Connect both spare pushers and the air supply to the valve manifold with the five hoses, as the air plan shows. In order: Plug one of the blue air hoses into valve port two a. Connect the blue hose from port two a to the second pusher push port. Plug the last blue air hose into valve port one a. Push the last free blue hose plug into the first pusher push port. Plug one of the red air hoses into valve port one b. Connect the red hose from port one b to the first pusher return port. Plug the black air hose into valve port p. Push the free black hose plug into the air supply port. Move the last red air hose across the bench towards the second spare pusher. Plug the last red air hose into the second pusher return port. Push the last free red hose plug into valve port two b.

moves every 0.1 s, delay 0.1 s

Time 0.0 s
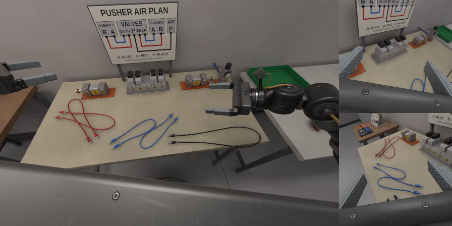C555 R530584325408528527528499596110e635591267 L392563340557532576580498440110e342585246 E506555

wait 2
L501501501
L502503503500500499500
L503505505
L505507507499499498500e503507506
L507510509499499498500
L509512511499499497500
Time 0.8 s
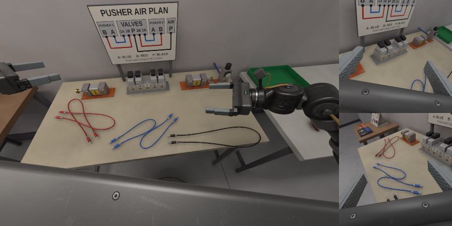C555 R530584325408528527528499596110e635591267 L393565342557532576580496441110e343586247 E506555

L511514512499499497500e504509507
L513515513499499496500e506512510
L516517515498499496500e507513512
L518518516498499496500e508512513
L522520517498499496500e509513514
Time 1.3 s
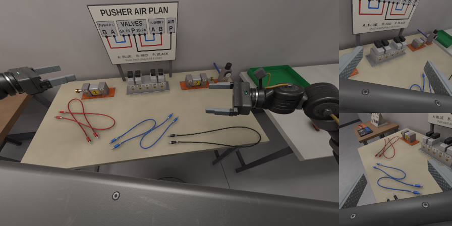C555 R530584325408528527528499596110e635591267 L400573348558530576581490442110e345591251 E506555

L525522517498499496500e509514515
L529523517497500496500e510514517
L532523517497500496500e512514519
L536524516497500496500e513514520
L539525514496500496500e513514521
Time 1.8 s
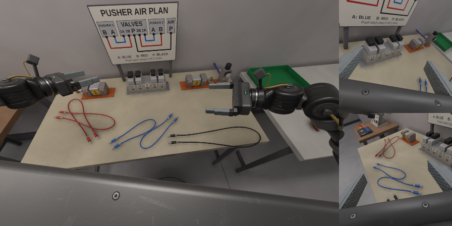C555 R530584325408528528528499596110e635591267 L414585357559530575580481444110e351598260 E506555

L542525512496500497500e514513522
L545525511496501497500e516511524
L547525508495501498500e516510524
L549525504495502499500e516508526
L550525501495502500500e517507526
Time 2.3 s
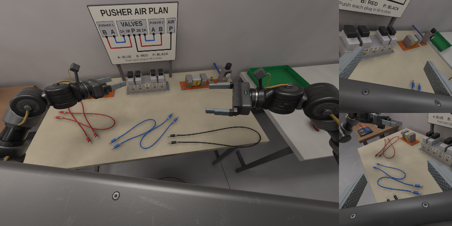C555 R530584325408528527528499596110e635591267 L437598364562532572579472445110e359605272 E506555

L550525498496502501500e517505526
L549524495496502502500e517502526
L547525492496503504500e517501527
L544524489496503505500e517499527
L542525487496503505500e517498526
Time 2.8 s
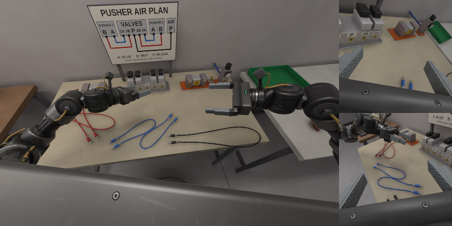C555 R530584325408528528528499596110e635591267 L463611362563540567578470444110e368607286 E506555

L538524485497503506500e517496525
L533524484497502507500e516495524
L528523483498502507500e515493522
L523522484498502508500e514492522
L519522484499502508500e513492520
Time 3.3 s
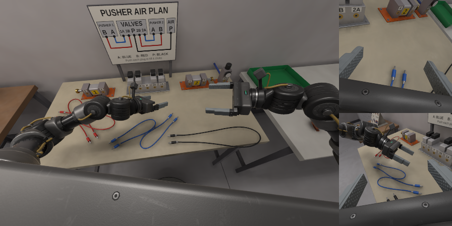C555 R530584325408528527528499596110e635591267 L482624355560551562578476442110e377605299 E506555

L515521484499502508500e512492519
L510520485499502509500e511491518
L507519487500502509500e511491516
L505517489500501508500e509491515
L502515490500501507500e508492512
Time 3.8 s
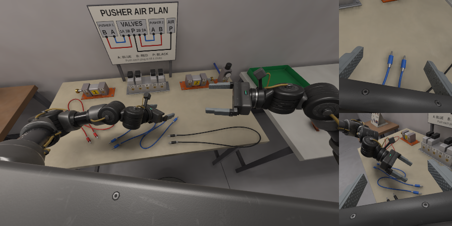C555 R530584325408528527528499596110e635591267 L489635347554560559579488440110e383601308 E506555

L500513491501501506500e506492510
L499511493501501505500e505493508
L499509495500500505500e505496508
L498507496500500504500e505496506
L499505497e503496504
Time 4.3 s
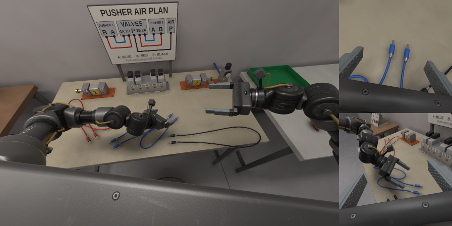C555 R530584325408528527528499596110e635591267 L489642343548565559579498439110e387598313 E506555

L499503498500500501500
L499501499500500501500
hold
L500500500
hold
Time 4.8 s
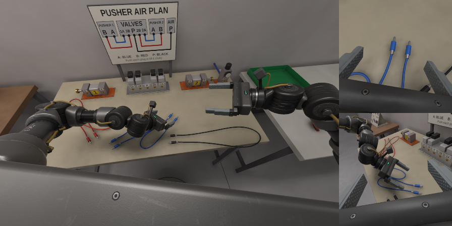C555 R530584325408528527528499596110e635591267 L489643342546566560579500439110e388597315 E506555

L501501501500500500460
L503503504500500500460
L505505507500500500460
L506507509500500500460
L506507510500500500460
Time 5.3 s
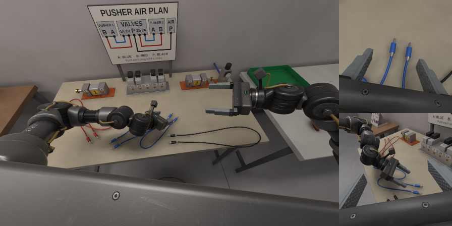C555 R530584325408528527528499596110e635591267 L490645344546566559579500439072e389597315 E506555

L506507510500500500468
L506507510
L506507509500499500500
L506507509
L506507510
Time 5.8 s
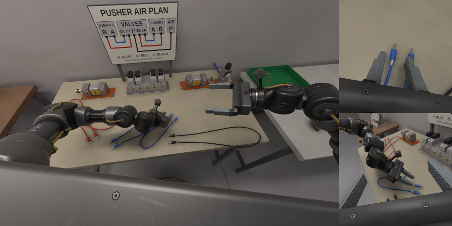C555 R530584325408528527528499596110e635591267 L494648349545566560580500440034e392599315 E506555

L506508509
L506509508
L504511507
L502514505
L501515502
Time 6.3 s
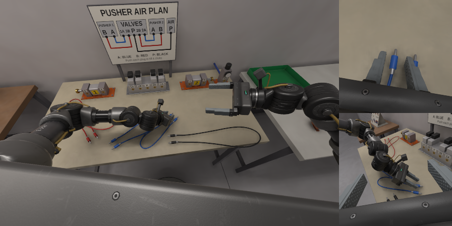C555 R530584325408528527528499596110e635591267 L497654354545566560580500440034e396601316 E506555

L500510500
hold
hold
L500499500500500500466
hold
hold
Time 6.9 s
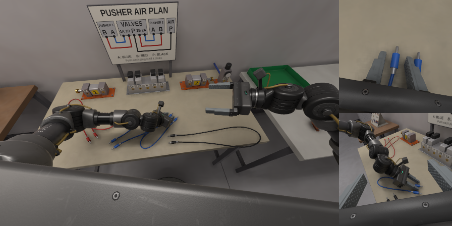C555 R530584325408528527528499596110e635591267 L497657354545566560580500440034e397603315 E506555

hold
hold
hold
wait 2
L500482500
L500465500500499500500
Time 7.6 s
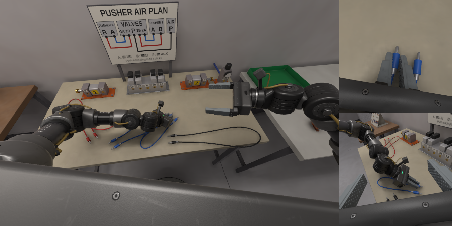C555 R530584325408528527528499596110e635591267 L497657354545566560580500440012e397602315 E506555

L499458504500496500500
L497464510500493500500
L494477520500488500500
L492492526500484500500
L492500529500482500500
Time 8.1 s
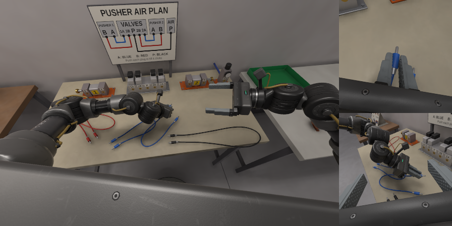C555 R530584325408528527528499596110e635591267 L495640360538566565587500450013e399597320 E506555

L492503528500481501500
L491503528500481501500
L491504528500481500500
L491504527501482500500
L491504527501482500500
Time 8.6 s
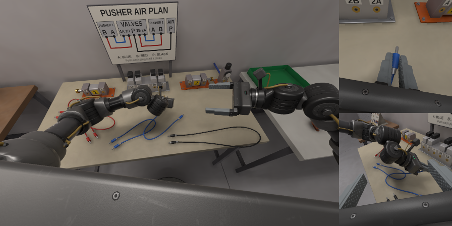C555 R530584325408528527528499596110e635591267 L491641375514566574598500482013e411601321 E506555

L490504528500481500500
L491506529500482500500
L493509530500487500500
L494512531500492500500
L494514530
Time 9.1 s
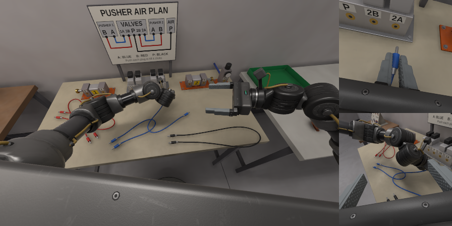C555 R530584325408528527528499596110e635591267 L486645390492566575599500511013e422601323 E506555

L495513527
L497508517501500500500
hold
hold
hold
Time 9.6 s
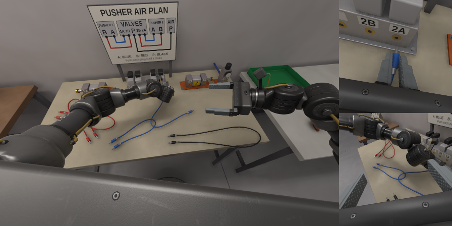C555 R530584325408528527528499596110e635591267 L485650399490565575599500513013e425594328 E506555

L496497505499501500500
L494496510
L495496511
L497498509
L499499507
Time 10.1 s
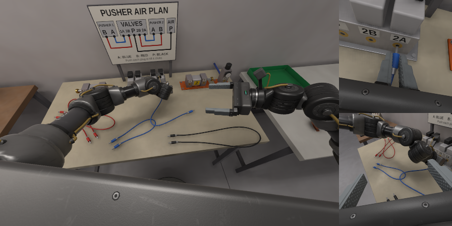C555 R530584325408528527528499596110e635591267 L483648403491566575599500512013e425592328 E506555

L499500507
hold
hold
hold
L499499507
L498499511
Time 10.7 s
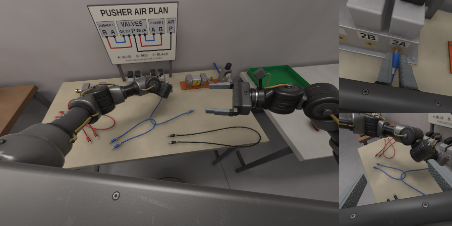C555 R530584325408528527528499596110e635591267 L483649405491567574599500512013e425591329 E506555

L498499514
L498499514
L497499514
hold
hold
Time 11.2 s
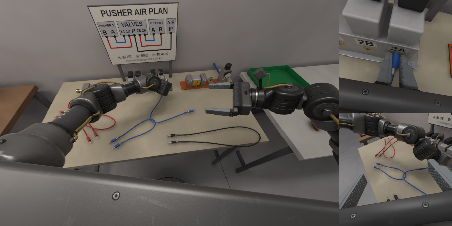C555 R530584325408528528528499596110e635591268 L483649408491567573599501511013e427590331 E506555

hold
L499499502
L500499496
L500499495
hold
hold
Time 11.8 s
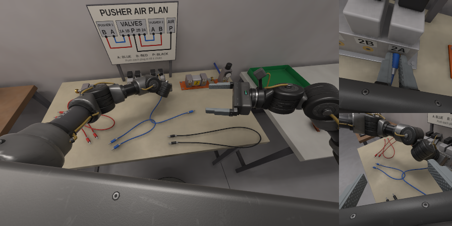C555 R530584325408528527528499596110e635591266 L483649406491566575599500512013e426590329 E506555

hold
L500498495499500500521
hold
L500498496500500500500
hold
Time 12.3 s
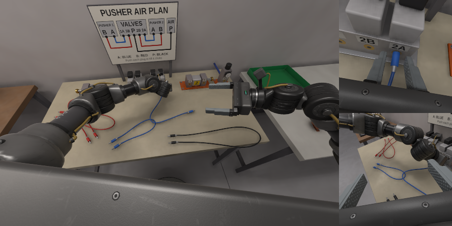C555 R530584325408528527528499596110e635591267 L483648406492566574599500512034e425591329 E506555

L500501501
hold
hold
hold
hold
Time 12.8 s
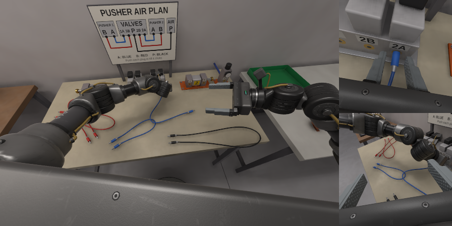C555 R530584325408528527528499596110e635591267 L483648406491566574599500512034e425591329 E506555

hold
L502489487
L504477473
L505470467
L504471469
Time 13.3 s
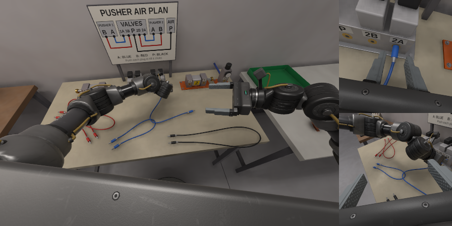C555 R530584325408528527528499596110e635591267 L484642399492566574599500511034e423593328 E506555

L502481481
hold
hold
hold
B500500499
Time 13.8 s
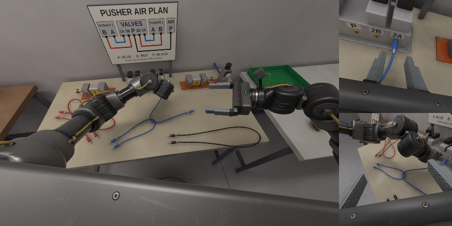C555 R530584325408528527528499596110e635591267 L484636392492566574599500511034e424600324 E506555

B500500490
B500500473
R502500499 L502500500 B500500455
B500500443
L504499499 B500500439
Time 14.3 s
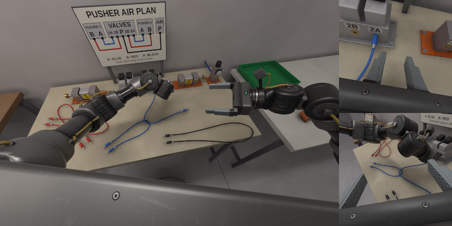C555 R530584325408528527528499596110e634591270 L485636392492566574599500511034e423600322 E506555

B500500443
B500500453
L497500500 B500500470
hold
R497500501 L496500500
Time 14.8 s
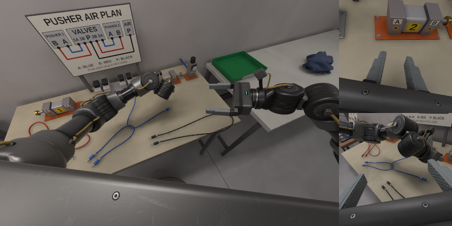C555 R530584325408527527528499596110e634591268 L485636392491566574599500512034e424600324 E506555

hold
L499500500
hold
hold
hold
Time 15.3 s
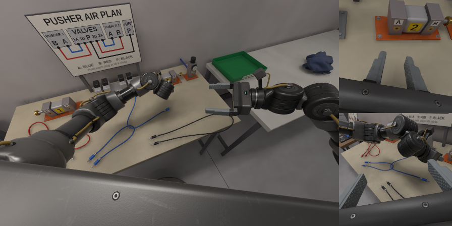C555 R530584325408528527528499596110e635591267 L484636392491566574599500512034e425600324 E506555

hold
hold
E512500
E537500
E564500
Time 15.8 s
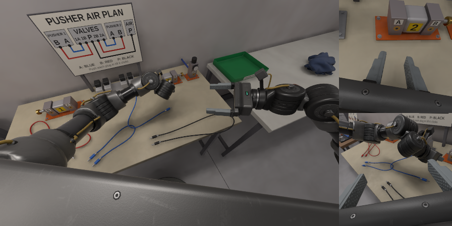C555 R532584324409528530530499595110e636591264 L488636393493566575600500509034e427600325 E508555

E579500
E572500
hold
hold
hold
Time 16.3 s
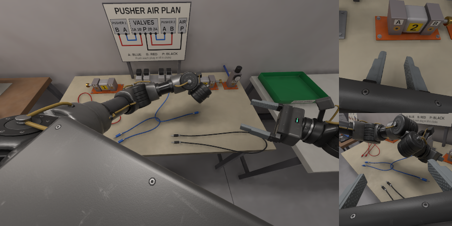C555 R560584307423528558560499580110e638591216 L541636386518566573597500476034e461600342 E527555

hold
hold
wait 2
L497502493500507500500
L493504487501515499500
L490505484501518499500
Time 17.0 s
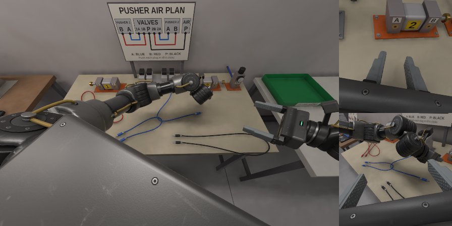C555 R561584306424527559561499579110e638591214 L543636383524566571595500468034e461600343 E528555

L489505483500518499500
L490506482500518500500
L491506482500518500500
L491506482500519499500
L490505482500519499500
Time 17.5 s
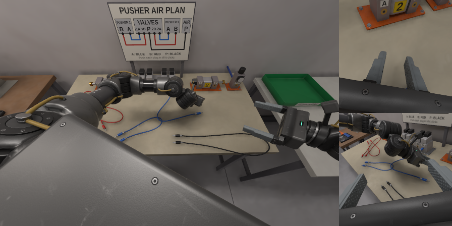C555 R561584306424528559561499579110e638591214 L538639374546565561580500440034e442592351 E528555

L489505482500519499500
L490505482500518499500
L490505482501518499500
L490505481501518499500
L490505481501518499500
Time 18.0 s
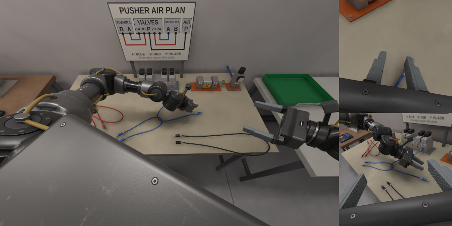C555 R561584306424528559561499579110e638591214 L532642364564564543556500417034e425588352 E528555

L490505481500518499500
L489505481500518499500
L490505482500517499500
L494503489500511499500
L498501496
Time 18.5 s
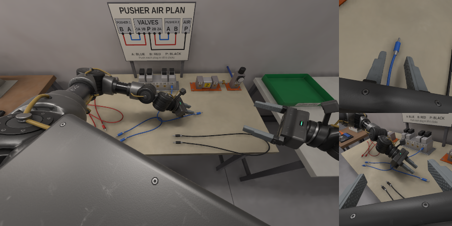C555 R562584306424528559561499579110e638591214 L527645355575563521528500404034e414586350 E528555

hold
hold
L516508505500501500500
L532516510501502500500
L537520510500503501500e539510505
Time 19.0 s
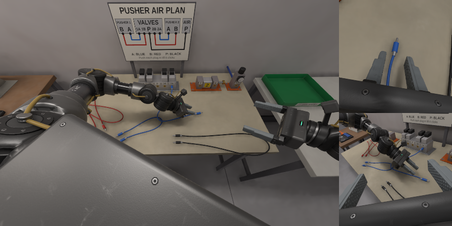C555 R562584306424528559561499579110e639591214 L532647356576562519525500403034e415587350 E528555

L530519509500502501500e532507503
L518518505
L505516501
L499510499
hold
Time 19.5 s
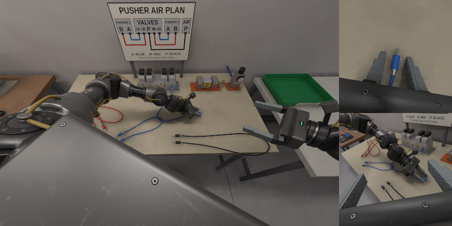C555 R561584306424528559561499579110e638591214 L542657359576563518523500403034e428592350 E528555

hold
L500500500500501500466
hold
hold
hold
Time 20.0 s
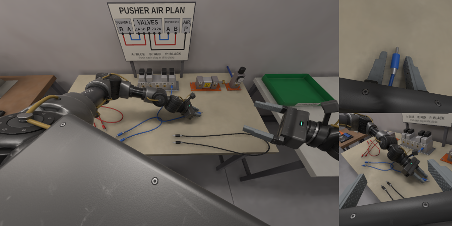C555 R561584306424528559561499579110e638591214 L542657358576563517522500402024e428593350 E528555

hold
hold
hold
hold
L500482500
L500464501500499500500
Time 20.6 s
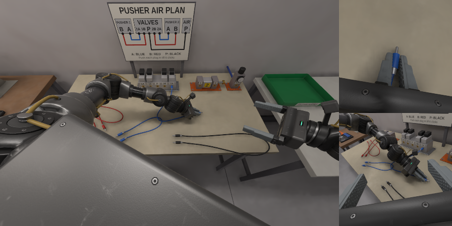C555 R561584306424528559561499579110e638591214 L542657358576563517522500402013e428593350 E528555

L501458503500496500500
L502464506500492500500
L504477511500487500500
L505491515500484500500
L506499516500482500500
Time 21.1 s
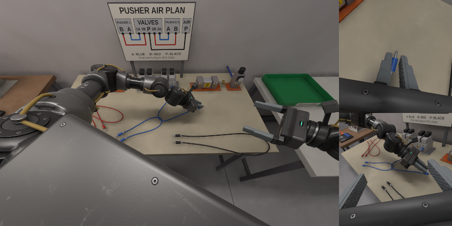C555 R561584306424528559561499579110e638591214 L542640361574562526533500406010e428585354 E528555

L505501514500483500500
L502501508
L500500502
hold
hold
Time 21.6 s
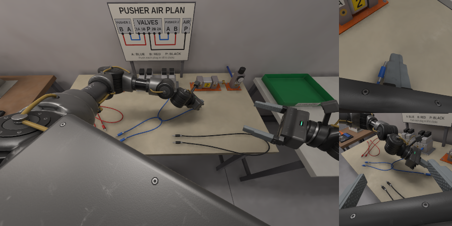C555 R561584306424528559561499579110e638591214 L544640367567563540552500415000e433587353 E528555

L484504497500502500534
L468509493499504501500
L458512490499505501500
L461511490499505501500
L476507494
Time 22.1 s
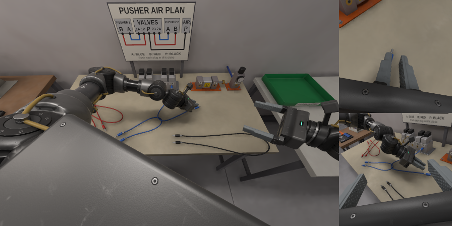C555 R561584306424528559561499579110e638591214 L533643364568564537548500412022e422587352 E528555

hold
L501500500
hold
hold
hold
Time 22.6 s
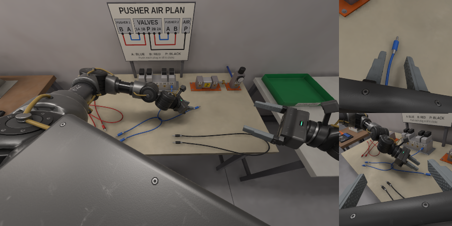C555 R561584306424527559561499579110e638591214 L527645363568564535546500411034e416587351 E528555

L499500500
hold
L500500500
hold
hold
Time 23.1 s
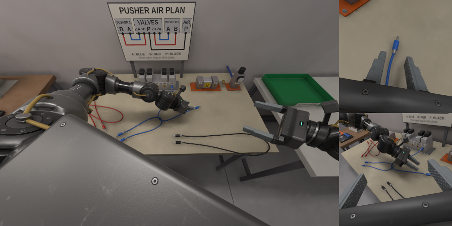C555 R561584306424528559561499579110e638591214 L527645363568564535546500411034e416587351 E528555

L515508508500502500500
L529516515501504500500
L533520516501504500500
L526520512500503500500
L515519507500502500500
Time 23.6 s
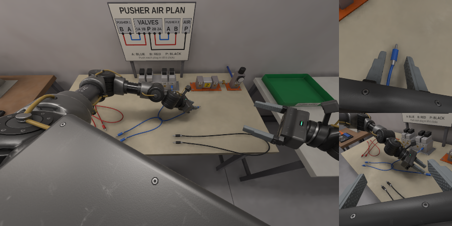C555 R561584306424528559561499579110e638591214 L536650368570564533542500409034e425590351 E528555

L504516502
L499510500
L499504500
hold
L501500500500500500466
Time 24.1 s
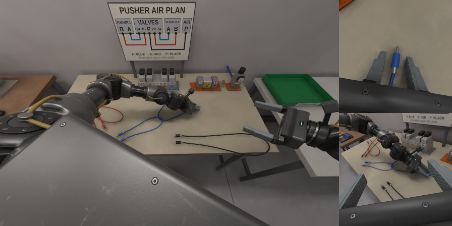C555 R562584306424528559561499579110e638591214 L540657370570564531540500409034e430593350 E528555

hold
hold
hold
hold
hold
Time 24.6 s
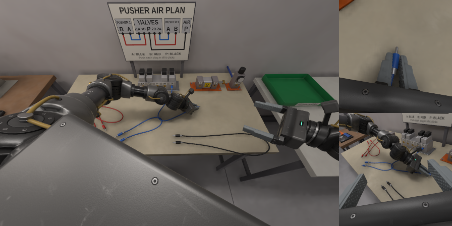C555 R561584306424528559561499579110e638591214 L540657369570564531540500409013e430593350 E528555

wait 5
L501500499
hold
L500500500
hold
L500497500
L500481500
L500464501500499500500
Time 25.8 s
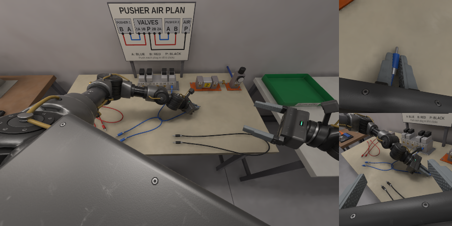C555 R561584306424528559561499579110e638591214 L540657369570564531540500409013e430593350 E528555

L501461503500495501500
L504468506500490501500e509483509
L506482510500486500500e516492505
L506494513500483500500
L506500513500481500500
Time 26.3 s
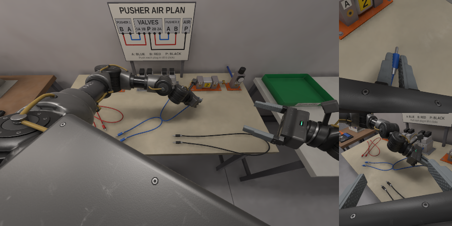C555 R562584306424528559561499579110e638591214 L542641372565564540552500415012e432585354 E528555

L506501512500480500500
L506501512500480500500
L506501512500480500500
L505501512500480500500
L505501512500480501500
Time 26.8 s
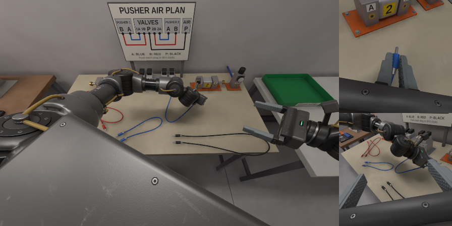C555 R561584306424528559561499579110e638591214 L545641379548564560578500438012e445590352 E528555

L504501512500481501500
L505501511500481500500
L505501511501480500500
L505501511501480500500
L504501510500481501500
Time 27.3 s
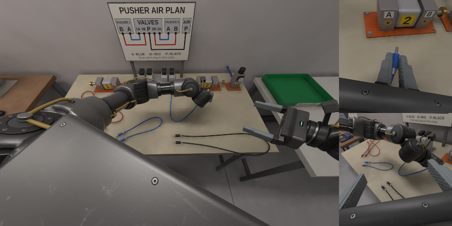C555 R561584306424528559561499579110e638591214 L548642385523564573595500469012e461597345 E528555

L504502512500481501500
L503507518500484500500
L503511526500489500500
L501514530500494500500
L500514529
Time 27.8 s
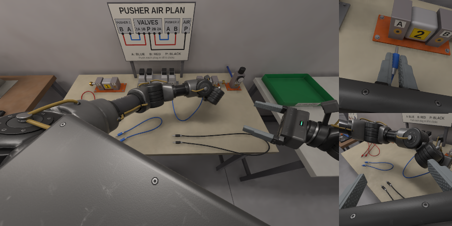C555 R561584306424528559561499579110e638591214 L549645394500564576600501499012e477595340 E528555

L499509519
hold
hold
hold
hold
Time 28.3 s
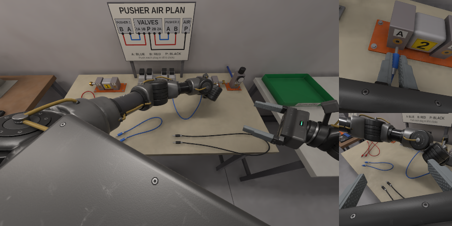C555 R561584306424528559561499579110e638591214 L550648402499564576600501501012e481592340 E528555

hold
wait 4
L499500505501500499500
L499500509501501499500
L499500509
L500500507
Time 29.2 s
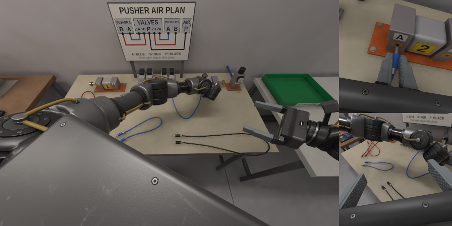C555 R561584306424528559561499579110e638591214 L549649404500564577600500500012e480591341 E528555

L500499507
L500499506
L500500505
hold
hold
L500500507
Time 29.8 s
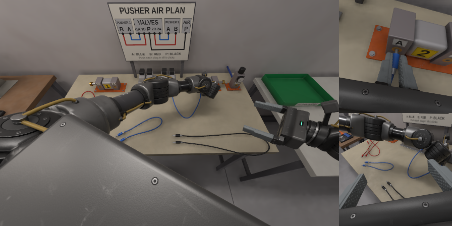C555 R562584306424528559561499579110e638591214 L549649407500564577600500500012e482590341 E528555

L500500512
L499500514
L499499515
hold
hold
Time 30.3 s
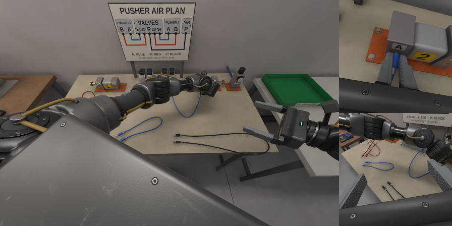C555 R562584306424527559561499579110e638591215 L549649410500565576600500500012e483589342 E528555

hold
hold
L500500503
L500500496
L500500495
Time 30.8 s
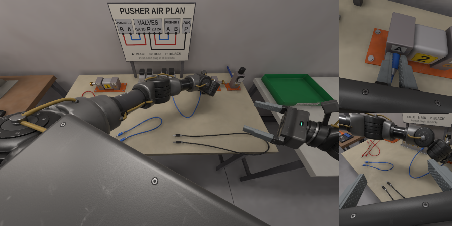C555 R561584306424527559561499579110e638591214 L549649410500565576600500500012e483589341 E528555

hold
hold
hold
L500499496500500500522
hold
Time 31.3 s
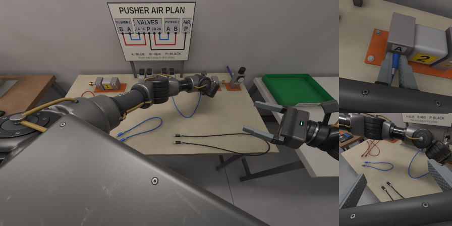C555 R561584306424528559561499579110e638591214 L549649409500563577600500500012e482589341 E528555

hold
hold
hold
hold
L499501500
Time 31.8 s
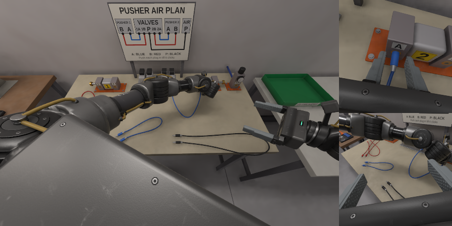C555 R561584306424528559561499579110e638591214 L549648408500563577600499500034e481589341 E528555

hold
hold
hold
L501500500e505494500
Le510487501
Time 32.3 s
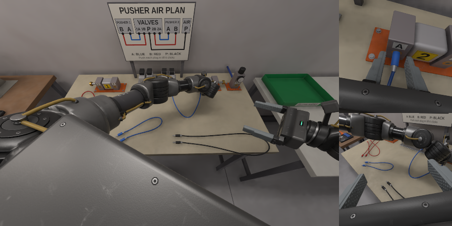C555 R561584306424528559561499579110e638591214 L549648408500563577600499500034e481589341 E528555

Le513482502
Le514482501
Le514483499
Le515484497
Le516484496
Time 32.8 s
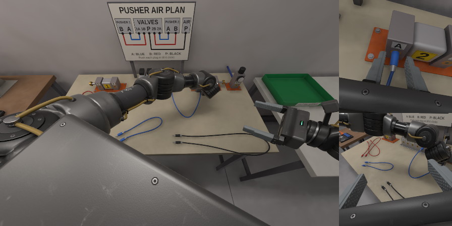C555 R561584306424528559561499579110e638591214 L549648408500563578600499500034e487581342 E528555

Le516485495
Le515487494
Le515488493
Le514489493
L499497497e512488495
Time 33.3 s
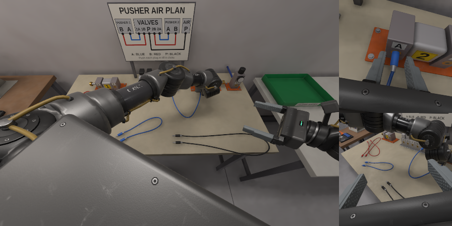C555 R561584306424528559561499579110e638591214 L549649408501563577600499500034e495574339 E528555

L500486483e503479504
L497473469499500501500
L486468466499501500500
L472471471499503500500e471471524
L459480481499504501500e463476526
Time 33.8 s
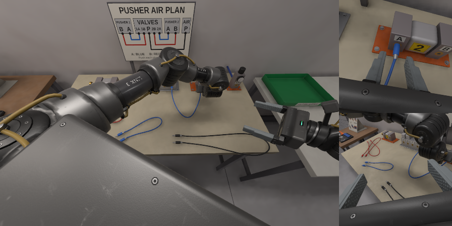C555 R561584306424527559561499579110e638591214 L547640398501564577600499499034e493562343 E528555

L451488490499504501500
L447493494499505500500
L447493495499505500500
L446493494499505501500
L447493494499505501500
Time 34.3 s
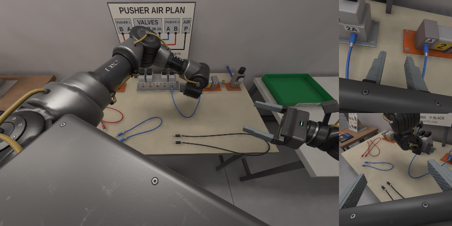C555 R561584306424528559561499579110e638591214 L522633391507565576600500491034e470553356 E528555

L448493494499506500500
L447493494499506500500
L448493494499505500500
L448493494499505500500
L448493494499505500500
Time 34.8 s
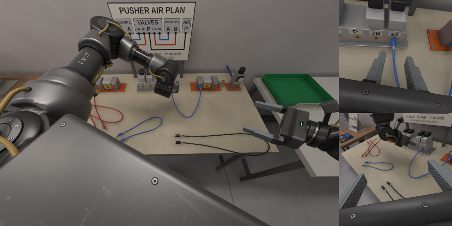C555 R562584306424528559561499579110e638591214 L494629388514566574598500481034e439549361 E528555

L448493494499506500500
L447493494499506500500
L447494494499505500500
L447493494500505500500
L448492494500506500500
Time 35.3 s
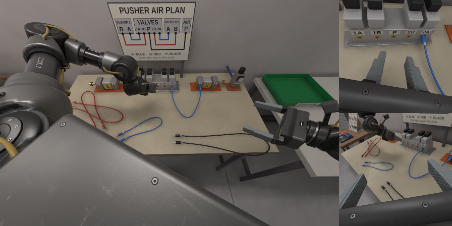C555 R562584306424528559561499579110e638591214 L467626385521568571596500472034e395550350 E528555

L449492493500506500500
L449492494500506500500
L448492494499506500500
L451493495499506500500
L470496496
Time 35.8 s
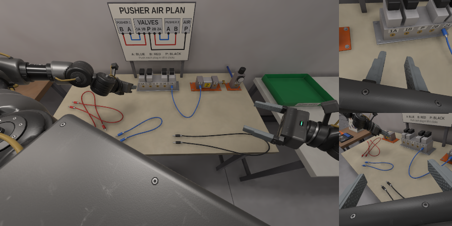C555 R562584306424528559561499579110e638591214 L439622382527568568593501462034e360552320 E528555

L489499499
L500500501
hold
hold
B500500504
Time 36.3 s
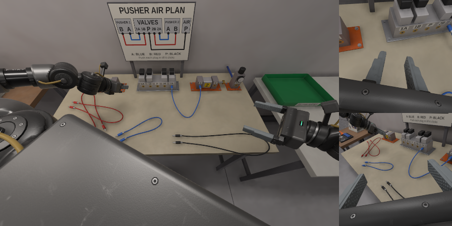C555 R561584306424528559561499579110e638591214 L431621381529569566591500459034e355551310 E528555

B500500512
B500500521
B500500530
R499500501 L499500500 B500500538
L498500499 B500500545
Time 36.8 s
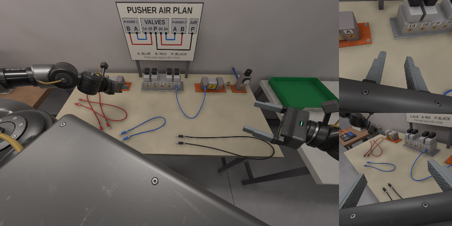C555 R561584306424528559561499579110e638591214 L431621381529569567591500459034e355551311 E528555

B500500552
B500500559
R499500500 L499500500 B500500565
B500500569
B500500575
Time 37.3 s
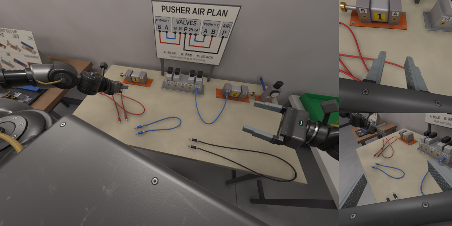C555 R561584306424528559561499579110e638591214 L431621381529569566591500459034e355551310 E528555

B500500578
B500500581
B500500583
B500500583
B500500583
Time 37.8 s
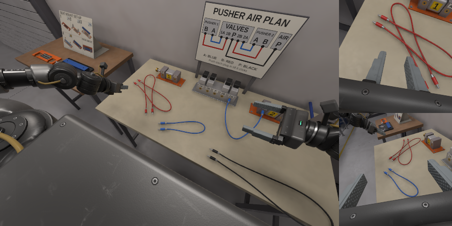C555 R561584306424528559561499579110e638592214 L431621381529569566591500459034e355551310 E528555

B500500583
B500500583
B500500580
B500500575
B500500572
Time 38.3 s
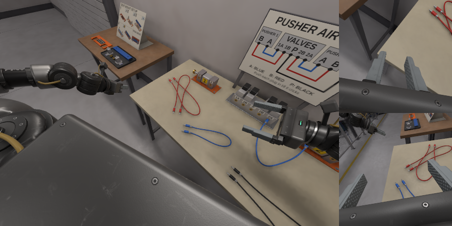C555 R561584306424528559561499579110e638592214 L431621381529569566591500459034e355551310 E528555

B500500568
B500500561
B500500554
B500500547
B500500541
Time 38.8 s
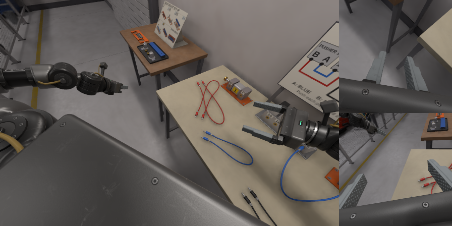C555 R561584306424528559561499579110e638592214 L431621381529569566591500459034e355551310 E528555

L501500500 B500500531
R501500499 B500500523
L502500500 B500500515
R502500499
hold
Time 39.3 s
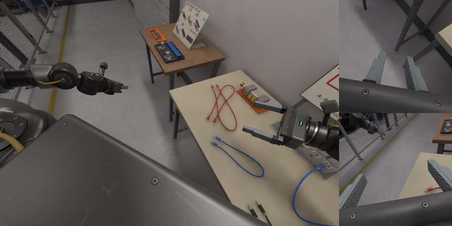C555 R561584306424528559561499579110e638591214 L431621381529569567591500459034e355551310 E528555

L501499500
hold
hold
hold
E495500
E476500
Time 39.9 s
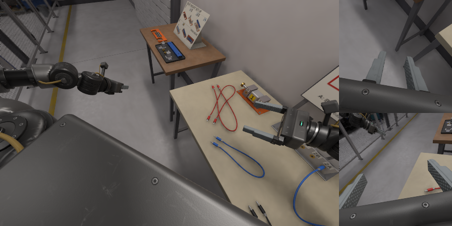C555 R562584306424528559561499579110e638591214 L431621381529569567591500459034e355551311 E528555

E446500
E413500
E383500
E361500
E351500
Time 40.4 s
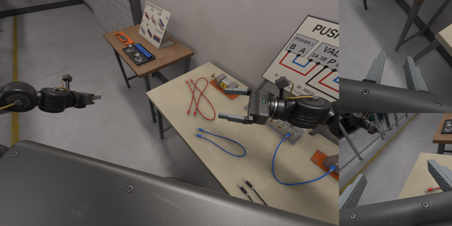C555 R536584323410528533534499594110e637591259 L388621355508569572599500489034e337551264 E510555

E353500
E367500
E390500
E422500
hold
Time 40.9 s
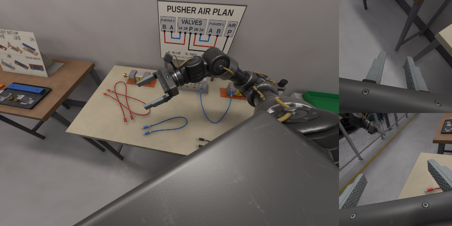C555 R463584327411528463461499592110e581591348 L333621251456569558580500560034e357551149 E467555

hold
hold
hold
hold
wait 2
R502524505502500496460
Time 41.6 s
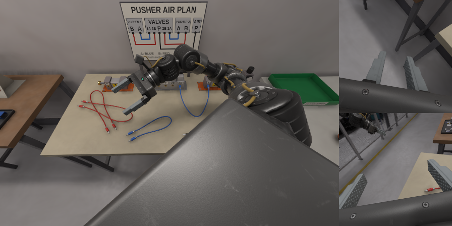C555 R449584321418528450448499585110e562591360 L332621226448569551570500571034e371551130 E458555

R503548510504501493460
R504559512505501491460
R504558512505501491460
R504558512505501491460
R504557511506501491464
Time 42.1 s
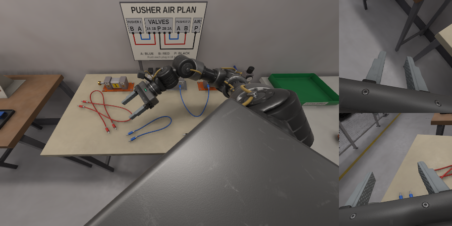C555 R450606325421540453448500586070e564595357 L332621226448569551570500571034e371551129 E458555

R504557511505501491500
R504558511505501491500
R504558510505501492500
R503553508504501493500
R502534504
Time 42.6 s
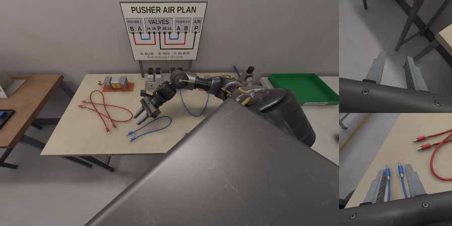C555 R452637331428556458449500586034e563602353 L332621226448569551570500571034e371551130 E458555

hold
hold
R500499500
R498501499
R485507492
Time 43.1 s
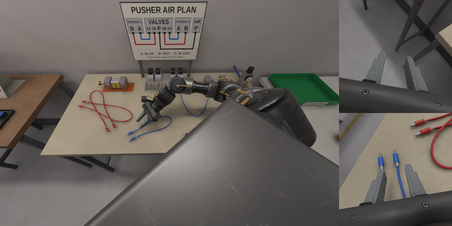C555 R453646332430559459450500587034e562604352 L332621226448569551570500571034e371551130 E458555

R472513484501499500500
R469517482501498500500
R475518485
R485517491500499500500
R495515497
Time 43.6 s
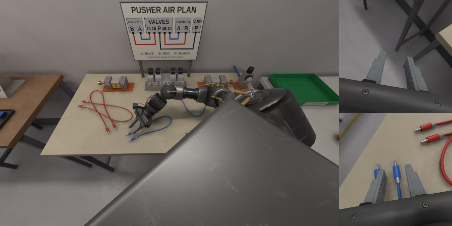C555 R441653326431559458448500585034e551611349 L332621226448569551570500571034e371551130 E458555

R500510501
R501504500
hold
R500500500500500499466
hold
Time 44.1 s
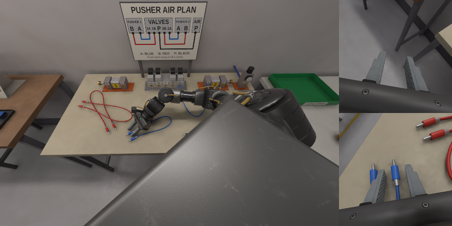C555 R440657325431559458448500585034e549612348 L332621226448569551570500571034e371551130 E458555

hold
hold
hold
hold
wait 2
R501481501
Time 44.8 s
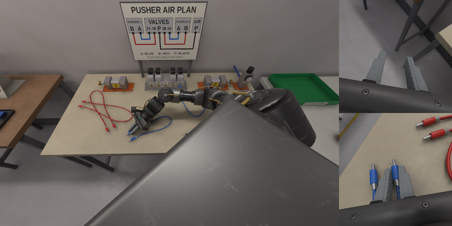C555 R440657325431559458448500585013e548612348 L332621226448569551570500571034e371551130 E458555

R502463505
R504458518
R507463531500501500500
R509470541500505500500
R510477543500510500500
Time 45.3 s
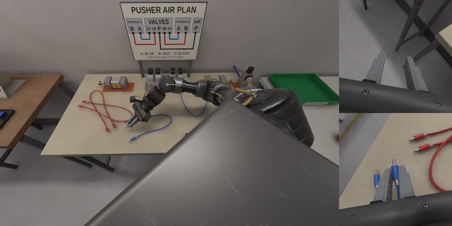C555 R441642332431560459448500586013e550604355 L332621226448569551570500571034e371551130 E458555

R508487535500514501500
R505495524500517501500
R504501518500519500500
R504502516500519500500
R504502516500519501500
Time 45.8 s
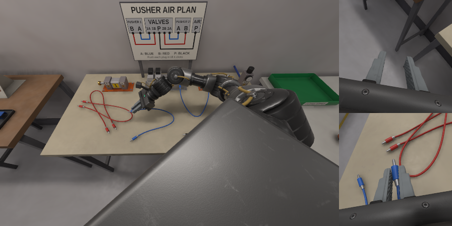C555 R445635349423559478472500596013e559601355 L332621226448569551570500571034e371551130 E458555

R504502516500519501500
R505503516500519500500
R505502516500519500500
R505502516500520500500
R505502516500520500500
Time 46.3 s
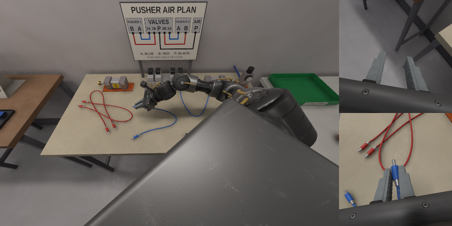C555 R448637357419559505507500600013e566604351 L332621226448569551570500571034e371551130 E458555

R505502516500519500500
R506503516501519500500e500514488
R506502515501519501500e498516486
R506503515500519501500
R506502516500519500500
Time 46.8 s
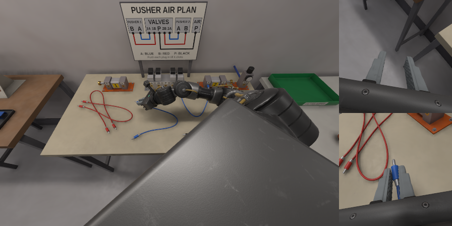C555 R451638365426558533541500591013e566610345 L332621226448569551570500571034e371551130 E458555

R506502515500519500500
R507502515500519500500
R507502515500519500500
R508502515501519500500
R507502514501519500500
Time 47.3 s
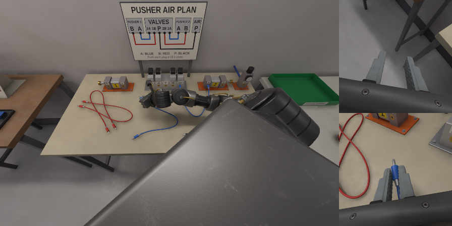C555 R454639374441558556569501572013e563617339 L332621226448569551570500571034e371551130 E458555

R507502513500518499500e483483523
R507502513500518499500e477465540
R508502515500518500500e470455546
R509504515500519500500
R510502515500519499500
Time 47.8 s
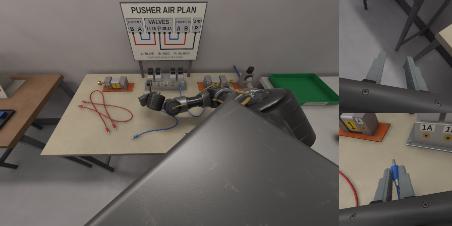C555 R458641380462559572589501546013e553607352 L332621226448569551570500571034e371551130 E458555

R509501514500519499500
R508501513500519500500
R508501514500519500500
R507506519499517500500
R504511526500513500500
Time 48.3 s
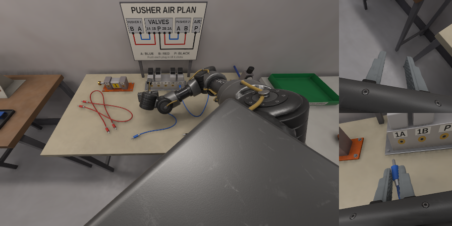C555 R463642388489558580599501513013e539595361 L332621226448569551570500571034e371551130 E458555

R503515529500507500500
R501515529
R501511521
R500504510
hold
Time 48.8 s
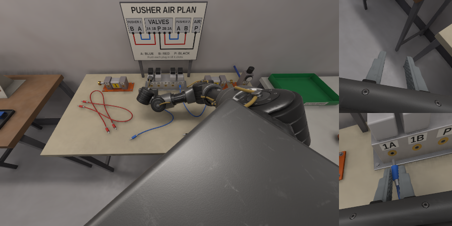C555 R465649401500559580600501500013e537606353 L332621226448569551570500571034e371551129 E458555

hold
hold
hold
R500501504
R500501508500500499500
R500501509
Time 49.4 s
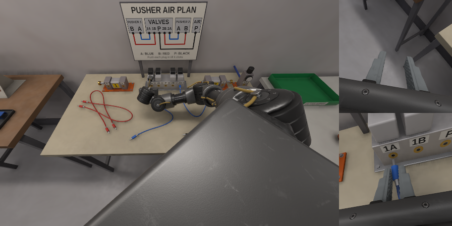C555 R464649403499559581600501501013e538607353 L332621226448569551570500571034e371551130 E458555

R500500508
R500500506
R500500506
R500500505
hold
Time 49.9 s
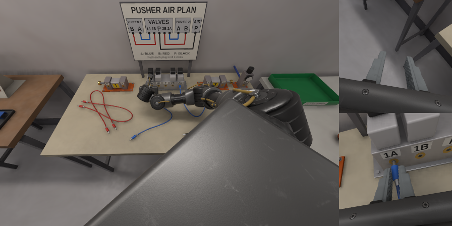C555 R464649407500559581600500501013e537610351 L332621226448569551570500571034e371551130 E458555

hold
R500500508
R500500512
R500499514
R500499515
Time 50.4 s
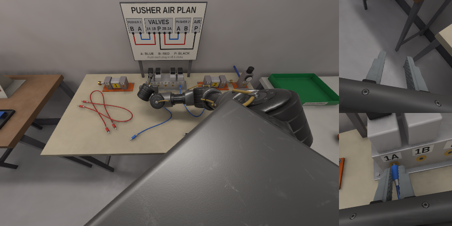C555 R464649408500559580600500501013e537611350 L332621226448569551570500571034e371551130 E458555

R500500515502500501500
hold
hold
hold
R500499503
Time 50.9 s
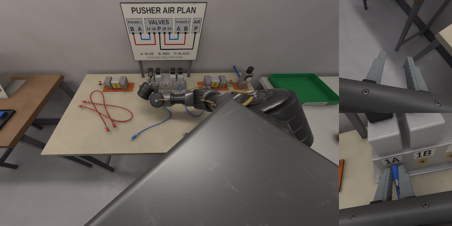C555 R464649410500560580600499501013e537612350 L332621226448569551570500571034e371552130 E458555

R501500496
R501500495
R501499495
R500499495
hold
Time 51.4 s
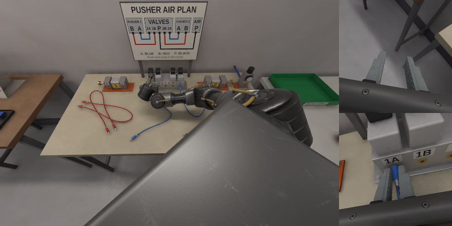C555 R465649409499558581600500501013e538610350 L332621226448569551570500571034e371551129 E458555

R500499495499500500521
R501499495499500500500
hold
R500499499
hold
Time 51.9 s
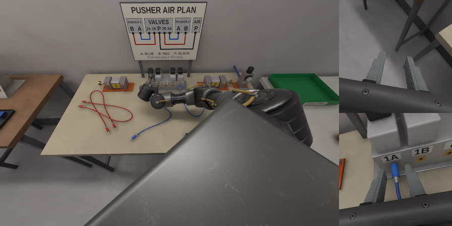C555 R465648408499559581600500501034e538610351 L332621226448569551570500571034e371551130 E458555

R500501501
hold
hold
hold
hold
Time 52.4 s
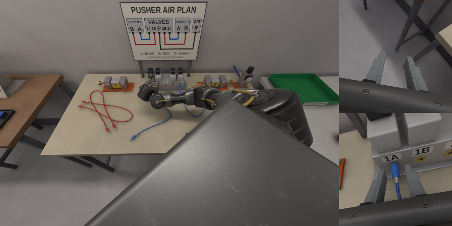C555 R464649408499559581600500501034e538610351 L332621226448569551570500571034e371551130 E458555

R498490491503493500500e509495505
R497481482505485500500e520487511
R497476478506482501500
R497477478506481501500
R496482478505481502500
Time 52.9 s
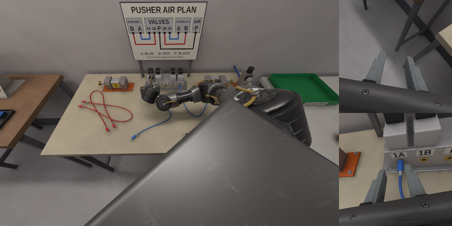C555 R463641401482553583598500521034e544605354 L332621226448569551570500571034e371551130 E458555

R495487478504481502500
R494493478504481502500
R495497479504481503500
R495500479503481503500
R495501479503481503500
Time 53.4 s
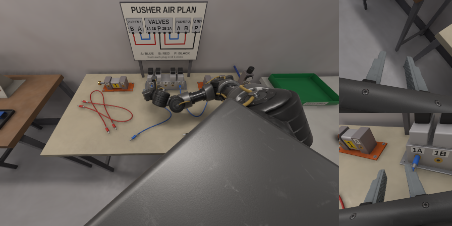C555 R460636389453545575585501553034e558601355 L332621226448569551570500571034e371551130 E458555

R494501478503481503500
R495502478503481503500
R495502478503481503500
R496502478503480502500
R496502478502480501500
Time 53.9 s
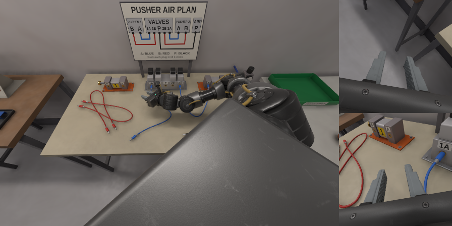C555 R457637378428539557562500578034e569597355 L332621226448569551570500571034e371551130 E458555

R496502478502480499500
R496503477501481498500
R497504477501481496500
R498503478501481495500
R498503478501481495500
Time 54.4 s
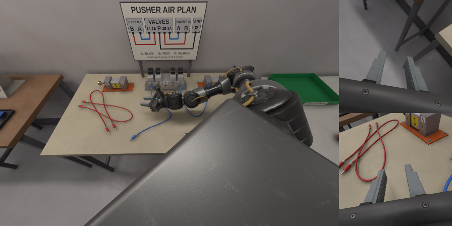C555 R455638366414540530531496595034e575590356 L332621226448569551570500571034e371551130 E458555

R498504478500481494500
R498504478500481494500
R499504478501481494500e493486509
R499504478501481494500
R499503478501481494500
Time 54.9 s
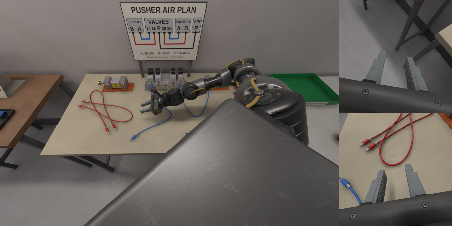C555 R455641354413549501497493600034e574583360 L332621226448569551570500571034e371551130 E458555

R500503477500482494500
R500503478500482494500
R500504478501481494500
R500504478501481494500
R501504478501481494500
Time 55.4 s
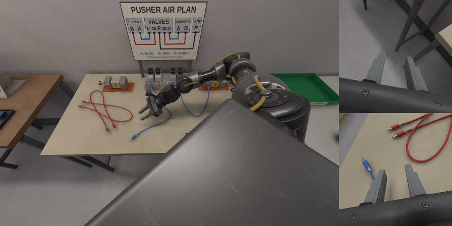C555 R454642342423558473463494593034e567579364 L332621226448569551570500571034e371551130 E458555

R501503479501481494500
R501503478501482494500
R501503479501482494500
R501503480500483494500
R501502488500489496500
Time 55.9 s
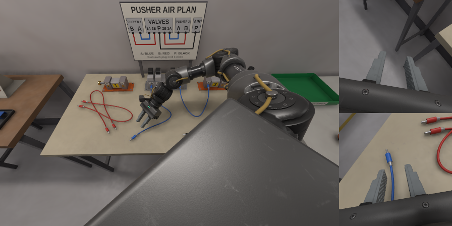C555 R455644331443566451434498575034e555577368 L332621226448569551570500571034e371551130 E458555

hold
hold
hold
R489508488500499500500
R478517476
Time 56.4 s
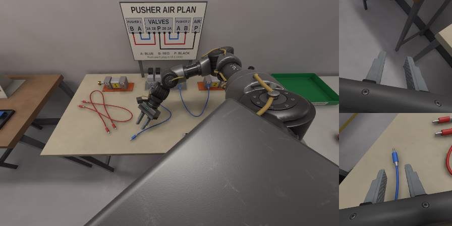C555 R454645328447567448430500571034e550576369 L332621226448569551570500571034e371551130 E458555

R476521474500499500500
R481521480
R490519489
R498516496
R501509500e497502499
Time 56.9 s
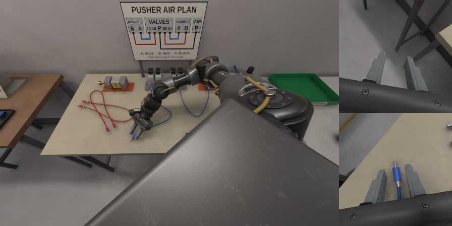C555 R446655318448567447428500570034e539585366 L332621226448569551570500571034e371551130 E458555

hold
R499500500
R500500500500500500466
hold
hold
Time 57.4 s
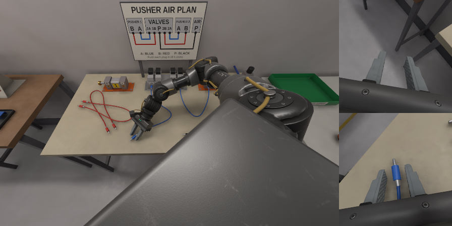C555 R446657318448567447429500570032e538585366 L332621226448569551570500571034e371551130 E458555

hold
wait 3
R500500500
hold
hold
R499481502
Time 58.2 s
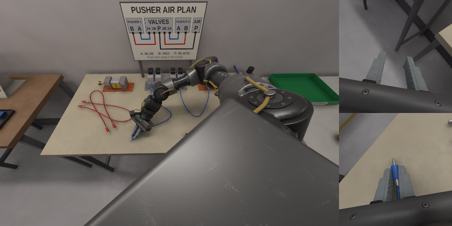C555 R445657318448567447429500570012e538585366 L332621226448569551570500571034e371551130 E458555

R498462506
R493457518
R488462531
R482469539500505500500
R481477540500511500500
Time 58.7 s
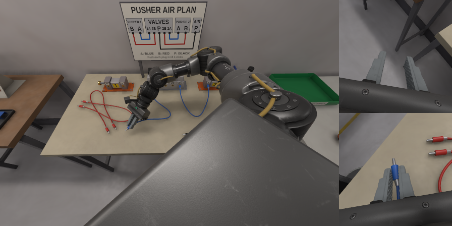C555 R442639328447567447429500571012e538576369 L332621226448569551570500571034e371551130 E458555

R483487532500516500500
R487495524500519500500
R489501518500520500500
R490502517500520500500
R490503517500520501500
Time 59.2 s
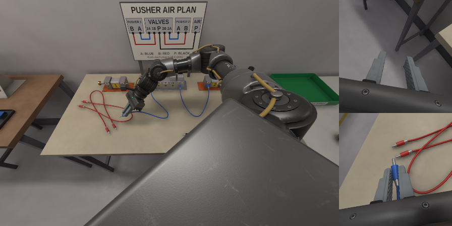C555 R434635342434567466454501589012e540574370 L332621226448569551570500571034e371551130 E458555

R491503517500520501500
R491503516500520500500
R491501516500520500500
R491502516500520500500e495504499
R491502517501520500500
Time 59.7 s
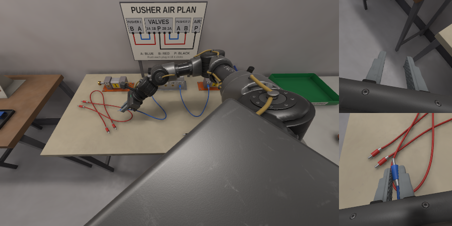C555 R429636351426567491489501599012e541578368 L332621226448569551570500571034e371551130 E458555

R492502517501519500500
R492502516500519500500
R493502516500520500500
R493503517500520500500
R493503517500520500500
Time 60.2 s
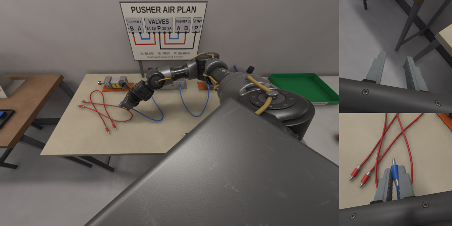C555 R425637360428567518525501597012e537581367 L332621226448569551570500571034e371551129 E458555

R493502517500520500500
R493502516501519499500
R493502516501520499500
R494502516500520500500
R494502516500520500500
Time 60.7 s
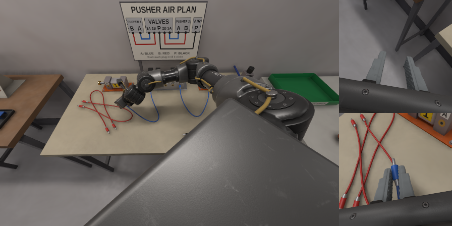C555 R421639369439567543558500582012e526584365 L332621226448569551570500571034e371551130 E458555

R495502516500520500500
R495503515500520499500
R495503515500520499500
R494502515501520500500
R495502515501520500500
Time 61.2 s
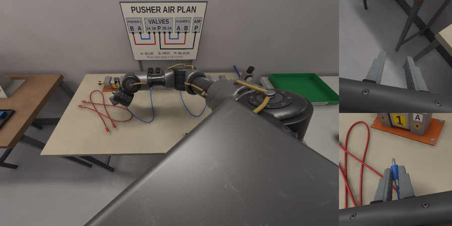C555 R419640378458567561583501556012e512589359 L332621226448569551570500571034e371551130 E458555

R495502514500520500500
R495502514500520500500
R496503514500520499500
R496503514500520499500
R496504515500519500500
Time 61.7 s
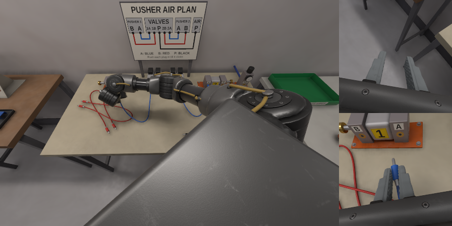C555 R416641385483567572597500522012e497593350 L332621226448569551570500571034e371551130 E458555

R496508521500516500500
R497512527500511500500
R498515531500506500500
R499514530
R499508520
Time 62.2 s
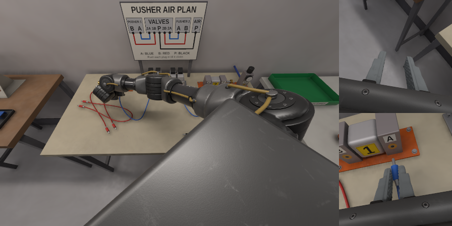C555 R415647398500567574600499500012e484588344 L332621226448569551570500571034e371551130 E458555

hold
R500500501
hold
hold
hold
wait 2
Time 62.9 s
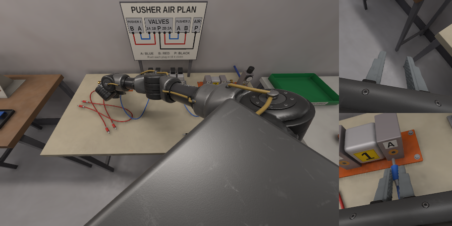C555 R415649402499567574600500501012e483586344 L332621226448569551570500571034e371551130 E458555

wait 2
R501500505501500500500
R501500510
R501500510501500501500
R500500508
R500500507
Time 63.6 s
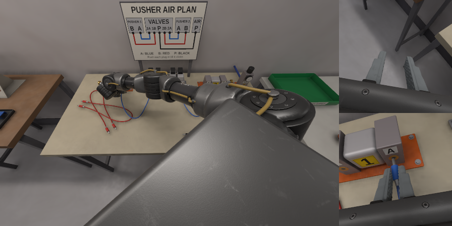C555 R415649405499566575600500501012e482585344 L332621226448569551570500571034e371551129 E458555

R500499507
hold
hold
hold
R500500508
R500500512
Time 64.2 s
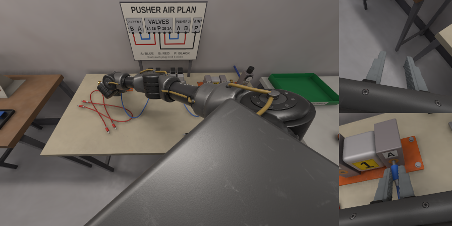C555 R415649407499567575600500501012e481585344 L332621226448569551570500571034e371551130 E458555

R500500514500500500500
R500500515
R500500515
hold
hold
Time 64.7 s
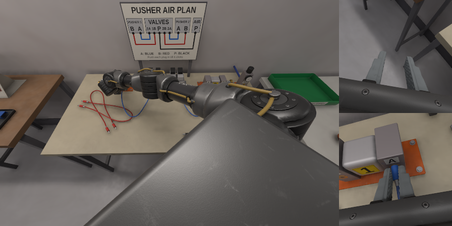C555 R415649410499568573600500501012e479583344 L332621226448569551570500571034e371552131 E458555

R501500503
R501500497
R501500495
hold
R501500496
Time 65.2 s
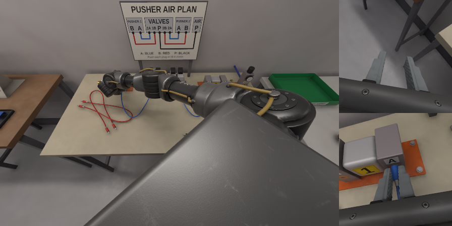C555 R415649408499566575600501501012e482584343 L332621226448569551570500571034e371551129 E458555

R500500496
hold
L501499499
R500500495499500500522
hold
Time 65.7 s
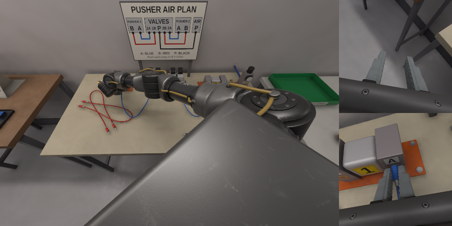C555 R415649408499566575600501501012e481584343 L332621226448569551570500571034e371551129 E458555

R501500496 L500500500
hold
hold
hold
R500501500
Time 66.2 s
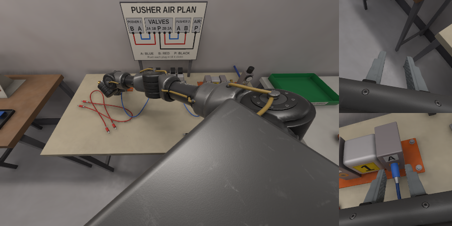C555 R415648408499567575600501501034e481584344 L332621226448569551570500571034e371551130 E458555

hold
hold
hold
hold
R499486486502493500500
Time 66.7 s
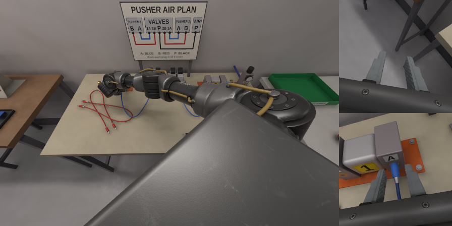C555 R415649408499567575600500501034e481584344 L332621226448569551570500571034e371551130 E458555

R499471471504486500500
R508467469505483501500e541501529
R518472475504483501500
R531479482503482501500
R540485487502482501500
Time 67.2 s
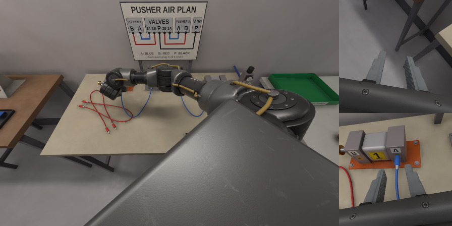C555 R418637396481562576597501523034e497585355 L332621226448569551570500571034e371551130 E458555

R546489490502483501500
R547490491502483501500
R548490490501483501500
R549491489501483501500 L500500499
R549491489501482501500
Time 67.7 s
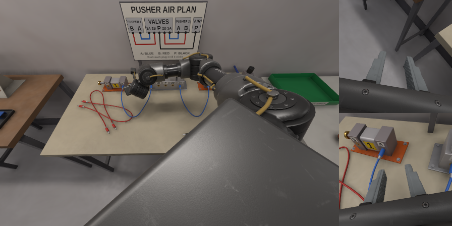C555 R440630389457558569585501553034e533579368 L332621226448569551570500571034e371551129 E458555

R550491489501482501500
R549489489501482501500
R549489489501482502500
R549489489502482502500
R549489489502482502500
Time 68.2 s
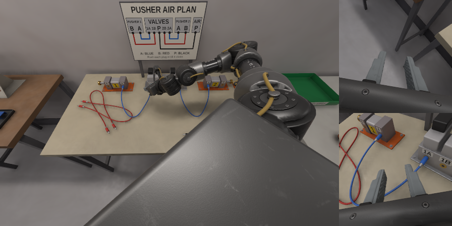C555 R466626383437557553565501576034e573568365 L332621226448569551570500571034e371551129 E458555

R549489488502482502500
R546490489502484502500
R529494493501490501500
R511498498
hold
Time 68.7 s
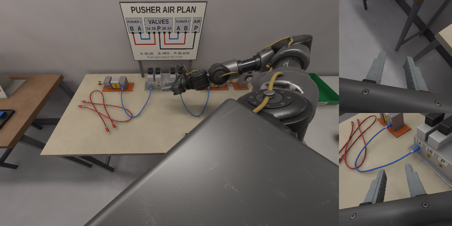C555 R488621378423553536542499591034e600558351 L331621226448569551570500571034e370551130 E458555

R499500501
hold
B500500494
B500500483
B500500469
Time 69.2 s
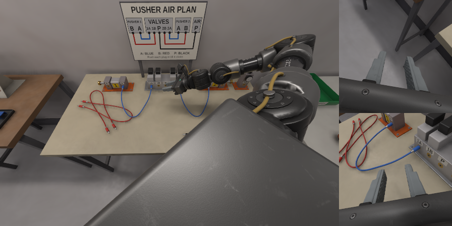C555 R489620378423553535541500591034e601557350 L332621226448569551570500571034e371551130 E458555

R501501501 L500500502 B500500457
B500500447
L501499502 B500500438
R502500500 B500500432
B500500426
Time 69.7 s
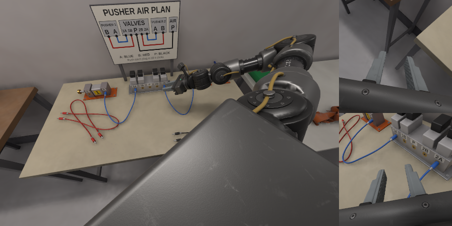C555 R489621378423553535541500591034e601557350 L332621226448569551570500571034e371551130 E458555

L500500500 B500500422
B500500421
B500500422
B500500427
B500500432
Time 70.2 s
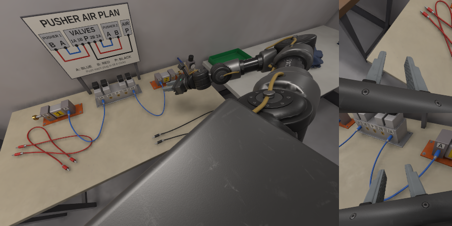C555 R489621378423553535541500591034e601557350 L332621227448569551570500571034e370551130 E458555

B500500440
B500500448
L500500499 B500500458
R499499500 B500500470
L500500498 B500500483
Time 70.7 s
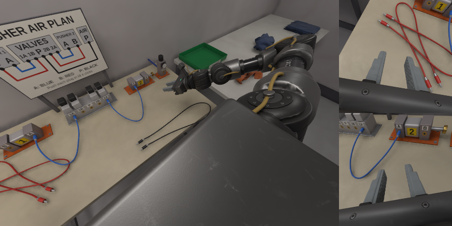C555 R489621378423553535541500591034e601557350 L332621227448569551570500571034e370551130 E458555

R498500499
R498500499500499500500
hold
hold
hold
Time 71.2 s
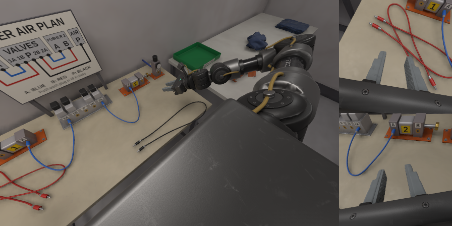C555 R489620378423553534540500592034e601557350 L332621226448569551570500571034e371551130 E458555

E505500
E526500
E558500
E591500
E612500
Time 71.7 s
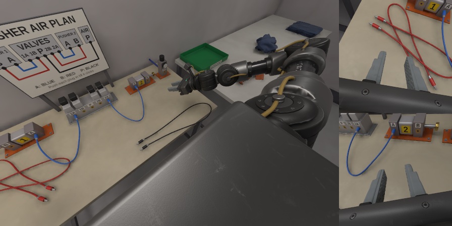C555 R502621378426553541548500588034e611557340 L332621241453569555577500564034e362551141 E464555

E617500
E602500
E572500
hold
hold
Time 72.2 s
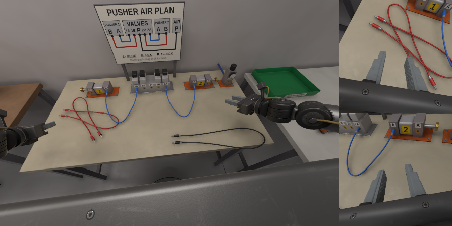C555 R577621352458553574587500549034e651557263 L361621324489569572599500515034e334551224 E495555

hold
hold
hold
hold
L500501502500499500500
L499504511501492501500
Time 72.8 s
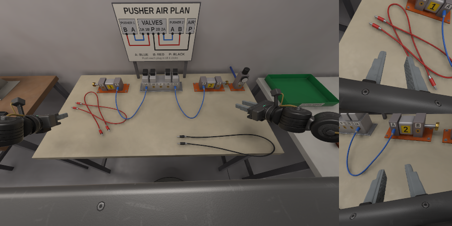C555 R584621347463553576590500544034e652557254 L366621332493569572600500509034e334551233 E498555

L497508520501485501500
L496510525501482501500
L495511525501481501500
L495511524501480502500
L495510523501480502500
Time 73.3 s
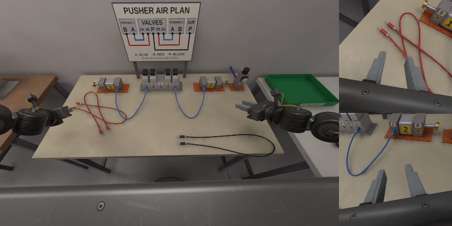C555 R584621347463553576590500544034e652557253 L364626342472567569593501536034e336553252 E498555

L495509524502480502500
L495509524502481502500
L496510524501480502500e536504568
L496510524501480502500e540501565
L496509524501480502500e544497559
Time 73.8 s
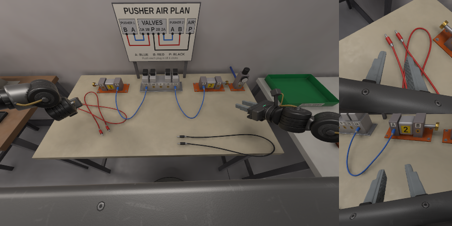C555 R584621347463553576590500544034e652557254 L362631355449564557575502566034e349555286 E498555

L496510523501480502500e545496553
L496510522501480502500e549496547
L496512522501480502500e550498543
L497514522501480502500e550508536
L497517522502480502500e549518530
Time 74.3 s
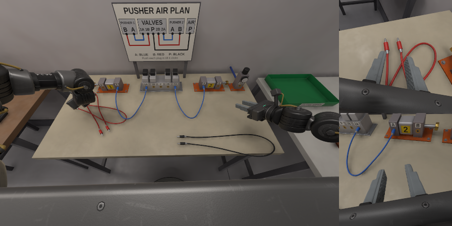C555 R584620347463553576590500544034e652557254 L360637368430561537547501588034e372553312 E498555

L497521521502480502500
L497522519501482501500
L499514511500489500500
L500505503500496500500
hold
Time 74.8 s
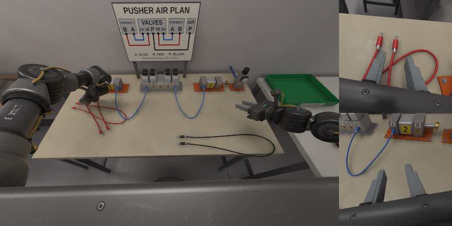C555 R584621347463553576590500544034e652557253 L359646376421559517521500598034e396565322 E498555

hold
L500500500
hold
L491504503
L474510506
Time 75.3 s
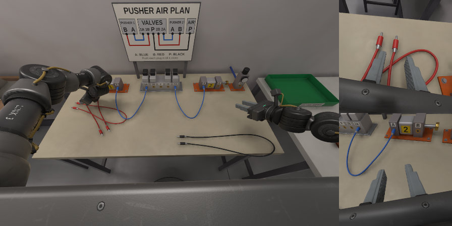C555 R584621347463553576590500544034e652557254 L359646377421559517521500598034e397566323 E498555

L463516507500499500500
L463518507501499500500
L475518506
L489517503
L498513501
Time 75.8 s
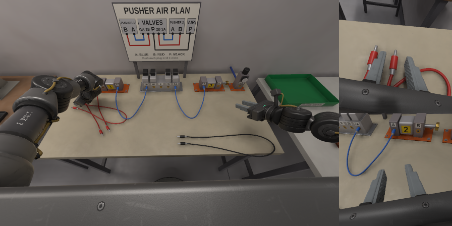C555 R584621347463553576590500544034e653557254 L344654380421559516519500598034e397574321 E498555

L501506500
L500502500500500500500
hold
L500500500500500500466
hold
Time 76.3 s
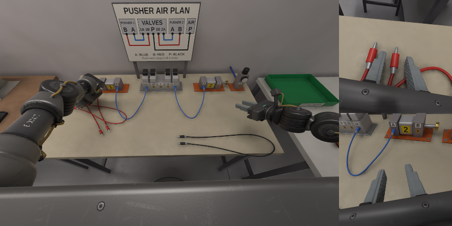C555 R584621347463553576590500544034e652557254 L344657380421559516520500598034e400578321 E498555

hold
hold
hold
hold
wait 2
L500481500500501500500
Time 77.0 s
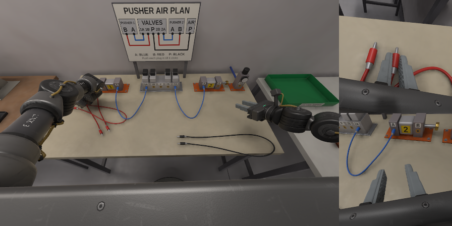C555 R584621347463553576590500544034e652557254 L344657380421559516520500598013e399578321 E498555

L500464500500504500500e467462498
L499459497500510500500e453454490
L499465493500515501500e450458482
L500469493501518501500e447465474
L501472494501519500500e451470470
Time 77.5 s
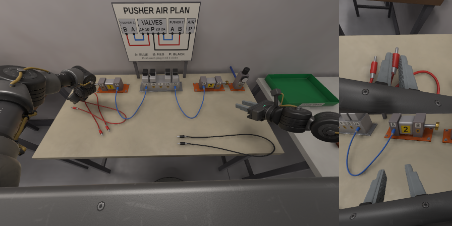C555 R584621347463553576590500544034e652557254 L344642379423558527532500595013e382561317 E498555

L501474494500519500500e455478465
L502473494500520501500e457479462
L502473494501520501500e459481459
L502474493501520500500e460484455
L502474492501520500500e462489449
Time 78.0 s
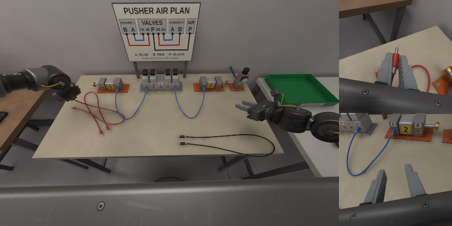C555 R584621347463553576590500544034e652557254 L345628376436557552563500578013e359549299 E498555

L503473493501520500500e465495447
L503472493501520501500
L506473494501521501500
L511473494501521501500
L517475494501520500500
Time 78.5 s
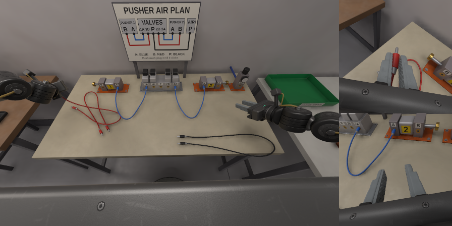C555 R584620347463553576590500544034e652557254 L347614372457556571586500551013e343545274 E498555

L527476497501520500500
L535478498501520500500
L544480499501519500500
L552483501501518500500e501493502
R500500500 L558485502501516500500
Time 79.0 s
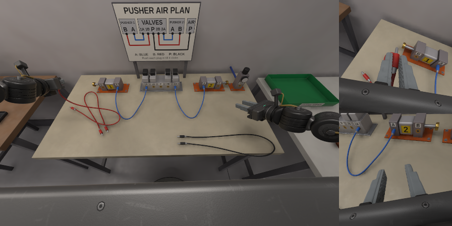C555 R584620347463553576590500544034e652557254 L362602370485554583598500518013e338544262 E498555

L559488503501515500500
L559492503500513500500
L558495503500511500500
L557500502500508500500e516488535
L557504502500506500500
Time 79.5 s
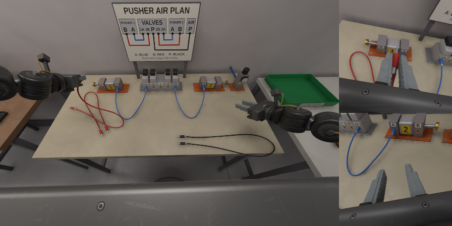C555 R584621347463553576590500544034e652557254 L393597371506553584600500493013e342541272 E498555

L556508502499504500500
L555512502
L555515503499500500500e541493555
L554517502499498500500e549493555
R501500500 L553518502499498500500e557493555
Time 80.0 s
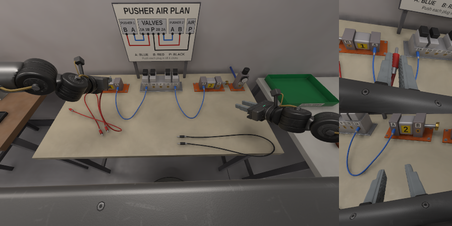C555 R584621347463553576590500544034e652557254 L422602372511554583599500487013e357536296 E498555

L552518502499498500500e564494552
R500500500 L550520504499497500500
L548523506499497500500
R500500499 L545529510499497501500
R499500500 L539534513499496501500e559524524
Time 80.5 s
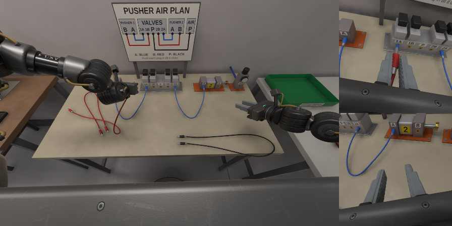C555 R584621347463553576590500544034e652557254 L450612374508556583600500491013e390536321 E498555

R500499500 L532540517498496500500e546528516
R499499500 L524544521498496499500e534531510
R500499499 L517546525498496500500e529532505
L513543527499496500500e525530505
L508536528e522522502
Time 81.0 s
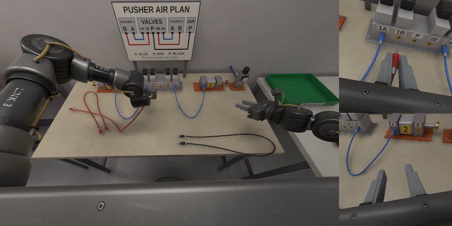C555 R584620347463553576590500544034e652557253 L466633384501558581600500499013e414551329 E498555

L504527527499499499500e515519499
R499500500 L500519529e505519498
R499500500 L498516528500500500500e503519498
L497509518
hold
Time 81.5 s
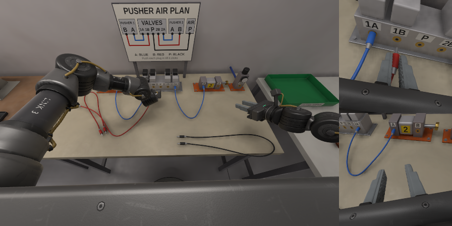C555 R584621347463553576590500544034e652557254 L469648398498559581600500502013e422563329 E498555

L497499501
L498499500
hold
hold
hold
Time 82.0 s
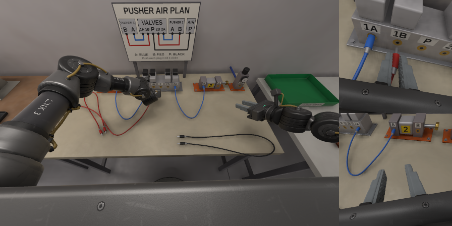C555 R584620347463553576590500544034e652557254 L468648400499559581600500501013e422563329 E498555

L499500500
L499500500
hold
hold
L500499504
L500498508
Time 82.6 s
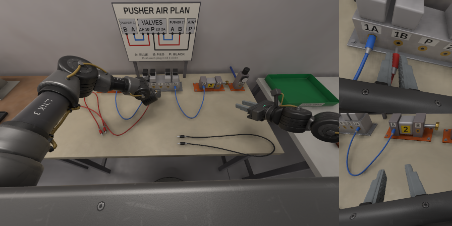C555 R584621347463553576590500544034e652557254 L468649400499559581600500501013e422563329 E498555

L500499508
L500499507
L500500506
L500500506e498504499
L500500505
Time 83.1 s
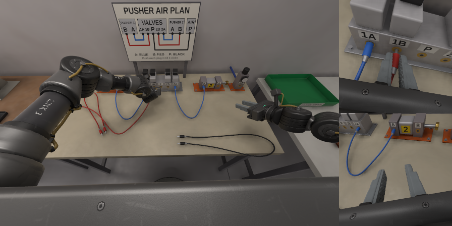C555 R584620347463553576590500544034e652557254 L468648404499559581600500501013e423564329 E498555

hold
hold
hold
L500500508
L500500512
L500500514
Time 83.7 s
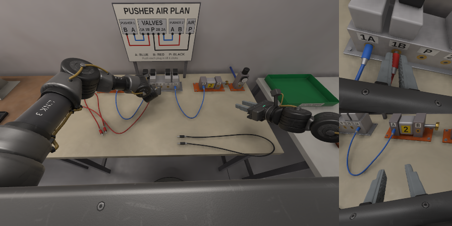C555 R584621347463553576590500544034e652557254 L468648406499559580600500502013e423565329 E498555

L500499516
hold
L500499515502500499500
R501502504
hold
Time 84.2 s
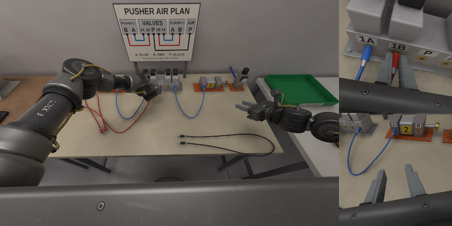C555 R584620347463553576590499544034e652557255 L469648407499561580600501501013e424565330 E498555

hold
L500498513
L500498511
R500502503 L500498513
L499499515
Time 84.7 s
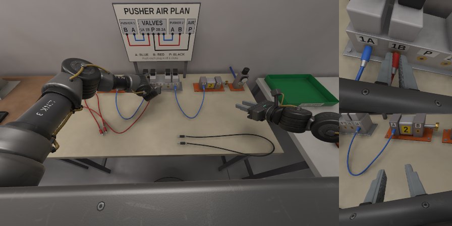C555 R584620347463553576590500544034e652557254 L468648407499561580600501501013e424565329 E498555

L499500515
L500501515
L501500515
R499502504
L500498511
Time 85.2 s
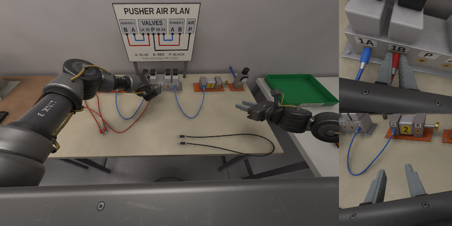C555 R584620347463553576590500544034e652557254 L468649408499560580600501501013e424566329 E498555

L499497511
R501502503 L500498511
hold
R500501502 L500499511
hold
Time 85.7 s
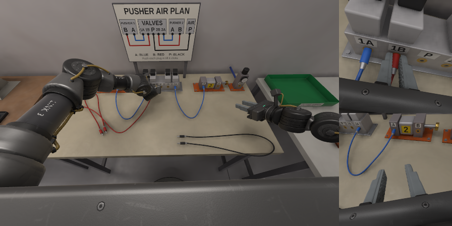C555 R584620347463553576590500544034e652557255 L468649408499560580600500501013e424566330 E498555

hold
hold
L500498503
L500498497
L500498495
hold
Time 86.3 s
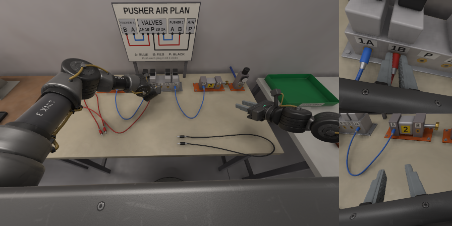C555 R584621346463553576590500544034e652557253 L468649406499559580600500501013e423565328 E498555

hold
hold
L501498496500500500521
hold
L500498495
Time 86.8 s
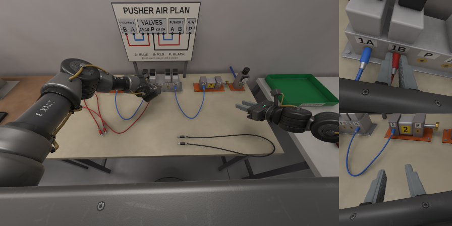C555 R584621346463553576590500544034e652557253 L468649406499559581600500501013e423565328 E498555

hold
hold
L501501501
hold
hold
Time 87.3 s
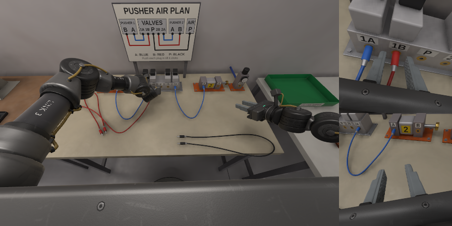C555 R584621347463553576590500544034e652557254 L468648406499559581600500501034e422565329 E498555

hold
hold
R500500500
hold
L500501500
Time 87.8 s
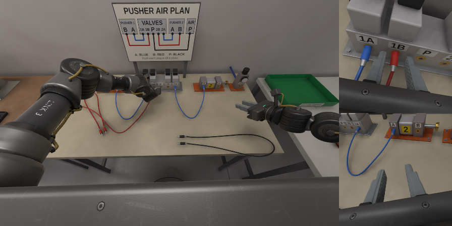C555 R584621347463553576590500544034e652557254 L468648406499559581600500501034e423565329 E498555

hold
L500500499
L499499499
hold
L499492491
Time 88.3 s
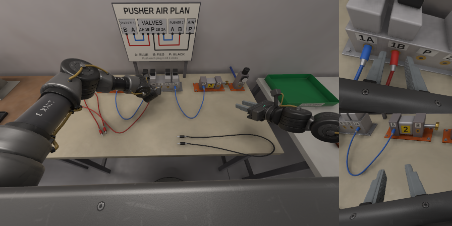C555 R584621347463553576590500544034e652557254 L468648405499559581600500501034e422565329 E498555

L500478476
L492470466500497500500
R499499499 L476472465500491500500e475489498
L461483473500486500500e477500497
L452493484500483500500e479508496
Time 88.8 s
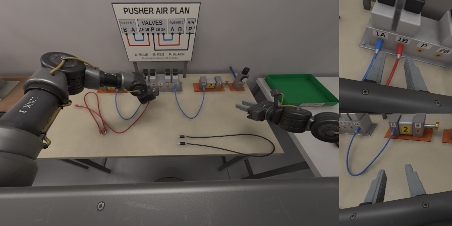C555 R584621347463553576590500544034e652557254 L464638393495559581600500507034e413560329 E498555

L445500490499481500500e481512495
L444502492499481500500e483511495
L444502491499481500500e485511494
L444502490499481500500e489503496
L444502489499480500500e496491500
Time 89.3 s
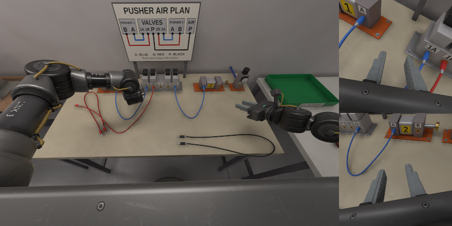C555 R584621347463553576590500544034e652557254 L437637387471560575593499537034e403564325 E498555

L445502490500480500500e499482503
L445501491500480500500e500478503
L444502490499480500500e499479502
L445501489499480500500e495484501
L445501488499480500500e490494497
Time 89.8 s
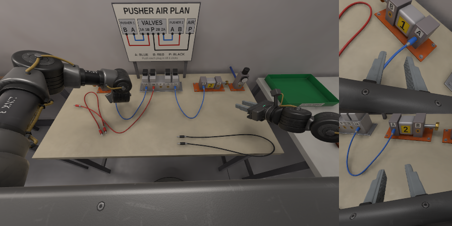C555 R584621347463553576590500544034e652557254 L408638382448561560575498566034e400556326 E498555

L446502488499481500500e486495497
L446502488499481499500e489493496
L447502489499481499500
L448504489499482500500
L449510488499482500500
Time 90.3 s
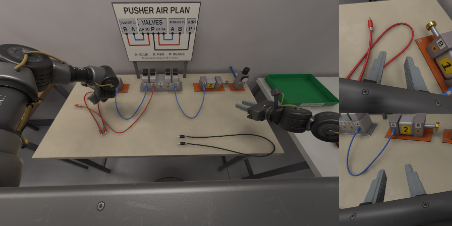C555 R584620347463553576590500544034e652557254 L379639376431562538547499588034e394552324 E498555

R500500500 L450516489499482499500
L462515492500486499500
R500500500 L481508495500493500500
L496502498
hold
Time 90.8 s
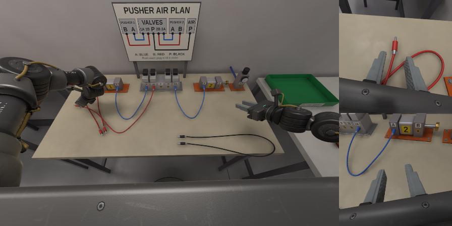C555 R584620347463553576590500544034e653557253 L358645372425563518523499597034e390559321 E498555

hold
R500500500 L501500501
L497501501
L484508504500498500500
L470515507499496500500
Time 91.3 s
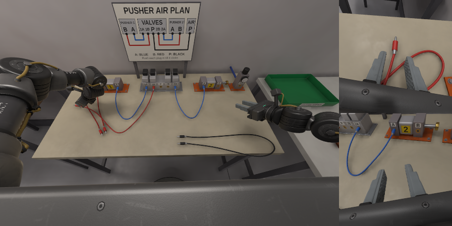C555 R584620347463553576590500544034e652557254 L358645372425563518523499597034e390560321 E498555

L468520508499496500500e502528496
L474520507500497500500
L484519503
L494516501e505519498
L499510499e502512498
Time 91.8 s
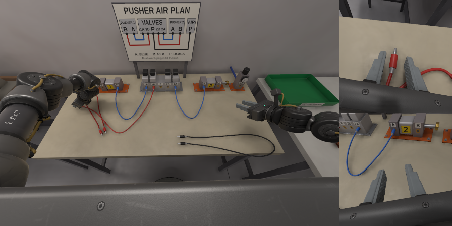C555 R584620347463553576590500544034e652557253 L345654375424563513517500599034e392571320 E498555

R500500500 L500503499500500500500e500505499
hold
L500500500500500500466
L500500500
hold
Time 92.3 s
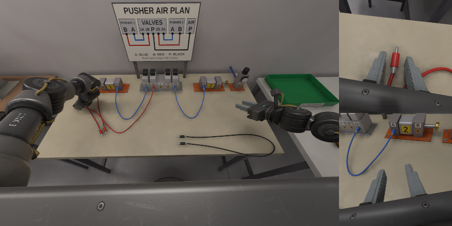C555 R584621347463553576590500544034e652557254 L344657375424563513517501599034e392574319 E498555

hold
R500500499 L501500500
hold
hold
L500500500
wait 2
L500482500
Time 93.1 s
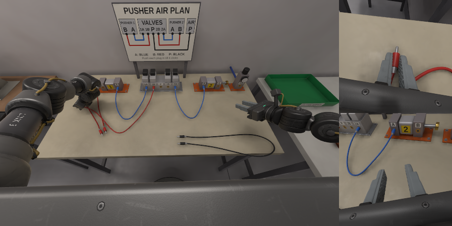C555 R584621347463553576590500544034e652557254 L345657375423563513517500599013e392574319 E498555

L501464500
R500499500 L502457501500503500500
L505464502500508500500
L509478505500513500500
L513492506500517500500
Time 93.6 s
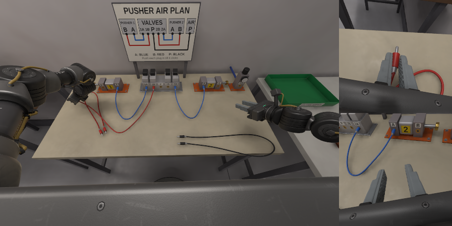C555 R584621347463553576590500544034e652557254 L346642376424563517522500597013e384561318 E498555

L515500506500519500500
L516501507500519500500
L516502506500519500500
L516501506500519499500e478496483
L516501506500519499500
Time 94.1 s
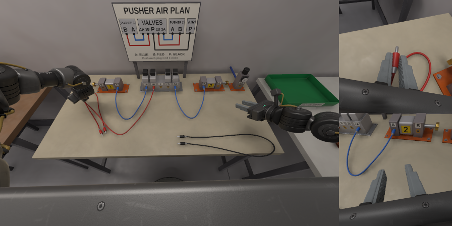C555 R584620347463553576590500544034e652557254 L354640379434563541553501585013e374555312 E498555

L516502506500519499500e479498482
L518502506500519500500e480500483
L517501505501519500500e479501480
L517500506501519499500e482501480
L517501505500519499500e481503480
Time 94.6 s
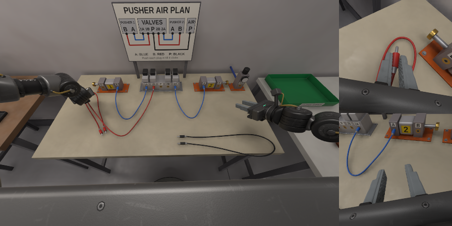C555 R584620347463553576590500544034e652557253 L363641382451563560578501562013e363554303 E498555

L518501505500520500500e484503482
L517501505500520500500e486504483
L517501505500519499500e487508483
L517502504501519499500e488508484
L517501504501519500500e491507487
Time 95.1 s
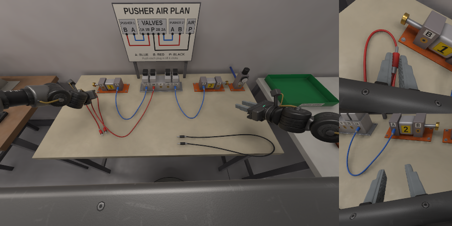C555 R584621347463553576590500544034e652557254 L372642385475564573595501532013e355557295 E498555

L517502506501519500500e495507492
L514507514500516500500
L510512523500511500500
L507515530500506500500
L502515528
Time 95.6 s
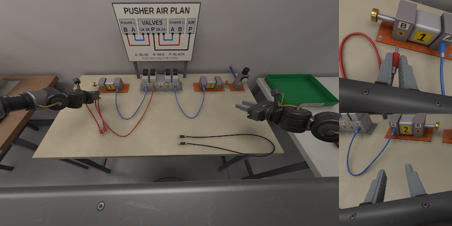C555 R584620347463553576590500544034e652557254 L380644391497563578600500503013e355561294 E498555

L499509517
hold
hold
hold
L501500501
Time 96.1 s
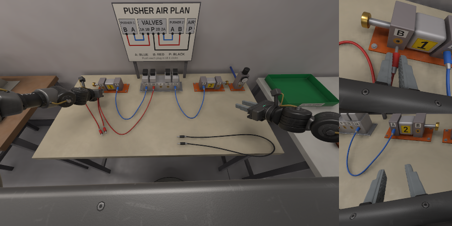C555 R584620347463553576590500544034e652557254 L380648398498563578600501502013e361564299 E498555

hold
L501500505500501499500
L499500508
R500500499 L499500509
L500500508
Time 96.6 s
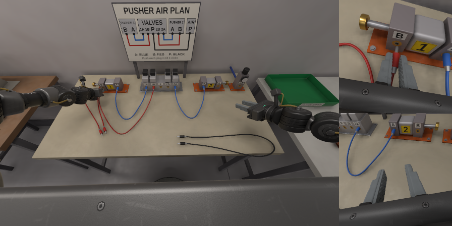C555 R584620347463553576590500544034e652557254 L381648400500563578600500501013e362565300 E498555

R500500500 L499500506
L500499505
L501500505
hold
hold
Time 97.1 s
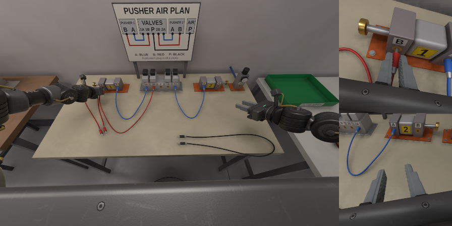C555 R584620347463553576590500544034e652557254 L380648403499563578600500501013e363566302 E498555

L501500504
L501500507
L501500512
L501500514
R501501501 L501499515
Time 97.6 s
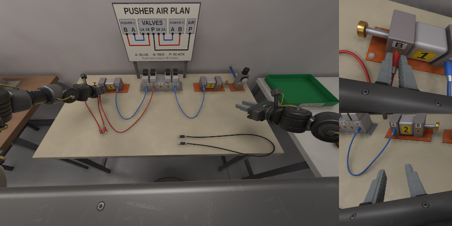C555 R584620347463553576590500544034e652557254 L380649405499563577600500501013e365566304 E498555

hold
L501500515
hold
hold
hold
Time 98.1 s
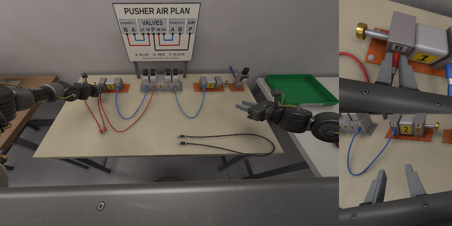C555 R584620347463553576590500544034e652557254 L380649407499564577600500501013e366566305 E498555

L501499502
L501498495
L502498494
R500499499 L502498494
hold
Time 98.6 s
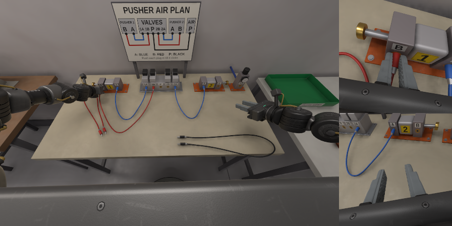C555 R584621346463554576590500544034e653557253 L380649404499563578600500502013e365566302 E498555

hold
R500499499 L501498494500501500521
R500499498 L502498494
hold
L500497497
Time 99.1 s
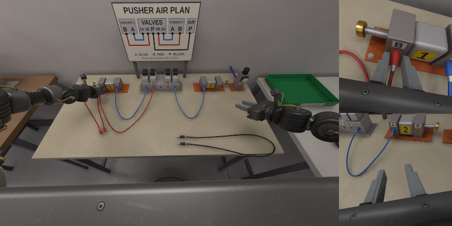C555 R584621347463553576590500544034e652557253 L380649404499563578600500501030e364566302 E498555

hold
hold
R501501500 L501501502
R501500499
hold
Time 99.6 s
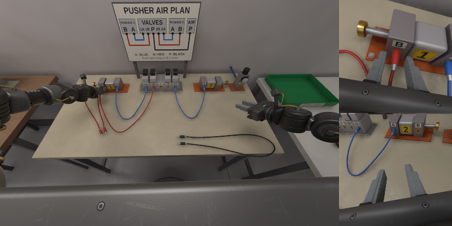C555 R584621346463553576590500544034e652557253 L381649404500563578600500501034e364566302 E498555

hold
hold
R485504494499492499500 L500485483e486483490
R470508487499485498500 L501470465e471471474
R463510483499482498500 L501464455499501500500
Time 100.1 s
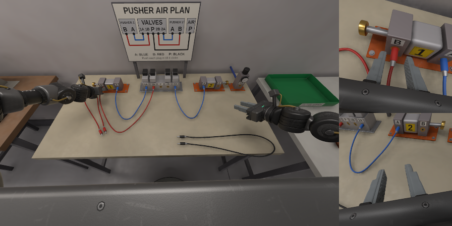C555 R580622345458554572586499551034e652557253 L381644399499563578600500501034e362563300 E498555

R464510482498481497500 L503468452
R465510483498481497500 L507474452498503500500
R465511484498482497500 L509478451497504500500
R465511484498482498500 L510480450496504500500
R465510483498481498500 L509480448497504500500
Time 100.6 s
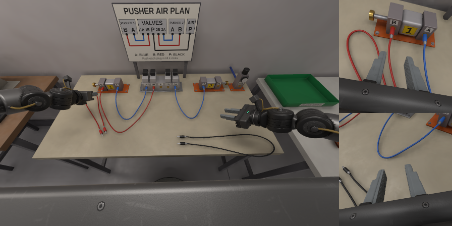C555 R561628336439559553564497576034e650562262 L383630374502565576600500497034e346552281 E498555

R466510483498481497500 L509480447497504500500
R466510483498481497500 L509482451497503500500
R466511483498481497500 L506489470498502500500
R467512483498482498500 L502496490
R467515484498482498500e482509532 L501501500
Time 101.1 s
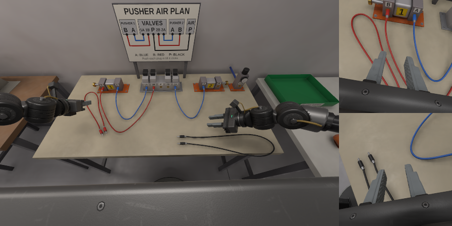C555 R543634328428563528534497594034e644568276 L387622353506568573600500492034e338550263 E498555

R467518484498481497500 L500501501e500497502
R467521483498481497500
R469523483498483497500
R482516489499489498500
R494506496
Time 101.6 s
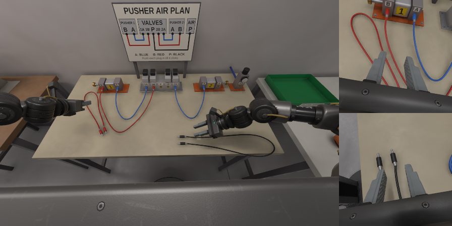C555 R526644319426567502503500600034e632574293 L387622352506568573600500492034e338548263 E498555

L501499500
hold
hold
L499500500
R491505501
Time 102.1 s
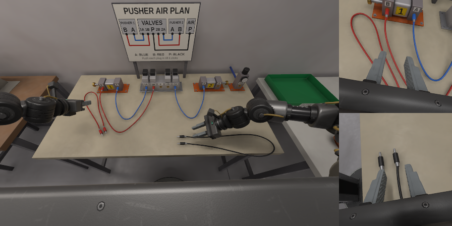C555 R526644319426567501501500600034e630575295 L387621353506568573600500492034e338548263 E498555

R476513500500499500500
R467520500
R469521500500499500500
R480520501
R491518500 L501500500
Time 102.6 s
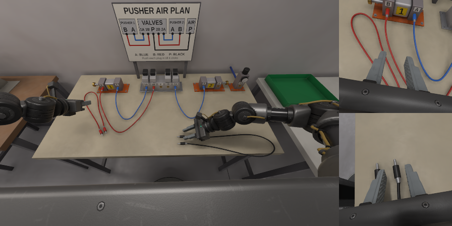C555 R513652319426567499499500600034e622582301 L387622352506568573600500492034e338548262 E498555

R498513499
R501506499
hold
R500500500 L499500499
R499500500500500500466
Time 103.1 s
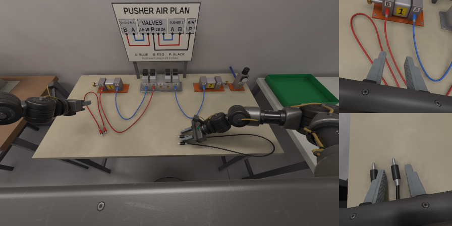C555 R512657319426567500500500600034e619586301 L387622353506568573600500492034e338548263 E498555

hold
hold
hold
hold
hold
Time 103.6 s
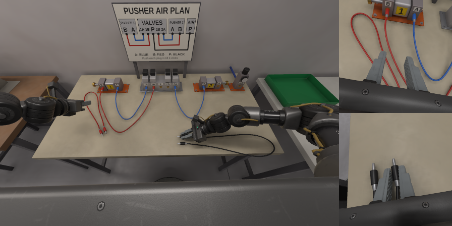C555 R512657319426567500500500600013e618586301 L387622352506568573600500492034e338548262 E498555

hold
hold
R500481500
R500461500 L501500501
R501450500
R500448500500500500500e507467508
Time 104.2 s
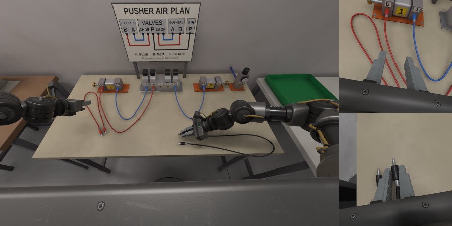C555 R512647319426567500500500600013e620582302 L387622353506568573600500492034e338548263 E498555

R495450507500504500500 L499500499
R491458515499509500500
R488475523500514500500 L500500500
R486493528500517500500
R485503530500519501500
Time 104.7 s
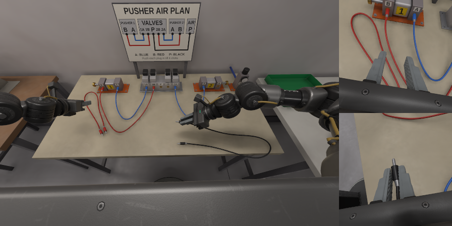C555 R508627326427567511515500599013e621570307 L387622353506568573600500492034e338549263 E498555

R485506531500520501500
R486508531501520500500
R486508530501520500500e476507514
R485508530500520500500e473507515 L499500499
R485507530500520500500
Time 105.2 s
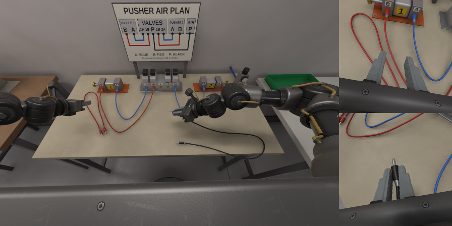C555 R501630342435567536549500587013e610575313 L387622353506568573600500492034e338548263 E498555

R486507529500519499500
R487508529500520499500
R487508529501520500500
R487508529501520500500
R487508529500520500500
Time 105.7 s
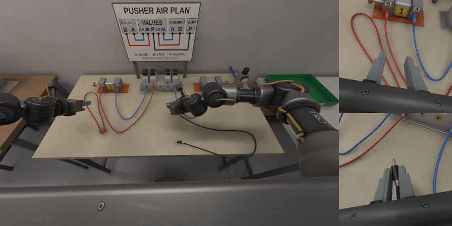C555 R493634358452567556576500565013e594579321 L387622352506568573600500492034e338548262 E498555

R487507528500519500500
R487508528500519499500
R488508528500520499500
R488508528500520500500
R489508528500520500500 L501500501
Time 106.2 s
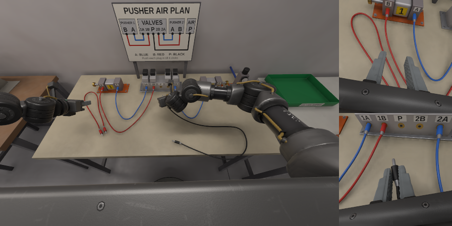C555 R487638374474567569594501534013e573583325 L387622352506568573600500492034e338548262 E498555

R488508528500519499500 L501500500
R488510529500518499500
R490512530500515500500
R494514531500510500500 L500499500
R498516532
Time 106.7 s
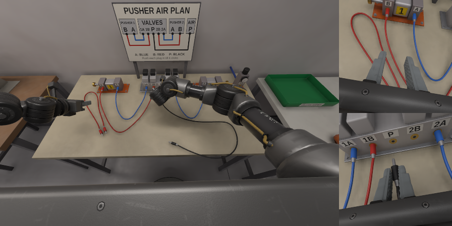C555 R481644390497568574600500503013e550586325 L387622352506568573600500492034e338549263 E498555

R500515529501501500500
R501509518
hold
R500500501
hold
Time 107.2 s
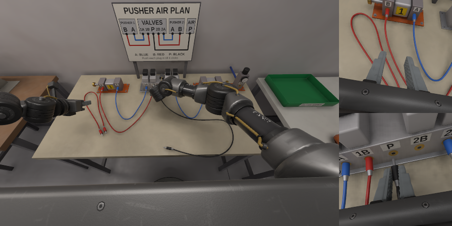C555 R481649399499567574600500501013e542584324 L387621352506568573600500492034e338548262 E498555

L500500500
hold
hold
R501500500
hold
hold
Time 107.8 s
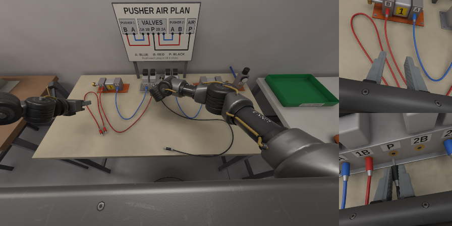C555 R481649399499567574600500502013e542584324 L387622352506568573600500492034e338548263 E498555

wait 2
R502500504500501500500
R502500508
R501500509
R500500507
R500500506
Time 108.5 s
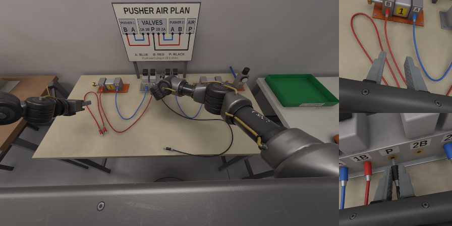C555 R481649402500567574600500501013e540583324 L387622352506568573600500492034e338548263 E498555

R500499506
hold
R501500503
R501500503
hold
R501500504
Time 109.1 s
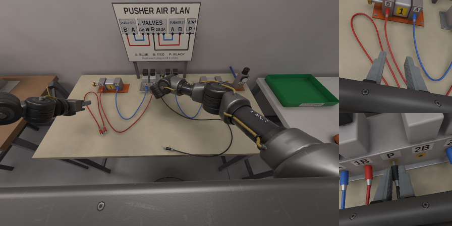C555 R481649404499567574600500501013e539583324 L387621353506568573600500492034e338548263 E498555

R500500507
R500499511
R500499513
R501499514
R501499514
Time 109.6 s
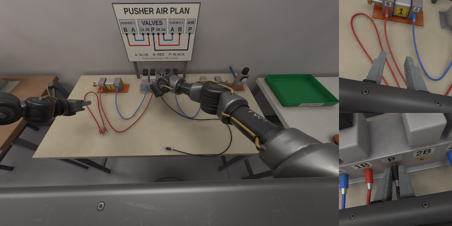C555 R481649407499568573600500501013e536582325 L387621353506568573600500492034e338549264 E498555

hold
R501499510
hold
R501499509
R501499502
R501499496
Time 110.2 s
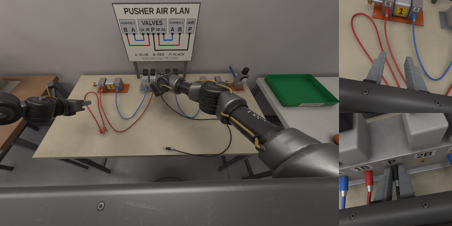C555 R481649407499568573600500501013e535582324 L387621353506568573600500492034e338549263 E498555

R501499494
R502499495
L501498497
hold
R502499495499501499521
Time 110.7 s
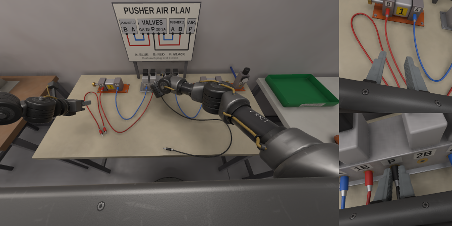C555 R481649406499567575600501501013e538582324 L387622352506568573600500492034e338548262 E498555

hold
hold
R501498496500500500500
hold
R499501501
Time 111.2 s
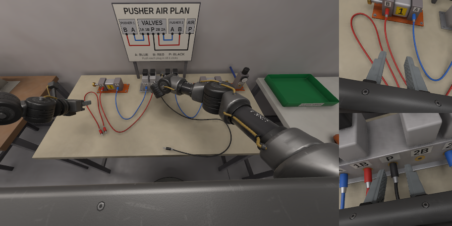C555 R481648405499567574600500501034e538583325 L387621353506568573600500492034e338549263 E498555

hold
hold
L500499499
hold
hold
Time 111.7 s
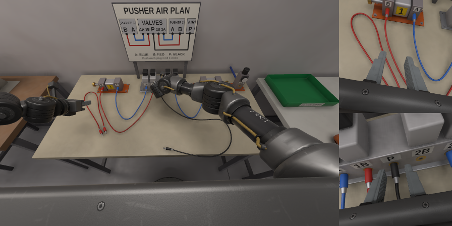C555 R481648405499567574600500501034e538582324 L387622353506568573600500492034e338548263 E498555

R500486483 L500500500
R501472465500499500500
R504468455500495500500
R508476452500490500500
R512487453500486500500 L501499500
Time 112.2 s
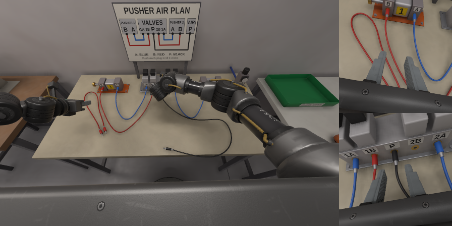C555 R482639390496567574600500506034e548583326 L387622352506568573600500492034e338549262 E498555

R513496455500483500500 L501500501
R512501456499481500500
R512502456499481500500
R512502455499481500500
R512502454499481500500
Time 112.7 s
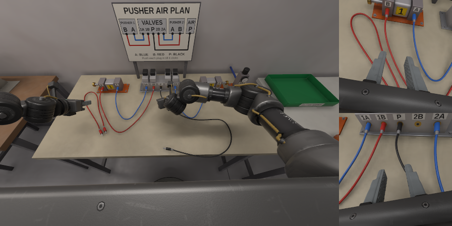C555 R488637366473567569593500537034e571586324 L387622353506568573600500492034e338548263 E498555

R512501455500480500500 L499500499
R512502455500480500500
R513502455500480500500
R513501453499480500500
R513501453499480500500 L501499500
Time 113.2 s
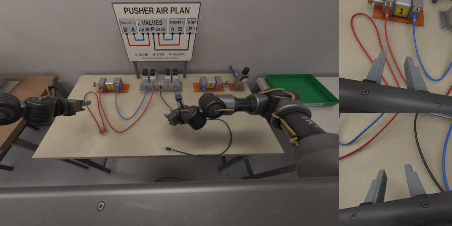C555 R494638343451567555575500567034e592586318 L387622352506568573600500492034e338549262 E498555

R513502453500480500500
R513502454500481500500 L500500500
R513502454500481500500
R514503453499480501500e529502477
R514506453499480501500e528503476
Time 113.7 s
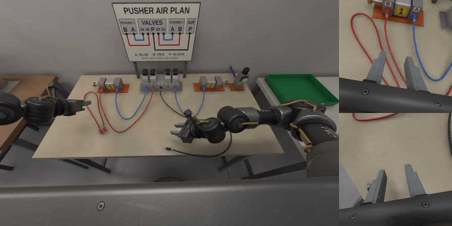C555 R501638318435568535547499588034e609589307 L387622352506568573600500492034e338549262 E498555

R514513453500481500500e524507474
R513518456500482500500
R508512473500488500500
R503505490
hold
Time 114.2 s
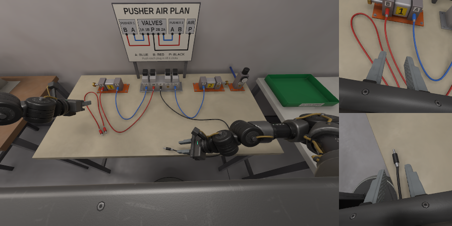C555 R506644299428567516521499598034e620592296 L387622353506568573600500492034e338549263 E498555

hold
hold
L501499500
R492504501
R477513505499499500500
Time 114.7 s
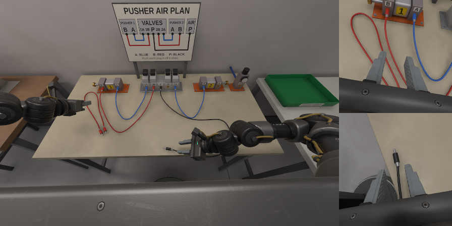C555 R506645299428568515521500598034e621592295 L387622353506568573600500492034e338549263 E498555

R468520507499498500500 L499500500
R470521507500498500500
R480520504 L500500500
R492518501500499501500
R499513500
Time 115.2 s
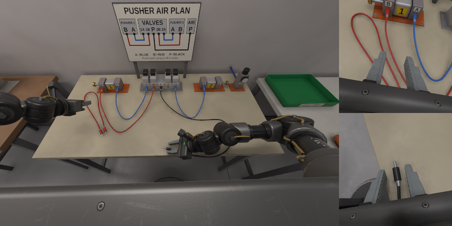C555 R493655302428568513518500598034e609601299 L387622352506568573600500492034e338549262 E498555

R501506500500500500500
R500501500
L499501500
R500499500500500500466
hold
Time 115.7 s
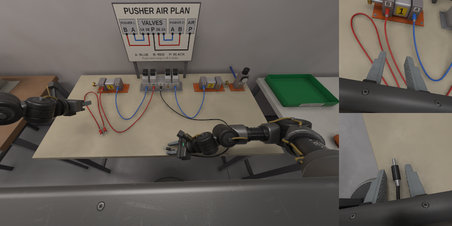C555 R493657302427567513518501598034e608603298 L387622352506568573600500492034e338549263 E498555

hold
R500500500
hold
hold
hold
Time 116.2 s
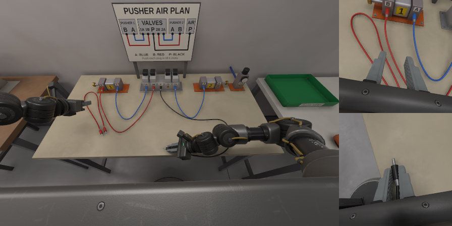C555 R493657302427567513518501598012e608603298 L387622352506568573600500492034e338549263 E498555

hold
R501482501
R504464503e503474519
R512456510e509462522
R520459518e517457516
R528463525500501500500e525456506
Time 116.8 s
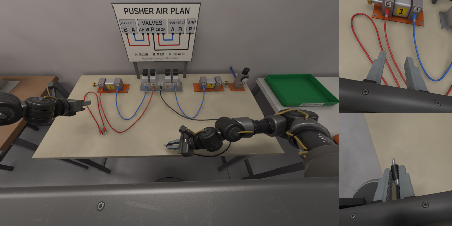C555 R495645304427567513518500598013e610594304 L387622352506568573600500492034e338549263 E498555

R534469529500504500500
R539479531500507500500
R543488533500511500500
R545496534500514500500
R545502533500516500500
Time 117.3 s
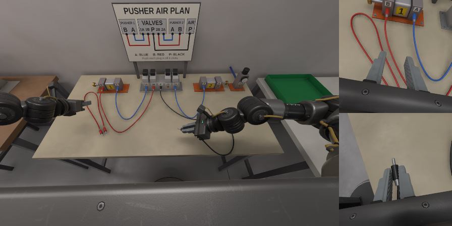C555 R514631319429567520528500596013e626576299 L387622352506568573600500492034e338549263 E498555

R546505533500517500500
R548506533500517500500
R547505533501517500500e519489476
R548505533500517500500
R548505533500517500500
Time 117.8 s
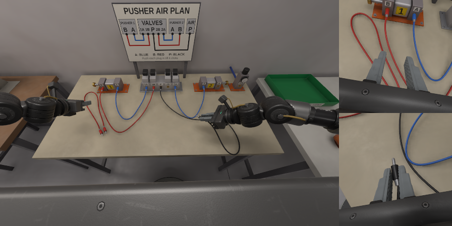C555 R538633336438567540555501584013e638571284 L387622352506568573600500492034e338549263 E498555

R548505532500517499500
R547506531500517499500
R547505532501517500500
R548505532501517500500
R548505532500517499500
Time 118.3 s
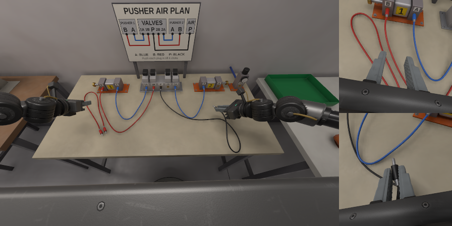C555 R564636353453567557578501563013e644568276 L387622352506568573600500492034e338549263 E498555

R549505532500517499500
R548505531500517500500
R548505531500517500500
R547505531500517499500e497500507
R548505531500517499500e496500509
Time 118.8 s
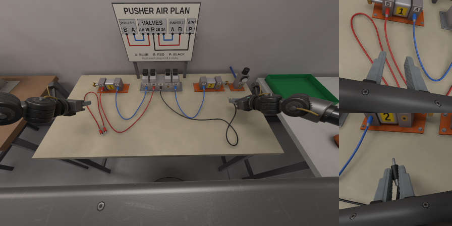C555 R590639369473568568593501536013e644568275 L387622352506568573600500492034e338549263 E498555

R548505532501517500500e495502510
R547506532501516500500
R544507532500515499500
R531509531500511499500
R517512531500507499500
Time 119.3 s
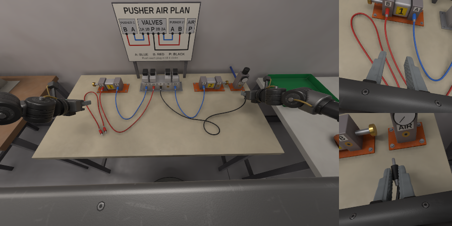C555 R615642386494567574600500507013e641570281 L387621352506568573600500492034e338548263 E498555

R506514530
R501514528500501500500
R498509517
R499503505
hold
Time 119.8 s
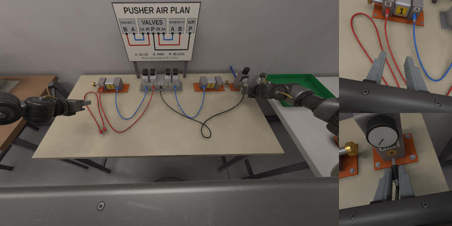C555 R620648400499568574600500501013e632575292 L387621352506568573600500492034e338548262 E498555

hold
R499500500
R499500501
hold
hold
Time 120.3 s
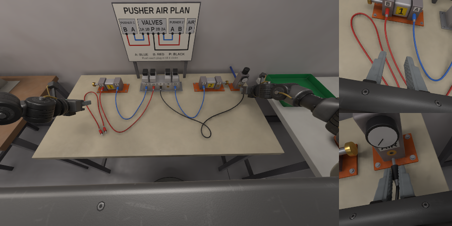C555 R620648400499568574600500501013e632575292 L387621352506568573600500492034e338548262 E498555

hold
hold
hold
hold
R500501504
R499501508
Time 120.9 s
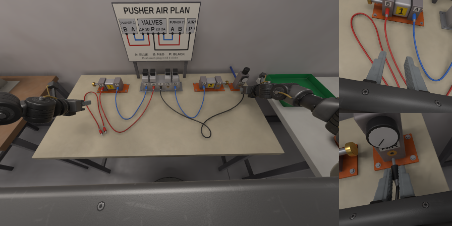C555 R620648400499568574600500501013e632575293 L387621352506568573600500492034e338548262 E498555

R498500510
R499500509500501499500
R500500507
R500499506
R499500506
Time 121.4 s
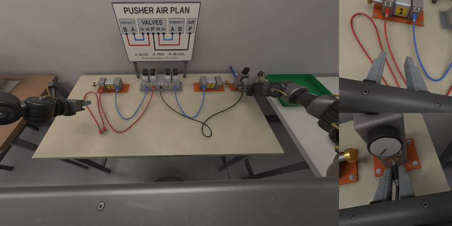C555 R620649404500568574600499500013e629576296 L387621352506568573600500492034e338548263 E498555

hold
hold
hold
hold
R499500505
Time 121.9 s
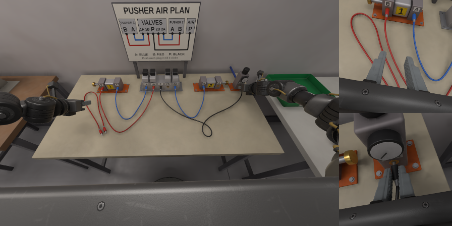C555 R620649406500568574600499500013e628576297 L387621352506568573600500492034e338548263 E498555

R499500510
R499500513
R499500516
R499500515
hold
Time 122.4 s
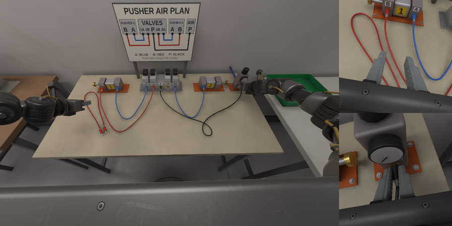C555 R620649409500569573600499501013e625577301 L387621353506568573600500492034e338549264 E498555

hold
L500501502
R499500509
R499500503
R499500497
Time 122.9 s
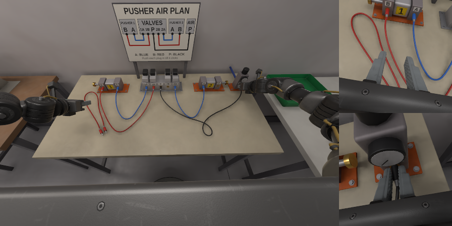C555 R620649409500569572600499500013e625576301 L387621353506568573600500492034e338549263 E498555

R499500496
R499500496 L500499500
R499500496
L500500500
R499500496500499501521
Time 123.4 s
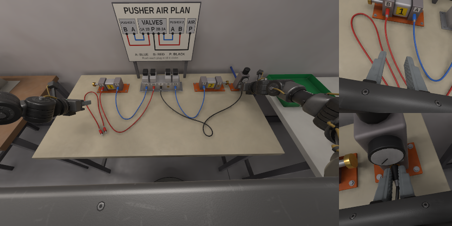C555 R620649407501567574600499500013e627577298 L387621352506568573600500492034e338548262 E498555

hold
hold
R500499495499500500500
hold
R500498499
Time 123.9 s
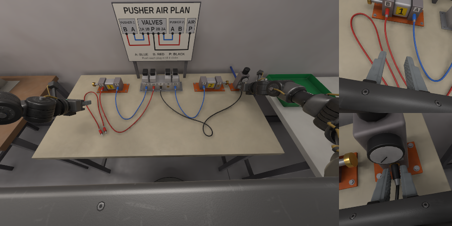C555 R620649406500567574600500500025e627577297 L387621353506568573600500492034e338548262 E498555

R499501501
R498501502 L499500500
hold
hold
hold
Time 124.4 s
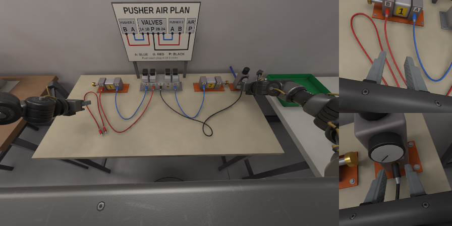C555 R619649406500568574600500500034e627577298 L387621352506568573600500492034e338548262 E498555

hold
hold
R501487485 L483508514500502500500
R500473469 L466515528501505499500
R497467461500499500500 L459517534502506499500
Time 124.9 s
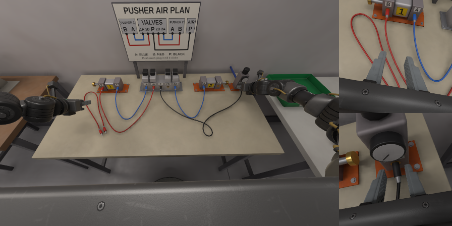C555 R619647404500568574600500500034e629575295 L384623355507568573600500491034e338549262 E498555

R491470460500498500500 L457517534502506500500e504503514
R485476461500497500500 L458518534502506500500
R480481460499496500500 L457518536502505500500
R476484459499496500500 L459520535502505500500e511516527
R476484459499496500500 L461522534502505500500e515519531
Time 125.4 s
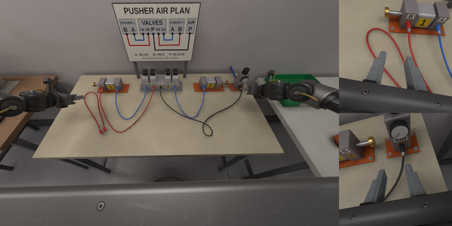C555 R614633384498568574600499503034e643566279 L363632373515566573598499480034e341552270 E498555

R475484458499496501500 L462529532501505500500e520527535
R474484459500496501500 L466531529501505500500e525532536
R475485460500496500500 L480521516
R476486463499496500500 L492508505
R485491476
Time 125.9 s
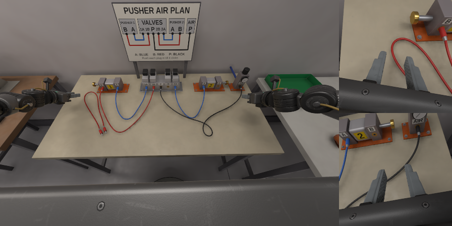C555 R601624362493568573599499510034e649560266 L346645388522565573596499472034e351565286 E498555

R494496490 L500499499
L501500501
R500501501
R500500501500499500500
hold
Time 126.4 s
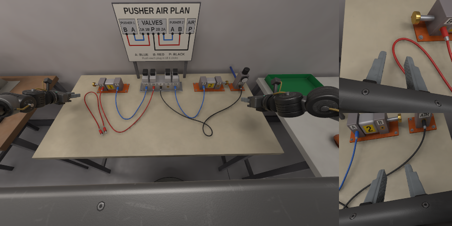C555 R596622356491568572599500512034e649559264 L346645388521565573596500472034e351565286 E498555

hold
L499499498
hold
hold
hold
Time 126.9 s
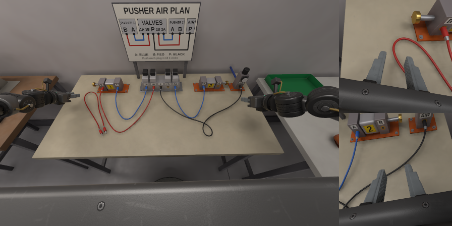C555 R596622356491568573599500513034e650559264 L345645388521565573596500472034e350565286 E498555

L503505511501500500490
L506510522501501500500
L509514528
R500501501 L507514527
L505514522
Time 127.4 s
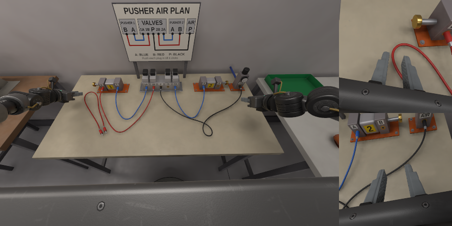C555 R597622356491568572599500513034e650559264 L348648395522564573596500471024e357571293 E498555

L503514515500501501500
L502515508
L501514503501500500500
L500509501
hold
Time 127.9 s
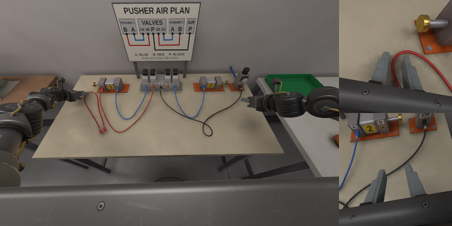C555 R596622356491568572599500513034e650559264 L349656402523564573595500470024e374587303 E498555

hold
L500500500500500500476
hold
hold
hold
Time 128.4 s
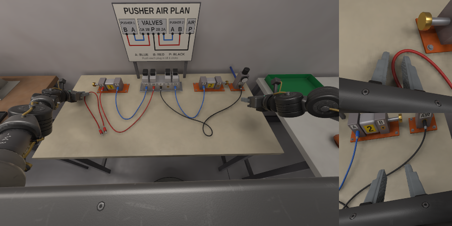C555 R596622356491568573599500513034e650559264 L350657402523564574596500470018e378589304 E498555

hold
hold
hold
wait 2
L499488501
L499477500
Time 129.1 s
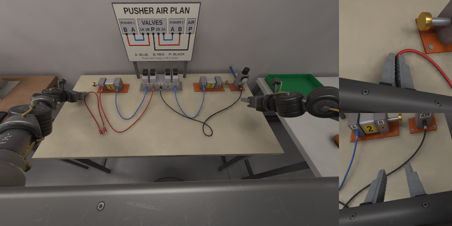C555 R596622356491568572599500513034e650559264 L350657402523564574596500470005e378589304 E498555

L497471497
L499470497499500500500
L501460498
L503450497500502500500
L504444494500504500500
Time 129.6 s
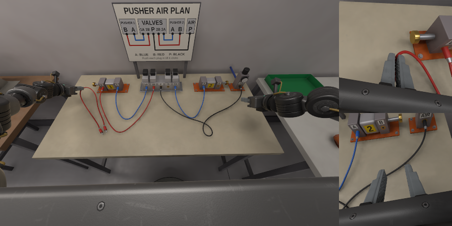C555 R596622356491568573599500513034e650559264 L349642402522564573596500471005e361568298 E498555

L506444491500506499500
L508444488500507499500
L510446486500509499500
L511445486501510499500
L512445485501510499500e490474481
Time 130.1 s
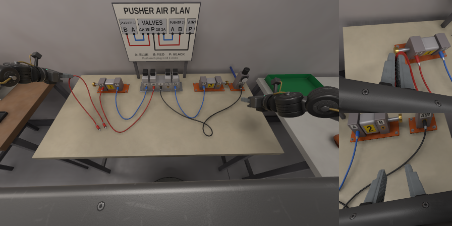C555 R596622356491568573599500513034e650559264 L353613397530563571592500461005e350547288 E498555

L513445485501511499500e493476484
L513444484500511499500
L513445484500511499500
L513446484501511499500
L512445485501510499500e501479493
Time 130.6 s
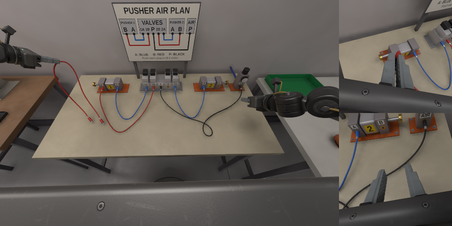C555 R596622356491568573599500513034e650559264 L359585389544562565583500445005e346533279 E498555

L511445484501510499500
L512444484501511499500
L512444484501511499500
L513445484500510499500
L512447484500510499500
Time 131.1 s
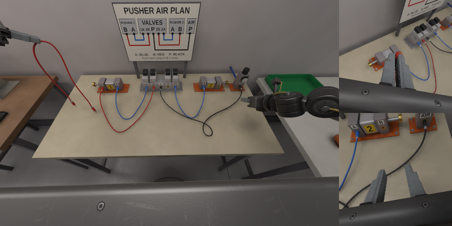C555 R596622356491568573599500513034e650559264 L365556380556560558572500430005e348521276 E498555

L508464489
L504484496500503500500
hold
hold
hold
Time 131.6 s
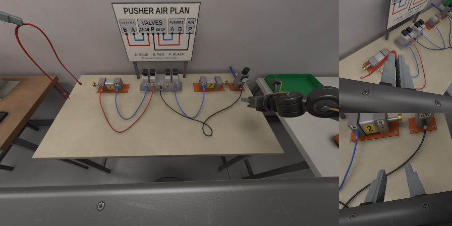C555 R596622356491568573599500513034e649559264 L369541375561559552565500424005e352512277 E498555

L500499500
L501499500
hold
hold
R500500500
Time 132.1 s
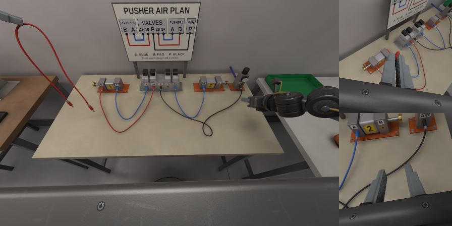C555 R596622356491568573599500513034e649559264 L369541375561559552565500424005e352512277 E498555

hold
hold
hold
hold
hold
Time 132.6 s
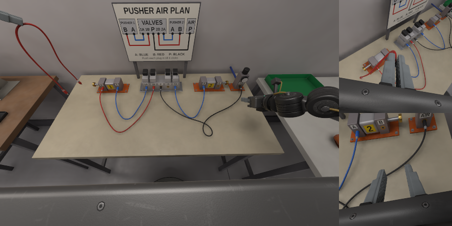C555 R596622356491568573599500513034e650559264 L369541376561559552565500424005e352512277 E498555

hold
hold
L500499499
hold
hold
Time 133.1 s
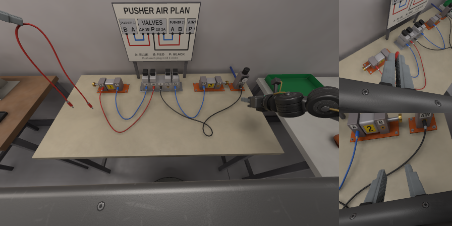C555 R597622356491568572599500513034e650559264 L369541375561559552565500424005e352512277 E498555

hold
hold
hold
hold
hold
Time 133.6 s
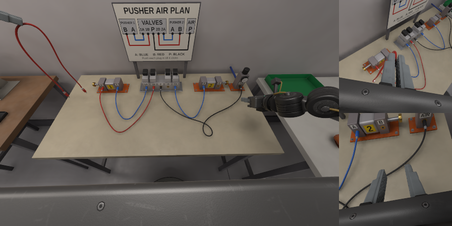C555 R597622356491568572599500513034e650559264 L369541375561559552565500424005e352512277 E498555

hold
hold
hold
hold
hold
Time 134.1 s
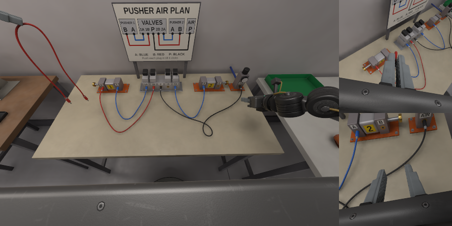C555 R596622356491568572599500513034e650559264 L369541375561559552565500424005e352512277 E498555

hold
hold
hold
hold
hold
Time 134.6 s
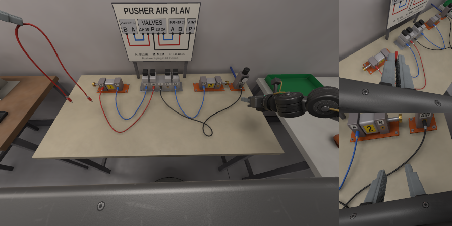C555 R596622356491568572599500513034e650559264 L369541375561559552565500424005e352512277 E498555

hold
hold
hold
hold
hold
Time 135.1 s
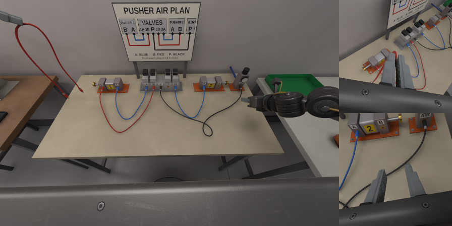C555 R596622356491568572599500513034e650559264 L369541375561559552565500424005e352512277 E498555

hold
hold
hold
hold
hold
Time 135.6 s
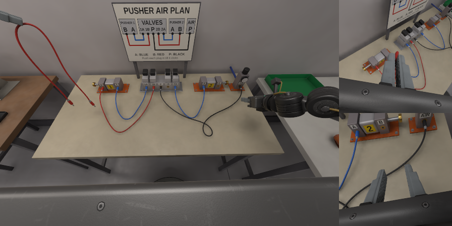C555 R596622356491568572599500513034e650559264 L369541375561559552565500424005e352512277 E498555

hold
hold
hold
hold
hold
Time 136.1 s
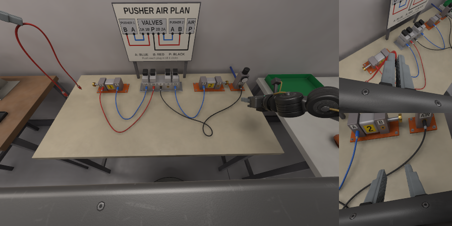C555 R596622356491568572599500513034e650559264 L369541375561559552565500424005e352512277 E498555

hold
hold
hold
hold
hold
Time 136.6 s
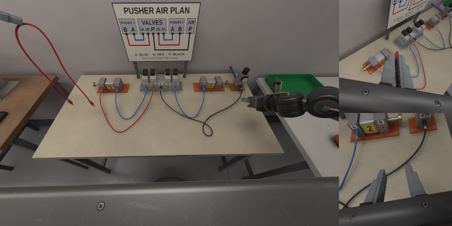C555 R596622356491568572599500513034e650559264 L369541375561559552565500424005e352512277 E498555

hold
hold
hold
hold
hold
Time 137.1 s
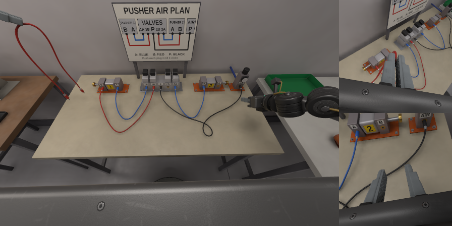C555 R596622356491568572599500513034e650559264 L369541375561559552565500424005e352512277 E498555

hold
hold
hold
hold
hold
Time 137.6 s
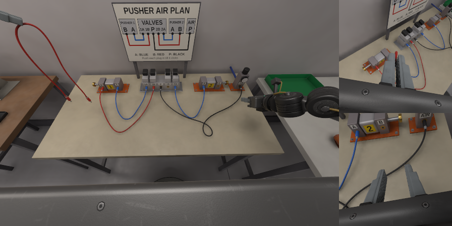C555 R596622356491568572599500513034e650559264 L369541375561559552565500424005e352512277 E498555

hold
hold
hold
hold
hold
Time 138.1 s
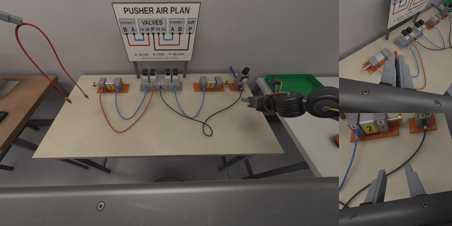C555 R596622356491568572599500513034e650559264 L369541375561559552565500424005e352512277 E498555

hold
hold
hold
hold
hold
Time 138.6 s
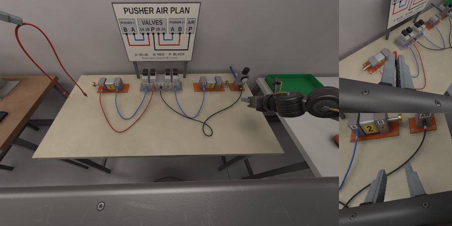C555 R596622356491568572599500513034e650559264 L369541375561559552565500424005e352512277 E498555

hold
hold
hold
hold
hold
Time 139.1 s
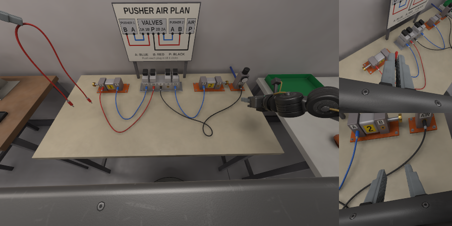C555 R596622356491568572599500513034e650559264 L369541375561559552565500424005e352512277 E498555

hold
hold
hold
hold
hold
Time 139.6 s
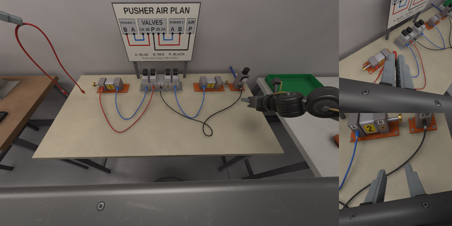C555 R596622356491568572599500513034e650559264 L369541375561559552565500424005e352512277 E498555

hold
hold
hold
hold
hold
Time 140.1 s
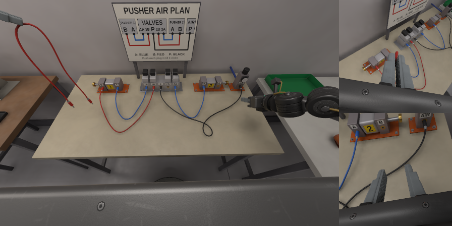C555 R596622356491568572599500513034e650559264 L369541375561559552565500424005e352512277 E498555

hold
hold
hold
hold
hold
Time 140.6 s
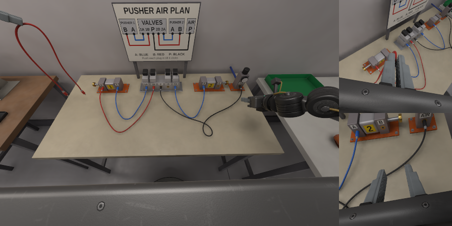C555 R596622356491568572599500513034e650559264 L369541375561559552565500424005e352512277 E498555

hold
hold
hold
hold
hold
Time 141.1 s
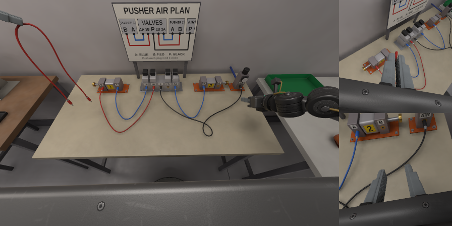C555 R596622356491568572599500513034e650559264 L369541375561559552565500424005e352512277 E498555

hold
hold
hold
hold
hold
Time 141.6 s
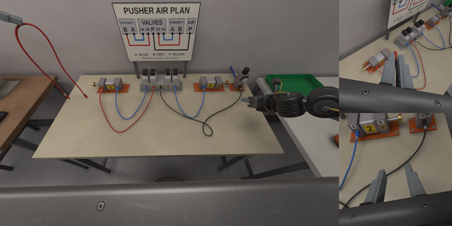C555 R596622356491568572599500513034e650559264 L369541375561559552565500424005e352512277 E498555

hold
hold
hold
hold
hold
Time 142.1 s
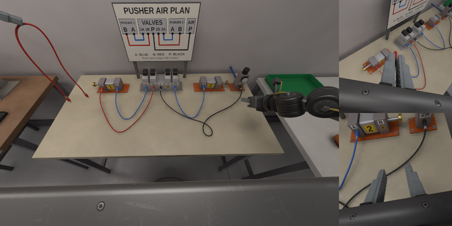C555 R596622356491568572599500513034e650559264 L369541375561559552565500424005e352512277 E498555

hold
hold
hold
hold
hold
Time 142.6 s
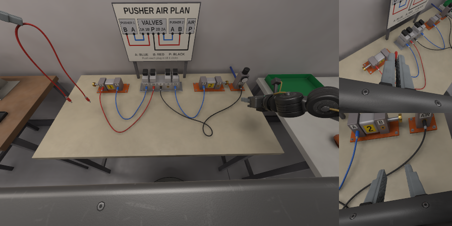C555 R596622356491568572599500513034e650559264 L369541375561559552565500424005e352512277 E498555

hold
hold
hold
hold
hold
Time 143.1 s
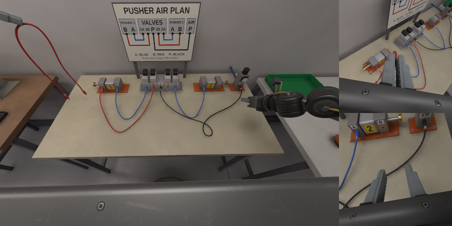C555 R596622356491568572599500513034e650559264 L369541375561559552565500424005e352512277 E498555

hold
hold
hold
hold
hold
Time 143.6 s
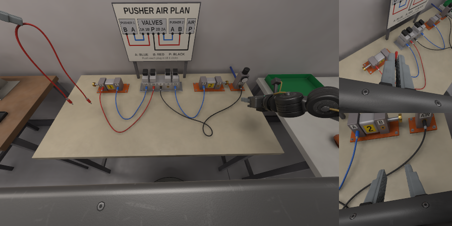C555 R596622356491568572599500513034e650559264 L369541375561559552565500424005e352512277 E498555

hold
hold
hold
hold
hold
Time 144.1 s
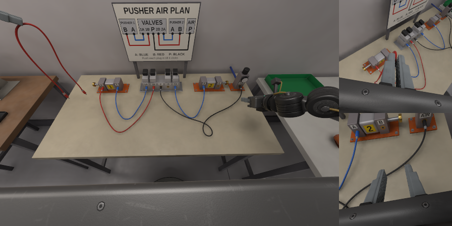C555 R596622356491568572599500513034e650559264 L369541375561559552565500424005e352512277 E498555

hold
hold
hold
hold
hold
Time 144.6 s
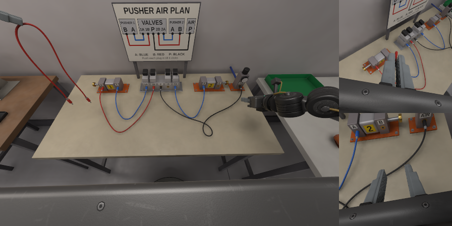C555 R596622356491568572599500513034e650559264 L369541375561559552565500424005e352512277 E498555

hold
hold
hold
hold
hold
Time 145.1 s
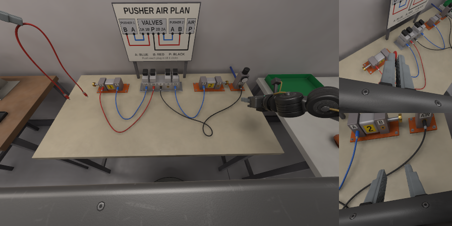C555 R596622356491568572599500513034e650559264 L369541375561559552565500424005e352512277 E498555

hold
hold
hold
hold
hold
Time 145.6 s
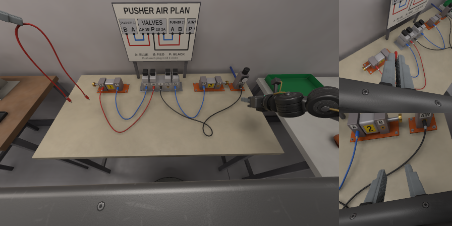C555 R596622356491568572599500513034e650559264 L369541375561559552565500424005e352512277 E498555

hold
hold
hold
L522500493501501499500
L544499485501502499500
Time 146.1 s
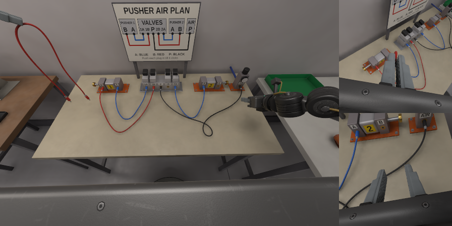C555 R596622356491568572599500513034e650559264 L369541375561559552565500424005e352512277 E498555

L554498480501503499500
L555497480501504499500
R500500500 L555498481501504499500
L554499482500503499500e495505492
L554499482500503499500e498501496
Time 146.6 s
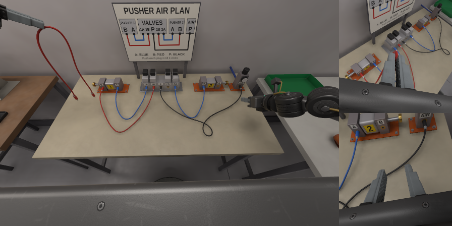C555 R596622356491568573599500513034e650559265 L394541367565558550561501421005e345518269 E498555

L554498481501504498500
L555498480501504498500
L554499481501504499500
L555498482500504499500e507491509
L554499482500503499500e509488511
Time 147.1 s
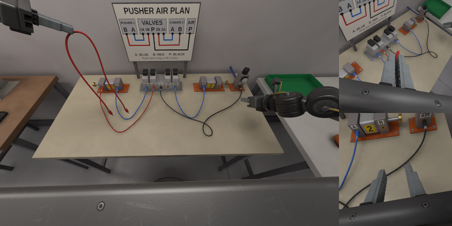C555 R596622356491568573599500513034e650559265 L423540357568556547556501417005e346519269 E498555

L554498482501503499500e510488513
L554498481501503498500e513487516
R501500499 L554500481500504499500
L554502482501504499500
L552507483501503499500
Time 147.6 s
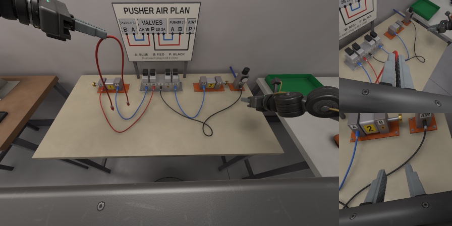C555 R596622356491568573599500513034e650559264 L451540347572554543552500414005e352511277 E498555

L551514483501502499500e525487526
L548523485500502499500e527490529
L543530486e528496532
L538537488e529503534
L535541490e531508536
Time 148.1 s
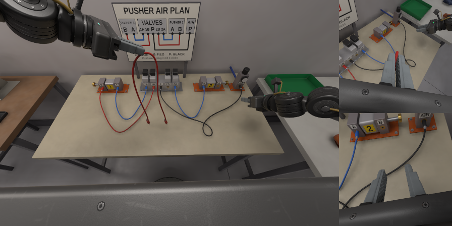C555 R597622356491568573599500513034e649559264 L477549338574553541548500412005e366506292 E498555

R499500501 L533543491e534513537
L533543491e536516537
L533543490e539520536
L533542490e541525535
L534542490e543530533
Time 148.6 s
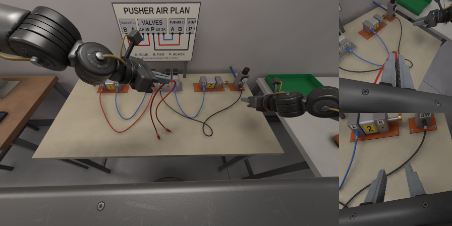C555 R596622356491568572599500513034e649559264 L496572333574553541548500412005e385513311 E498555

R500500499 L535542490e544533530
L535542490e545539527
R500499500 L535541490e542542522
L535541490e540545517
L535541489e540547513
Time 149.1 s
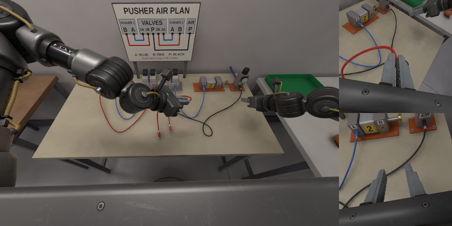C555 R596622356491568573599500513034e649559264 L515594328574553541548500412005e408532326 E498555

L536541489e539549509
L536541489e537549504
L536540489e534549500
L536540489e535547495
L536540490e534544492
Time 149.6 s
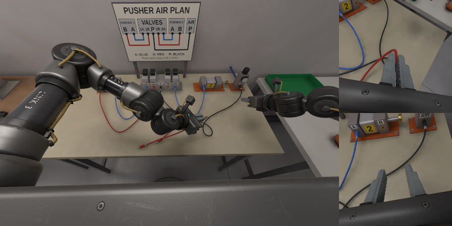C555 R596622356491568573599500513034e649559264 L534616322574553541548500412005e429557330 E498555

L537541490e535540490
L536540490e535536487
L535541490e535532485
L528537492e528531484
L521534494e515537483
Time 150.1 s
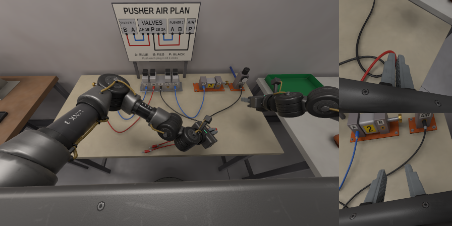C555 R596622356491568573599500513034e649559264 L553638316574553541548500412005e448578324 E498555

L513533497e504541481
L509530498e502533483
L504519499e502518490
hold
hold
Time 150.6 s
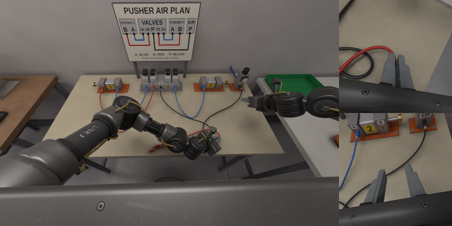C555 R597622356491568572599500513034e650559264 L561653314574553541548500412005e453594315 E498555

hold
hold
hold
L499500501
L499500502
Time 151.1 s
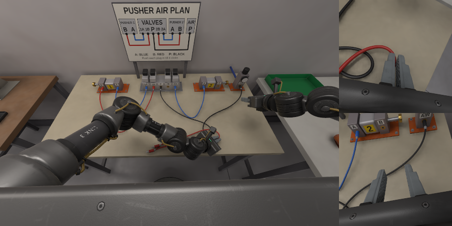C555 R596622356491568572599500513034e650559264 L561653314574553541548500412005e452594315 E498555

hold
hold
hold
L500500499500500500530
hold
hold
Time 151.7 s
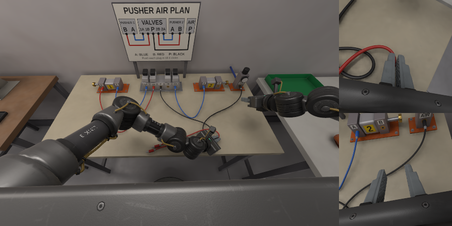C555 R596622356491568572599500513034e649559264 L560654315574553541548500412007e452594315 E498555

hold
hold
hold
L495489497
L486470491
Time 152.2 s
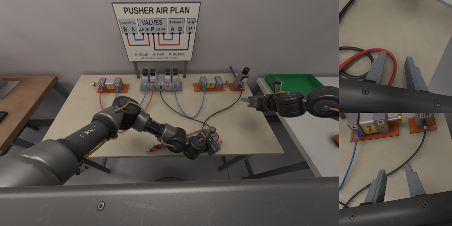C555 R596622356491568572599500513034e649559264 L560653314574553541548500412035e452594315 E498555

L477459489
L469458491500499500500
L461466497499497500500
L453477505499494500500
L449487512499493501500
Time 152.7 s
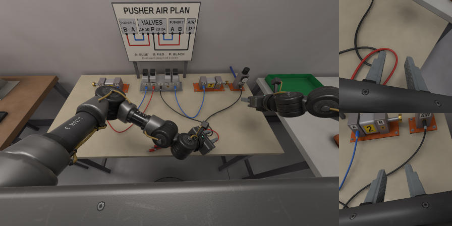C555 R596622356491568573599500513034e649559264 L545634311573553543551500414035e440586322 E498555

L447493515499492501500
L446495516499492501500
L446496515499492501500e451491498
L446496515499492501500
L445496515499492501500
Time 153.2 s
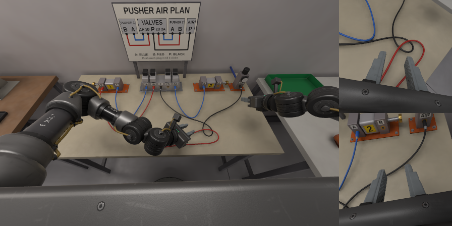C555 R596622356491568573599500513034e650559264 L517631318566555551562499422035e415582323 E498555

L446496515499492501500
L447495515499492501500
L447495515499492501500
R500500500 L447495515499492501500e453479482
L447496515498492501500e456475481
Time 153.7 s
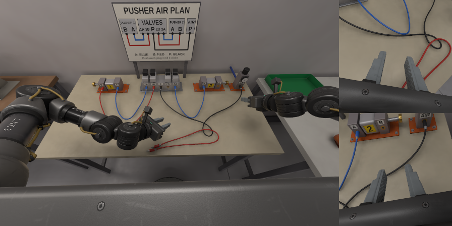C555 R596622356491568573599500513034e650559264 L488628327556558559573499431035e387578315 E498555

L446495515499492501500e457474478
L446496514499492501500e458475474
L446495514499492501500
L446496514498492501500
L446496514498492501500
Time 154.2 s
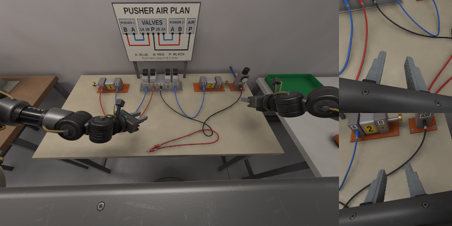C555 R596622356491568573599500513034e650559264 L460626335547560565582499443035e364565303 E498555

L446496515499492502500e467483462
L446496515499492502500e469485461
L446495514499492501500e476484463
L446495514499492501500
L446495514498492501500
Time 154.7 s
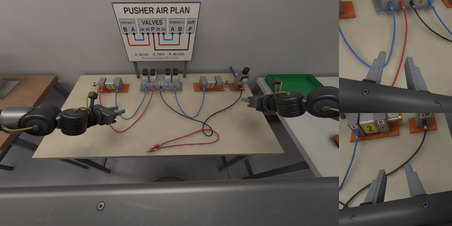C555 R596622356491568573599500513034e650559264 L431624343536562570589499455035e347555283 E498555

L446496514498492501500
L458496511499494501500
L479498505
hold
L500500501
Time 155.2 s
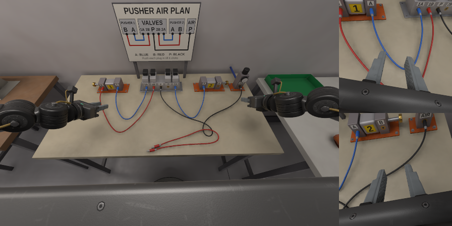C555 R597622356491568573599500513034e650559264 L411622348528564572593499464035e340551269 E498555

hold
L500500500
hold
hold
L502500500
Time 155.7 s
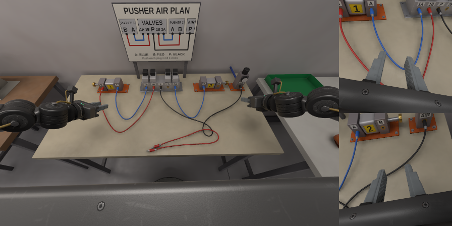C555 R596622356491568573599500513034e650559264 L411622348528564572593499464035e340551268 E498555

hold
hold
hold
R482502493500492500500
R464505486500484500500
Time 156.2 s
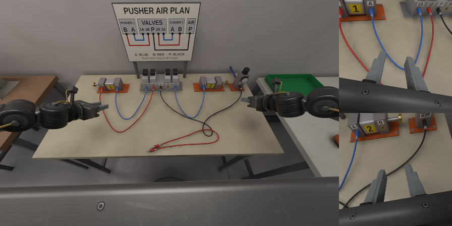C555 R596622356490568572599500514034e649559264 L411622348528564572593499464035e340551269 E498555

R456507482500481501500
R457506482500480501500
R457506483500480500500e497504509
R457506483500480500500e496504512
R457507482500480501500
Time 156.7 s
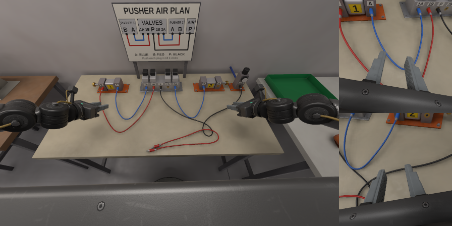C555 R573625347466568565588500547034e648562267 L411622348528564572593499464035e340551269 E498555

R457507482500480501500
R457506481500480500500
R457506481500480500500
R458506481500481501500
R459507481500481501500
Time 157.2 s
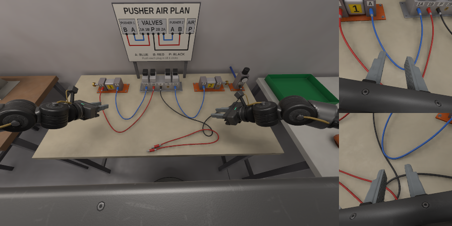C555 R550629338445568548565500576034e644567275 L412622348528564572593499464035e340551269 E498555

R459506481500480500500e484510525
R459506482500480500500e482508528
R458506481500480500500
R459506481500481500500
R459506480500480500500
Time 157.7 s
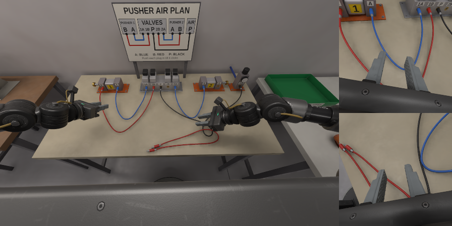C555 R528632328431568526534500594034e636572288 L412622348528564572593499464035e340551269 E498555

R460506480500480501500
R460506480500481501500
R461507481500481500500
R461509481500481500500e463506530
R461512480500480500500e459507529
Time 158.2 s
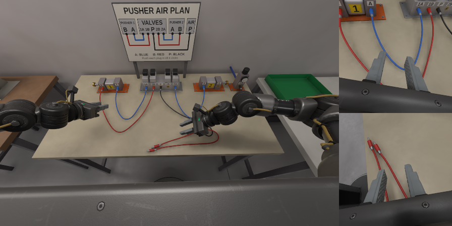C555 R507636318426567500499500600034e620579304 L411622348528564572593499464035e340551269 E498555

R461518480500480500500
R464521482500482500500
R478515488500489500500
R493505496
hold
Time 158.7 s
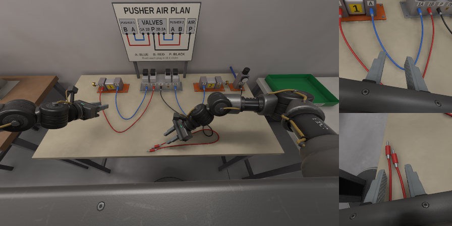C555 R491644310429567479471500596034e601584315 L412622348528564572593499464035e341551269 E498555

R501499500500500500500
hold
R498501500500500500487
R491505497500499500500
R484508495
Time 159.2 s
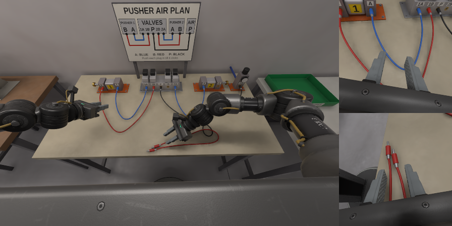C555 R490644310429567479471500596030e600585316 L412622348528564572593499464035e340551269 E498555

R480510494500498500500
R480510494
R481511494500498500500
R483512494
R489514496500499500500
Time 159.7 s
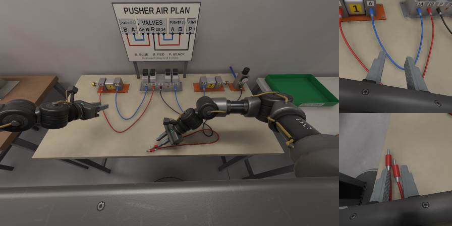C555 R480650307430567476468500595021e590589318 L412622348528564572593499464035e340551269 E498555

R495515499
R497510503
R498505507
R498505506
R499507502
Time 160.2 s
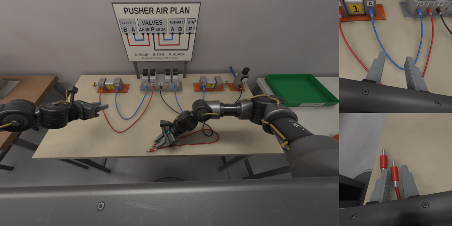C555 R477655308430567476467500595021e585593317 L412622348528564572593499464035e340551269 E498555

R500506499
R500502500
hold
R500499500500500500479
hold
hold
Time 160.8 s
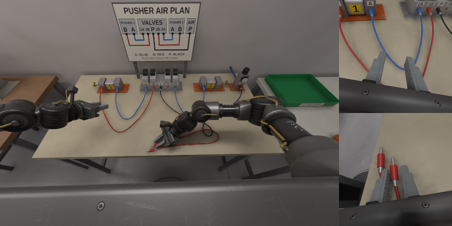C555 R476657308430567476467500594021e585594317 L412622348528564572593499464035e340551269 E498555

R500500500
hold
hold
R501481503500501500500
R503464509500503500500
R507461525500508500500
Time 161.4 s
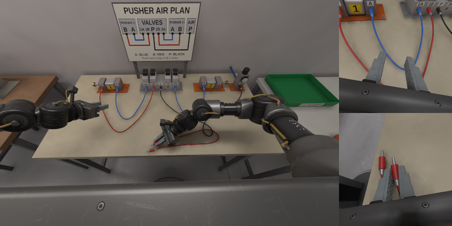C555 R477650310429567477469500595013e587590319 L412622348528564572593499464035e340551269 E498555

R510467540500513500500
R513471549500516500500
R514473552500518500500
R514474552500518500500
R515474552500518500500
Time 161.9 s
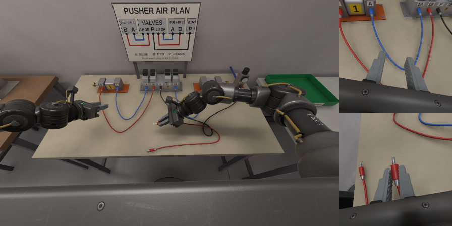C555 R483635331426567496494500600013e593582320 L412622348528564572593499464035e340551269 E498555

R516476551500518500500e511480502
R518475552501519500500
R521479549501519499500
R525482545500520499500
R528486541500520500500
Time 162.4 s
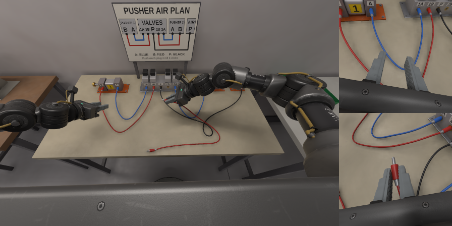C555 R493623358429568521528500596013e599572321 L412622348528564572593499464035e340551269 E498555

R532490537501519500500
R535493533501519500500
R538496530500520500500
R540499527500520500500
R542500525500520500500
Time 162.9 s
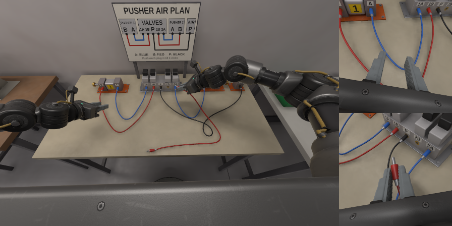C555 R511619376441567544560500580013e607569317 L412622348528564572593499464035e340551269 E498555

R543503523500520500500
R545506521500519500500
R547509518500519500500
R550511517501520500500
R552514514501520499500e516504486
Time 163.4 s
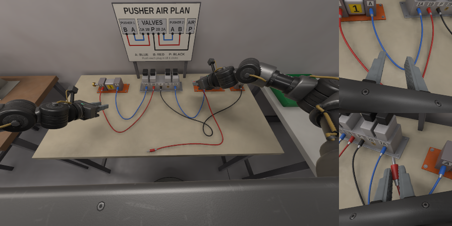C555 R535622387460567562584501554013e615570311 L412622348528564572593499464035e340551269 E498555

R554517511500520499500e516503486
R555519509500520500500
R555522507500519500500
R555523507500518500500
R552524508500518500500
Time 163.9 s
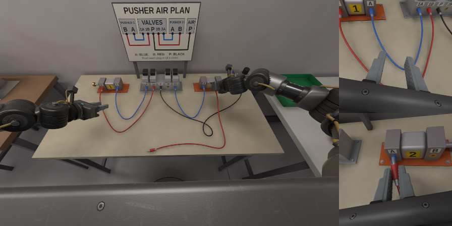C555 R564632392485567572598500521013e624573303 L412622348528564572593499464035e340551269 E498555

R540525510500514500500
R527528512500509499500
R516529514500505499500
R510527514501503500500
R505517509501502500500
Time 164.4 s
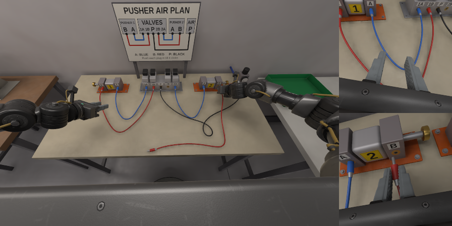C555 R581646399499568574600500502013e624579300 L412622348528564572593499464035e340551269 E498555

hold
hold
hold
R498500500
hold
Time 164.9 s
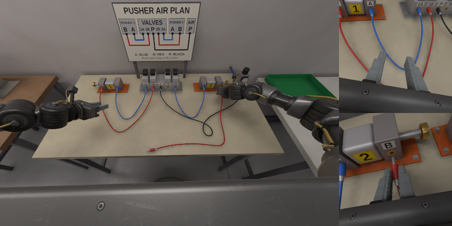C555 R582649400500567574600500501013e622582301 L412622348528564572593499464035e340551269 E498555

R499500502498499500500
R499500506496499500500
R499500509496500500500
R499500508
R499500507
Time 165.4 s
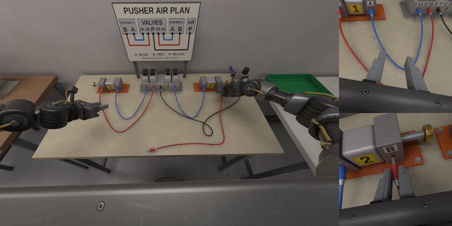C555 R581649403499570571600500501013e619581304 L412622348528564572593499464035e340551269 E498555

R500500507
R499499506
hold
hold
R499499508
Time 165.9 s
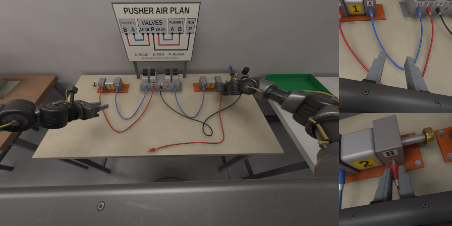C555 R581649405500571571600499501013e617581306 L411622348528564572593499464035e340551269 E498555

R498499512
R498500515
R498499516
R499500517
R499500516
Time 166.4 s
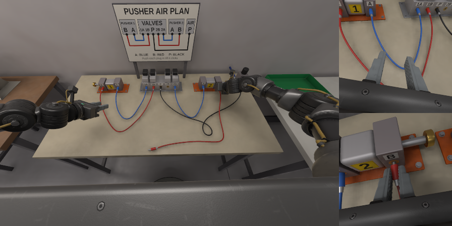C555 R581649408500572569600499501013e615581309 L412621349528563572593500464035e340551271 E498555

R499500514503500501500
hold
hold
R499499512
R498498511
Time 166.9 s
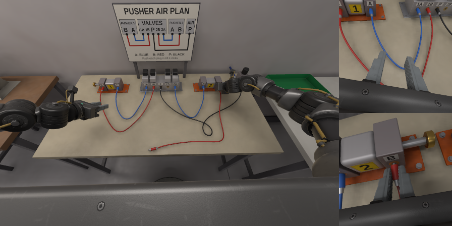C555 R581649408499572569600500502013e615581309 L412621349528564572593500464035e340551270 E498555

R498499512
R497500514
R497501515
R498502515
R499501515
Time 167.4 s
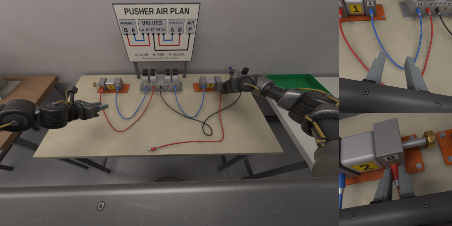C555 R581649408499572569600499501013e614581310 L412621349528563572593500464035e340551271 E498555

hold
R499499515
hold
R498499515
R498500514
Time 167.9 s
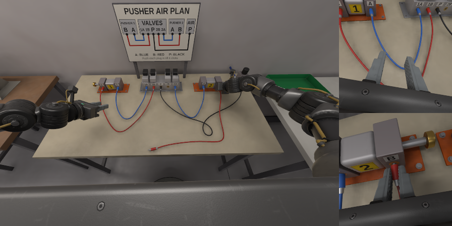C555 R581649408499572569600500502013e615581309 L412621349528564572593500464035e340551270 E498555

R498501512
R499500510
hold
hold
R499500503
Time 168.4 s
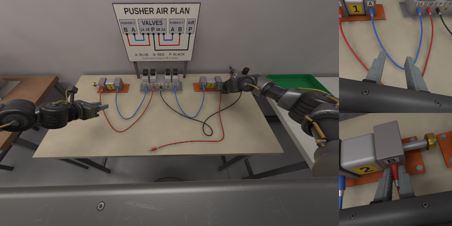C555 R581649408499572570600500502013e614581309 L412621348528564572593500464035e340551270 E498555

R499500496
R499500495
R499500495 L500499499
L500499498
hold
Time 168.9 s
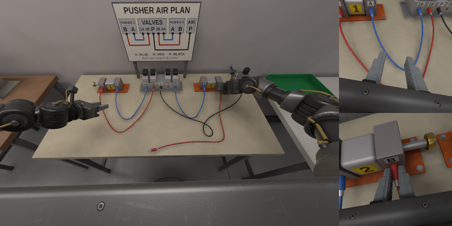C555 R581649406499570571600500501013e616581306 L412622348528564572593499464035e340551268 E498555

R499500495500500500521
L501499499
hold
L500499499
R499501501
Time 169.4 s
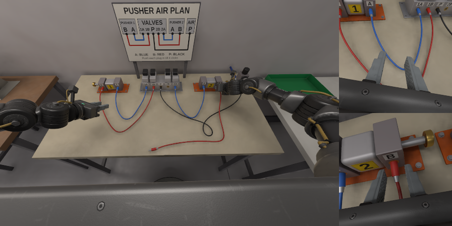C555 R581649406499570571600500501034e617581306 L412622348528564572593499464035e340551270 E498555

R498501502 L498501500
R498500501500499500500
hold
hold
R501485483
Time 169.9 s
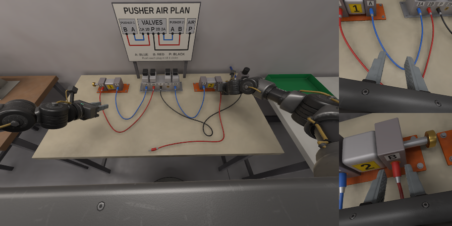C555 R581649406499570571600500502034e617581306 L411622348528564572593499464035e340551269 E498555

R499471466500499500500e528481483
R491468457500495500500e530480480
R481475456500490500500
R472487461500485500500
R466496467500482501500 L500500501
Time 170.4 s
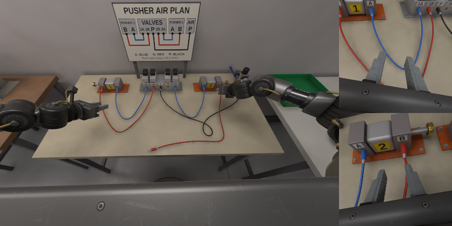C555 R575637388492570571599500511034e628575298 L411622348528564572593499464035e340551269 E498555

R464501469500481501500
R464501467500480501500 L501500501
R464500467500480500500
R465500467500481500500
R464501468500481501500
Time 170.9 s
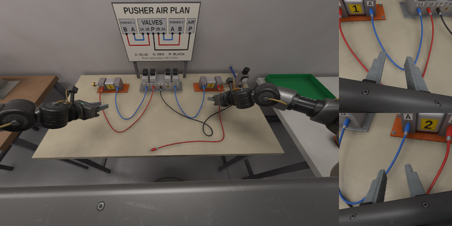C555 R554637369466569563588500548034e632575293 L412622348528564572593499464035e340551269 E498555

R464501468500481501500
R464501468501481501500
R464500468501481501500
R465500467500481501500e494501506
R465501466500480500500
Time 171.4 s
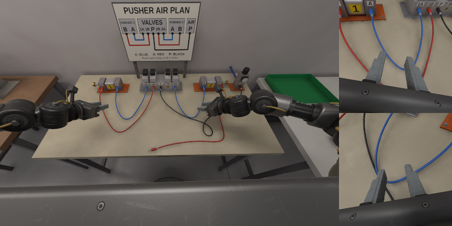C555 R537637354447568550569500572034e631577293 L412622348528564572593499464035e340551269 E498555

R466501467500481500500
R466501467500481501500
R466500466500481501500
R466500466500481501500
R467500467500481500500
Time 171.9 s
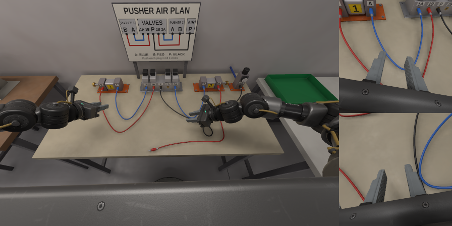C555 R519638336432568529540500592034e626580297 L412622348528564572593499464035e340551269 E498555

R467501466499481500500
R467500466499481501500
R467501467500481501500
R468503466500481501500e473505519
R468506466500481501500
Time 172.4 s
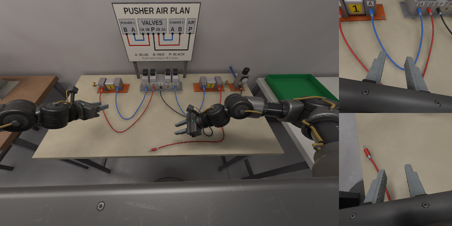C555 R501639319426567504506500600034e615583306 L412622348528564572593499464035e340551269 E498555

R468512466500481500500
R470516468500482500500
R481511480500489500500
hold
hold
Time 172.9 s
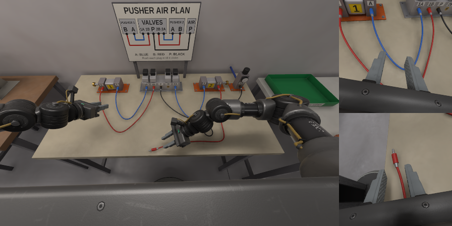C555 R487644304427567484479500598034e600588314 L412622348528564572593499464035e341551269 E498555

R502500500 L501499499
R498502499
R484510496500498501500
R470518492500497501500
R468522491500498500500
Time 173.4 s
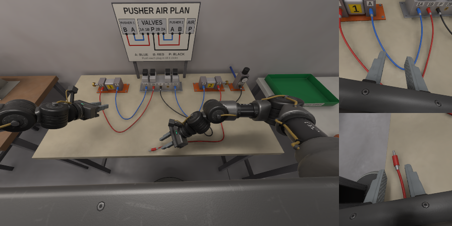C555 R483647304427566482477500597034e597590314 L411622348528564572593500464035e340551269 E498555

R474521493500498500500
R486519496 L501500500
R496516498
R501510499
hold
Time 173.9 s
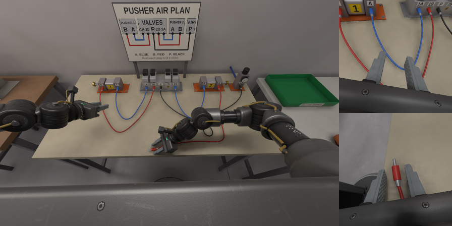C555 R474657301428566480474500597034e586599314 L412622348528564572593499464035e340551269 E498555

hold
R499500500501500500466 L499500500
hold
R500500500500500500500
hold
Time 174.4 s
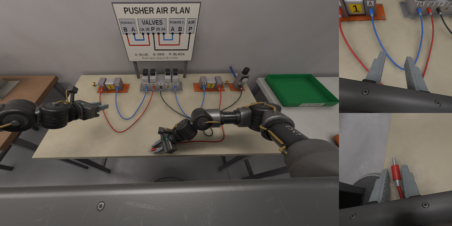C555 R474657301427566481474500597015e586599313 L412622348528564572593499464035e340551269 E498555

hold
hold
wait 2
R500481501
R501463505
R502457517
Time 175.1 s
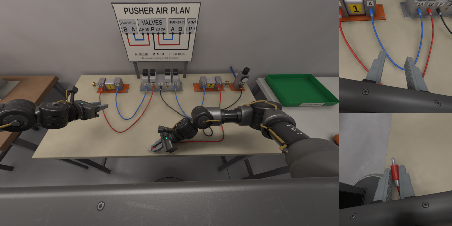C555 R474652301427566481475500597013e586598314 L412622348528564572593499464035e340551269 E498555

R504460530e503464517
R505466542500504500500e505466514
R506474546500509500500
R506485542500513500500
R505493535500517500500
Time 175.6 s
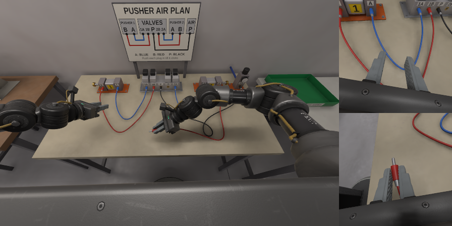C555 R477634320426566487483500599013e589582321 L412622348528564572593499464035e340551269 E498555

R504500530500519500500
R504503527500520500500
R504504526500519500500
R505504526500519500500
R505504526501519500500
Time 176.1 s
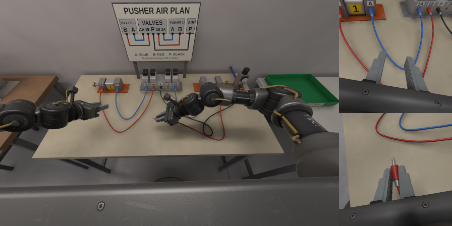C555 R479635335426566512517501599013e592584320 L412622348528564572593499464035e340551269 E498555

R505503525501519500500
R506503525500519500500
R506504526500520499500
R506504526500519499500
R506503525500519500500
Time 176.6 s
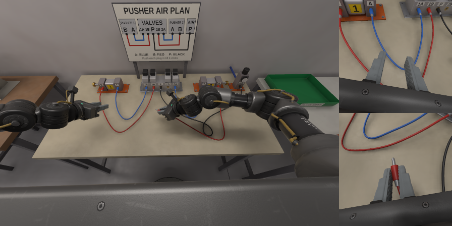C555 R482637349436567537550500587013e591587318 L411622348528564572593499464035e340551269 E498555

R506503525500520500500
R506504525501520500500
R507504525501519500500
R507503524500519500500
R507503524500519500500
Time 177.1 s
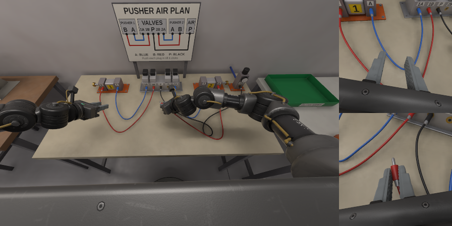C555 R486639363452567557577500564013e586591319 L412622348528564572593499464035e340551269 E498555

R507503524500519500500
R507504524500519499500
R507504524500519499500
R508504524500519500500
R508503524501519500500
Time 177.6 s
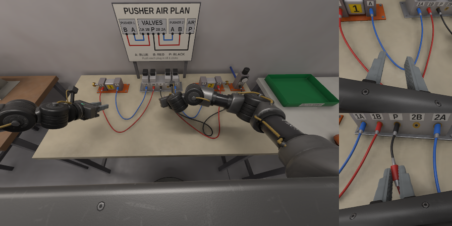C555 R490641375475567570594500534013e576593320 L412622348528564572593499464035e340551269 E498555

R508503524501520500500
R507505525500519500500
R505509528500515500500
R503512531500510500500
R502514531
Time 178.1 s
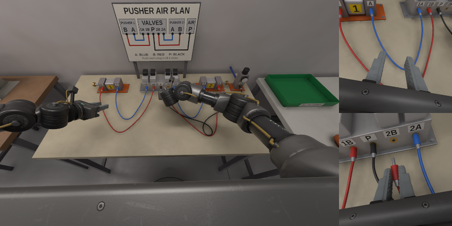C555 R493645390498567574600500503013e564595320 L412622348528564572593499464035e340551269 E498555

R501514528
R501508518501500500500
R500502506
R499499501
hold
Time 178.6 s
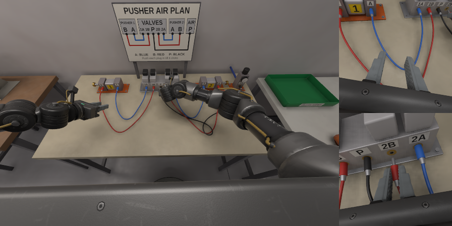C555 R494649399500566575600500500013e557591322 L412622348528564572593499464035e340551269 E498555

R500500500
hold
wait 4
R500500504495500500500
R500499508491499500500
R500499508493499500500
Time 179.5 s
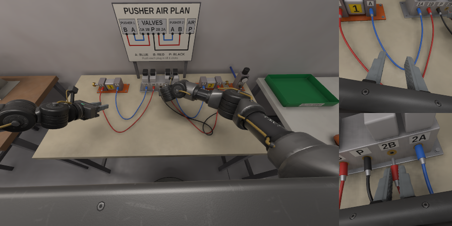C555 R494649400500568573600500500013e556591323 L412622348528564572593499464035e340551269 E498555

R500500507497500500500
R500500507
R500499507
hold
R501500503
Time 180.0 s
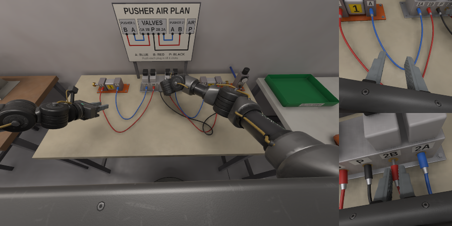C555 R494649404499573568600500501013e552589324 L412622348528564572593499464035e340551269 E498555

hold
hold
R501500507
R501500511
R501500514
R501500514
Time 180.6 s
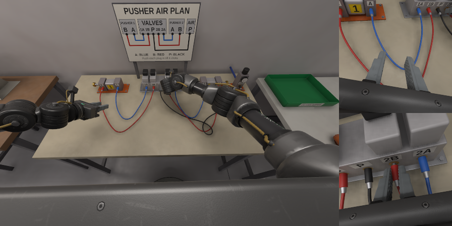C555 R493649406499573568600500501013e551588324 L412622348528564572593499464035e340551269 E498555

R500500514
hold
hold
R501500502
R501500496
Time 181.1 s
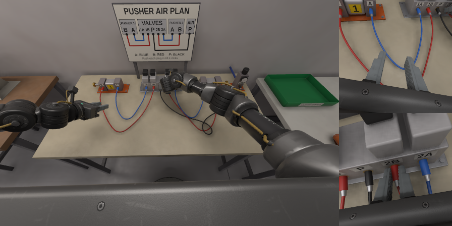C555 R493649407499574567600500501013e548587325 L411622348528564572593500464035e340551270 E498555

R501500494
hold
R502499495 L501498497
hold
R501499496499500499521
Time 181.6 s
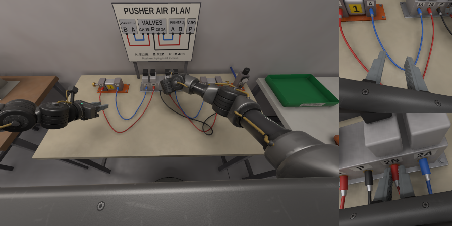C555 R494649406499572569600501501013e551588323 L412622348528564572593499464035e340551269 E498555

hold
hold
hold
hold
hold
hold
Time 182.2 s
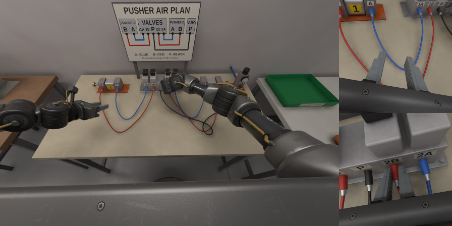C555 R494649406499573569600500502013e551588323 L412622348528564572593499464035e340551268 E498555

R501499498
R500501500
hold
hold
L500499499
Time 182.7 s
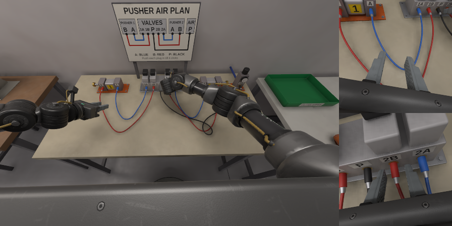C555 R494649405499573568600500501034e551588323 L412622348528564572593499464035e340551269 E498555

hold
hold
R499500500e503510495
Re503520490
Re502523488
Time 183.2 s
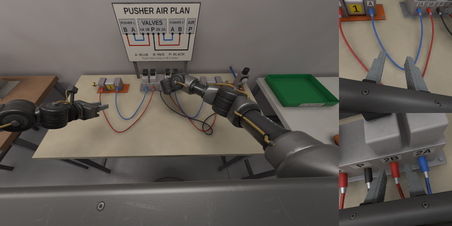C555 R493649405499573568600500501034e551590323 L412622348528564572593499464035e340551269 E498555

Re501522488
R501500500e500522487 L501500500
Re498521486
R500498497e498520486
R500485483e507519487
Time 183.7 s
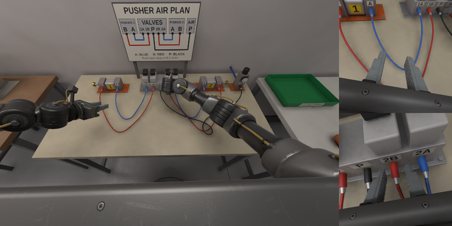C555 R494649405499573568600500501034e551601316 L412622348528564572593499464035e340551269 E498555

R501472469e515519487
R501464461e514519486
R502464460
R501464460
R501466461
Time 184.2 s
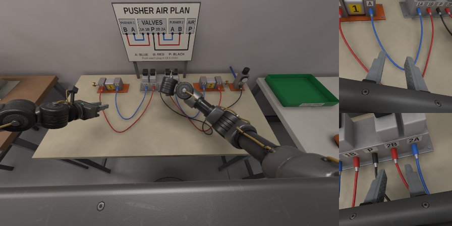C555 R494635390499573568600500502034e555612309 L412622348528564572593499464035e340551269 E498555

R500465460
R500467462
R500479476
hold
R500500500
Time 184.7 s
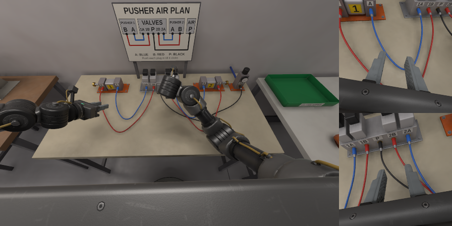C555 R494619372499573568600500502034e550620300 L412622348528564572593499464035e340551269 E498555

hold
R499500500 L500500500
R499499499
R499499499
R498499499
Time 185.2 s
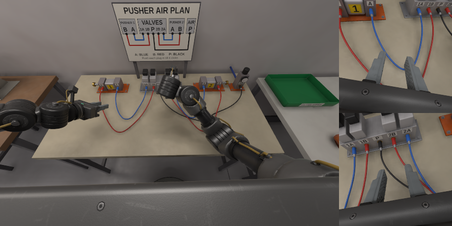C555 R494619371499573568600500501034e549620300 L412622348528564572593499464035e340551269 E498555

L500500500
hold
hold
hold
hold
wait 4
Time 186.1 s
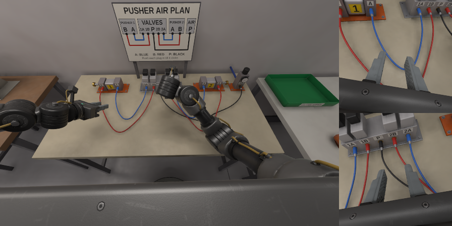C555 R493619371499573568600500501034e549619300 L412622348528564572593499464035e340551269 E498555

hold
hold
R501500499
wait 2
R500499500
hold
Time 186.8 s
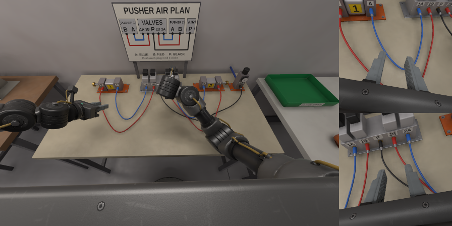C555 R494619371499573568600500501034e549620300 L412622348528564572593499464035e340551269 E498555

hold
R500500500
hold
hold
R500500500
done
